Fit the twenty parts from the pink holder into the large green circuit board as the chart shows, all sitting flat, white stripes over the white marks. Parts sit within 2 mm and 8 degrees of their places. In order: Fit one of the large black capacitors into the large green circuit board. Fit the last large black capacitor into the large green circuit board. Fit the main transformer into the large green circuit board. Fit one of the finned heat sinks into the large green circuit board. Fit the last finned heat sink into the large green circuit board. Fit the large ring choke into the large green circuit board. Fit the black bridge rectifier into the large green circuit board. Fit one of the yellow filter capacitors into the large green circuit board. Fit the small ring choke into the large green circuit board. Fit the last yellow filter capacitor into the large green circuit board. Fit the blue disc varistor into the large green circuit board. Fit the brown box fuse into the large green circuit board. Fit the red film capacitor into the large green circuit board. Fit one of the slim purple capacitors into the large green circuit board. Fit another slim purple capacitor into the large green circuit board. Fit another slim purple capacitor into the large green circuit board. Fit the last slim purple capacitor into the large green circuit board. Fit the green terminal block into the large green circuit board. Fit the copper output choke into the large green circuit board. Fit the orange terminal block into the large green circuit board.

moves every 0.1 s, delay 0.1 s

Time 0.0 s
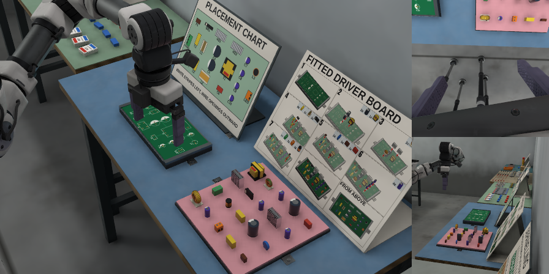C540 R474675463501600500573500432110e420636533

hold
B502501495
B506505481
B512510464
B517513450
B519515442
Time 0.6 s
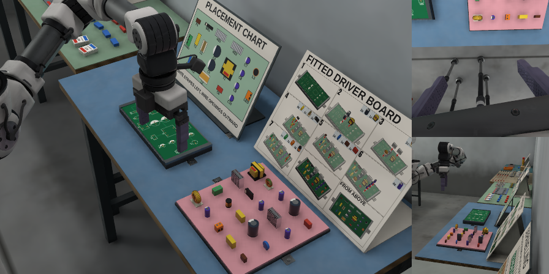C540 R478675457501600500568500426110e427636531

B520515441
B518514447
B514511458
B508507475
hold
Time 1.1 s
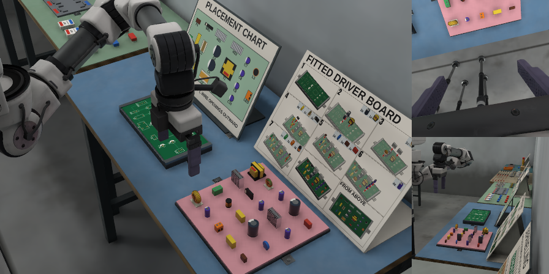C540 R486675443501600500552500415110e451636525

hold
hold
hold
hold
R506502501500500500460
R514506501500500500460
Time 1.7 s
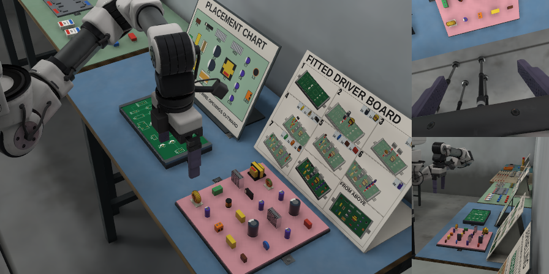C540 R485675442501600500552500415110e452636524

R523510502500500500460
R530513503
R536518503500500500460
R541524504500500500460
R542530504500500500471
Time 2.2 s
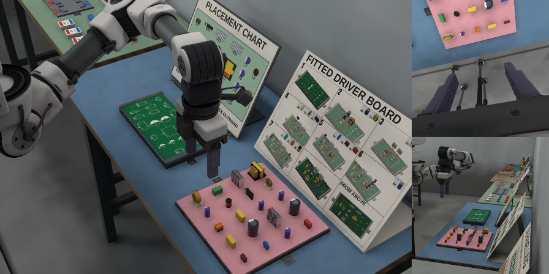C540 R499681443500600500552500415066e457640521

R541534504
R537538503
R532542503
R525543503
R518541502
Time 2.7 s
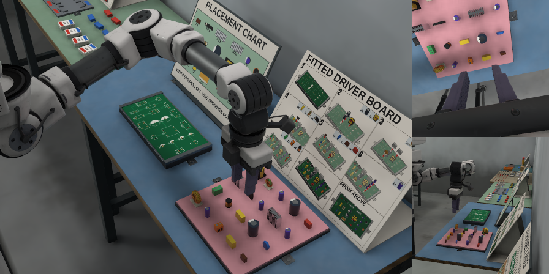C540 R520701445499600500552500415037e466651517

R511536501
R506531500
R503524500
R501517500
R501510500
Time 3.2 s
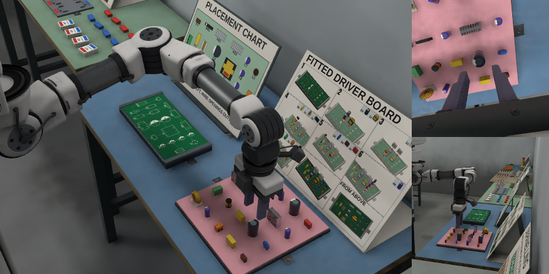C540 R525719446500600500552500415037e469660516

R500506500
R500503500
hold
hold
R500503501
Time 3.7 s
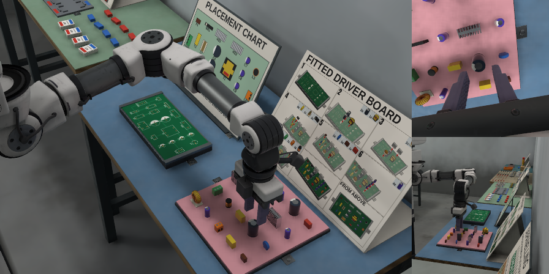C540 R526722446500600500552500415037e469662516

R499507502
R499512502
R499515502500499500500
R500518501
R500520500
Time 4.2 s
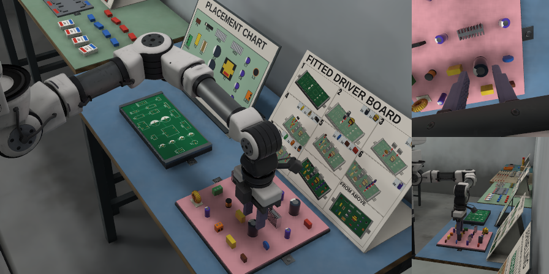C540 R525728447500600500553500415037e469664516

R500518499
R500513500
R500507500
R500503500
hold
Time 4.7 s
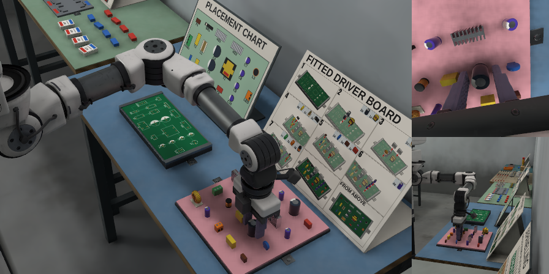C540 R525735447500600500553500415037e469668516

R500500500500500500463
hold
hold
hold
hold
hold
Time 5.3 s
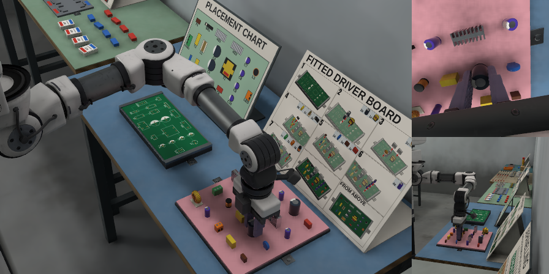C540 R525735447500600500553500415024e469668516

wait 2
R500495500
R499488501
R497481506
R494477513
R487478525
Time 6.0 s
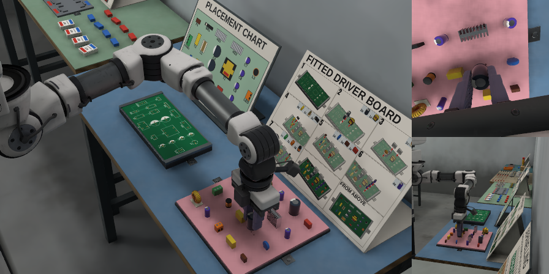C540 R525729448500600500553500415024e468666517

R481482536
R477490543
R475496546
R475499547
R475500547
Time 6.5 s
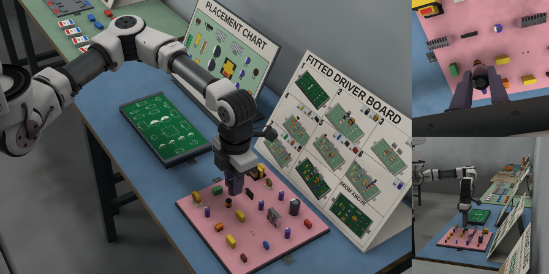C540 R513723470501600500553500415024e452661532

R474500547
R474500548
R475500548
R475500547e453504516
R475500547
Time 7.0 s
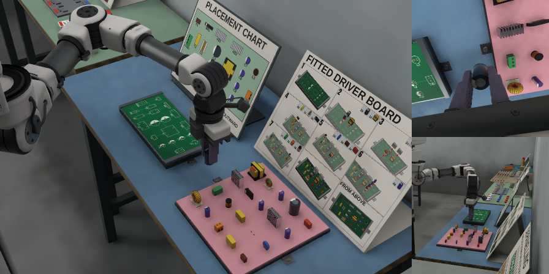C540 R499723496500600500553500415024e427661545

R475500547
R475500547
R475500548
R475500548
R475500547
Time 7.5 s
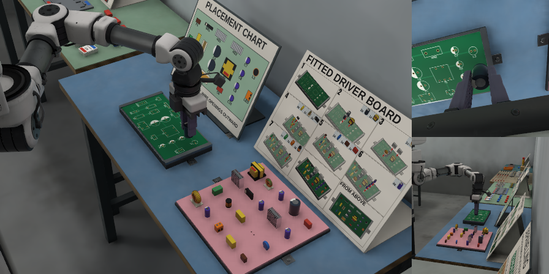C540 R486723522500600500553500415024e402662550

R476500545500499500500
R477501543
R480503538500500500500
R484505531
R488507522
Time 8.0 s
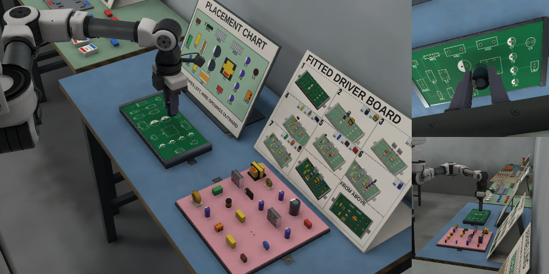C540 R473724546500600500553500415024e383664549

R492509514
R496509507
R499508502
R501505500
R501503500
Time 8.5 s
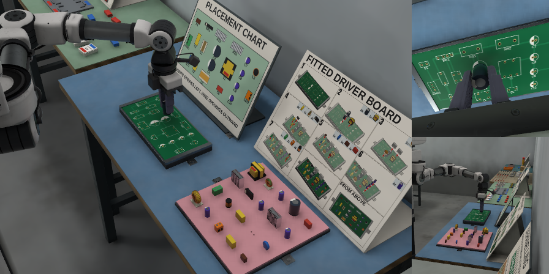C540 R471728550500600500553500415024e380665549

R500502500
hold
hold
hold
R498503499
R495505499
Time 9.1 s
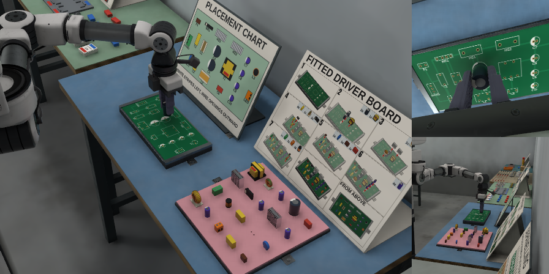C540 R470729550500600500553500415024e380666549

R496506499501499500500
R498506500
R499505500
R500504500
R500504500
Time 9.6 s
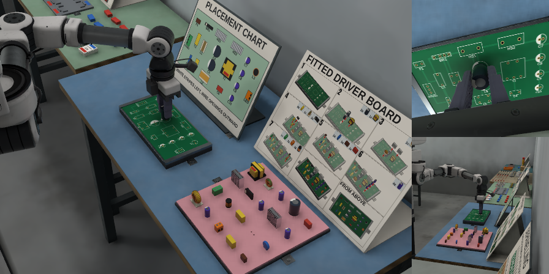C540 R469732550500600501554501416024e379667549

R500504500
R500503500
R500502500
hold
hold
R500501500500500500511
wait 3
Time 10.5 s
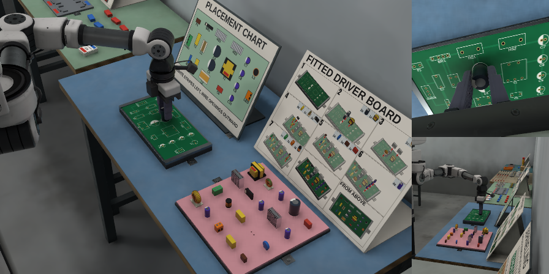C540 R469733550500600501554501416024e379668549

hold
hold
hold
hold
R500493500
R501485499e502496500
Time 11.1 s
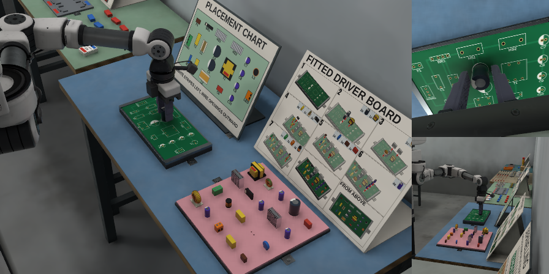C540 R469733550500600501554501416035e379668549

R505479495
R511478488
R521484477
R531493467500500501503
R537498462
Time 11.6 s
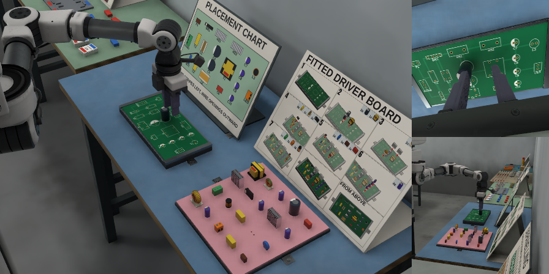C540 R478724540500600501554501416035e389663550

R538499461
R537500460
R537500460499501499500
R537500460
R538500460
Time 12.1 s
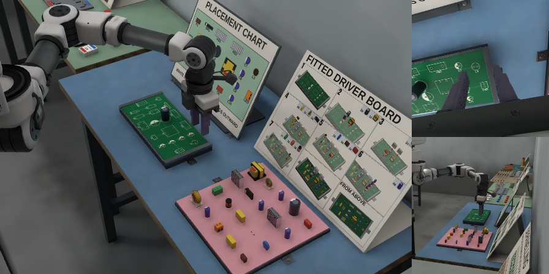C540 R496724521500600501553501415038e409663550

R538500460
R537500460
R537500460
R538500460
R538500460
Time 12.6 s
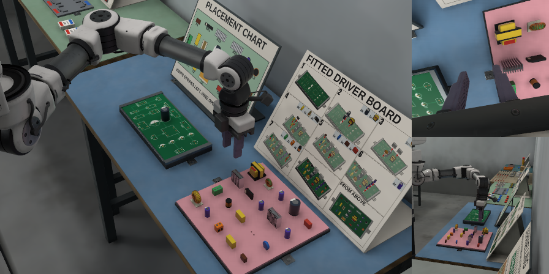C540 R519724496500600500553500415038e441662540

R538500460
R538500460e543505470
R537500461
R535501463
R532502466
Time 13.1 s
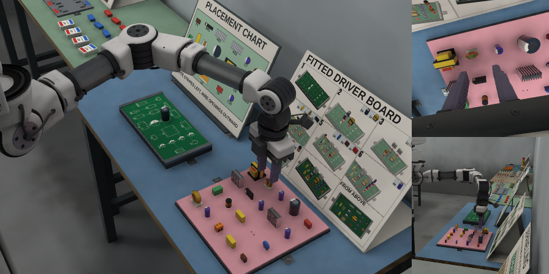C540 R537724477499600500553500415038e459664527

R528503471
R523504477
R517506483
R511506488500501499500
R506505493
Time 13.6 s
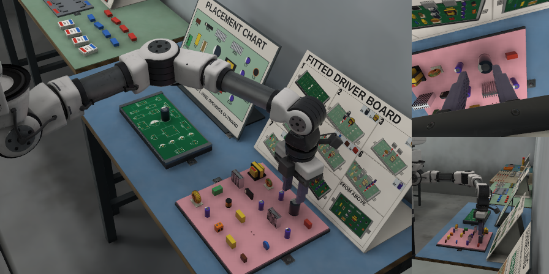C540 R550726463500600500553500415038e473665511

R503504497
R501503499
hold
hold
hold
R500504501501499500500
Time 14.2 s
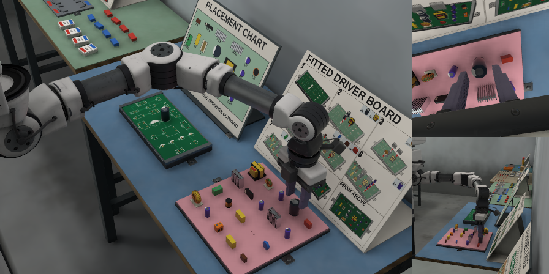C540 R551728462500600500552500415038e474666509

R499508502
R499512501
R500514501
R500513500
R500510500
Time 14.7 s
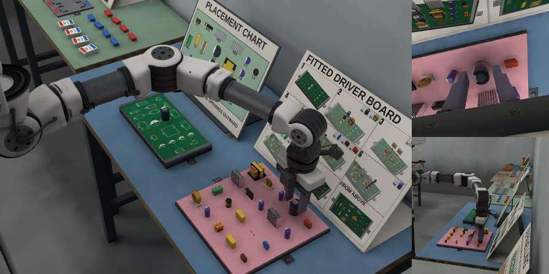C540 R551734463500600501553501415038e474669509

R500506500
R500503500
hold
hold
R500500500500500500462
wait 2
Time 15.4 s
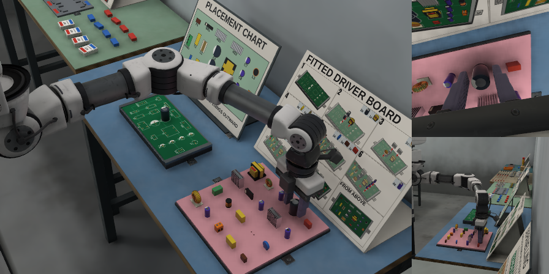C540 R551735463500600501553501415038e474670509

hold
hold
hold
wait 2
R500494500
R500488501
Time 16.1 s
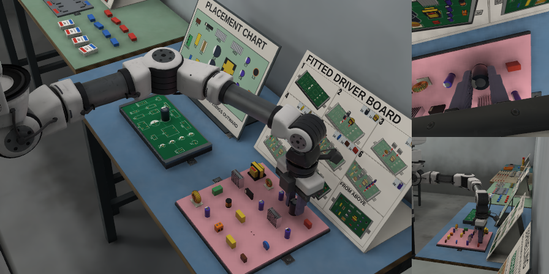C540 R551735462500600501553501415024e474670509

R497480503
R492475506
R484472514
R475474523
R467482531
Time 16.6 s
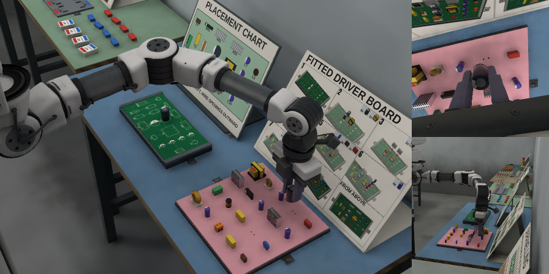C540 R547724466501600501553501415024e471664514

R463491534
R461497536
R461499536
R460500536
R460501537e457503527
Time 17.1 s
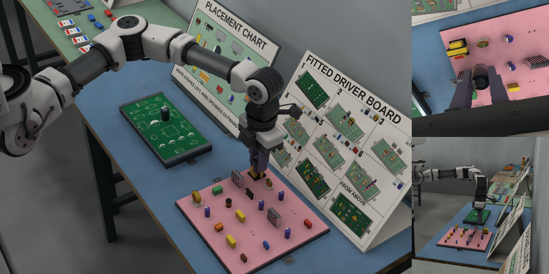C540 R526719486501600501553500415024e447660536

R461501537
R461500536
R461500536
R461500536
R461500536
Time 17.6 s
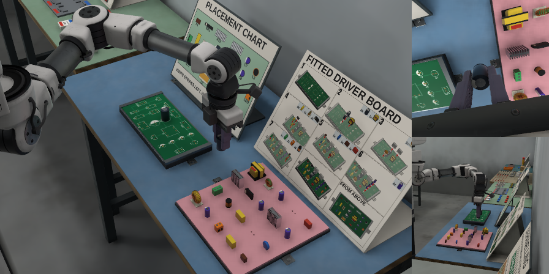C540 R506719504501600501553501415024e426661546

R461500536499499500500
R461500536
R461500536
R461500536
R461501536
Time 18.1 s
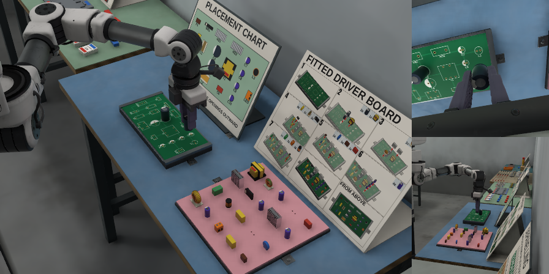C540 R485719524501600500554500416024e398662550

R463503534
R466507532
R471512527
R478516521
R487517512
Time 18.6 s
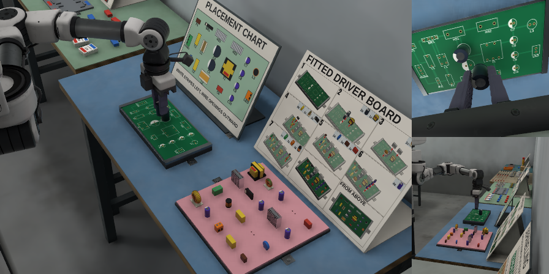C540 R466722542501600500554500416024e375664548

R494517506e495513499
R498513502e499511500
R499509501e500506500
R500505500e501502500
R500503500
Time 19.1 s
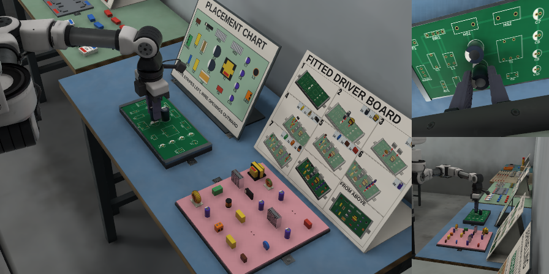C540 R462730546500600500554500416024e372669547

R500502500
hold
hold
R500501500
R500503500
R500504500
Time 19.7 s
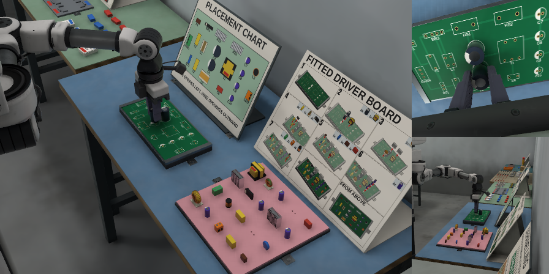C540 R462731546501600501554500416024e371669547

R500504500
R500504499
R501504499
R500503500
R500502500
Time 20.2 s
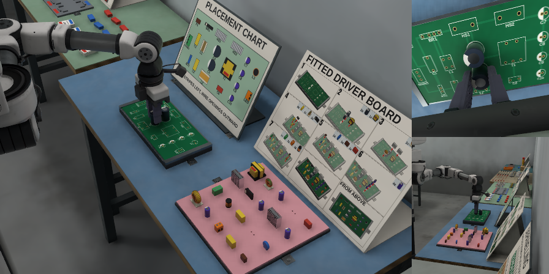C540 R462733545501600501554500416024e372670547

hold
hold
R500502500500500500511
hold
hold
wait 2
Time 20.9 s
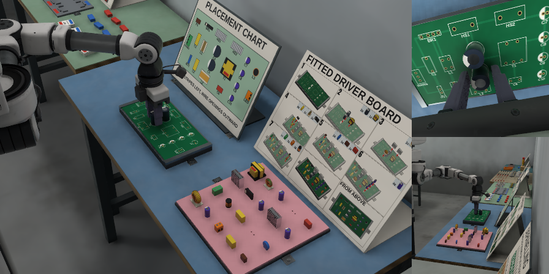C540 R462734545500600501554500416035e372671547

R500499500
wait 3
R500493500
R501485500
R505479496500499500500
R511478492500496500500
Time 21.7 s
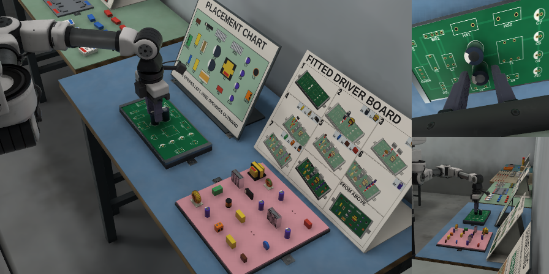C540 R462730545501600501554500416035e372669547

R521484485500490500500
R529492480500485500509
R531498478500482501500
R529500478500481500500
R527500479500481500500
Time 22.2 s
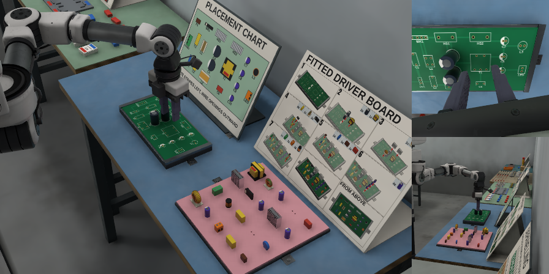C540 R477724534500600501575501434040e388664550

R527499481500482500500
R526500481500482500500
R525500481500481499500
R525500482500481499500
R525500482500482500500
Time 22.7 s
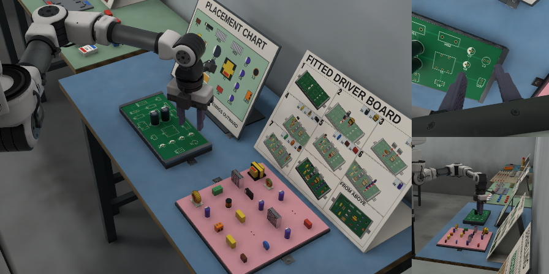C540 R491724524500600501593500464044e405663550

R525500482500482500500
R524500482500481500500
R524500482500481499500
R525500482500482499500
R525500482500482500500e528503493
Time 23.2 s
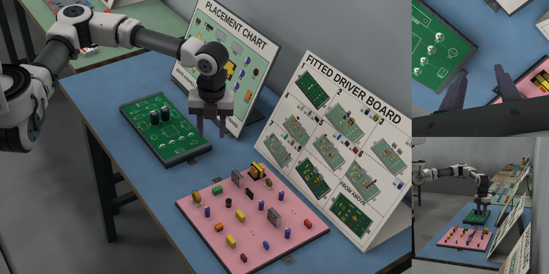C540 R503724515500600501600500495044e418662548

R526500481500481500500
R526500481500481500500
R527500481500482499500
R528501480500482499500
R529503479500482499500
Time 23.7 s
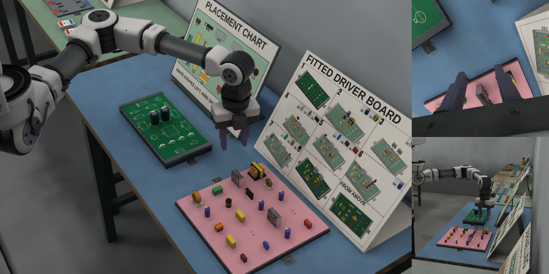C540 R518724505500600501595499530044e434662543

R527505480500484500500
R524507482500487500500
R518509487500491499500
R512509491500495499500
R507506495
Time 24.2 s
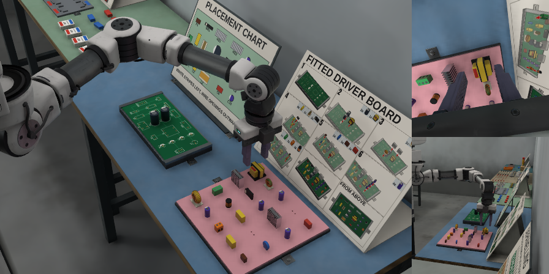C540 R530727495500600501585499553044e449664535

R503504498
R501503500
hold
hold
hold
R499504500
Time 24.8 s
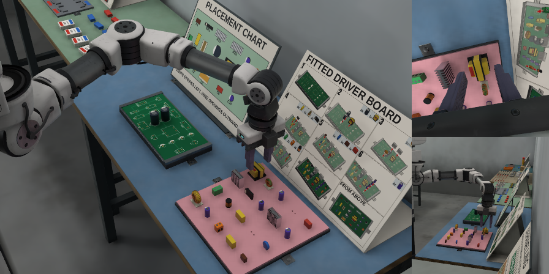C540 R531729494501600501585499553044e450665534

R498508500
R498512500
R499514500
R500513500
R501509500
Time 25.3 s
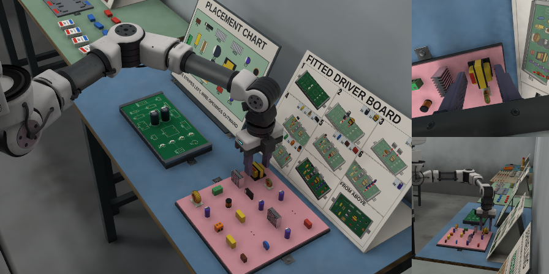C540 R531735494501600501585499553044e450667534

R500505500
R500503500
hold
hold
R500500500500500501460
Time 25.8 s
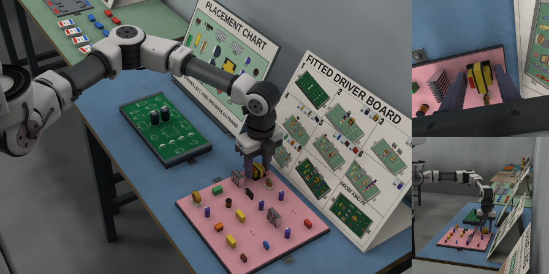C540 R531737494501600501585499553044e450669534

R500500500500500501460
R500500500500500500460
hold
R500500500500500500466
hold
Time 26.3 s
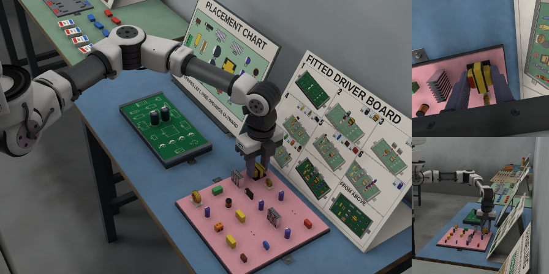C540 R531737494500600501585500553031e451669534

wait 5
R500494500
R498488501
R493482505
R485480511
R475482518
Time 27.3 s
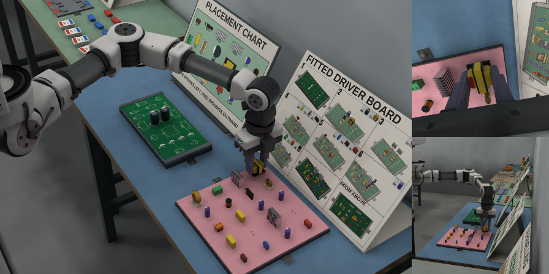C540 R530732495500600501585500553031e449666535

R465487525
R459492529
R457497530e452501520
R456500531
R456500532
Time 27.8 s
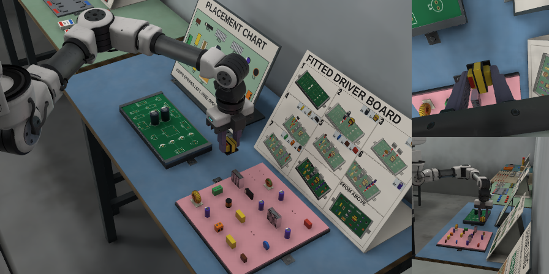C540 R511726509501600501585499553031e429663545

R456499532
R456500531
R458501530
R460501528
R465502525
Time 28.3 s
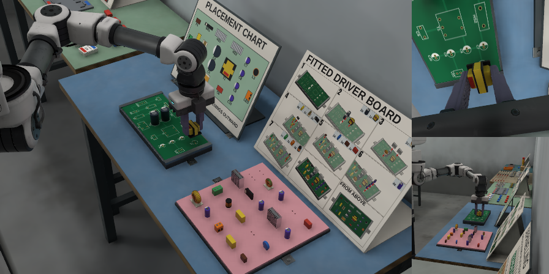C540 R487727526500600501585499553031e401662550

R471504521
R480508515
R487510509
R494509504
R498506501
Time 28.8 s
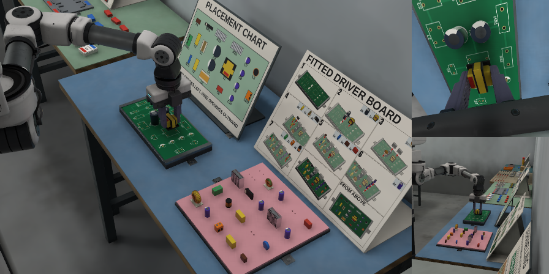C540 R473730536500600501585500553031e384664549

R500505500
R500503500
R500502500
hold
hold
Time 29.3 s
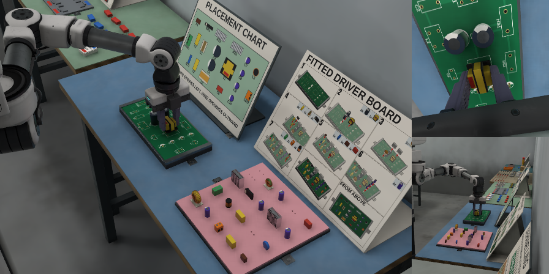C540 R473732536500600501585500553031e384665550

hold
R501500500
R501502501
R501503501499500500500
R500503500
R500504499
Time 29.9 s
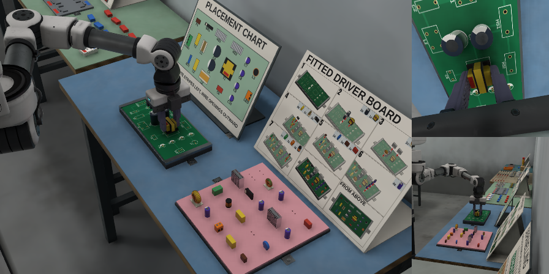C540 R473733537500600500585500553031e385665550

R500504500
R500503500
hold
R500501500
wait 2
R500501500500500500511
hold
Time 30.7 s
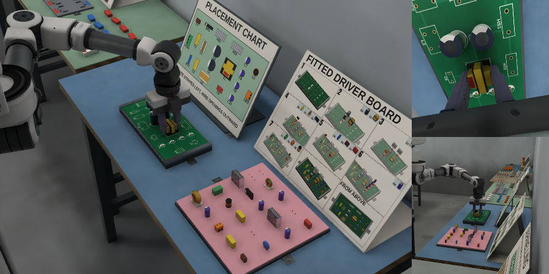C540 R473735537500600500585500553031e385666550

hold
hold
hold
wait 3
R500493500
R501486499
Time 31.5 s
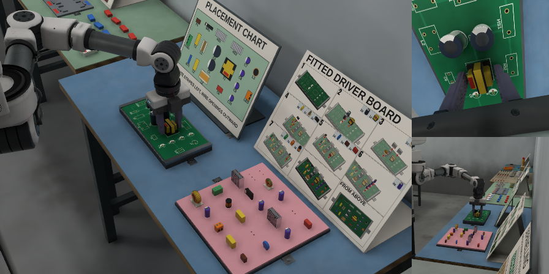C540 R473735537500600500585500553042e385666550

R503480496
R508479491
R519484479
R529492469500500500484e537499503
R534497463
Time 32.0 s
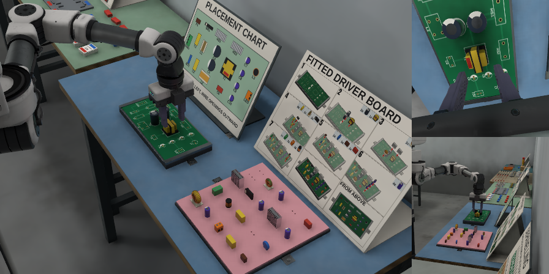C540 R479726530500600500585500553042e394662550

R535499462
R535500462
R535500462
R535500461
R534500462
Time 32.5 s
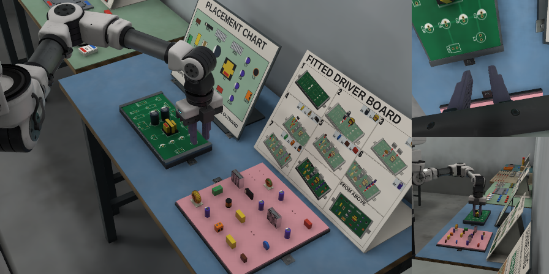C540 R498725509500600500585500553026e420661548

R532501465
R529501468
R525502473
R520504478
R515505484
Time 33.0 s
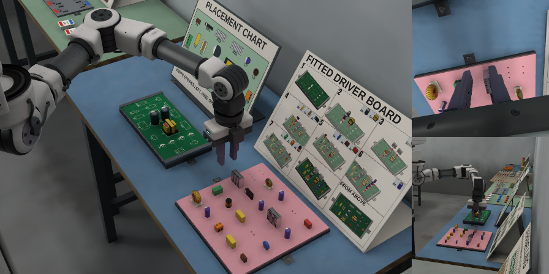C540 R513726493500600500585500553026e437661541

R510504488
R506503493
R503503496
R502503499
hold
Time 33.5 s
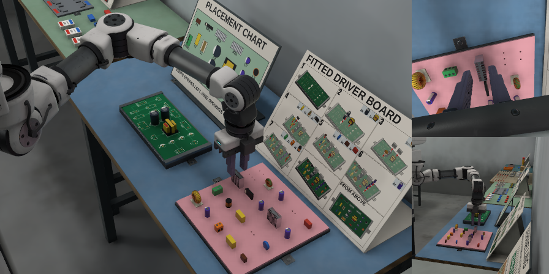C540 R518728487500600500585500553026e444663538

hold
hold
R500503500
R500507499501501500500
R500511499
R500513500
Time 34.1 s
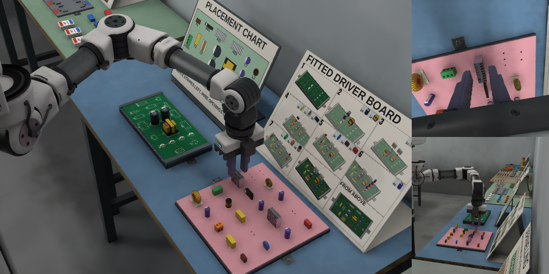C540 R518730487500600501585500553026e445663538

R500512500
R500509500
R500506500
R500503500
hold
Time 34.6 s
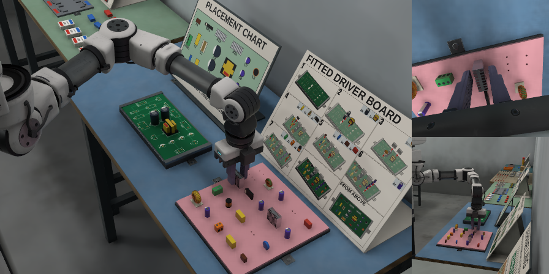C540 R518735486500600501585499552026e445666538

R500500500500500500474
hold
hold
hold
hold
hold
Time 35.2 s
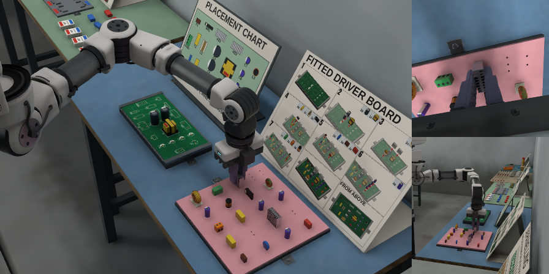C540 R518735487500600501585499552013e445666538

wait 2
R500495500
R500489501
R496484506e494496503
R492481513
R486482523
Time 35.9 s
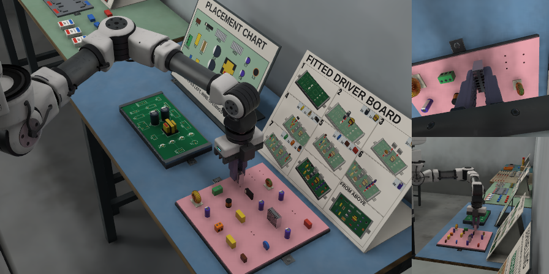C540 R517730488500600501585499552013e442664539

R480485532
R476492539
R473497543
R473499544
R473500544
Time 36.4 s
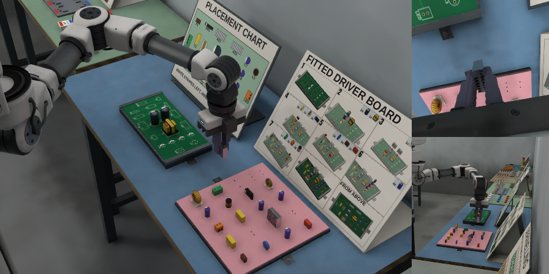C540 R507725505500600501585499552013e426661546

R473500544500499500500
R473500543
R475500541
R477502539
R480503534
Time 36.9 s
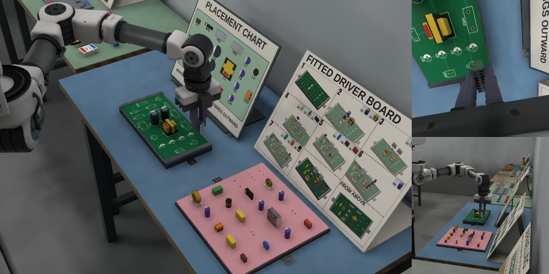C540 R492725529501600501585499553013e404661550

R483505528
R488507519
R492509512
R496509506
R499508502501500500500
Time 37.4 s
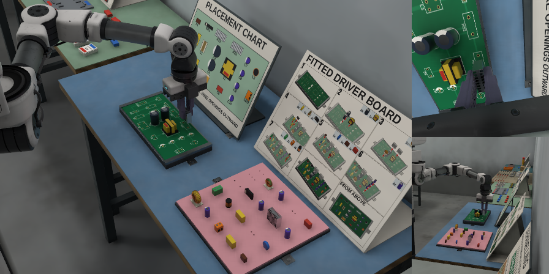C540 R484728542500600501585499553013e394663550

R500505500
R500503500
R500502500
hold
hold
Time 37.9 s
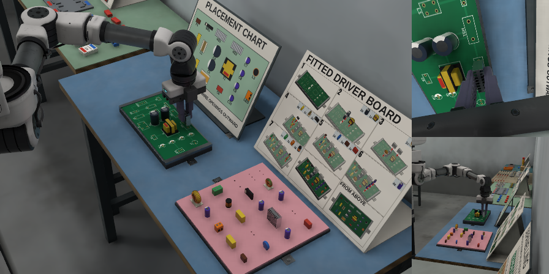C540 R484731543500600502585499553013e394664550

hold
R500501500499500500500
R500503500
R500504500
R500504500
R500504500
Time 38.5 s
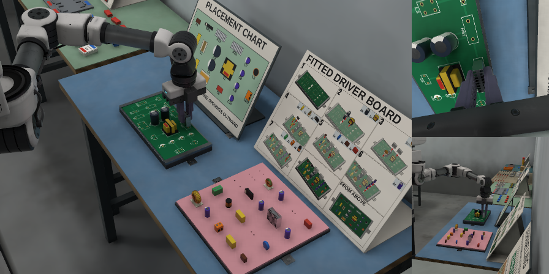C540 R484732543500600501585499553013e394665551

R500503500
R500503500
R500502500
hold
hold
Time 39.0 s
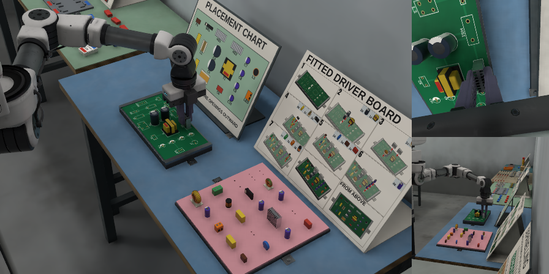C540 R484733543500600501585499553013e394665551

R500502500500500500511
hold
hold
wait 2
R500499500
hold
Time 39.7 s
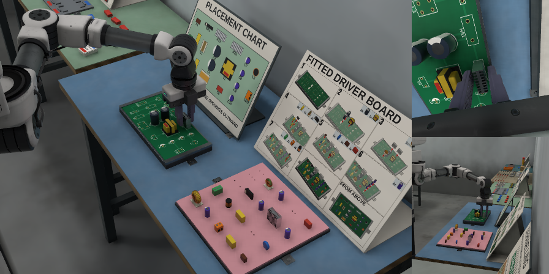C540 R484734543500600501585499553024e394666551

hold
hold
R500493500
R501486499
R504481494e503495500
R508480487
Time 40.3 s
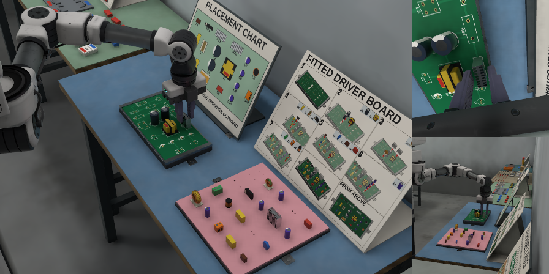C540 R484730543500600501585499553024e394664550

R516485475
R522492463500500501503
R526497456
R528499455
R528500455
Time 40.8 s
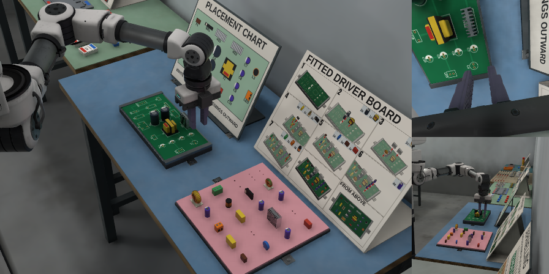C540 R495724525499600501585500553027e406661550

R528500455
R528500455
R528500455
R528500455
R528500455
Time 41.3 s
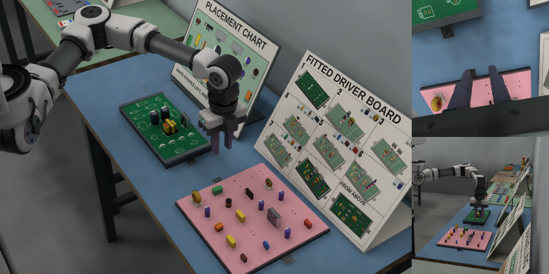C540 R510724500499600501585500553027e429660545

R528500455
R527500455
R527500455500500499500
R528501456
R526501458
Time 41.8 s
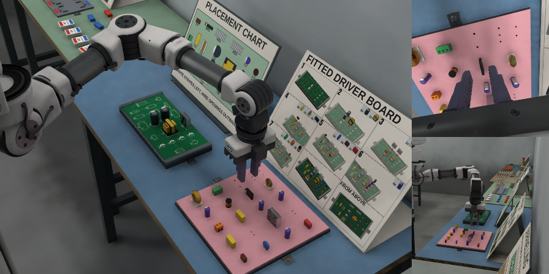C540 R527724473500600501585500553027e456661529

R523502462
R520503468
R516504474e519509480
R512506481e513507485
R509506487e508504490
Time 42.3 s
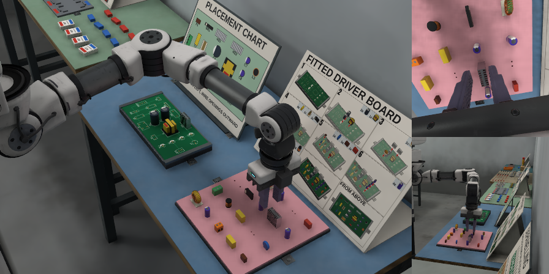C540 R536726457500600501585500553027e468663517

R505505492
R502504496
hold
R500501500
hold
hold
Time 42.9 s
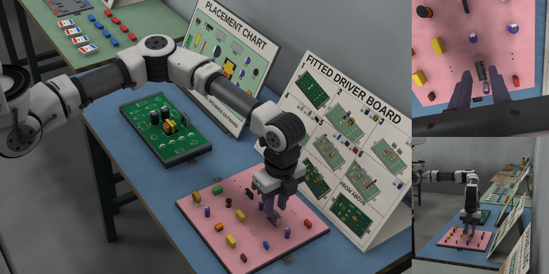C540 R538728454500600501585499553027e471664514

hold
R500504500
R500507500499501500500
R501511501
R501513501
R500512500
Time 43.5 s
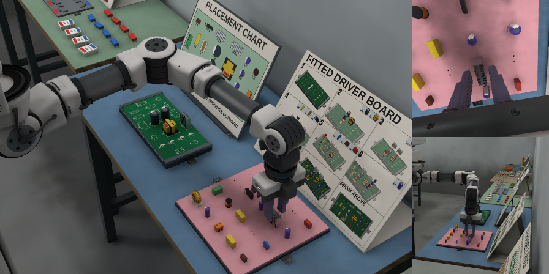C540 R538732455500600500585500552027e471666514

R500509499
R500506500
R500503500
hold
R500500500500499500473
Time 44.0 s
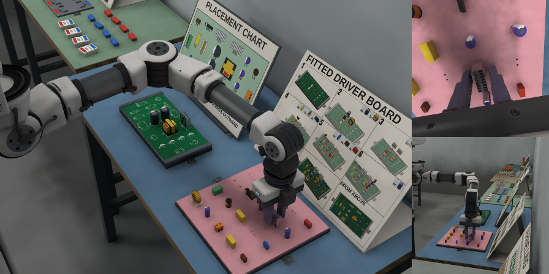C540 R538735454500600500585500552027e471668514

hold
R500500500500500500500
hold
hold
hold
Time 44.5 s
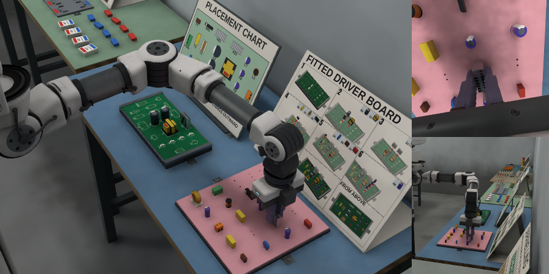C540 R538735454500600500585500553013e471668514

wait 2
R500495500
R499488501
R498481504
R495475508
R489473517
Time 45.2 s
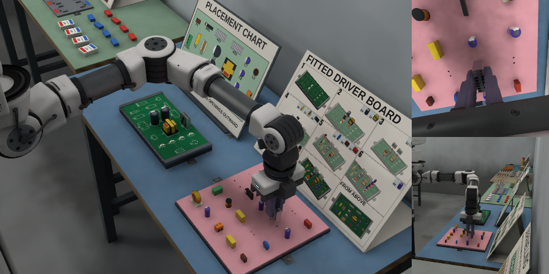C540 R537728456500600500585500553013e469664516

R483475528
R478483537
R474491542
R472496544
R472499544
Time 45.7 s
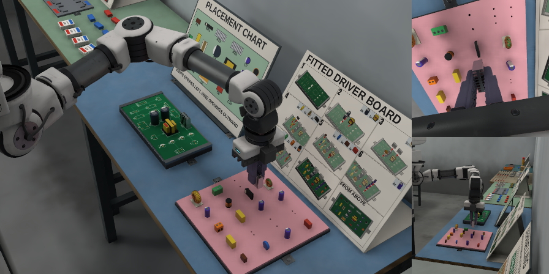C540 R526720474501600500585499553013e457659528

R473500544
R473500544
R472500544
R472500545e458504519
R473500545
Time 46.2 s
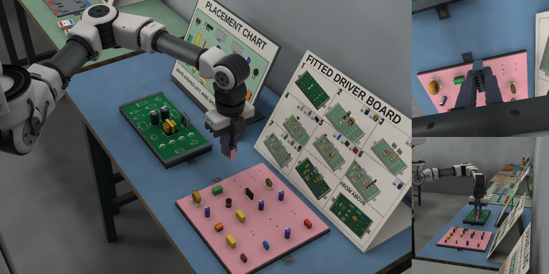C540 R511720498501600500585499553013e435659542

R473500544
R473500544
R472500544
R472500545
R473500545
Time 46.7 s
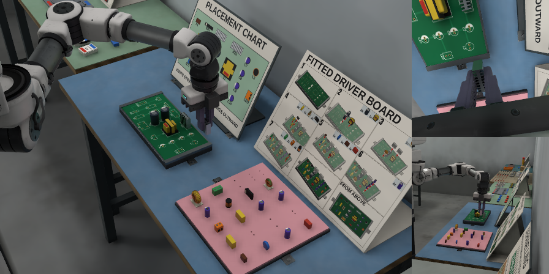C540 R496720522500600500585500553013e412660549

R473500544
R473501544
R474503542
R476506539
R481511532
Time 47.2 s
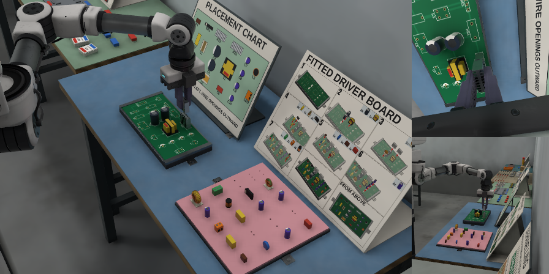C540 R482721546500600500585500553013e393661550

R485515525
R490517516
R495516508
R499512503
R500509501
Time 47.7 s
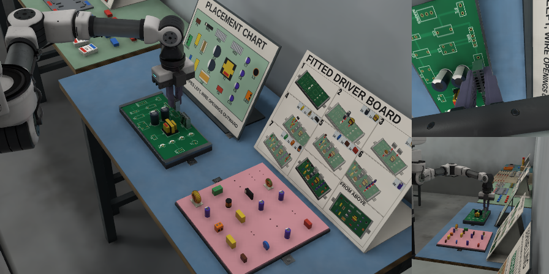C540 R476729556500600500585500553013e386665550

R500506500
R500503500
R500501500
hold
hold
R499502499
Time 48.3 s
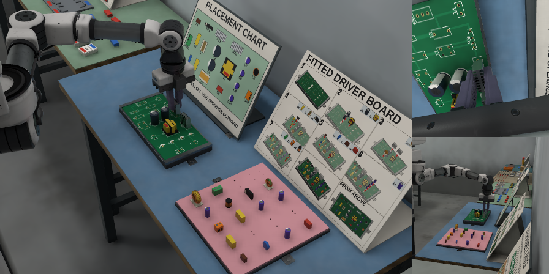C540 R476731556500600500585500553013e386666550

R499503499
R499503500
R500504500
R500504500
R500504500
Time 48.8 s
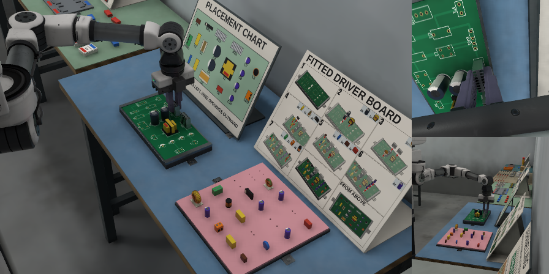C540 R475733556500600500585500553013e386667550

R500503500
R500502500500500499500
hold
hold
R500502500500500500510
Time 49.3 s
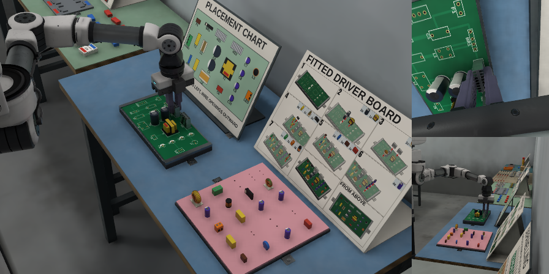C540 R475733556501600501585499553013e385668550

R500502500500500500507
hold
hold
hold
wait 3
R500493500e500502500
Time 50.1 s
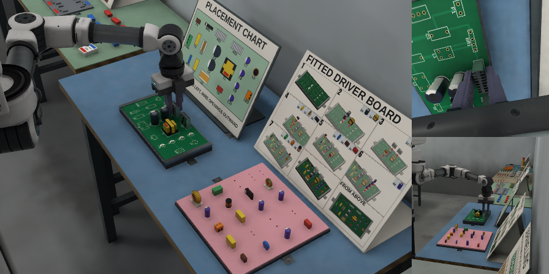C540 R475734556501600501585499553020e385668550

R500486499e501498500
R501480496e502491500
R502478489e503488500
R505484475e506491500
R508491461500500500506e509492500
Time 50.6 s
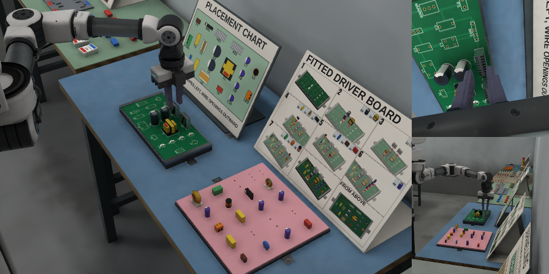C540 R476725553501600501585499553020e385665550

R510496452e514496501
R510498450
R510500450
R510501450
R510500450499500501500
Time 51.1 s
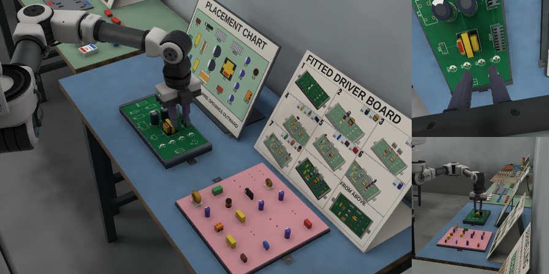C540 R481724527501600501585499553026e393662550

R510500450
R510500450
R510500450
R510500450
R510500451
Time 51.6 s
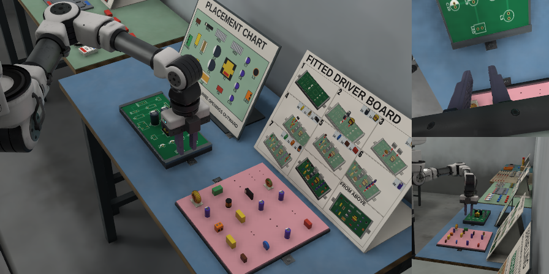C540 R487724499500600500585500553026e410661549

R509501455
R508502460e537503489
R507503466e531504490
R506505472e526502490
R504506479e519502492
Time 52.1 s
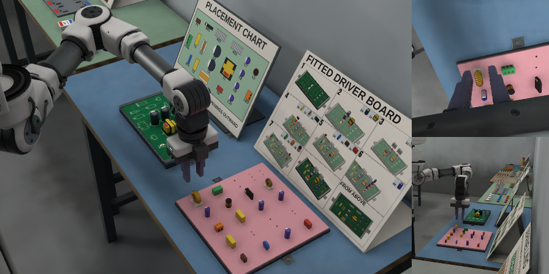C540 R491725477500600500585500553026e430661544

R503505486e514504494
R502505492500500500500
R501504496
R500503498
hold
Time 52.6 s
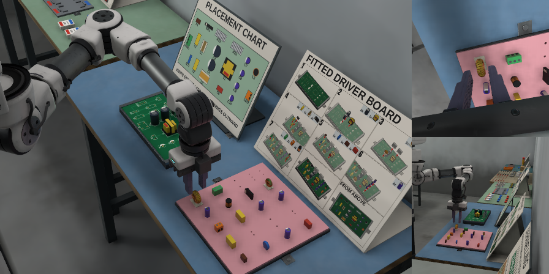C540 R493727471500600500585500553026e437662542

hold
hold
R501504500
R501509499
R501513499
R501515500
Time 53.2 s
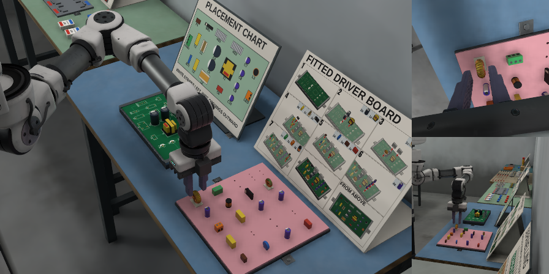C540 R493729471500600500585500553026e438663541

R500514500
R500511500
R500506500500500499500
R500503500
hold
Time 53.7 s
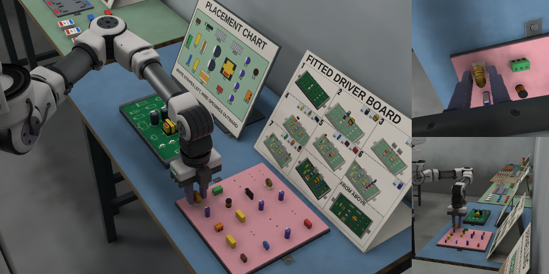C540 R493736471501600500585499553026e438666541

hold
R500500500500500500474
hold
hold
hold
hold
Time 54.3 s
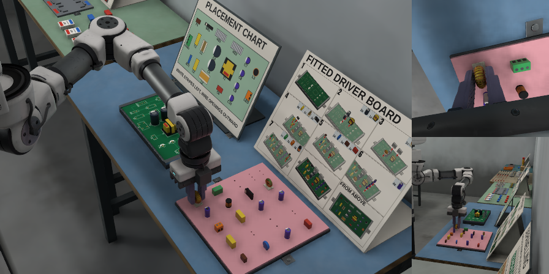C540 R493736471501600500585499553013e438666541

hold
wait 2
R500494500
R499488501
R496483507
R492480515
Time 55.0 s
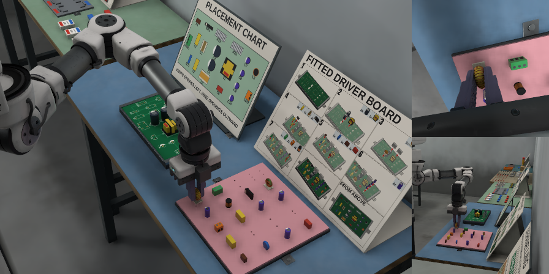C540 R493733471501600500585499553013e438665542

R486482527
R480487537
R476493543
R475497546e445501511
R474500546e444504508
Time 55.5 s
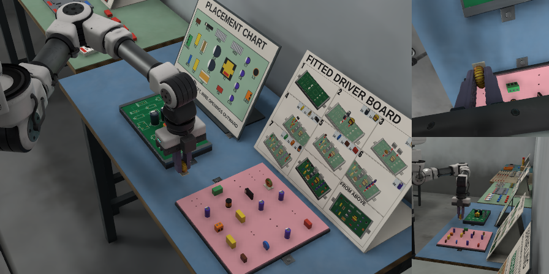C540 R482726492501600500585499553013e412661549

R474500546
R474500547
R474500547
R475500547
R475500546
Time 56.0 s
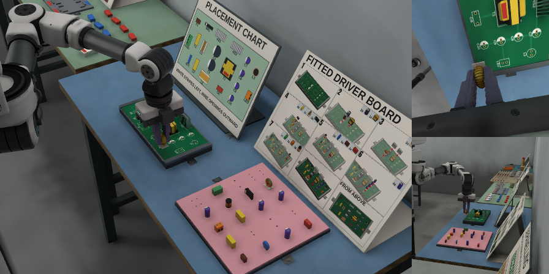C540 R467726518501600500585499553013e383662549

R476501545
R477501542
R480503537
R483505531e479506493
R488507522
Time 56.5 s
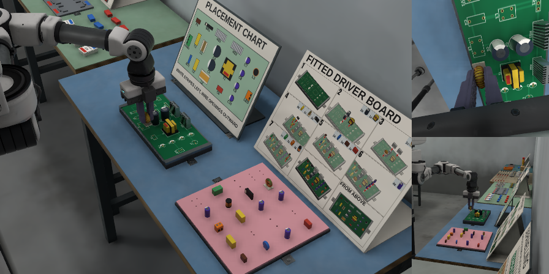C540 R456727537500600500585499553013e368662545

R493509514
R497509507
R499507502
R500505500
R500503499
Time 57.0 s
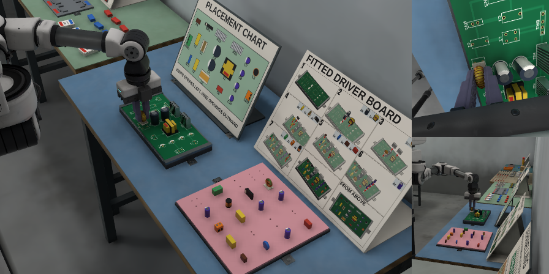C540 R454731543500600501585500553013e364665544

hold
R500501500
hold
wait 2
R500501499
R500502499
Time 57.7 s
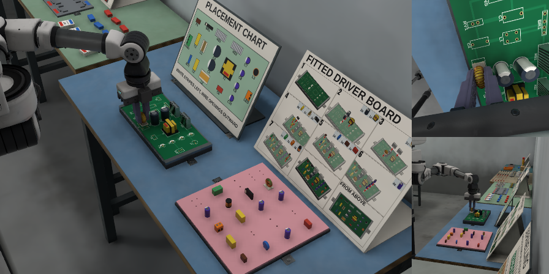C540 R454732543500600501585499553013e364666544

R500503500
R500504500
R500504500
R500503500
R500503500
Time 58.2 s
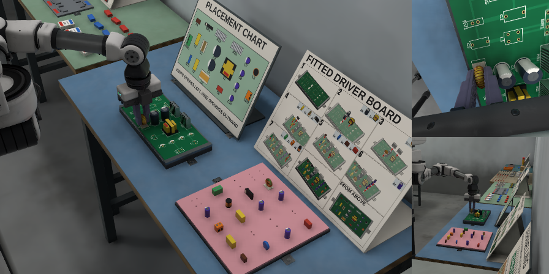C540 R454733543500600501585499553013e364667544

hold
R500501500
hold
hold
R500501500500500500510
R500501500500500500506
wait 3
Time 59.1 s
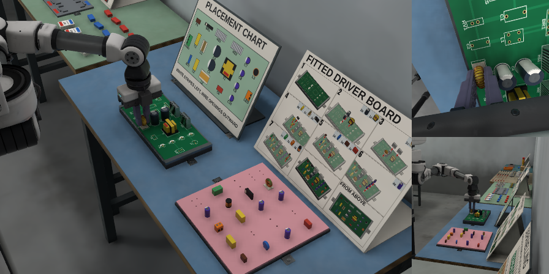C540 R454734543500600501585499553022e364667544

hold
hold
hold
R500493500
R501486500
R503479498
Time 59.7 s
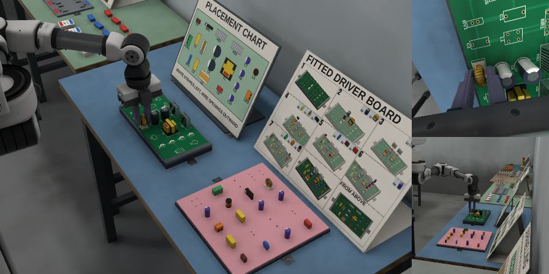C540 R454731543500600501585499553019e364665544

R507477493
R519483483
R530491472500500500497
R536497466
R537499465
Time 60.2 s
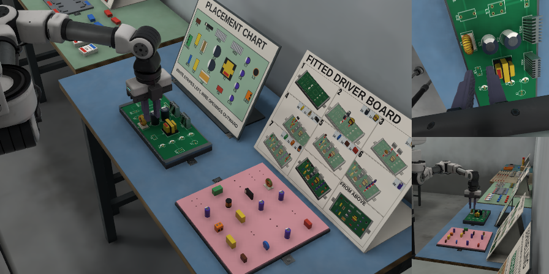C540 R466724532500600501585499553019e377661548

R538499465
R538500465e550503506
R538500465
R538500464
R538500464
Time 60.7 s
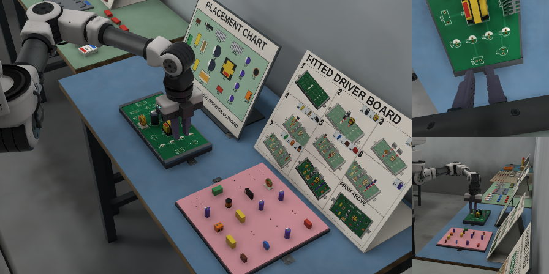C540 R484724514500600501585499553016e399661550

R538500465
R538500465
R538500465
R538500465
R537501465
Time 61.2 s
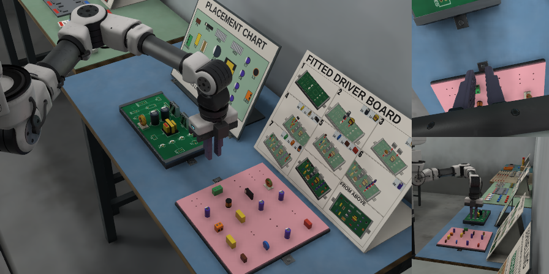C540 R505724494500600501585500553016e427660545

R534503468
R531505471
R525509476
R520512482
R514512488
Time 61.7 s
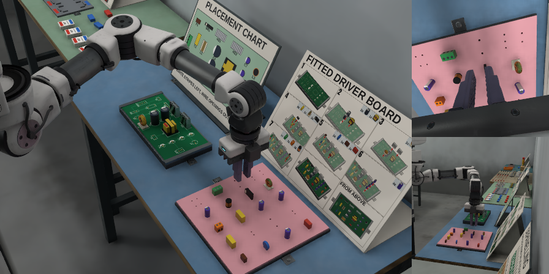C540 R522727478500600501585500553016e451662533

R508511493
R503509496
R501505499
R501502500
R500501500
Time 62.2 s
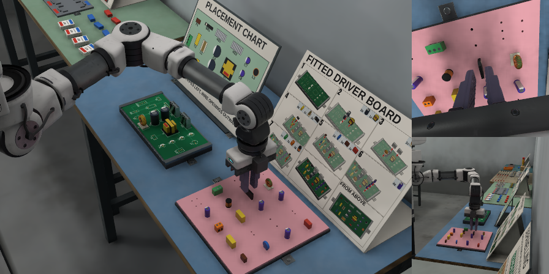C540 R525731476501600500585499553016e454664531

R500501500
hold
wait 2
R500504500
R500508500500500501500
R500511500
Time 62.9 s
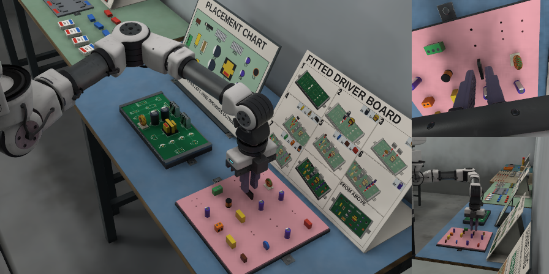C540 R525733476501600500585499553016e454666531

R500512500
R500509500
R500505500
hold
hold
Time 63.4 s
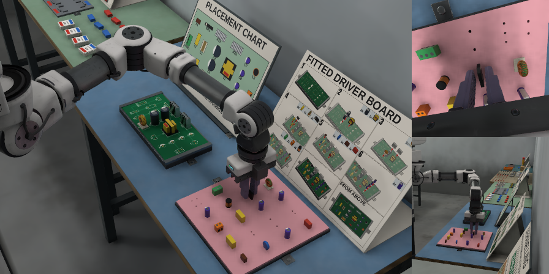C540 R525737476500600500585500553016e455667531

R500500500500500500484
hold
hold
hold
hold
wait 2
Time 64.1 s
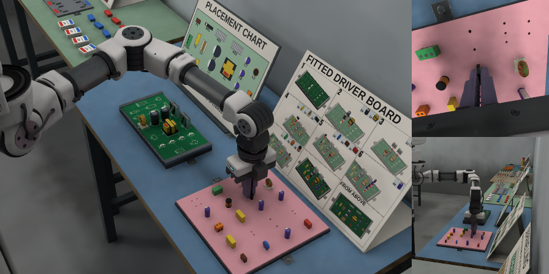C540 R525737476500600500585500553004e455667531

hold
R500495500
R500489501
R498481503
R495475508
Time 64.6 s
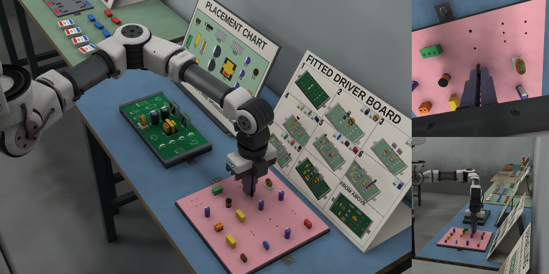C540 R524733476500600500585500553004e454665531

R489473518e482489512
R483475528e475490516
R478483536e467494520
R475491542e461495521
R473497544e458497520
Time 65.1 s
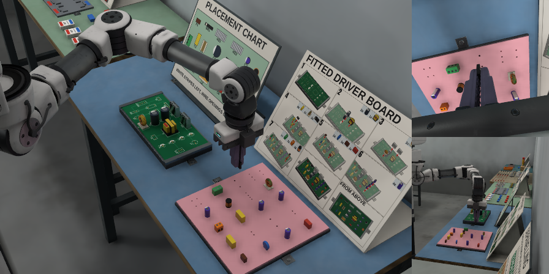C540 R516722490500600500585500553004e443661538

R472499544e457500518
R472500544
R473500544
R473500544
R473500544
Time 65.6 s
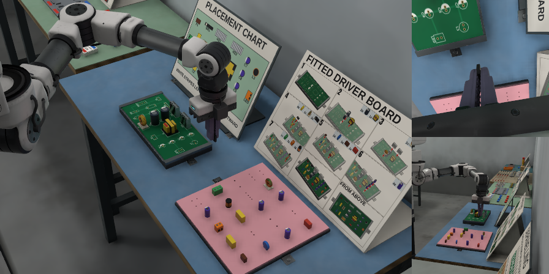C540 R501722514500600500585500553004e420660548

R472500545
R472500545
R473500544
R473500544
R473500544
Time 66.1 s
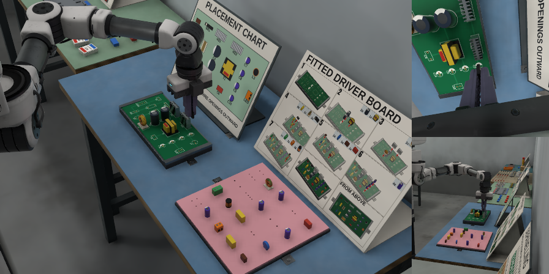C540 R485722541500600500585500553004e395661550

R473501544
R474503542
R476506539501500499500
R480510533
R485514525
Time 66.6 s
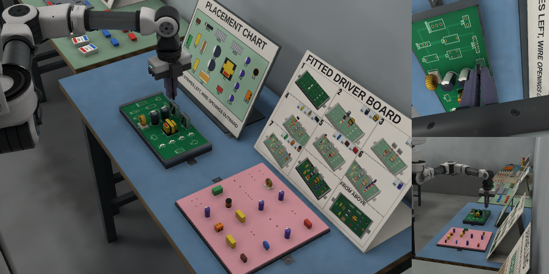C540 R472723561500600501585499553004e384662549

R492517514
R498518505
R500514501
R500508499
R500505499
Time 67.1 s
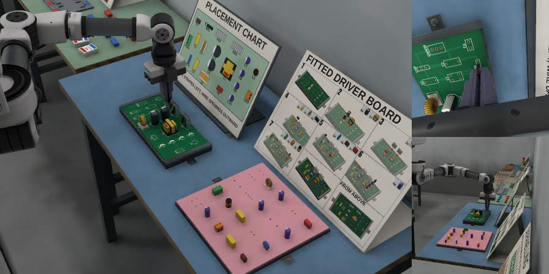C540 R469732567500600501585499553004e381666549

R500503500
R500502500
R500501500
hold
hold
R500501500499499500500
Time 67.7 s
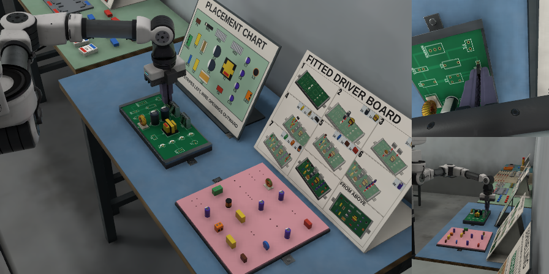C540 R469733566500600501585499553004e381667549

R499502500
R499503500
R500504500
R500504500
R500504500
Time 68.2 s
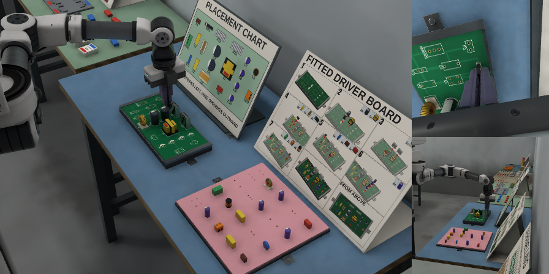C540 R469734566500600500585500553004e381668549

R500503500
R500502500
hold
hold
R500501500500500500511
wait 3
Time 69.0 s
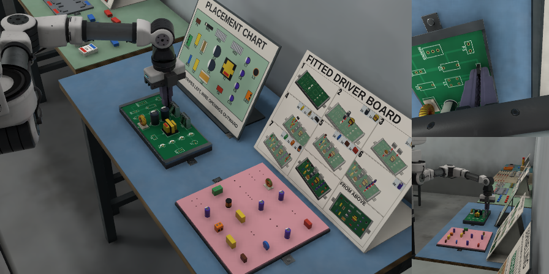C540 R469735566500600501585499553004e381668549

hold
hold
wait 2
R500493500e500500500
R500485499
R503478492
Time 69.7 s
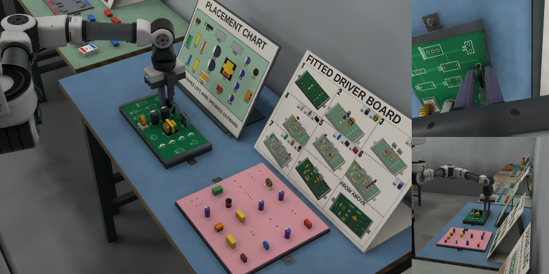C540 R469734567500600500585500553015e381668549

R508476484
R514480470
R519488458500500500508
R522494452
R523498450
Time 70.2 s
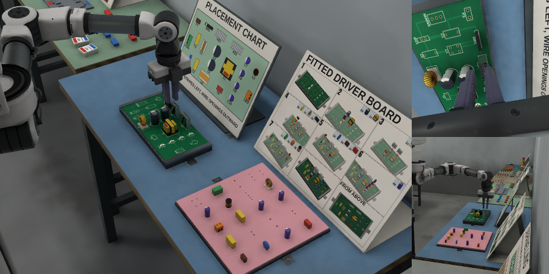C540 R476724551501600501585499553015e387662550

R523500449
R523500449
R523500449
R523500450e538502499
R523500450499501501500
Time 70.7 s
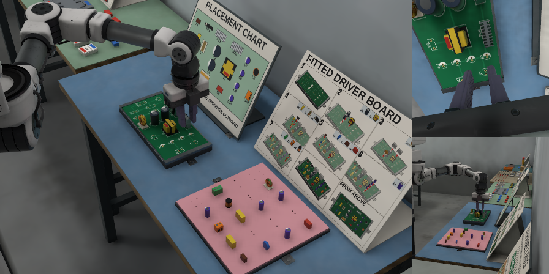C540 R488724524501600501585499553023e404661550

R523500450
R523500449
R523500449
R523500450
R523500450
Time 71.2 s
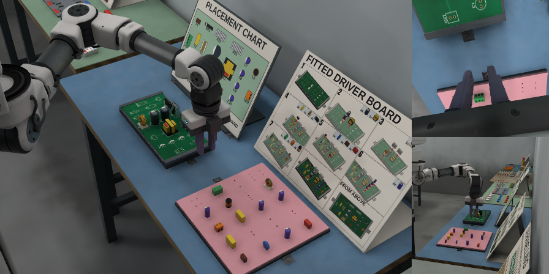C540 R501724496500600500585500553023e429661545

R523500450
R523500451
R522502453
R520505457
R516509464e531509478
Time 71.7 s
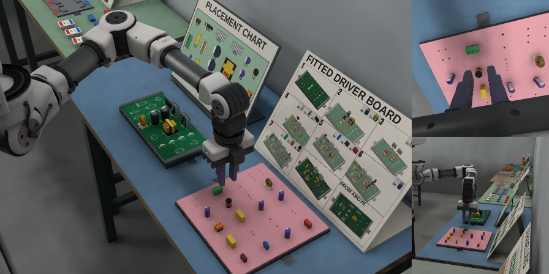C540 R512724472500600500585500553023e448660535

R512511472
R508513482
R505512489
R503509494
R502505498
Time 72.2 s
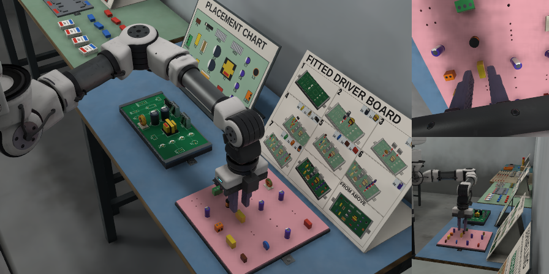C540 R518730458500600500585500553023e460665526

R500503500
R500502500501500500500
hold
hold
hold
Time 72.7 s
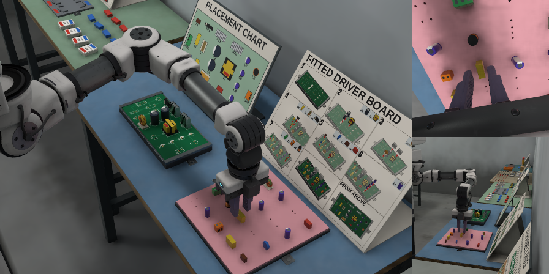C540 R519732457500600501585500553023e461665525

R500503500
R500508499
R501511499
R501512500499500499500
R500509500
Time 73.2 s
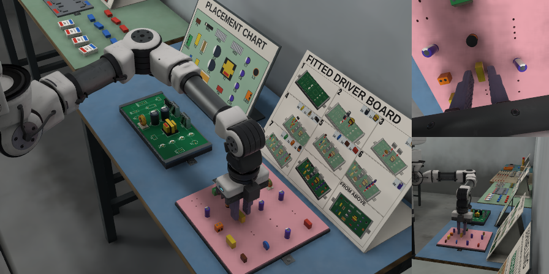C540 R519735457500600501585500553023e461666525

R499505500500500500500
R500502500
hold
hold
R500500500500500500477
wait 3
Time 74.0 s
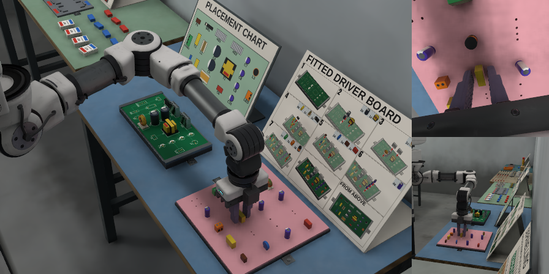C540 R519737457500600500585500553023e461668525

hold
hold
hold
hold
R500494500
R500487501
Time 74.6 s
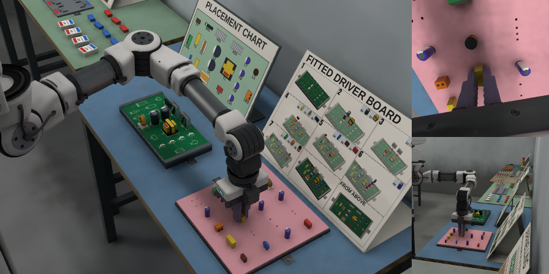C540 R519737457500600500585500553010e461668525

R498479504
R494474510500501500500
R488472521500506500500
R482474532500511500500
R477483540500515501500
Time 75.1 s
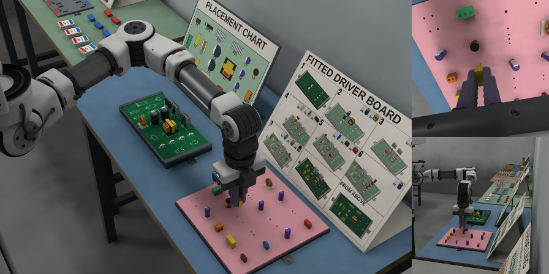C540 R516726462501600500587499549010e456662529

R474492545500517501500
R474498545500518501500
R475500543500519500500
R476500541500519500500e458508518
R477500540500519501500e459507515
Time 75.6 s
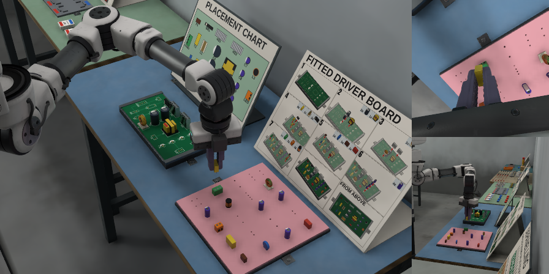C540 R503721485501600500598499519010e433660543

R478501540500519501500
R478500539500519500500
R478500538500519500500
R478500538501519500500
R478500539501518500500
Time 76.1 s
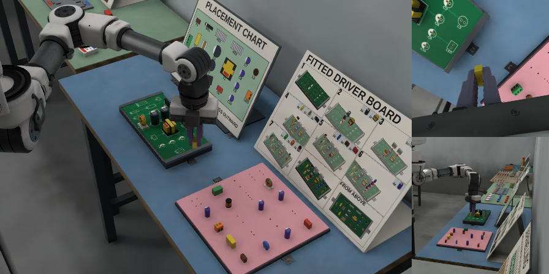C540 R490721507500600500599500484010e411663550

R478500539500519500500
R478500539500519500500
R478500539500519501500
R478500540501519501500
R477500541501519500500
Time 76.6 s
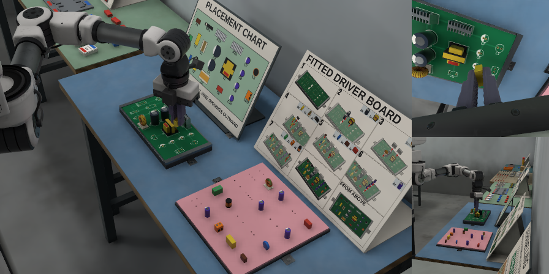C540 R477721531500600500585500447010e388664550

R476500543500519500500
R475501544500518500500
R475503543500518500500
R476506542501517500500
R480511536501513500500
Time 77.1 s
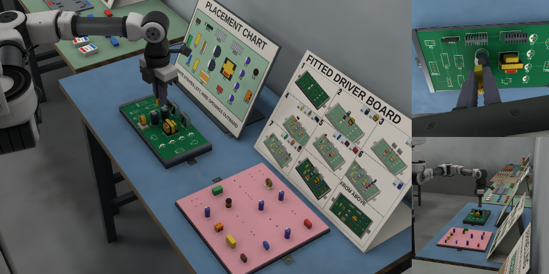C540 R465722552500600500564500423010e375666548

R485516528501509500500
R490518518
R495518509500501500500
R498513503
R500509501
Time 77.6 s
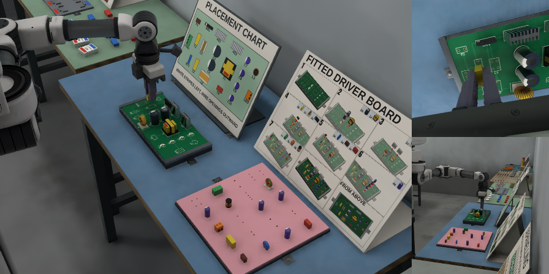C540 R458730565500600500553500415010e370670546

R500505500
R500503500
R500502500
hold
hold
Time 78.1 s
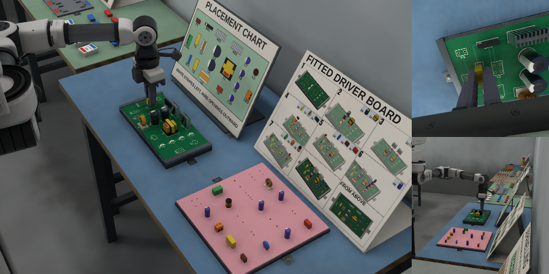C540 R458733565500600501553500415010e370672546

hold
R500501499
R499503499
R499504499
R500504500
R500504500
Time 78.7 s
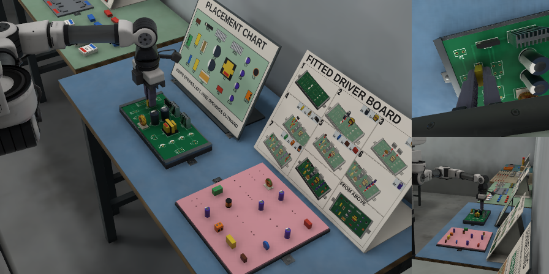C540 R458734565500600500553500415010e369672546

R500504500
R500503500
R500502500
hold
hold
R500501500500500500511
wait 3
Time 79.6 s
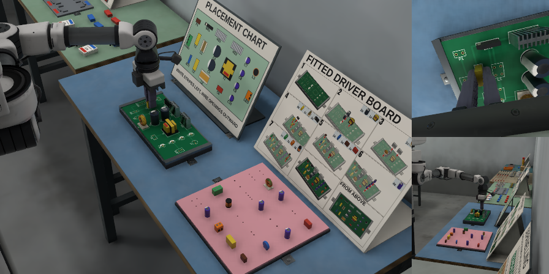C540 R457735565500600501553501415010e369673546

hold
hold
R500500500
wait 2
R500493500
R501485499e500497500
R505479495
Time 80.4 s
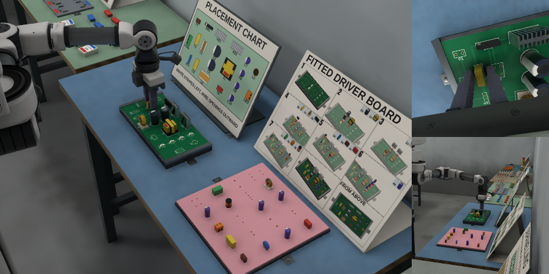C540 R458734565500600501553501415021e369672546

R511477490500498500500
R520480480500492501500
R529486471500486501500
R533494466500483500500
R532498466500482500500
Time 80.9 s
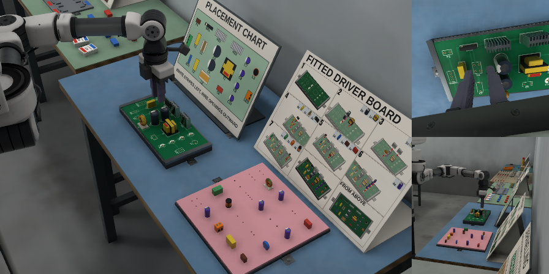C540 R468724555499600501565501424021e380667549

R531499468500482500500
R531500469500482500500
R530501470500482500500
R529500471500482499500
R528500472500482499500
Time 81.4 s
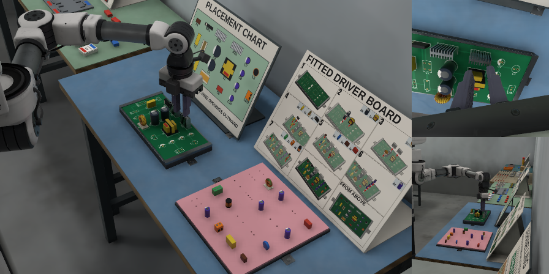C540 R485724537499600501587501450021e398666551

R528500472499482500500
R527500472499482500500
R527500472500482500500
R528500472500482499500e533503495
R528500473500482499500
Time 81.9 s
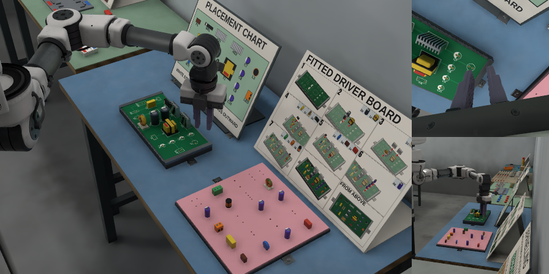C540 R500724522499600501598501482021e416666549

R528500473500482500500
R528500471500482500500
R528500470500482500500
R529500471500482499500
R531500470500482499500
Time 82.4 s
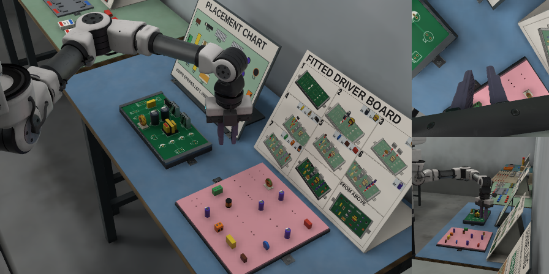C540 R514724508499600500599501513021e432665544

R531500469500482500500
R531501469501483500500
R530504470501484499500
R526507474500487499500
R520509479500491500500
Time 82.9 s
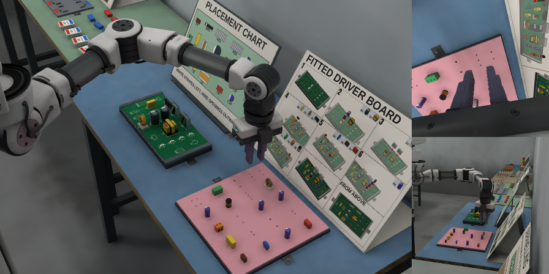C540 R530724491500600501590500544021e451665533

R514509486500495500500
R510509491500498499500
R505508495
R502506498
hold
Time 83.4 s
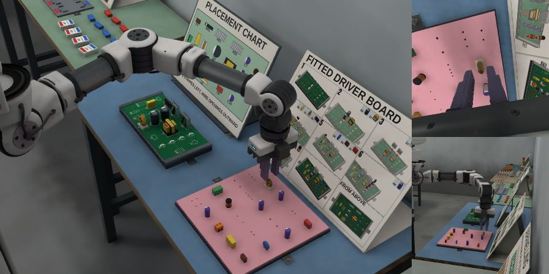C540 R537729484500600501585500553021e459667527

R500501500
hold
hold
R500504500
R499508500499499500500
R499511500
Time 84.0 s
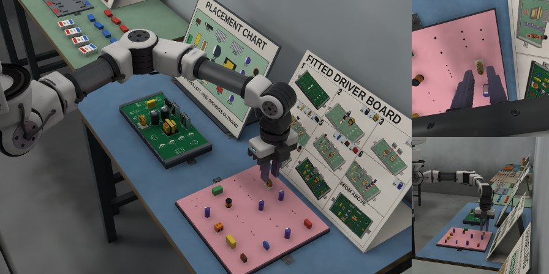C540 R538731484500600501585499552021e459668527

R500512500
R500511500
R500509500
R500506500
hold
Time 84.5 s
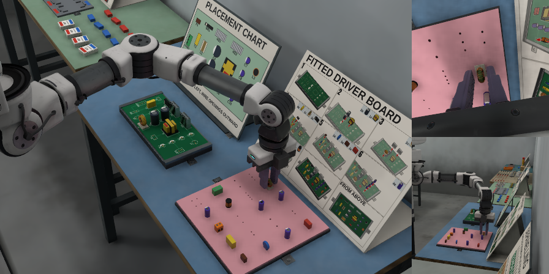C540 R537736484500600500585500553021e459671527

hold
R500500500500500500479
hold
hold
hold
hold
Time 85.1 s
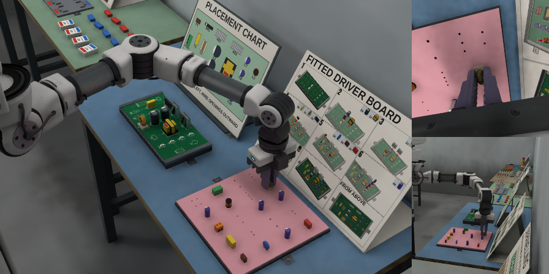C540 R537737484500600500585500553010e459671527

hold
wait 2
R500495500
R500488501
R497479503
R492474507500501500500
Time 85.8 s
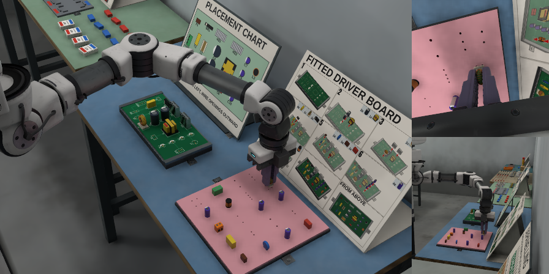C540 R537732484500600500585500553009e458669528

R484472516500506500500e482488514
R475474524500512500500e473491520
R470482529500516501500
R468491531500518501500
R468497531500518501500
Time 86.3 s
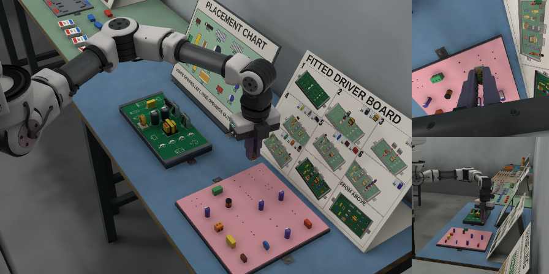C540 R526721495500600500593500536009e447664536

R469500530500518501500
R470500528500519501500
R471500527500519500500
R472500527500518500500
R473500527500518501500
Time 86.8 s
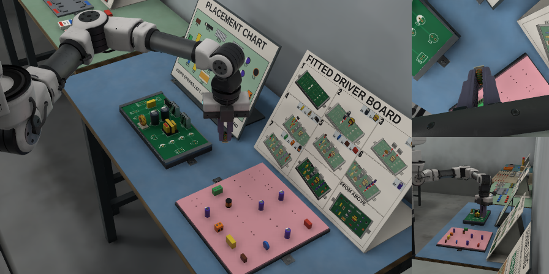C540 R509721511500600500600500501009e428664545

R473500526500518501500
R473500526500518500500
R473500526500519500500
R473500526500519501500
R473500526500518501500
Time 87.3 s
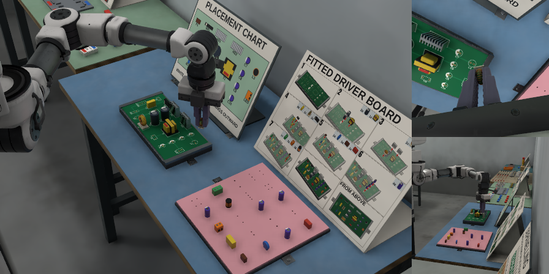C540 R494721526500600501594500467009e409665550

R472500527500518500500
R472500527500519500500
R471500528500519500500
R470500529500518501500
R470501530500518501500e467504496
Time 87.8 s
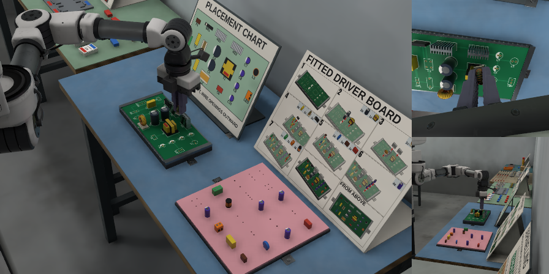C540 R479721541500600501577501436009e391666550

R469503531500518500500e468508495
R469506531500517500500
R472511527501513500500
R478516521501509500500
R487518512500505500500
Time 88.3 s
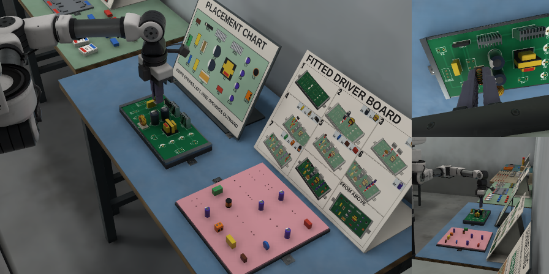C540 R463725556500600501556501417009e374669548

R495518505
R499514501
R500508500
R500505500
R500503500
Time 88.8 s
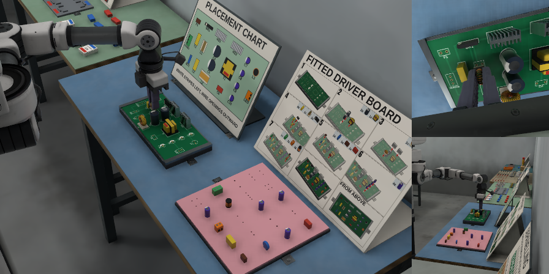C540 R460732559499600501553501415009e371673547

R500502500
hold
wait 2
R501501499
R501503500
R500504500
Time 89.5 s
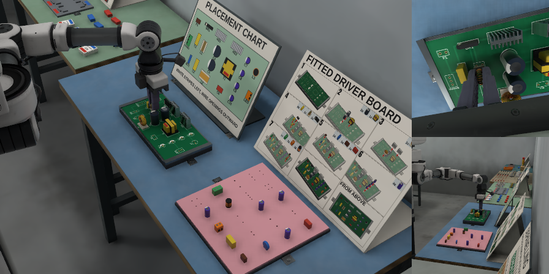C540 R461733559499600501553501415009e371674547

R500504500
R500503500
R500503500
R500503500
R500503500
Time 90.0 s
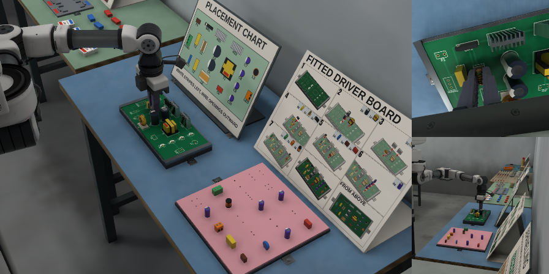C540 R460735559499600501553501415009e371674547

hold
hold
R500501500500500500510
R500501500500500500508
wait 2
R500501500
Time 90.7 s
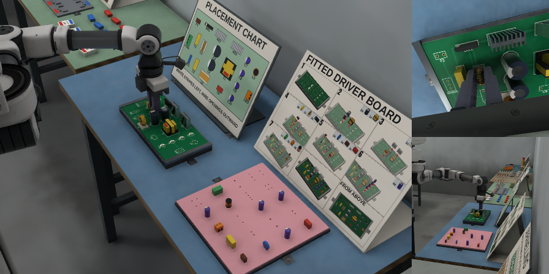C540 R460735559500600501553501415019e371675547

hold
hold
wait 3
R500493500
R500485499
R502478494
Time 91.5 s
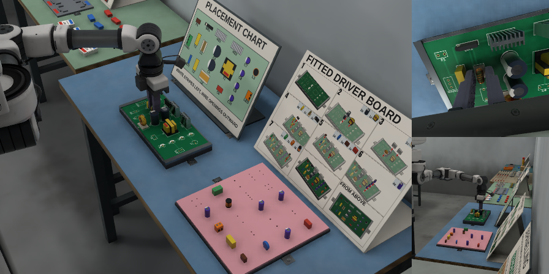C540 R460732559500600501553501415017e371673547

R506475486500498500500
R513480472500493500500
R518488459500488501506
R520495452500484501500e523499506
R521498451500482500500
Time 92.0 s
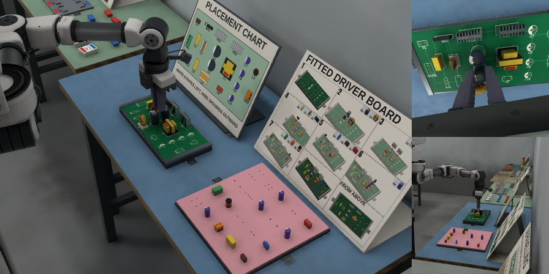C540 R467724544499600501564502423017e376668548

R521500452499481500500
R521500453499481500500
R520501454500481500500
R519500455500481500500
R519500456500481499500
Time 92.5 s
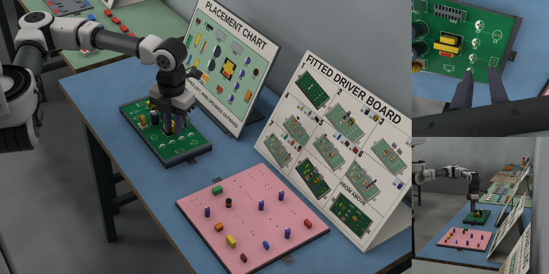C540 R478724518499600501587502450023e393667551

R519500457500482499500e538501499
R518500458499482500500e539501497
R518500458499481500500e542500494
R519500458500481500500e542498493
R519500457500481499500e543498490
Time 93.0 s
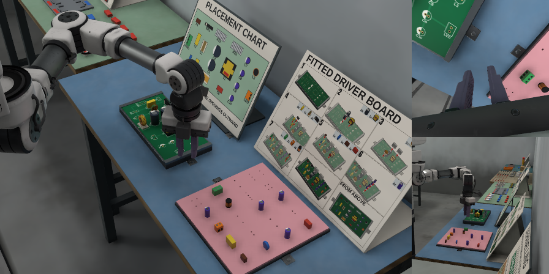C540 R489724492499600501599501486023e419666548

R519500457500481499500e542499488
R519500457500481500500
R519500456500481500500
R520500455500481499500
R520500453499482499500
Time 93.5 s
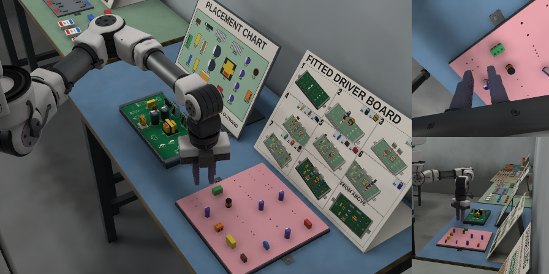C540 R500724468500600501598500522023e443665538

R521500452499482500500
R520502454500483500500
R519505458500485499500
R516509465500488499500e528506474
R512512473500492500500e522509478
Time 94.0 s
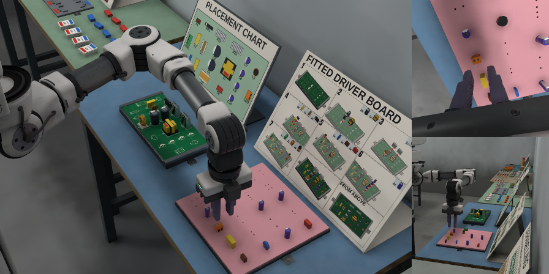C540 R509725446500600500588500548023e461664525

R508513482500496500500
R505512489
R502509495
R501506498
hold
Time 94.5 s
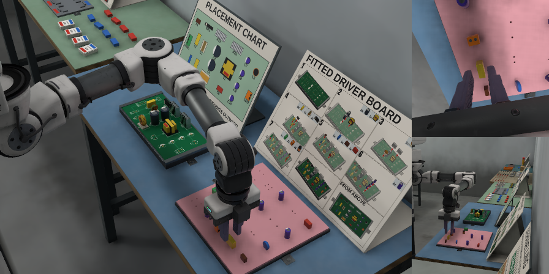C540 R512731439500600501585500553023e468668517

R500501500
hold
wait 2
R501504499
R501508499499500499500
R501511499
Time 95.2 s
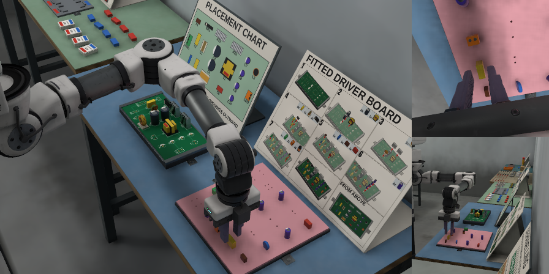C540 R513733439500600500585500553023e468669517

R500512500
R500509500
R500505500
hold
hold
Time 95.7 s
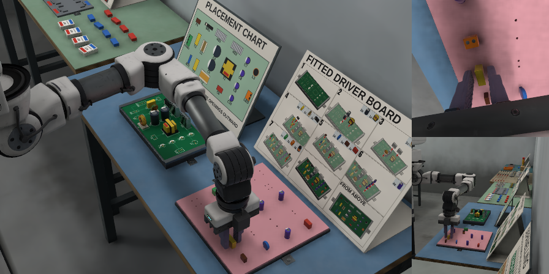C540 R513737439501600500585499553023e468671517

R500500500500500500477
hold
hold
hold
hold
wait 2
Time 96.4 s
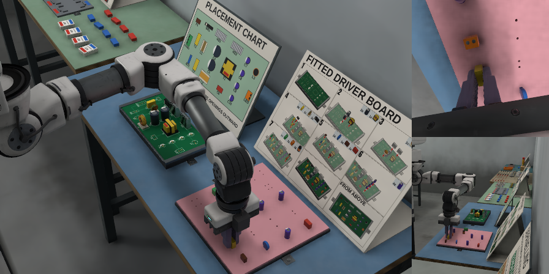C540 R513737438501600500585499553010e468671517

hold
R500495500
R500488501
R498480504
R495475508
R490473518500504500500
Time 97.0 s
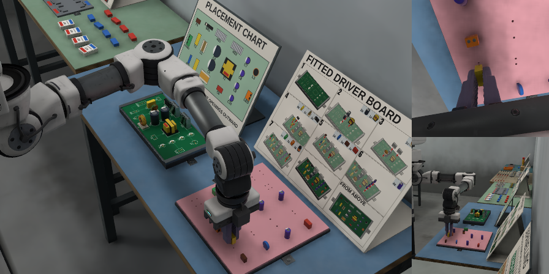C540 R512732439501600499585499553010e468668518

R484474529500509501500
R479481538500513501500
R476491543500515500500e461501533
R475497545500517500500
R475499545500518501500
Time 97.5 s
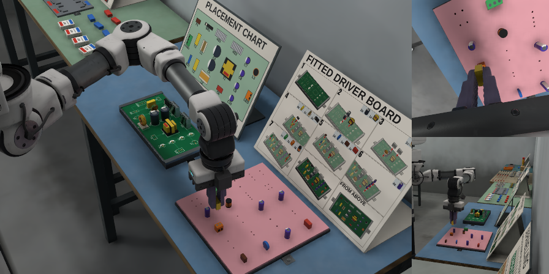C540 R503721456501600499593499537010e453663532

R476500543501518501500
R477501541501518501500
R478500540500518501500
R478500540500518500500
R478500539500518500500
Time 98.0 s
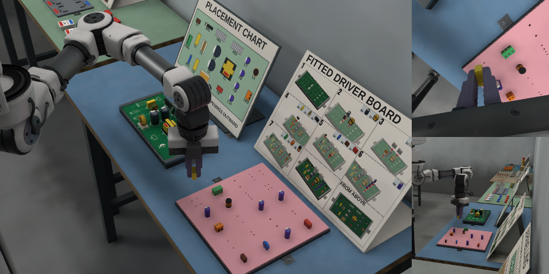C540 R490721479500600500600500503010e429665545

R478500539500518500500
R479500539500518500500
R479500539501518500500e457506504
R478500539501518501500
R478500539500518501500
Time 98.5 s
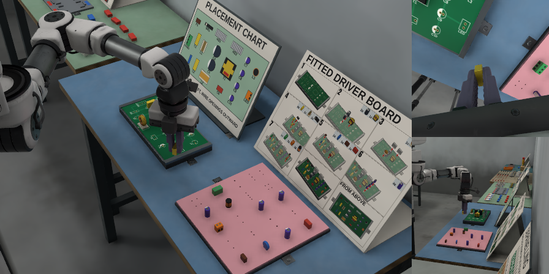C540 R478721501501600500595499469010e403668551

R479500540500518500500
R478500540500519500500
R477500541500519500500
R477500543501518500500
R476500544501518500500
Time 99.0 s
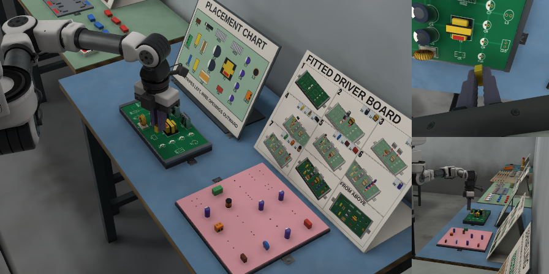C540 R466721523500600500579500439010e380670549

R476501545500518500500
R476503544500516500500
R477505541501514500500
R482511532501510500500
R488516522501505501500
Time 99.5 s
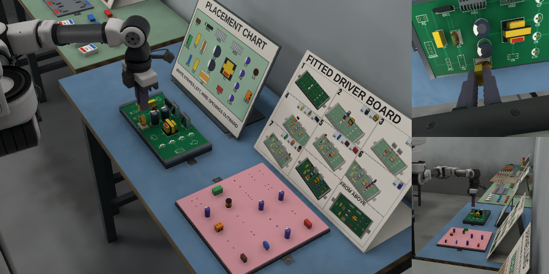C540 R452723548500600500555500417010e362672543

R494519512501502501500
R498518504500501500500
R500513500
R500509500
R501505500
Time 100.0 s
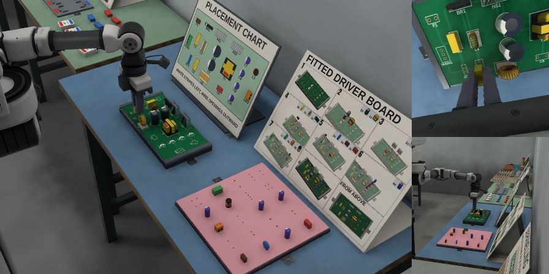C540 R450731553499600500552501415010e361676543

R500503500
R500502499
hold
hold
hold
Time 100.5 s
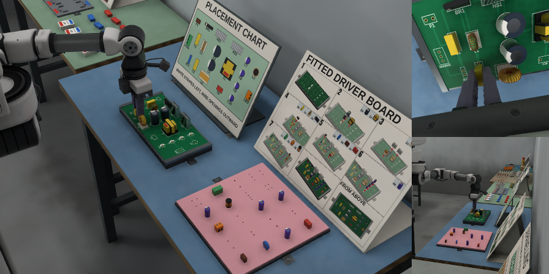C540 R450733553499600500552501415010e361676543

R500501500
R500502500
R500503500
R500504500
R500504500
R500504500
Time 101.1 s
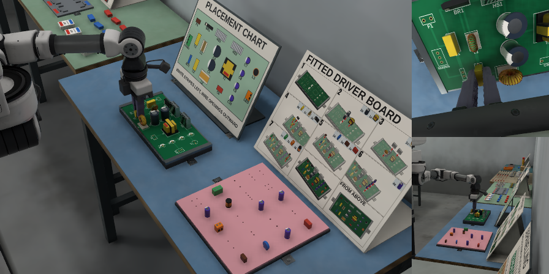C540 R450734553499600500552501415010e361677543

R500503500
R500502500500499499500
R500501500
R500501500500500500500
hold
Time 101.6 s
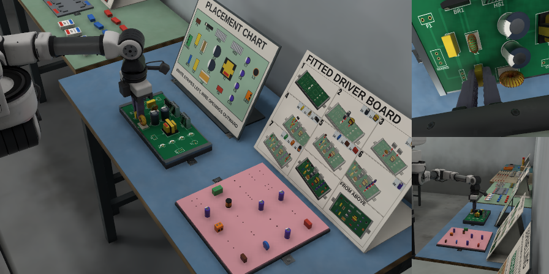C540 R450735553500600500553500415010e360678542

hold
R500501500500500500511
hold
hold
hold
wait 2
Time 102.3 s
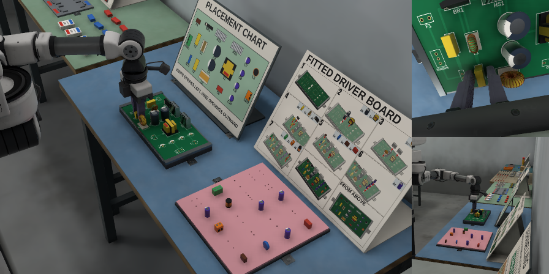C540 R450736553500600500553501415021e360678542

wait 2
R500493500
R500485500e499495500
R502478498e501494501
R505475493500499500500
R514480479500495500500
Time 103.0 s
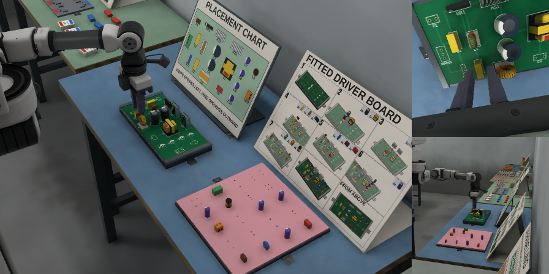C540 R450728552500600501553500415021e361676542

R524488466500491500497
R529495459500487501500
R530498457500485500500
R530500456499484500500
R531500456499483500500
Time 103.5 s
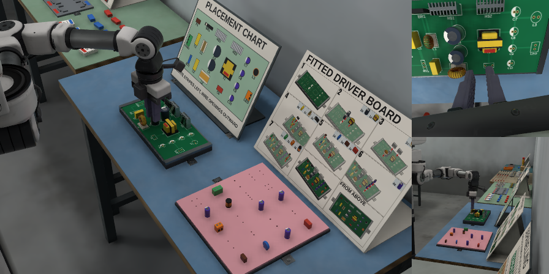C540 R466724530499600501572501431018e378672549

R531500457500482500500e544501508
R530500458500482500500
R529500458500482499500
R529500459500481499500
R529500460500481500500
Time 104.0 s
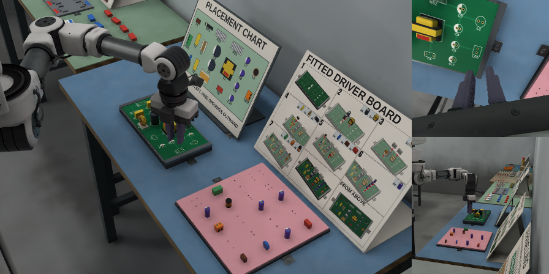C540 R480724509500600501590500455018e399671551

R528500460499482500500
R528500460499482500500
R528500460500482500500e547501489
R528501460500482499500e547501485
R528501460500482499500e546500482
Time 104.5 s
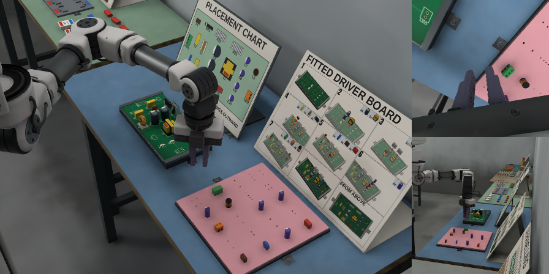C540 R496724487500600500599500489018e426670546

R529500459500482500500e545499480
R530500458500482500500
R530500458500482499500
R530499457500482499500
R530499457500483499500
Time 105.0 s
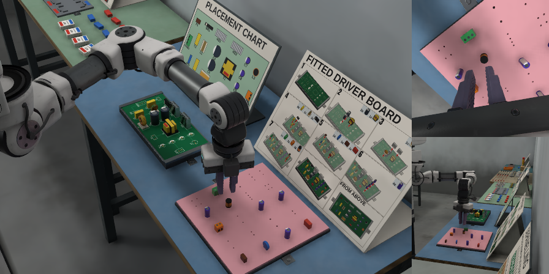C540 R514724461500600500597500526018e456668530

R530500458500484499500
R529503460500485499500
R526505464500487500500
R521508470500490500500
R516511477500493499500
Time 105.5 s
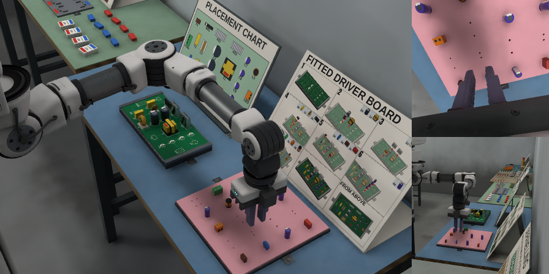C540 R528726441499600501587500550018e473668511

R511512485
R507511491
R504509495
R502506498
hold
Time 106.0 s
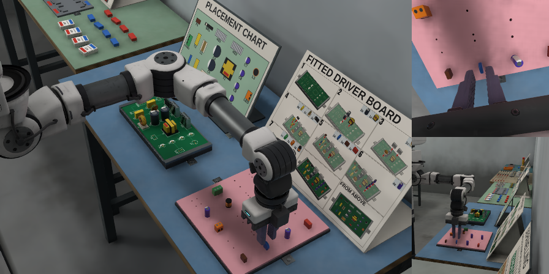C540 R532731436500600501585499553018e476670506

R500501500
Re499505502
hold
hold
R500503501
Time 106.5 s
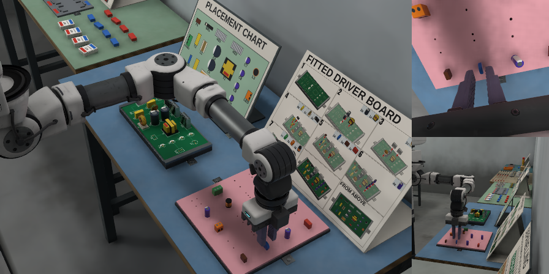C540 R532731436501600500585499553018e476671506

R500506501499499500500
R500510500
R500511500
R500510500
R500508500
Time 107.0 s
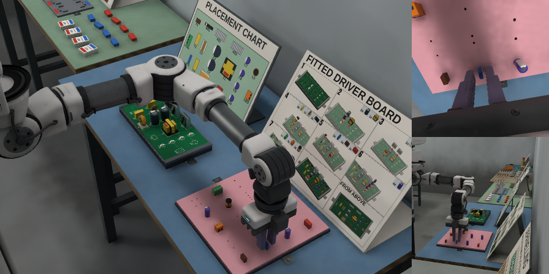C540 R532735436501600500585500553018e476673507

R500505500
hold
R500501500
R500500500500500500482
hold
hold
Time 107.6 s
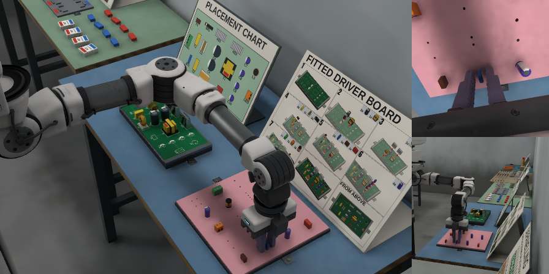C540 R532737436501600500585500553018e476675507

hold
hold
hold
hold
hold
R500495500
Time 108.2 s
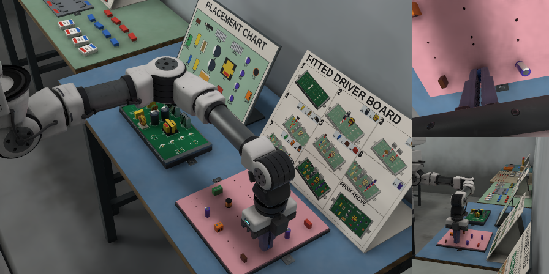C540 R532737436501600500585500553005e476674507

R500488500
R498479504
R494474509500501501500
R486471519500504501500
R479474530500508500500e479490529
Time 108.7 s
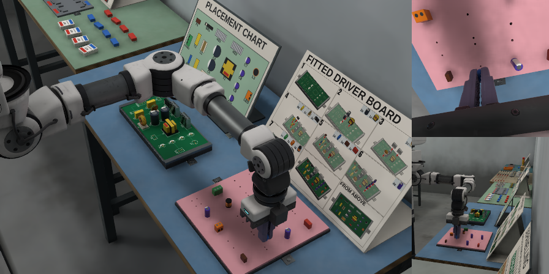C540 R531729438500600499585500553005e474670509

R473482539500512500500e472496535
R469492543500514501500
R468498545500516501500
R468500545500517501500
R468500545500518501500
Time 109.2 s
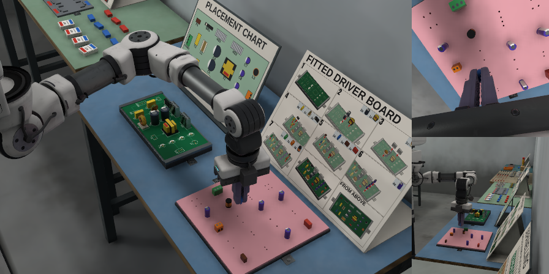C540 R516721458501600500595500532005e458668528

R469500545500518501500
R469501545500518500500
R468501545500519500500
R468500544500519501500
R469500544500518501500
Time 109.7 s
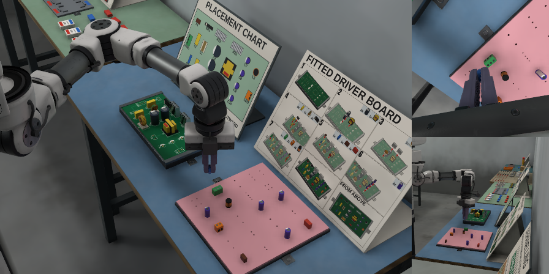C540 R499721483501600499600499498005e432669544

R470500544501518501500
R470500544501519500500e448505510
R470500543500519500500e448507506
R469500543500519500500e449505502
R469500544500519501500e449503500
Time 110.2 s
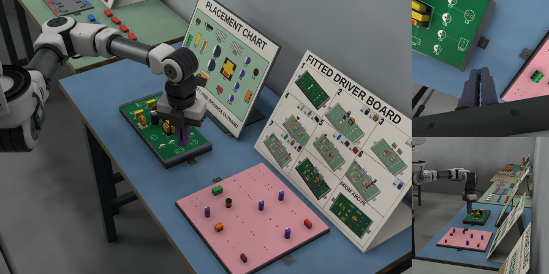C540 R482721507500600500593500464005e404671551

R469500545500519500500e451503496
R469500545500518500500e453502494
R469499545501518500500e457501491
R469500545501517500500e460502490
R469501545501516500500e465502489
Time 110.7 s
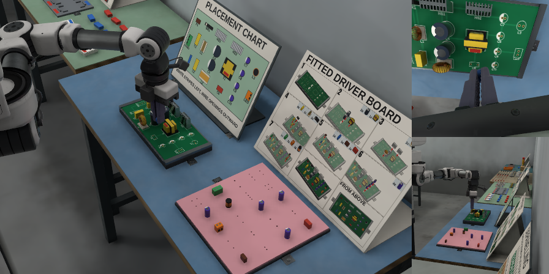C540 R465721532500600500575500434005e377673548

R470504543500515501500
R472505541500514501500
R476511534501510500500
R482516526501506500500
R489518516500504500500
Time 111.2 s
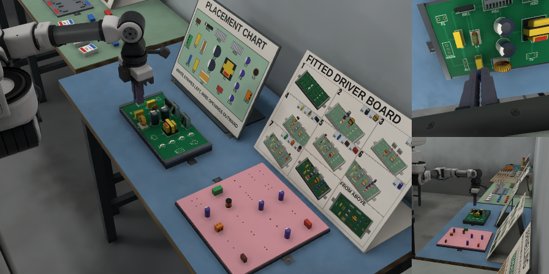C540 R449725555500600500555501417005e360676542

R494518508
R498514503
R500509501
R501505500
R500503500
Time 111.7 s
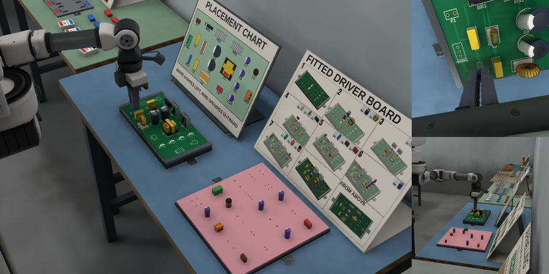C540 R446732559499600500553501415005e358679541

R500502500
hold
hold
hold
R500501500501499500500
R499503500
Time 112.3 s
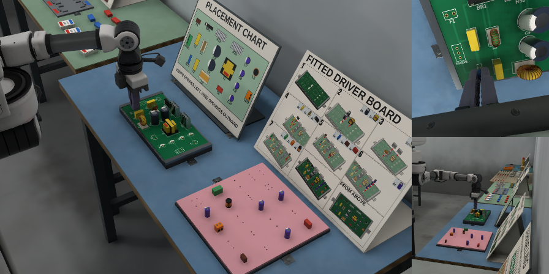C540 R446733559499600501553501415005e358679541

R499504499
R500504499
R500504500
R500503500
R500503500
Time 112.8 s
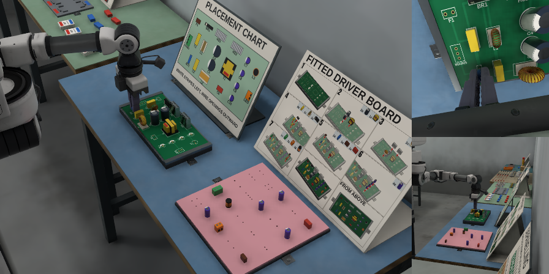C540 R446735559499600501554501416005e358680541

hold
hold
R500501500500500500511
hold
hold
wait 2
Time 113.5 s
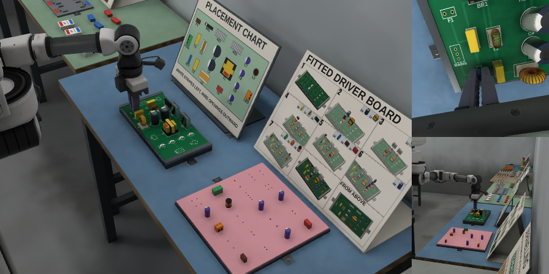C540 R446736559499600501554501416016e358681541

hold
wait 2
R500493500
R501485499
R504479494
R508476486500499500500
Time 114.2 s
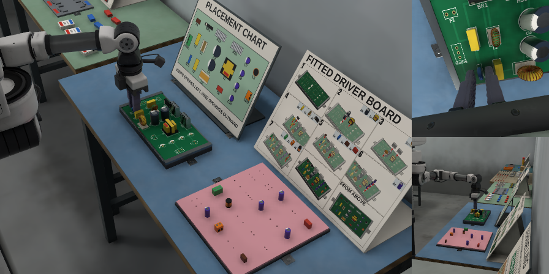C540 R446732559500600501554501416016e358679541

R515480473500494500500
R521487462500489500504
R525494456499486500500
R526498453499485500500e529502511
R526500452499484500500
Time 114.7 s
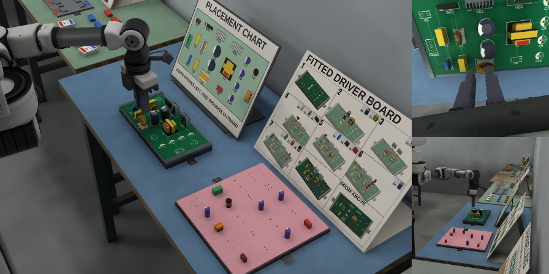C540 R455724543500600501565501424016e366674545

R526500453500484500500
R526500453500483500500
R526500453499482500500
R526500453499481500500e546501506
R526500453500481500500
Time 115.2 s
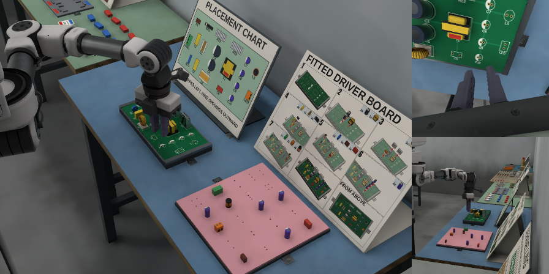C540 R471724514499600501587501451020e392673551

R526501454500482500500
R526501454500482500500
R526500454499481500500
R525500454499481499500
R526500455500481499500
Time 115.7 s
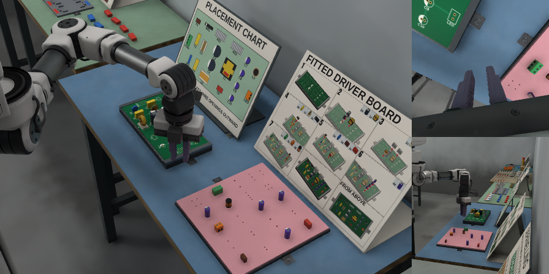C540 R484724491499600500598501481020e416671549

R526499454500481500500
R526499453500482500500e552501479
R526500453500482499500e550501474
R527501453500482499500e548498471
R527500453500483499500e545499469
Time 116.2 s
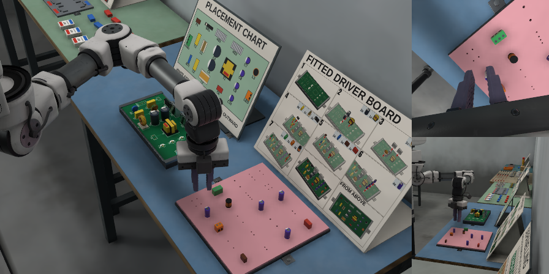C540 R498724465500600500599500515020e445670538

R527499453500484499500e543497465
R526502454500484500500
R525504457499486500500
R522507461499488499500
R518511468500491499500
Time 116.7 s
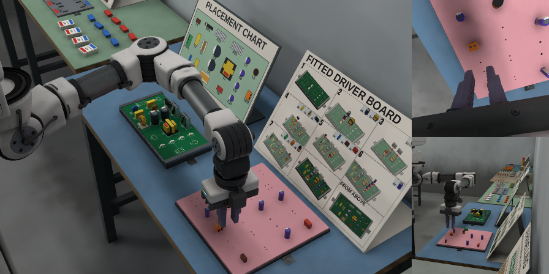C540 R513725438500600500589500546020e470669515

R514514476500494499500
R509515485
R505513492
R502510496
R501506498
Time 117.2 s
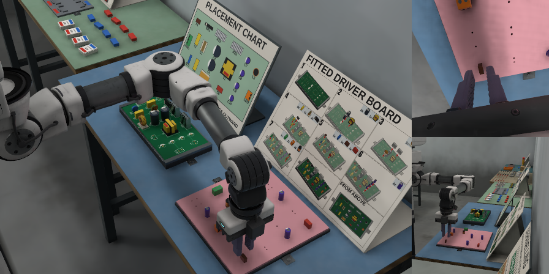C540 R519731428500600500585500553020e475672507

R500503500
hold
hold
R500500500
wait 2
R501503500
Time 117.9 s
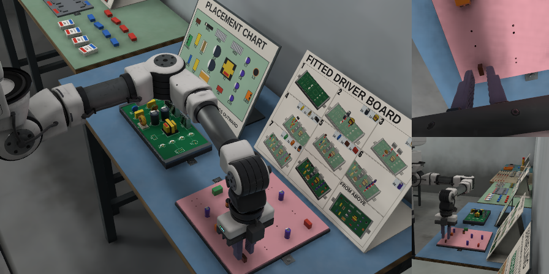C540 R519733428501600500585500553020e475672507

R501507500
R501510499
R500510500
R500507500
R500504500
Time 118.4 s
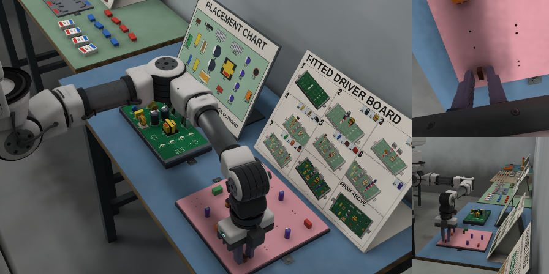C540 R519737428500600500585500553020e476674507

hold
hold
R500500500500500500480
hold
hold
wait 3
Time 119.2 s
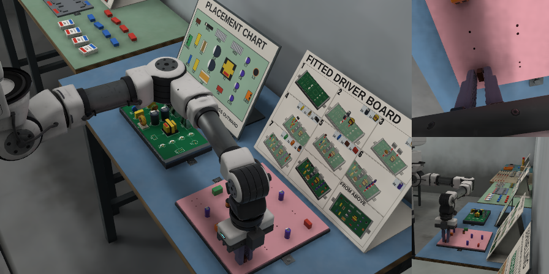C540 R519738428501600500585500553008e476675507

hold
hold
R500495500
R500488501
R499480504
R496475509
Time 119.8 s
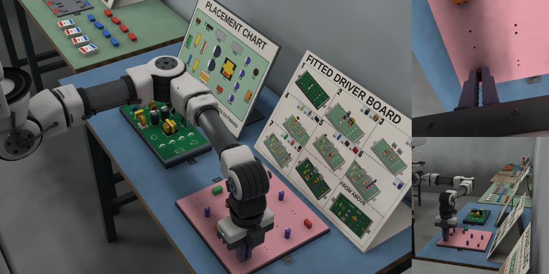C540 R519734428501600500585499553007e475672508

R492472520
R488474532e481489526
R484482541e474496533
R481491547
R480497549
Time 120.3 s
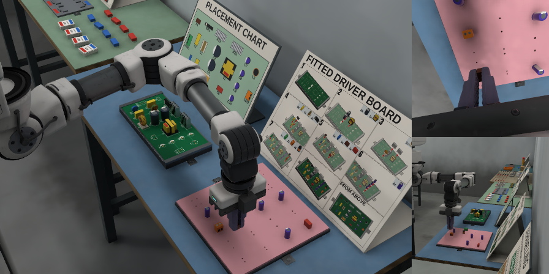C540 R514722441501600500585499553007e467668519

R480499550
R481500550
R481500549
R481500549
R480500550e454504523
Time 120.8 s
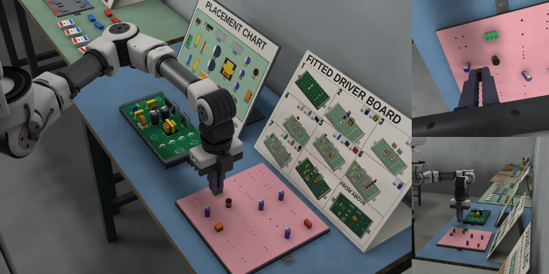C540 R504722468501600500585499553007e445668537

R480500550e455506519
R481500549
R481500549
R480501550
R481500550
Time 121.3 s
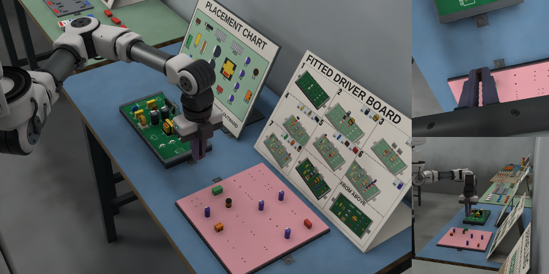C540 R492722498501600500585499553007e414670549

R481500550
R481500550
R481500550
R481500550e467503499
R481500549e470505498
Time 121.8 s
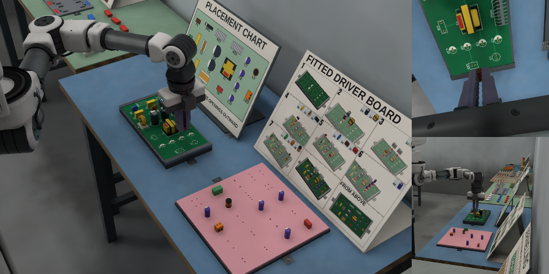C540 R482722523500600500585500553007e397670551

R481500549
R481500550
R480500550
R481501549
R482503547
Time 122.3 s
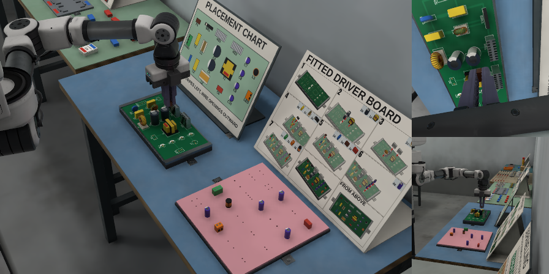C540 R471722553500600500585500553007e380672549

R483507545
R486512537
R489516528
R494517517
R497517509
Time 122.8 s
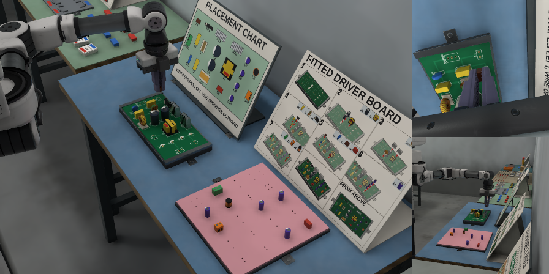C540 R463727573500600500585500553007e376674548

R499513503
R500509501
R500505500
R500503499
R500502499
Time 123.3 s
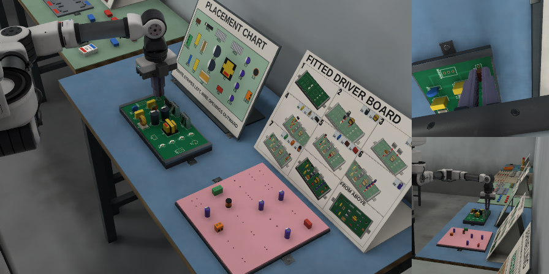C540 R463733575500600500585500553007e376676548

hold
hold
hold
R499501500
R499502500
R499503500
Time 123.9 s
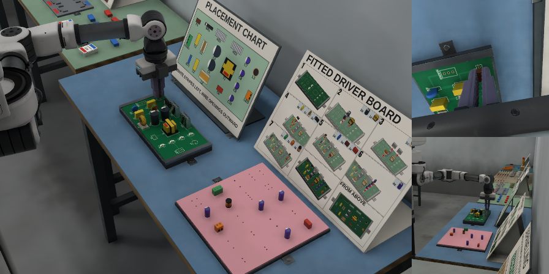C540 R462734574500600500585500553007e376677548

R500504500
R500504500
R500504500
R500503500
R500502500
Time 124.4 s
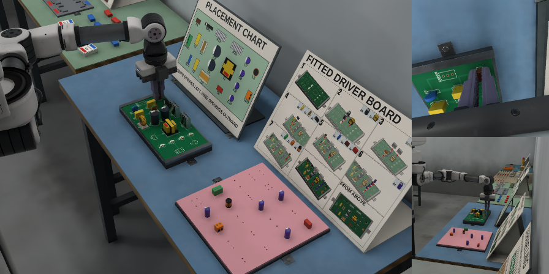C540 R462736574500600500585500553007e376678548

hold
R500501500
hold
hold
R500501500500500500511
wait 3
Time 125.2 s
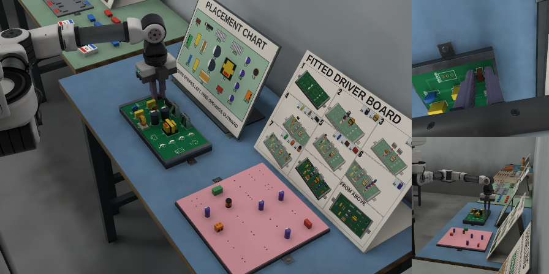C540 R462736574500600500585500553018e376678548

hold
hold
R500493500
R501484499
R505477493e503494501
R512475485e507493502
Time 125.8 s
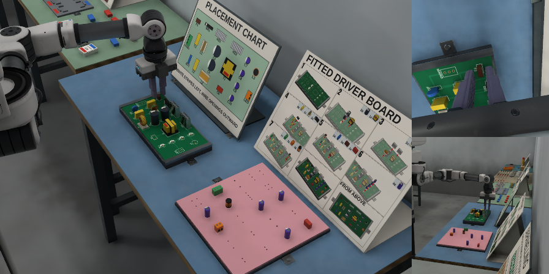C540 R463731574500600501585500553018e376676548

R521480474e515490504
R528487464500500500503e521491505
R532493458e525496504
R533497457e530498505
R534500456e533500503
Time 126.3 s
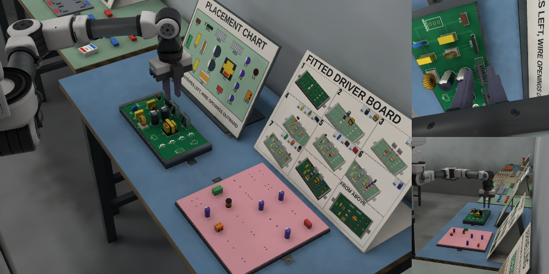C540 R476723556500600501585499553021e385672550

R534501456e536500503
R534500456e538499501
R534500457e540499500
R534500457e542500497
R534500456e543501495
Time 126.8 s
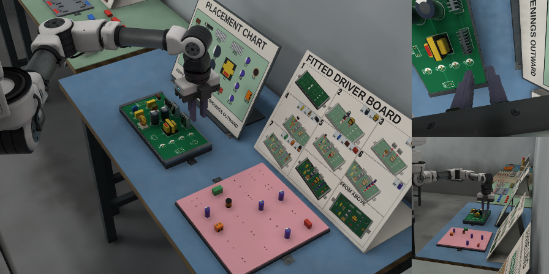C540 R495724532500600501585499553021e404672551

R534500456
R534500456
R534500457
R534500457500500500500
R534500457
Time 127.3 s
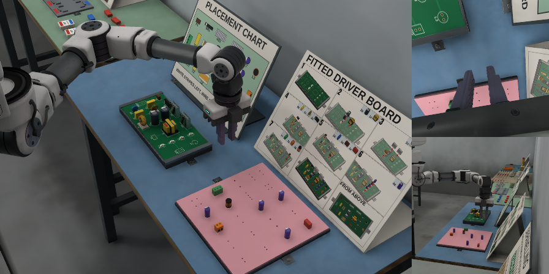C540 R513724508500600500585500553021e428671546

R534500456
R534500456
R534500457
R534500457
R534500457
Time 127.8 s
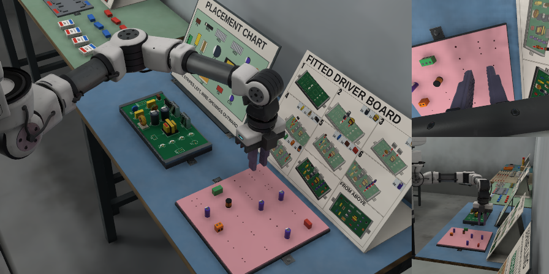C540 R532724484500600500585500553021e453670532

R534500456e538503463
R534500457
R532503459
R529506463
R524510470
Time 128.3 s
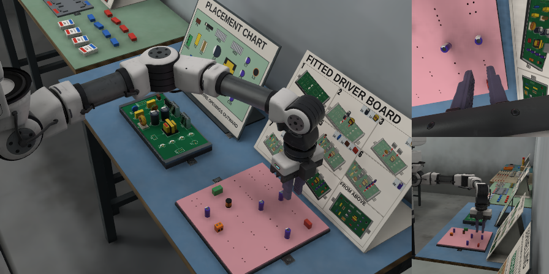C540 R550724461500600500585500553021e473670512

R518513477
R512515485
R507514492
R503510497
R501505499
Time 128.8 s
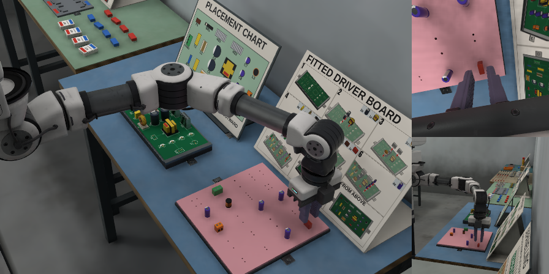C540 R557731452500600500585500553021e480673499

R501502500
R501501500
R500501500
hold
hold
hold
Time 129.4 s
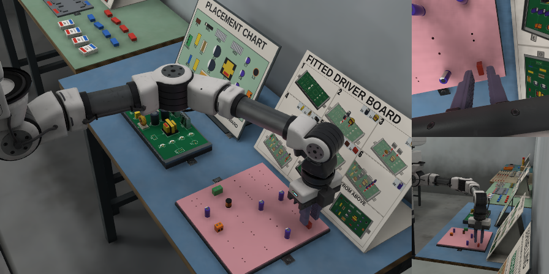C540 R557733451500600500585500553021e480674498

R500503501
R500507501
R500510501
R500511500
R500509500
R500505500
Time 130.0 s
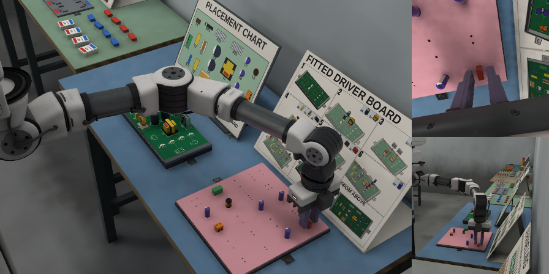C540 R557736452500600500585500553021e480676498

hold
hold
R500500500500500500479
hold
hold
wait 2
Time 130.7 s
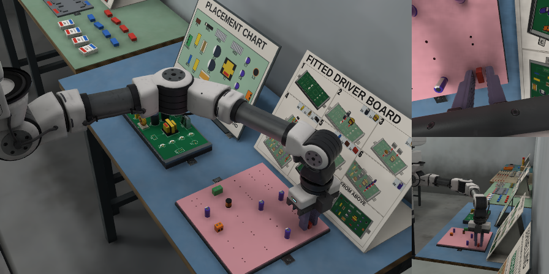C540 R557738452500600500585500553008e480676498

hold
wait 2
R500494500
R499487501
R493481506
R485478512
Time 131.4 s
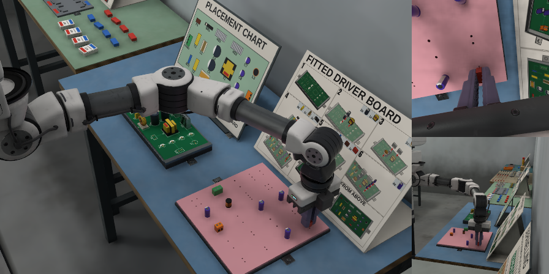C540 R557735452500600500585500553008e480675499

R475480520
R466485527
R460493533
R457498535e465503543
R456500536
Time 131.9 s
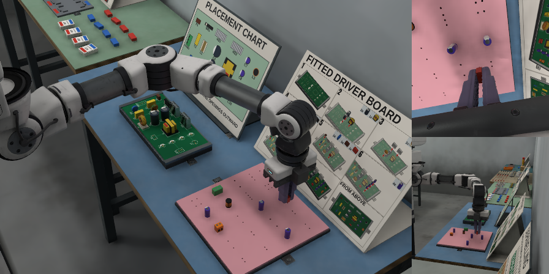C540 R543726464501600500585499553008e469671516

R456500536
R455500535
R456500535
R456501536
R456501536e451503526
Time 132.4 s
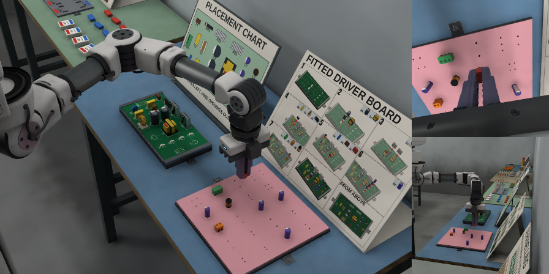C540 R519726483501600501585499553008e446671537

R456500535e449504522
R456500535e448503518
R456501535e445502515
R457501535e444501511
R457500536e444501507
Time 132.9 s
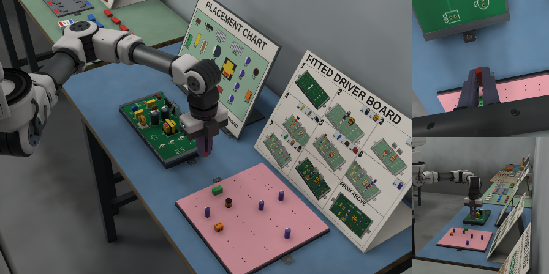C540 R495726503501600501585499553008e417673549

R457500536e443501503
R458501534e446502499
R460501532e447502496
R465504528
R472505524
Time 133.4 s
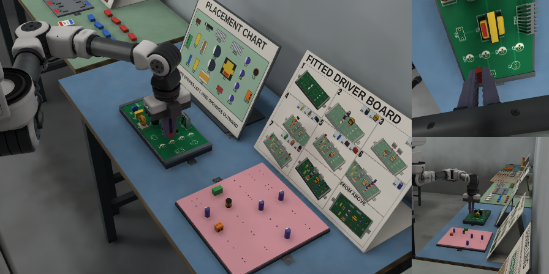C540 R472727522501600501585499553008e386674550

R480509516
R488512510
R495511505
R499508502
R500505500
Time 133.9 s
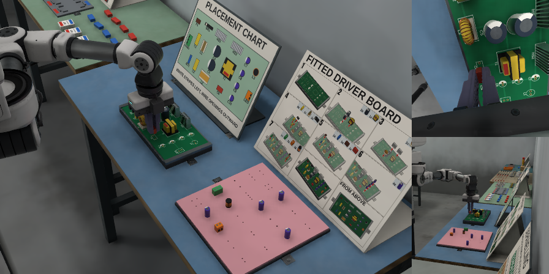C540 R462731530500600501585499553008e374676547

R500503499
R500502500
hold
hold
hold
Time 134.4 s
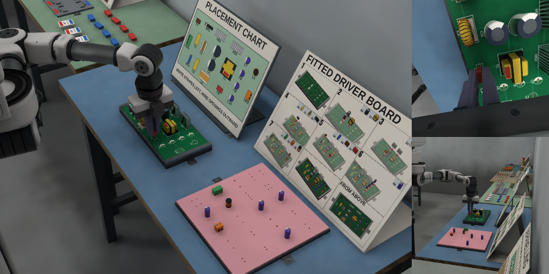C540 R462733530500600501585499553008e374677547

R500502500
R500503500
R500504500
R500504500
R500504500
R500504500
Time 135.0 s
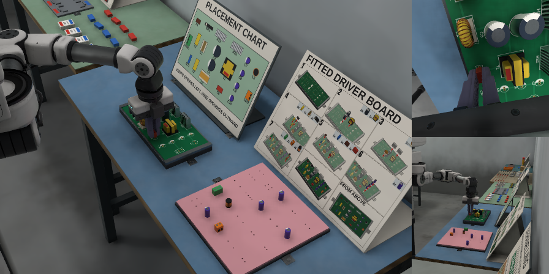C540 R462735530500600501585499553008e374678547

R500503500
R500502500
hold
hold
R500501500500500500511
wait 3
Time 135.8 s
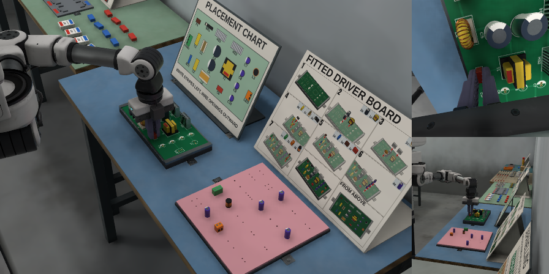C540 R462736530500600501585499553008e374678547

hold
hold
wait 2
R501493500
R501486498500501500500
R504483491500503500500
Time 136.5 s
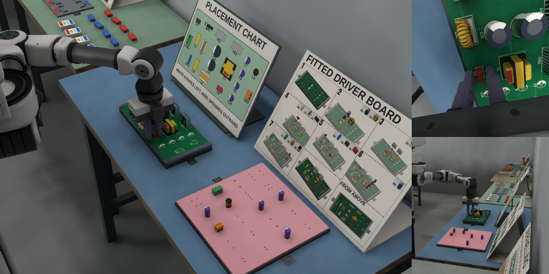C540 R463734530500600501585499553019e374677547

R509483483500506500500
R513488476500512500500
R515494472500516500506
R515497471500518500500
R515498473500518500500
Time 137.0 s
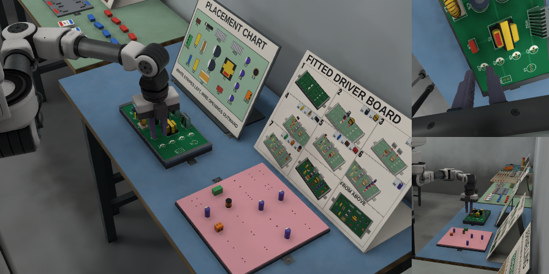C540 R468728520501600501593499538019e383674549

R514500474500518500500
R513500474500518500500
R513500475499518500500e527503501
R513500476499518500500e526503500
R513500476500518500500e529501499
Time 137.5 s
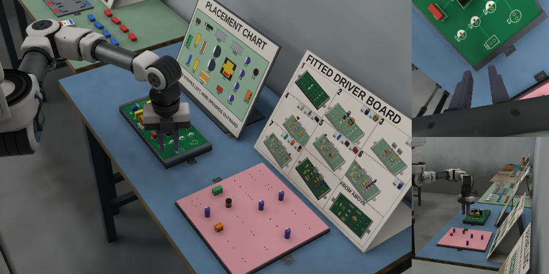C540 R475727506500600501600500504025e397673551

R513500476500518500500e527500499
R513501477500518500500e527500498
R512500477500518500500e528501496
R512500476500517500500
R513500476500517500500
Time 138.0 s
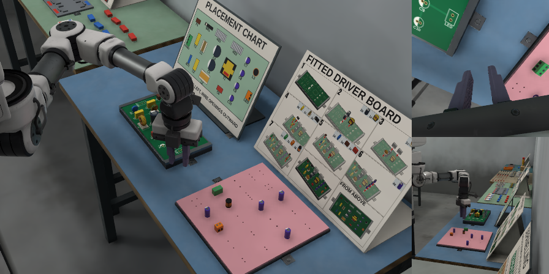C540 R482727492500600501595500470025e413674550

R513500476500518500500
R513500476499518500500
R513500475499518500500
R514500474500518500500
R514501473500518499500
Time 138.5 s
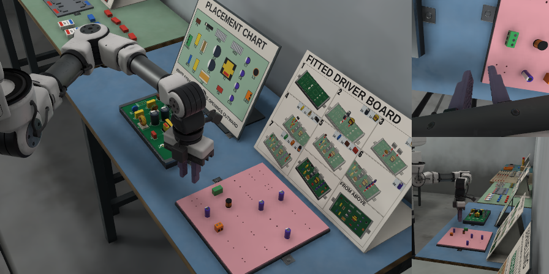C540 R489727479500600500580500440025e429674545

R515501473500518499500
R514502474500516500500
R513503475500514500500
R510504480499510500500
R508504486499506500500
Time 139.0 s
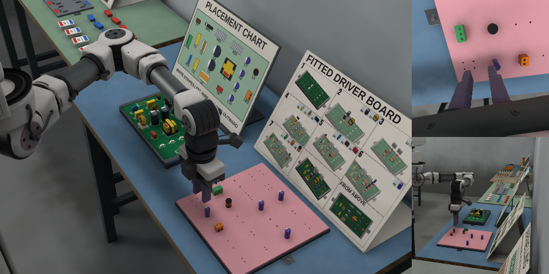C540 R498728463500600501556500417025e447673537

R505504492500503500500
R502504496
R501502498
R500501499
hold
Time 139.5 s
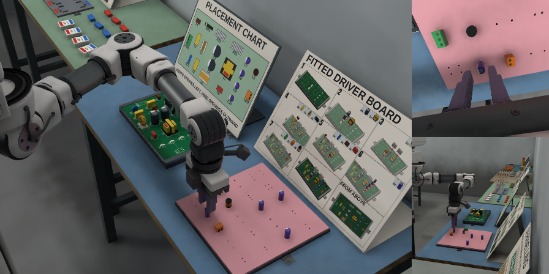C540 R499730460500600500553500415025e449674535

hold
hold
R501503501
R501506500
R501510500
R500512500500500499500
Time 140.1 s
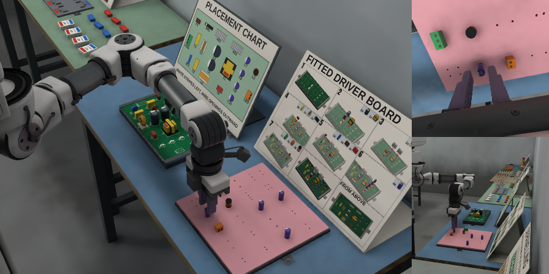C540 R500732460500600500553500415025e449675535

R500511500
R500508500
R500504500
R500502500
hold
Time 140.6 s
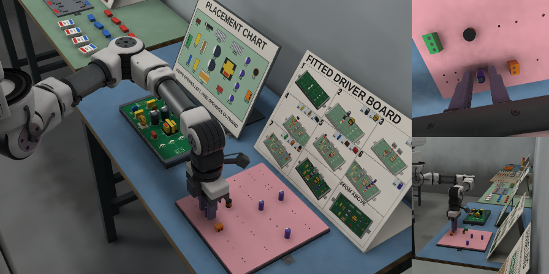C540 R500736460501600500553500415025e449677535

R500500500500500500475
R500500500
hold
hold
hold
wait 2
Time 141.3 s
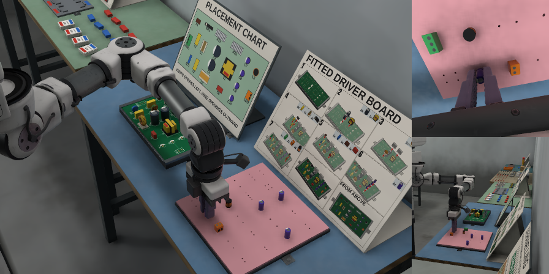C540 R500737460501600500553500415012e449677535

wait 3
R500494500e500501500
R500488502
R498483509
R497480518
R495482532
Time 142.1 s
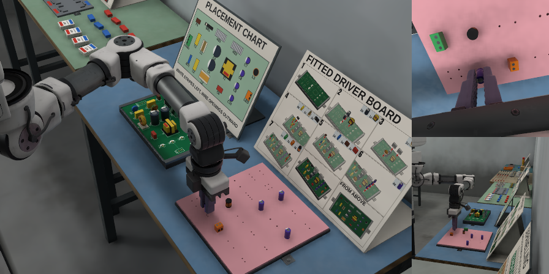C540 R499732462501600500553500415012e448675536

R493487543
R492493550
R491498553
R491500554e458503515
R491500554e460504511
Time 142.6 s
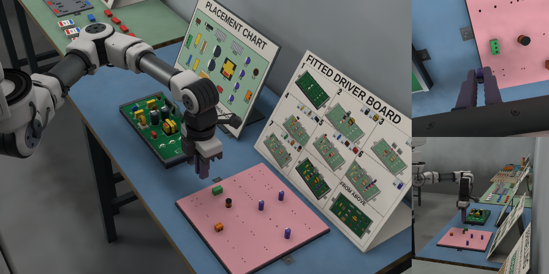C540 R496726485501600500553500415012e428672546

R491500555e462501509
R491500554e465499506
R492501552e469502504
R492501550
R493502544
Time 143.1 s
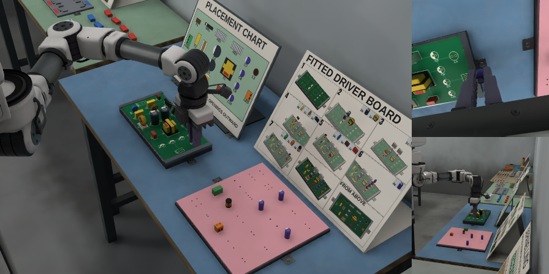C540 R491726514501600500553500415012e408674550

R494505536
R496508526
R497510517
R499509508
R500507502
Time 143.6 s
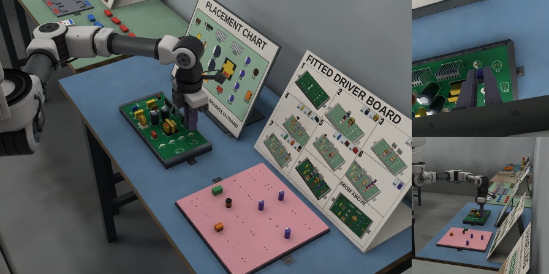C540 R488729532501600500553500415012e400675551

R500505499
R500503499
R500502500
hold
hold
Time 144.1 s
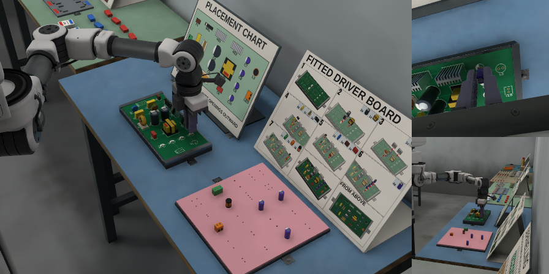C540 R488732533501600501553500415012e399677551

hold
R501501500500500501500
R501503501
R501504501
R500504500
R500504500
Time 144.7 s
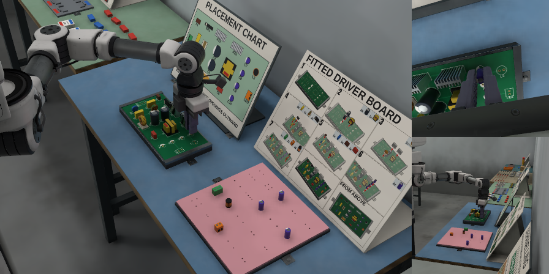C540 R488733533500600501553501415012e400677551

R500504500
R500503500
hold
R500501500
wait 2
R500501500500500500511
hold
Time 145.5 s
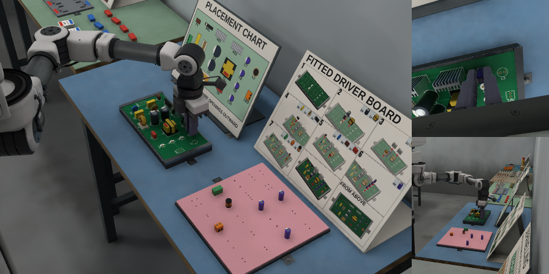C540 R488735533500600501553501415012e400678551

hold
hold
hold
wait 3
R500493500
R501486499
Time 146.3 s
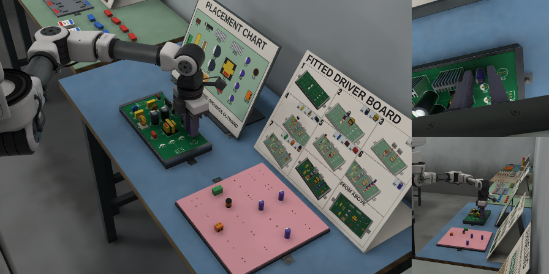C540 R488735533500600501553501415023e400678551

R504483493
R509483485
R517488473
R524493463500500500503
R528498458e541502494
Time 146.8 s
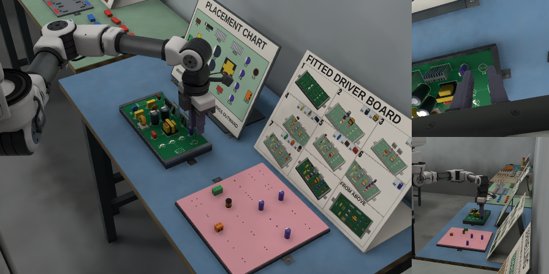C540 R494727524500600501553501415023e406673550

R528500457
R528500456
R528499455
R529500455
R529501456
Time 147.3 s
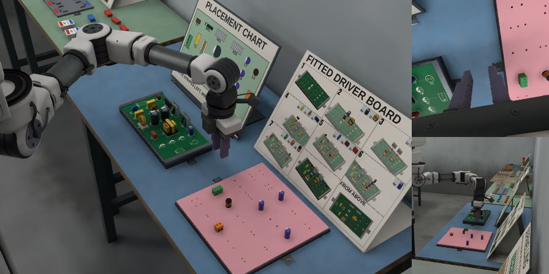C540 R511726497500600501553501415026e434673543

R528500456
R528500457
R526501460
R524502463
R520503469e527504479
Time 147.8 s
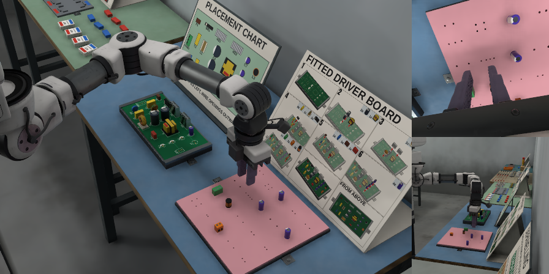C540 R525727475500600501553501415026e455672531

R517504475
R512505482
R508506487
R505505492
R503504497
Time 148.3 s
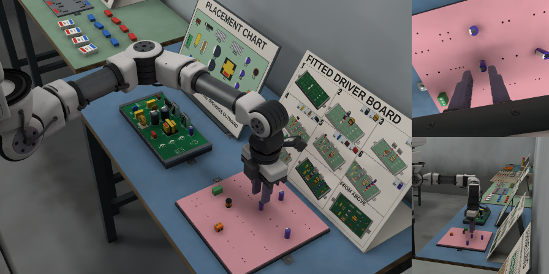C540 R531729465500600500553500415026e463674524

R501503499
hold
hold
hold
R500503500
R500507500
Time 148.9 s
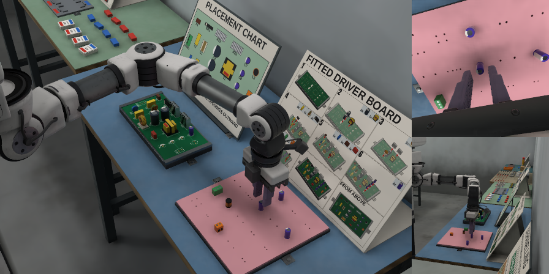C540 R532730465500600500553500415026e463674523

R500510500500500499500
R500511500
R500510500
R500508500
R500505501
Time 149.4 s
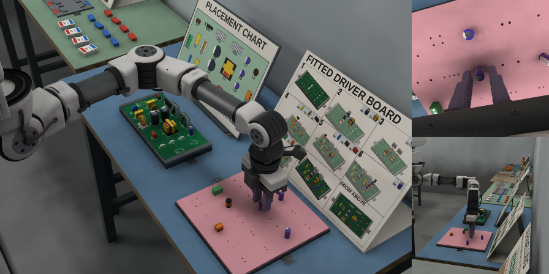C540 R532736465501600500553500415026e463676524

R500503501
R500501500
hold
R500499500500500500474
hold
R500500500
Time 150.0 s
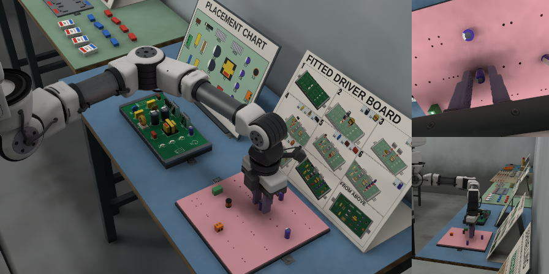C540 R532736465501600500553500415026e462677524

hold
hold
hold
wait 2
R500495500
R499489501
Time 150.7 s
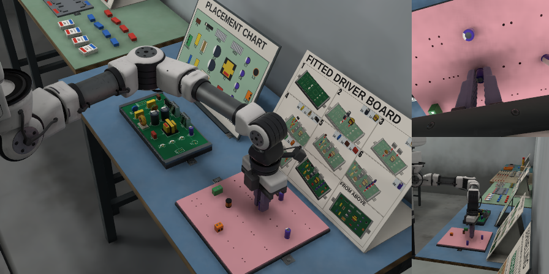C540 R532736465501600500553500415012e463677524

R495483506
R489480513
R482482523
R475486532500500501500
R470492538e465501527
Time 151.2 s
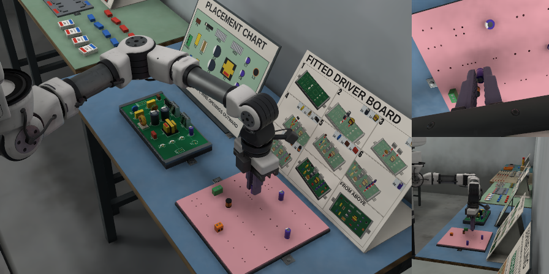C540 R526727473501600500553500415012e457673529

R468497540
R467500541
R467500542
R467500542
R467500541
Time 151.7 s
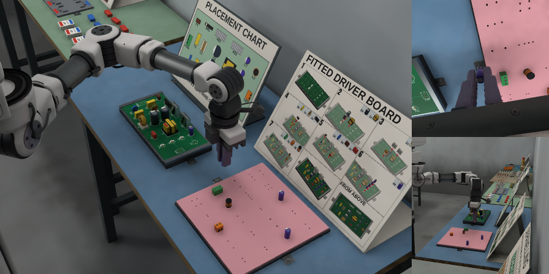C540 R508726495501600500553500415012e435673543

R467500541
R468500541
R469501540
R471502537e460503504
R475503532e466504502
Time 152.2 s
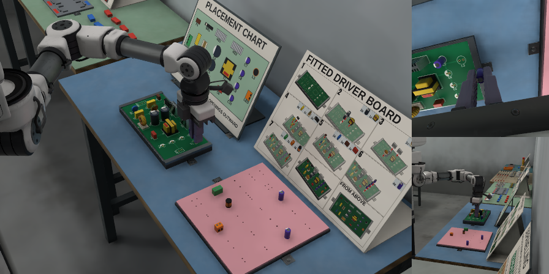C540 R490726517501600500553500415012e409673550

R479504527e473504502
R485507520
R490509513
R495509506
R499508502
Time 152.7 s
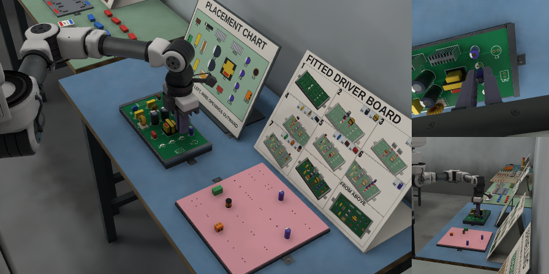C540 R482730529500600501553500415012e395676551

R501505500
R500503499
R500502499
hold
R500501500
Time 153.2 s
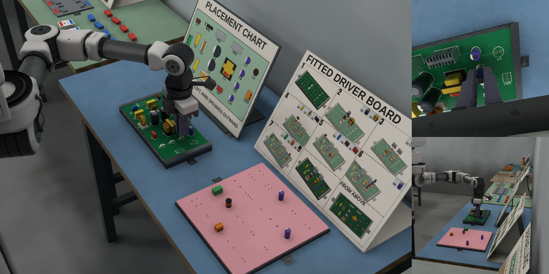C540 R482732529500600501553501415012e394677551

hold
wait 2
R500501500
R501502500
R501503500
R500504501
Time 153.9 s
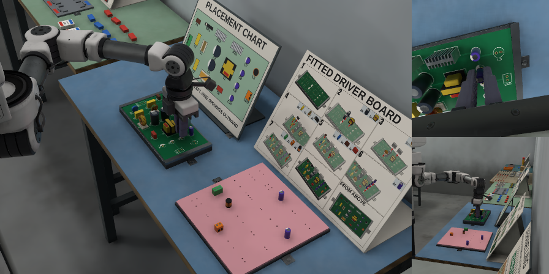C540 R482733529500600501553500415012e394677551

R500504501
R500504500
R500503500
R500502500
hold
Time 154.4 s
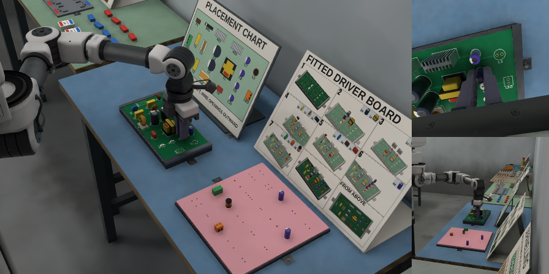C540 R482735529500600501553500415012e394678551

hold
R500501500500500500510
hold
hold
hold
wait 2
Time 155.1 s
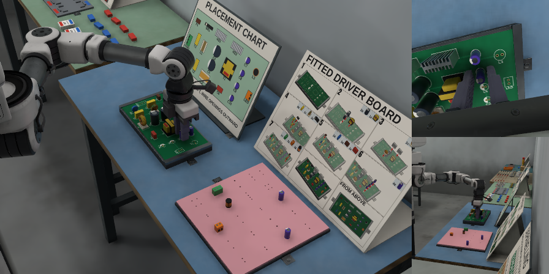C540 R482735529500600501553500415022e394678551

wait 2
R500493500
R501486499
R507482494
R515483487
R526488477
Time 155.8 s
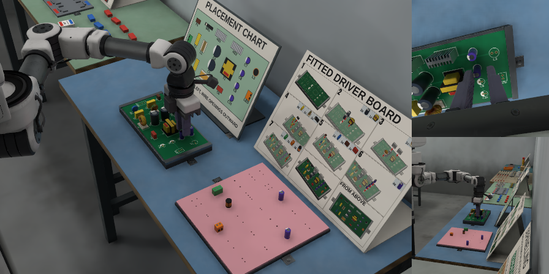C540 R485728526501600501553500415022e398675551

R534494469500500500503
R539498465
R540500465e552501492
R540500465500500500500e551502488
R541500464e550500485
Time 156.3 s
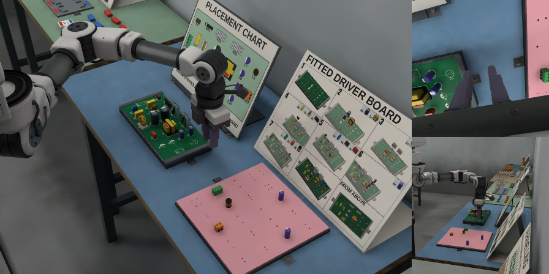C540 R503726510500600501553501415025e419673548

R541501464e549500481
R540500464
R540500464
R540500465
R538501467
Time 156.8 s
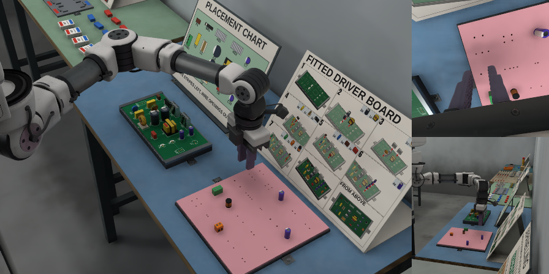C540 R525726490500600501553501415025e446673537

R535502469
R529503474
R524504479
R518505485
R512506490
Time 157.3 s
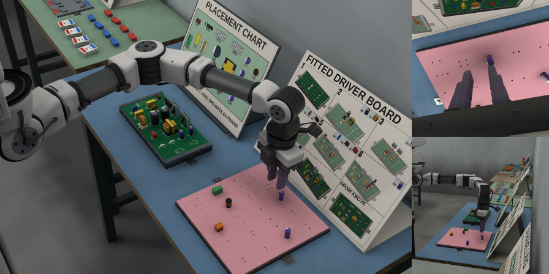C540 R542728475500600500553501415025e465673521

R507506494
R503504498
R501503499
hold
hold
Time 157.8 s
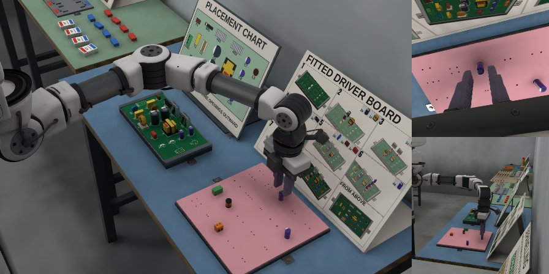C540 R544730473500600500553500415025e467673519

hold
R500503500
R500506501
R500510501
R500511500
R500510499
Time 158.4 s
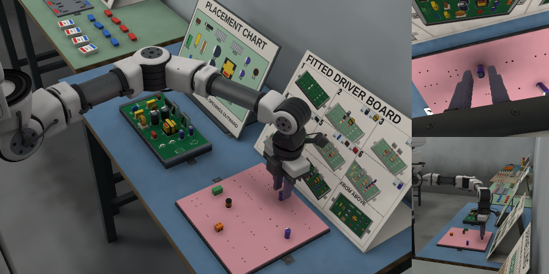C540 R544734473500600500553500415025e467675519

R500508500
R500505500
R500503500
hold
R500500500500500500475
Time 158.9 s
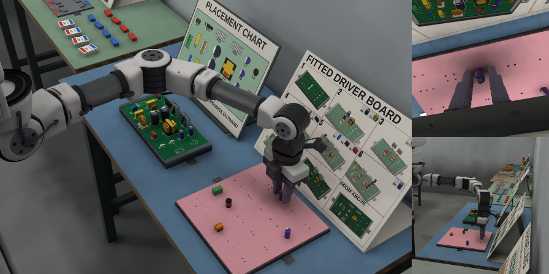C540 R544737473500600500553500415025e467677519

hold
hold
hold
hold
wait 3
R500495500
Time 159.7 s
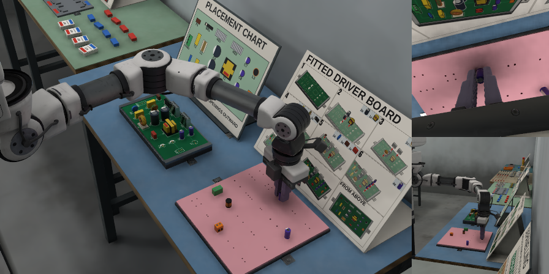C540 R544737473500600500553500415012e467677519

R499489501
R495482503
R491477507
R482476514
R472480521e474493525
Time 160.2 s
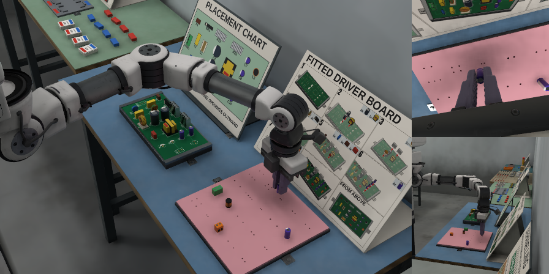C540 R541728475501600500553500415012e463672523

R464487527e466498530
R460493530e461500531
R458497531e459500529
R458500531e458501526
R458501531e457503523
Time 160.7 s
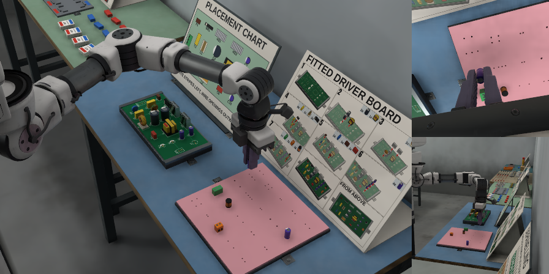C540 R521723490501600501553500415012e442671539

R458500531
R458500531
R458501531
R459501531
R459500531
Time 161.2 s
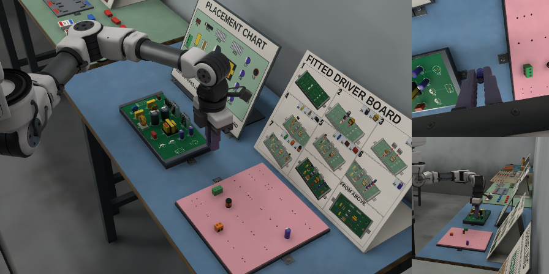C540 R500723506501600501553500415012e421672548

R461501529
R464504527e456505504
R469508523
R475510519
R483512512
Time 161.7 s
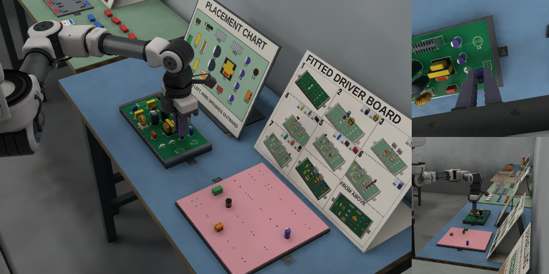C540 R480725521501600501553500415012e395674551

R491514507
R497512503
R499509501
R499505500
R500503500
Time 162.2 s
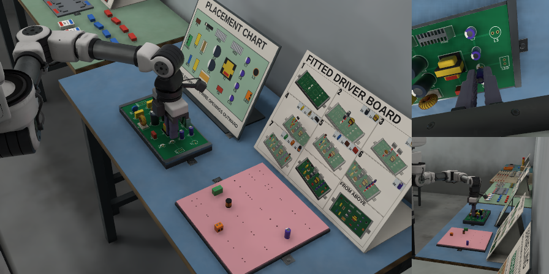C540 R475731525500600501553501415012e389677550

hold
R500501500
hold
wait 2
R501501500
R501503499
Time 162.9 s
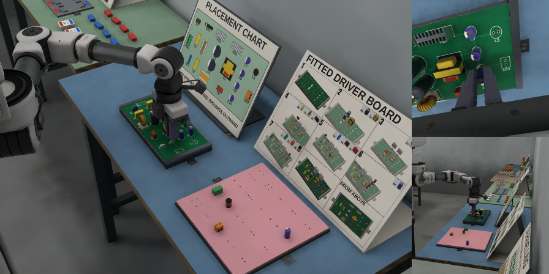C540 R475732525500600501553501415012e389678550

R500504499
R500504500
R500503500
R500503500
R500503500
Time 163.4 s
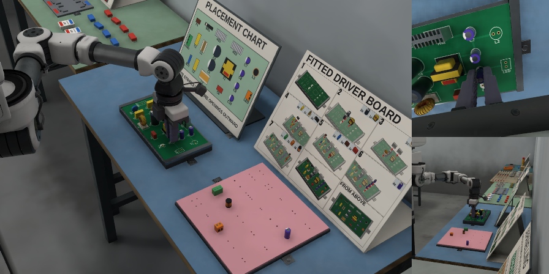C540 R475734525500600501553501415012e389679550

R500503500
hold
hold
R500501500500499501510
hold
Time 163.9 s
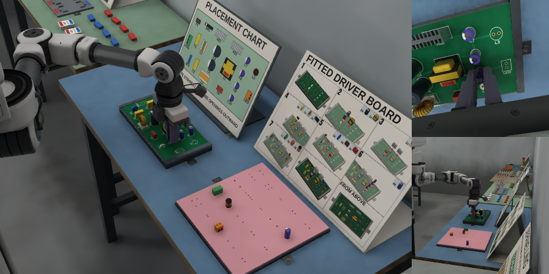C540 R475735525500600501553501415012e389679550

R500501500500500500500
hold
hold
hold
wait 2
R500493500
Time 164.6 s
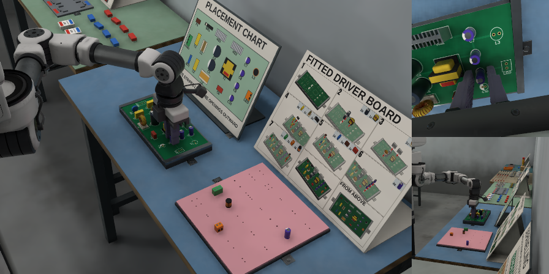C540 R475735525500600501553501415022e389679550

R501486499
R506482493e509496501
R513483486e518494502
R522488475e531494502
R530494466500500500503
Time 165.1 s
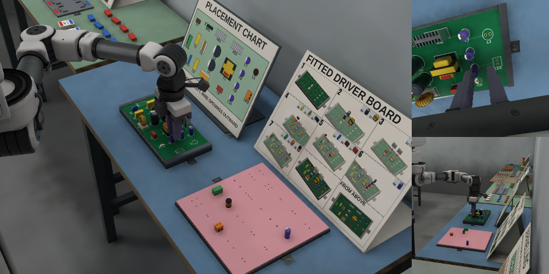C540 R478728522500600501553501415022e393676551

R534498460
R534500459
R535500459
R535500459
R535500460
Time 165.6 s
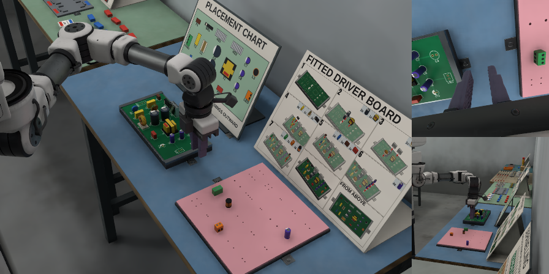C540 R496726501500600501553501415025e420674548

R535500460
R535500459e548501478
R535500459e546502475
R535500459e544500472
R535500460e542499469
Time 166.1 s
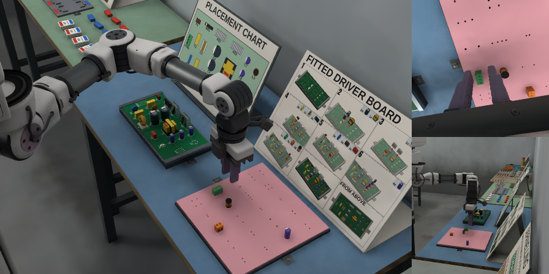C540 R515726478500600501553501415025e447673536

R535500460e539500468
R534500460500501499500
R532501462
R530502466
R526503471
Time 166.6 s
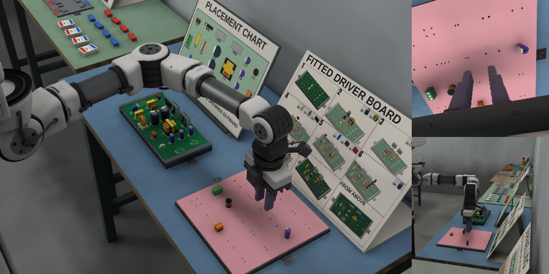C540 R533726456500600501553501415025e468673518

R521505477
R515506483
R510506488
R506505494
R503504497
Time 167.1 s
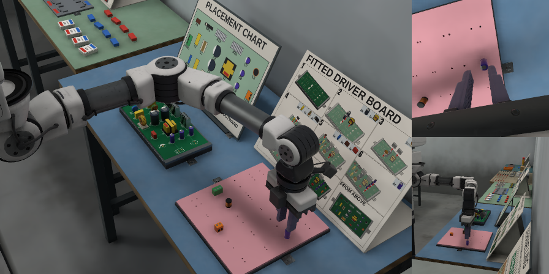C540 R544729444500600501553500415025e477673505

hold
R500501500
hold
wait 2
R501503500
R501507501
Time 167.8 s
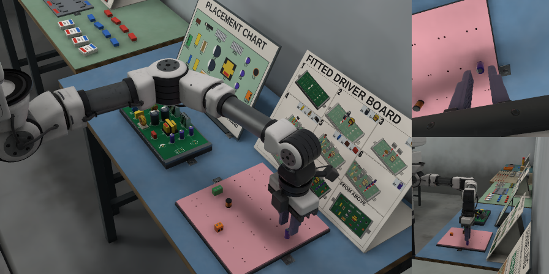C540 R544730444500600500553500415025e477674504

R500510501
R500511500
R500510500
R500508500
R500505500
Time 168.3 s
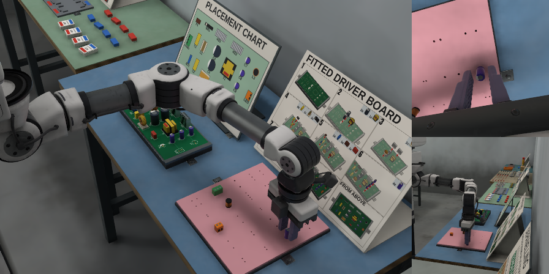C540 R545736444500600501553500415025e477676504

R500503500
hold
hold
R500500500500500500475
hold
hold
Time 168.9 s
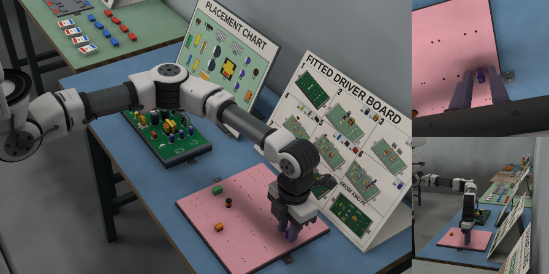C540 R545737444500600501553500415025e477677504

hold
hold
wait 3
R500494500
R499488501
R494482506
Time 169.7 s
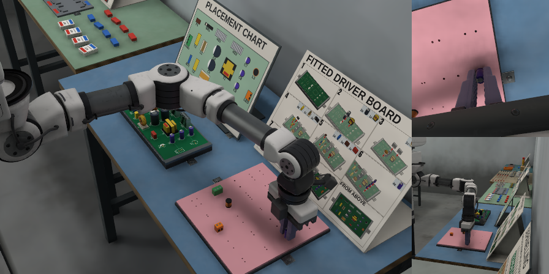C540 R545736444500600500553500415012e477676504

R487480513
R478482523
R469488531
R464494536e470502539
R462497538
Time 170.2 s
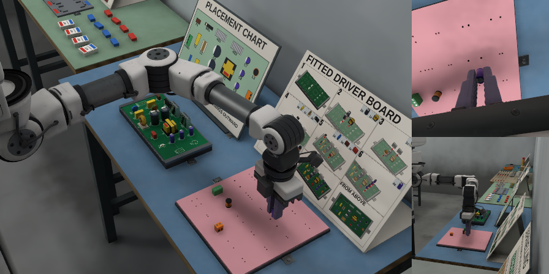C540 R535727453501600501553500415012e470672515

R462500538
R461501539
R461501539
R461500539
R461500539
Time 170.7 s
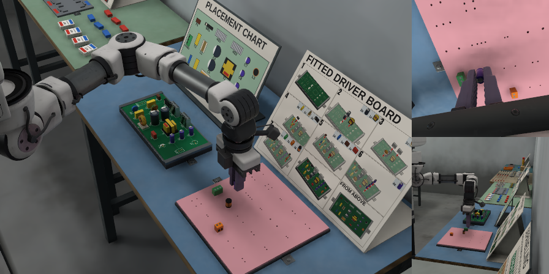C540 R515726474501600501553500415012e448673536

R461500539e451504523
R461500538e448507520
R462500538e446504517
R462500539500500501500e445501513
R462501538
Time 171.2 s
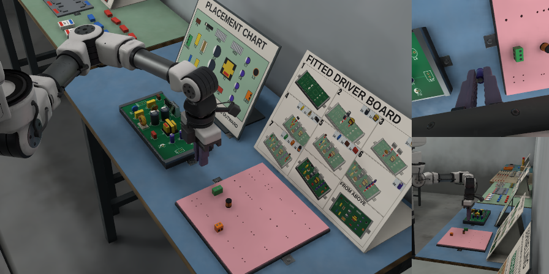C540 R494726496501600501553500415012e420675548

R463501537
R465501535
R470502531
R475505525
R482508518
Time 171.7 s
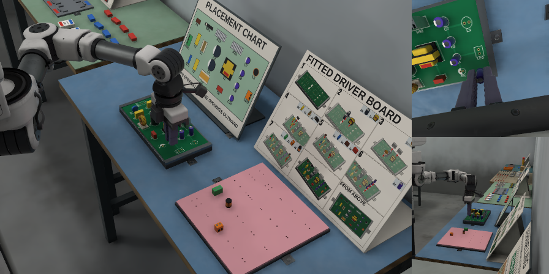C540 R473727517500600501553500415012e388676550

R489509512
R495509506
R498508502
R500505500
R500503500e499507500
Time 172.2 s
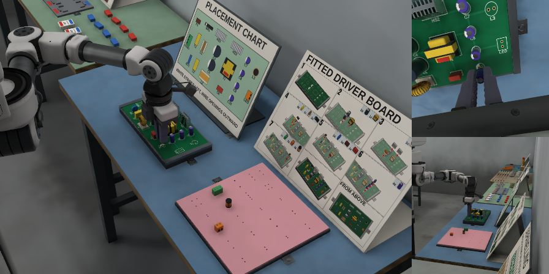C540 R469731521500600501553501415012e384677549

R500502500e500504500
Re500501500
hold
hold
hold
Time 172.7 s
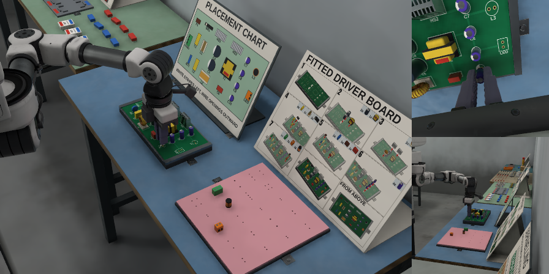C540 R469732521500600501553501415012e384679549

R500502500
R501503499
R501503500
R500504500
R500504500
R500504500
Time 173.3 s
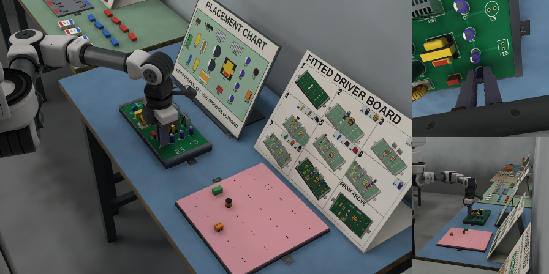C540 R469734521500600501553501415012e384680549

R500503500
R500502500
hold
hold
R500501500500500500511
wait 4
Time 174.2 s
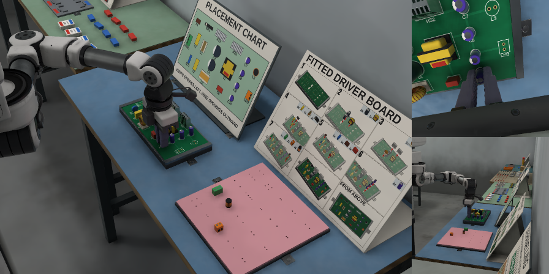C540 R469735521500600501553501415012e384680549

hold
hold
hold
R500494500
R501486499
R505482494
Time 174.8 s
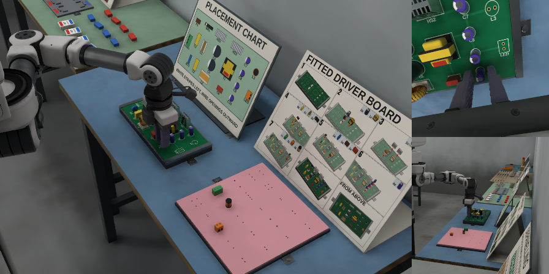C540 R469732521500600501553501415023e384679550

R511482487
R521487477
R529494468500500500503
R533498462
R534499461e554501497
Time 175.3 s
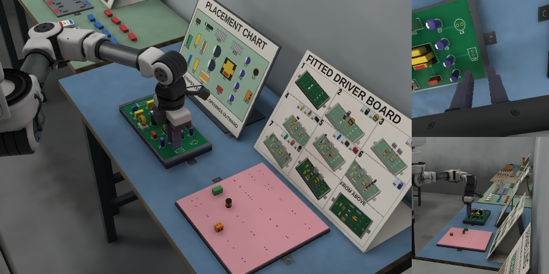C540 R479727509500600501553501415023e397675551

R534500461
R534501461
R532502463
R529503467
R524505473
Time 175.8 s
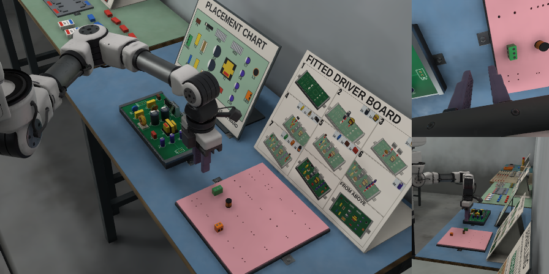C540 R499727486500600501553501415026e431674545

R519508479
R513509485
R509509490
R505507495
R502505498
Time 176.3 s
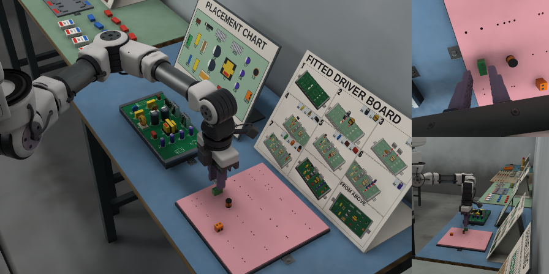C540 R506731479500600501553501415026e440675541

R500503499
hold
hold
R500500500
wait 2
R500504500
R500507500
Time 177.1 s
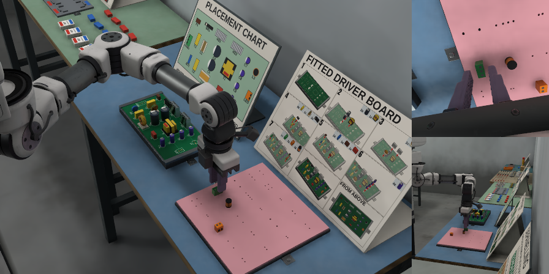C540 R506732479500600501553500415026e440676540

R500510500
R500511500
R500508500
R500504500
R500502500
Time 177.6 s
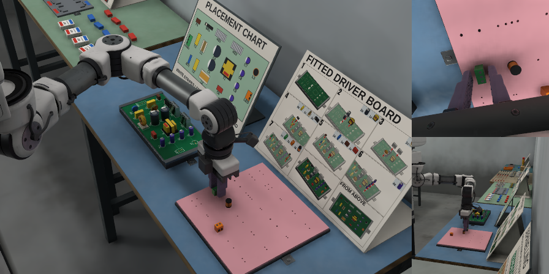C540 R506737479500600501553500415026e440678540

hold
hold
R500500500500500500474
hold
hold
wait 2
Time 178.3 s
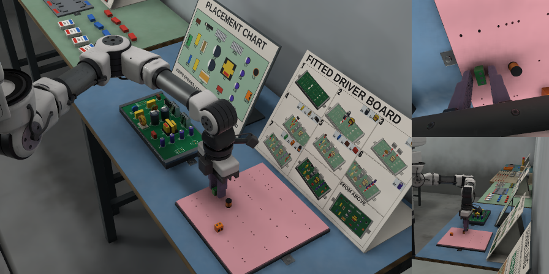C540 R506738479500600501553500415023e440679540

hold
hold
hold
R500495500
R500488500e499498501
R498481503
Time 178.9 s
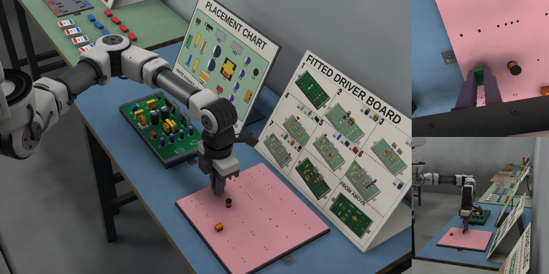C540 R506736479500600501553500415012e440678540

R495476507
R490473517
R484474527
R478481536
R475489541
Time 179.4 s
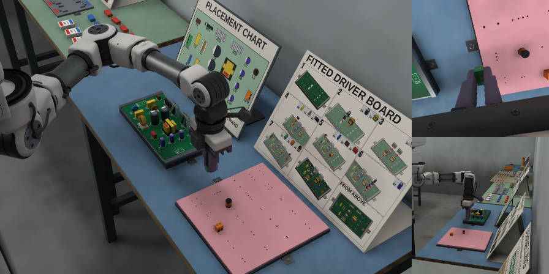C540 R500723488501600501553500415012e433673544

R474496543
R473499544e453505510
R473500544
R473501544
R473500544
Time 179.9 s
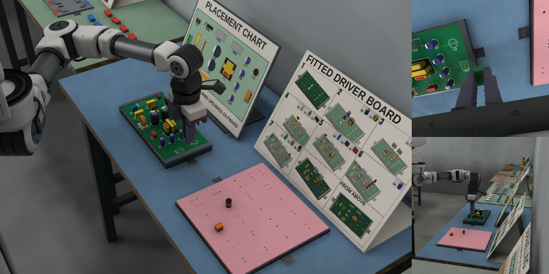C540 R486721512500600501553500415012e407673550

R473500544
R473500544
R473500545
R473500545
R473500544e469503494
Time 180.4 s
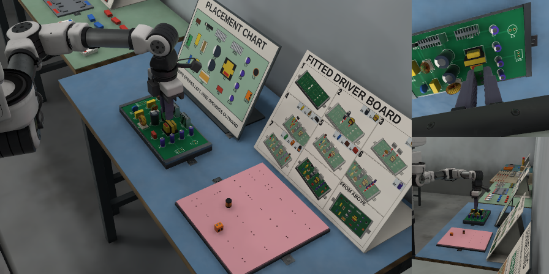C540 R469721538500600501553500415012e380674549

R473500544e473503492
R473500544e475502493
R475503542
R477509538
R481511532
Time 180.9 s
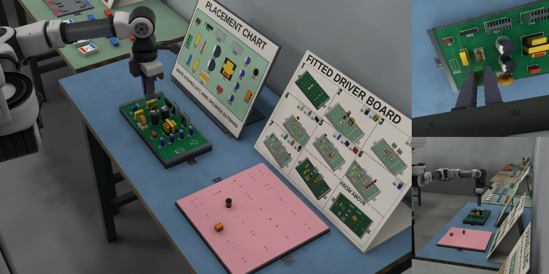C540 R456722559500600500553500415012e369676546

R485516524
R491518515
R496517507
R498513502
R499508501
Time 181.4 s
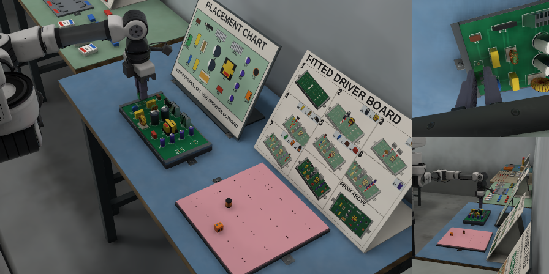C540 R451731569500600501553501415012e364680544

R500505500
R501503500
R500502499
hold
R500501500
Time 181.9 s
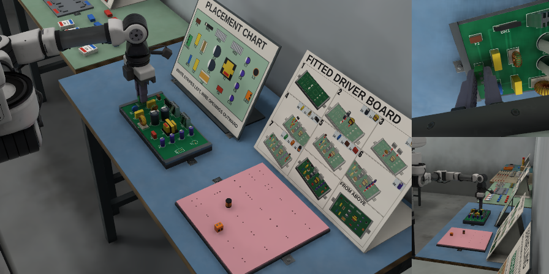C540 R450733569500600501553501415012e364681544

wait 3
R500501500
R499502500
R499503500
R500503500
R500504500
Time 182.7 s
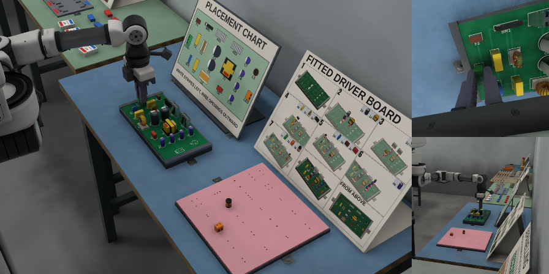C540 R450734569500600501553501415012e364681544

R500504500
R500503500
R500502500
hold
hold
R500501500500500501510
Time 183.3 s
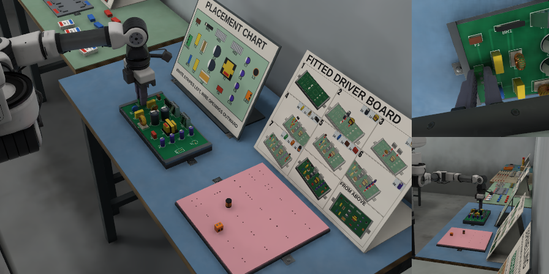C540 R450736569500600501553501415012e364682544

R500501500500500501507
hold
hold
hold
hold
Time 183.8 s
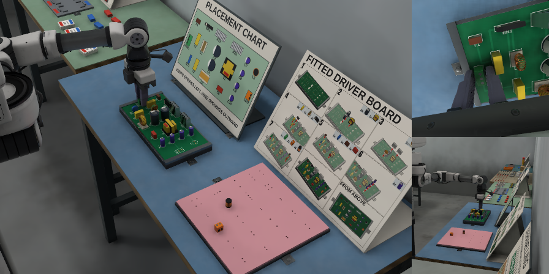C540 R450736569499600501553501415019e364682544

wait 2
R500493500
R501485499
R504478494
R509475486
R517479473
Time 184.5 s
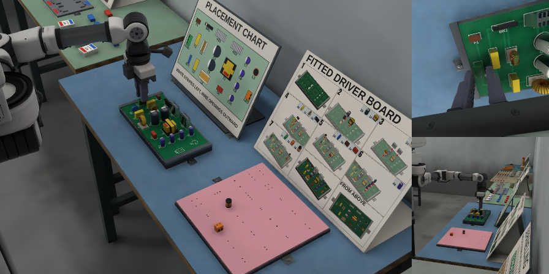C540 R452729567499600501553501415019e366677545

R524487461500500500508
R527494455
R528498453e525501508
R529500453e528504508
R529500453
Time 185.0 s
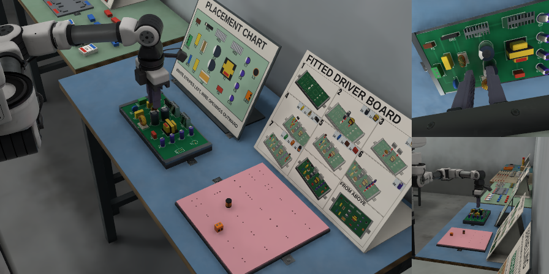C540 R465724545499600502553502415027e378676549

R529500453
R529501453
R529500453499500499500
R528500453
R528500453
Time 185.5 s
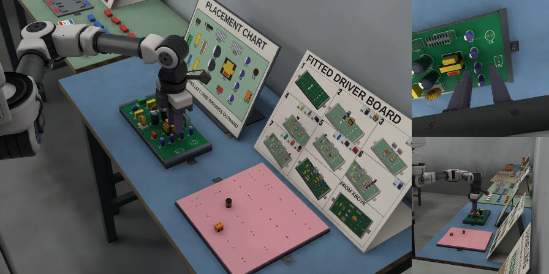C540 R481724519500600501553501415027e400674551

R529500453
R529500454
R529500454e550501490
R529500453
R529500453
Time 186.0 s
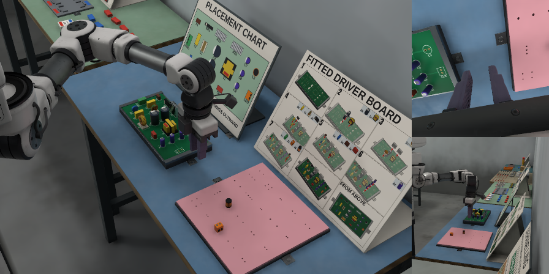C540 R497724493500600501553501415027e428673546

R527502456
R525505461
R520509468
R516512474
R510513482
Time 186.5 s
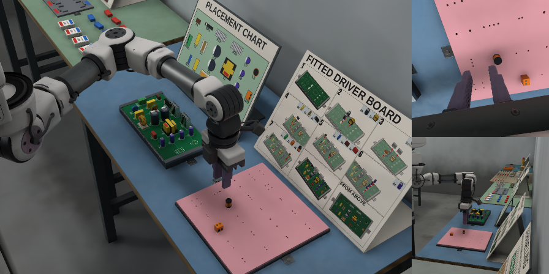C540 R510726472500600501553501415027e448673536

R506513490
R503509496
R501506498
hold
R500502500
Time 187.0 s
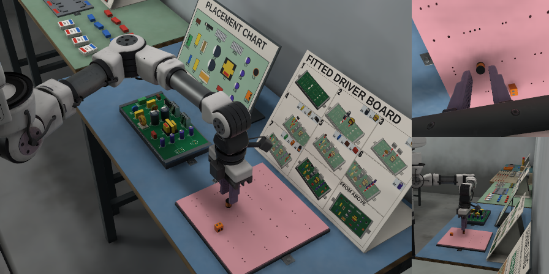C540 R512731468500600500553500415027e451675534

hold
hold
hold
R500503501
R500508501
R500511500
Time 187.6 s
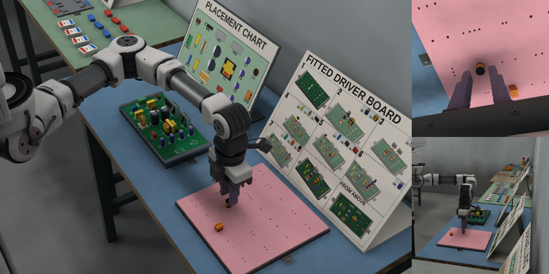C540 R512732468500600500553500415027e451675534

R500512500500500499500
R500509500
R500505500
hold
hold
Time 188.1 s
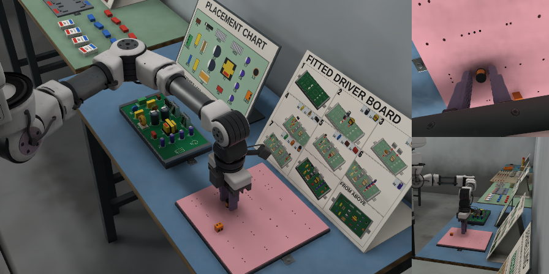C540 R512737468501600501553500415027e450678534

R500500500500500500473
hold
hold
hold
hold
hold
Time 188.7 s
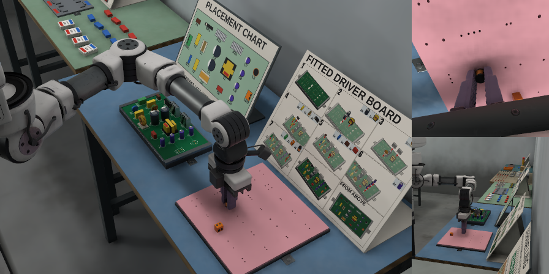C540 R512738468501600501553500415014e451678534

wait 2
R500495500
R499488501e500497500
R497482508e494495504
R494480517
R489482530
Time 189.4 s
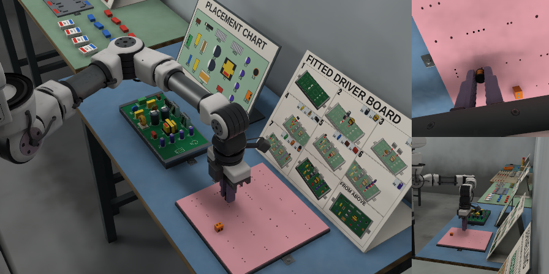C540 R512731470501600500553500415014e449677535

R484488540
R482493547
R480497549
R480499551
R481500551e458504513
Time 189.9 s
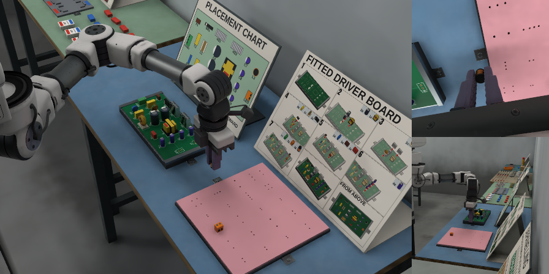C540 R502727494501600500553500415014e430673545

R481501549
R482502546
R485503540
R487505533
R491507524
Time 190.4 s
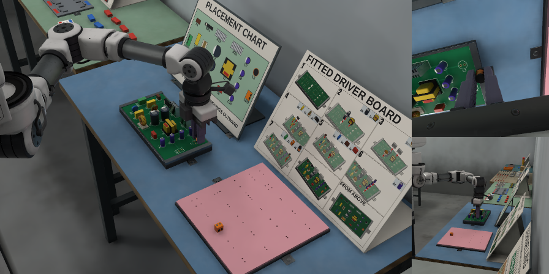C540 R492728520501600500553500415014e407675550

R494509515
R497509507
R500507502
R500505500
R500504500
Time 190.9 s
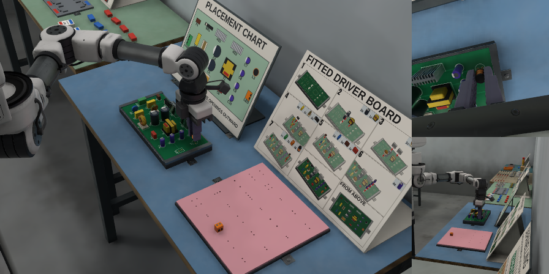C540 R491732524501600501553500415014e404677551

hold
R500501500
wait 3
R500501500
R500503500
R501504501
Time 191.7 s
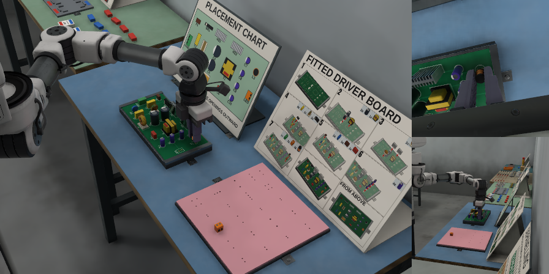C540 R491733524501600501553500415014e404677551

R501504501501500500500
R500503500
R500503499
R500503500
R500502500
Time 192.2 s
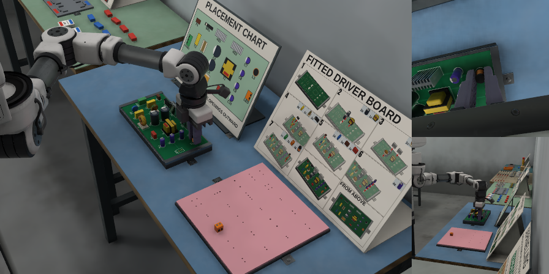C540 R491735524501600502553501415014e404678550

R500501500
hold
hold
R500501500500500500511
hold
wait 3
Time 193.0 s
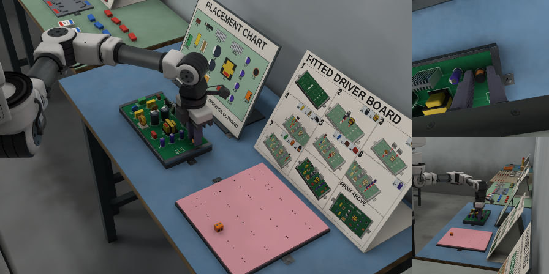C540 R491736524501600502553501415025e404678550

hold
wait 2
R500494500
R500487499
R501483492
R503484483
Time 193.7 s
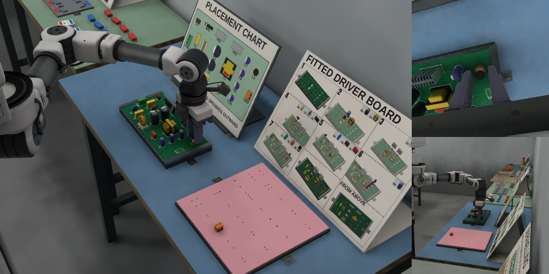C540 R491731523501600502553501415025e405676551

R506489470
R509494460e526499497
R510498453e531502496
R510500451499500501500
R510500450
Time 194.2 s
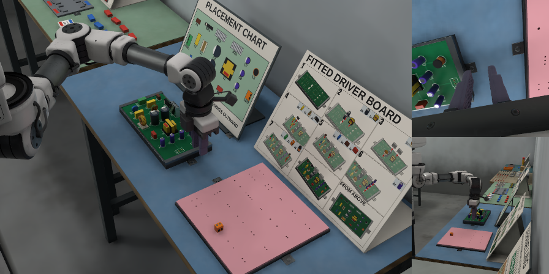C540 R495728501501600501553501415025e419675548

R510500450
R510500451
R510500451
R510500451
R510500451e539503480
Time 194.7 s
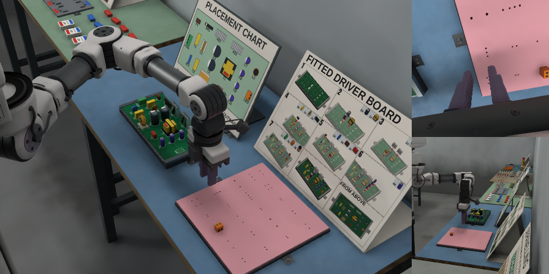C540 R501728474500600501553501415025e440673540

R509501455
R508502460
R507504467
R506506473
R504507480
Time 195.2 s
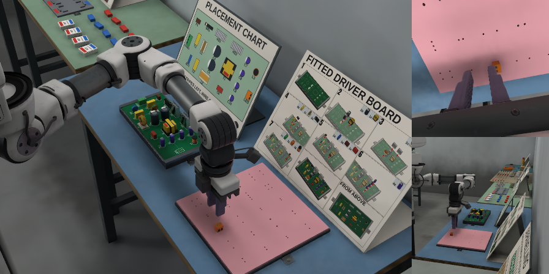C540 R505729455500600501553501415025e455674531

R503506486
R502505492
R501504496
R500503499
hold
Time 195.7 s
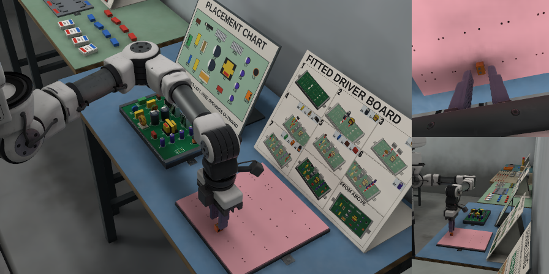C540 R506732449500600501553500415025e460675526

hold
hold
R501504500
R501508500
R501510500499500499500
R500510500
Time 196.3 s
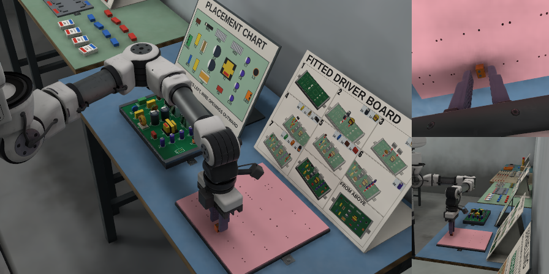C540 R506735449501600501553500415025e460676526

R499508500500500500500
R500505500
hold
hold
R500500500500500500475
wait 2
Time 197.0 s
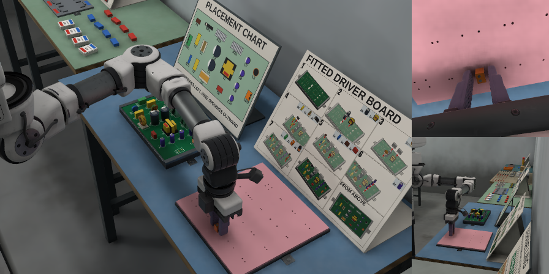C540 R506737449501600500553500415025e459678527

hold
hold
hold
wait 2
R500494500
R499488501
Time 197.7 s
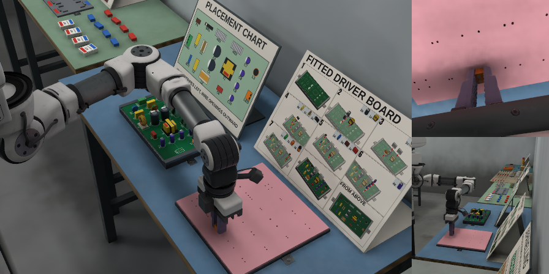C540 R506738449501600500553500415012e459678527

R497483508
R494481517
R489482528
R485487539
R482492546e458502528
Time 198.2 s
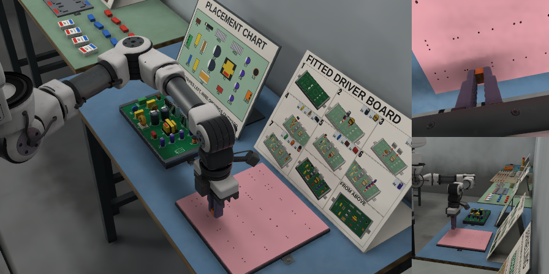C540 R503729457501600500553499415012e453674532

R481497550
R481500550
R481501550
R481500550
R481500550
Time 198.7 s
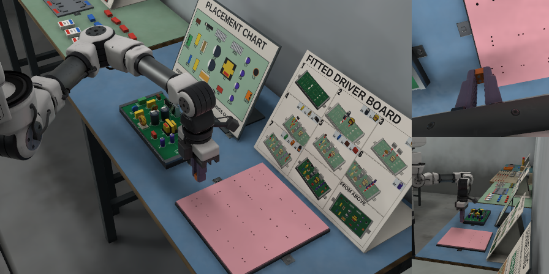C540 R493727483501600500553499415012e428674546

R482500548
R483501546
R485503540e466503503
R488505533e474506501
R491507524
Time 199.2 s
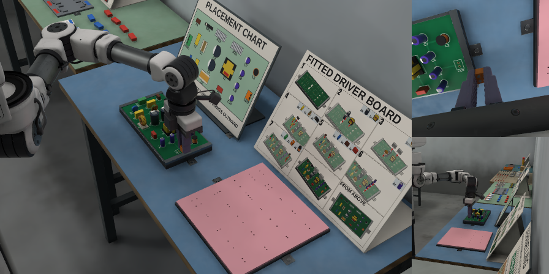C540 R484728509501600500553500415012e404675551

R494509516
R497509507
R499508502
R500506500
hold
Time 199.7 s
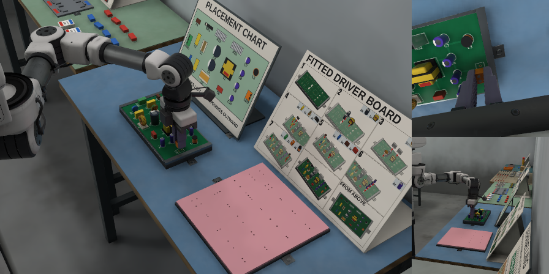C540 R481732516501600501553500415012e398678551

R501502499
hold
hold
hold
R500501500501499500500
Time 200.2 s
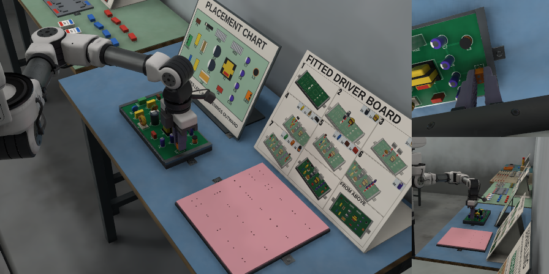C540 R481733516501600501553500415012e398678551

R500503500
R500504500
R500504501
R500503501
R500503500
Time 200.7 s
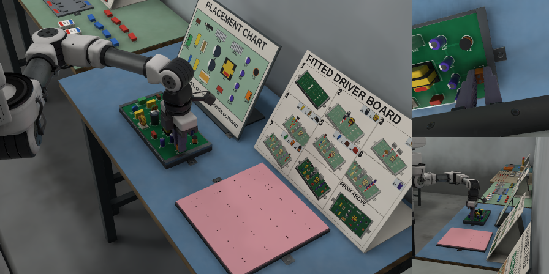C540 R481735516501600501554501416012e398679551

R500503500
R500503500
hold
hold
R500501500500500500511
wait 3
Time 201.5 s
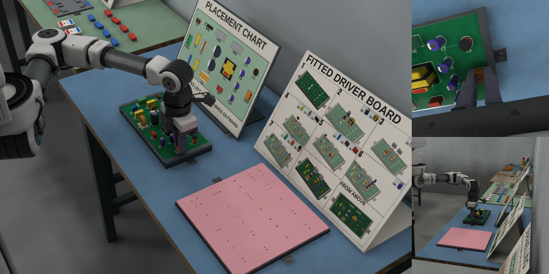C540 R481736516501600501554501416012e398679551

hold
hold
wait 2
R500493500
R500485500
R500476500
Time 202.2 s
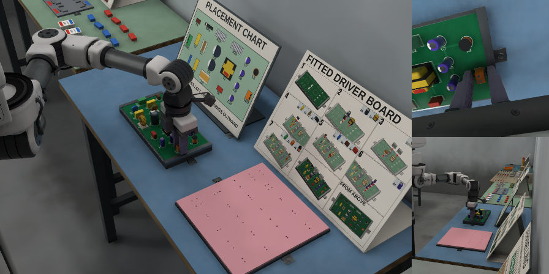C540 R481735516501600501554501416023e398679551

R500469500
R499461503
R497455505500500500540
R493451508500500500540e492467497
R490450511500500501540e487460495
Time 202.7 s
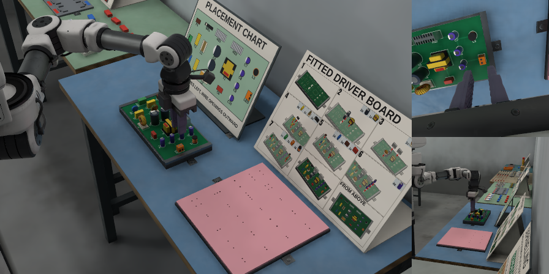C540 R481716517501600502554501416023e397669551

R486453516500500501540e481466494
R482458521499500500540e474465490
R477470528499500500540e467475490
R472483533500500500540
R473495532500501501527
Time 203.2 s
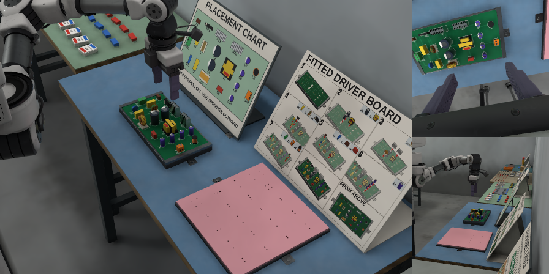C540 R470692529501600501553500415090e381651546

R476501529e472498493
R480504523e475489490
R484505518e481493492
R489505512
R494505508
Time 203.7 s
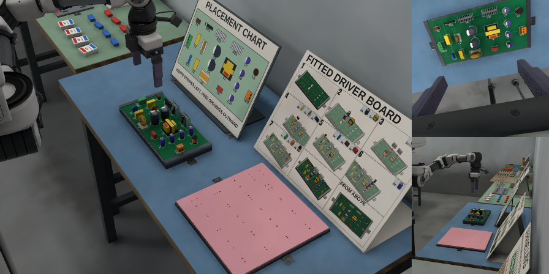C540 R459693541500600501553501415110e371650543

hold
R499502501
hold
hold
hold
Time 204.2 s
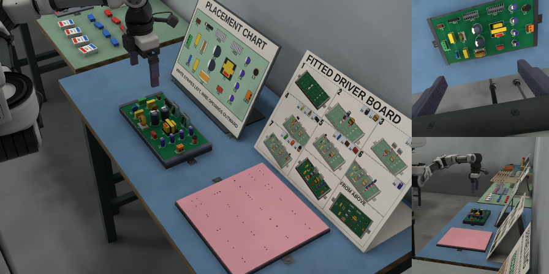C540 R458694544500600501553501415110e369651543

hold
hold
hold
hold
hold
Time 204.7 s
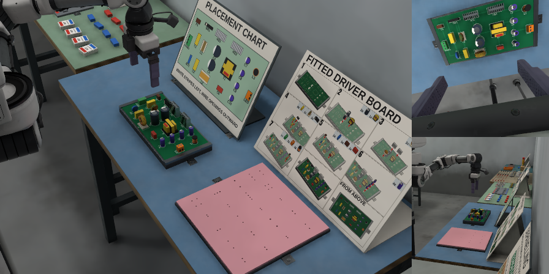C540 R458694544500600501553501415110e369651543

hold
hold
hold
hold
hold
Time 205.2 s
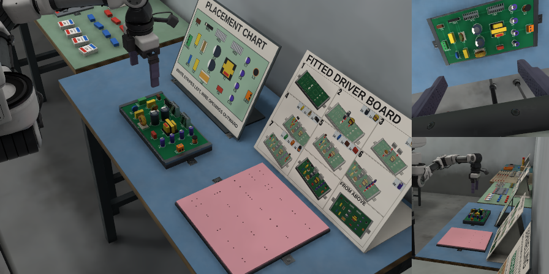C540 R458694543500600501553501415110e369651543

done
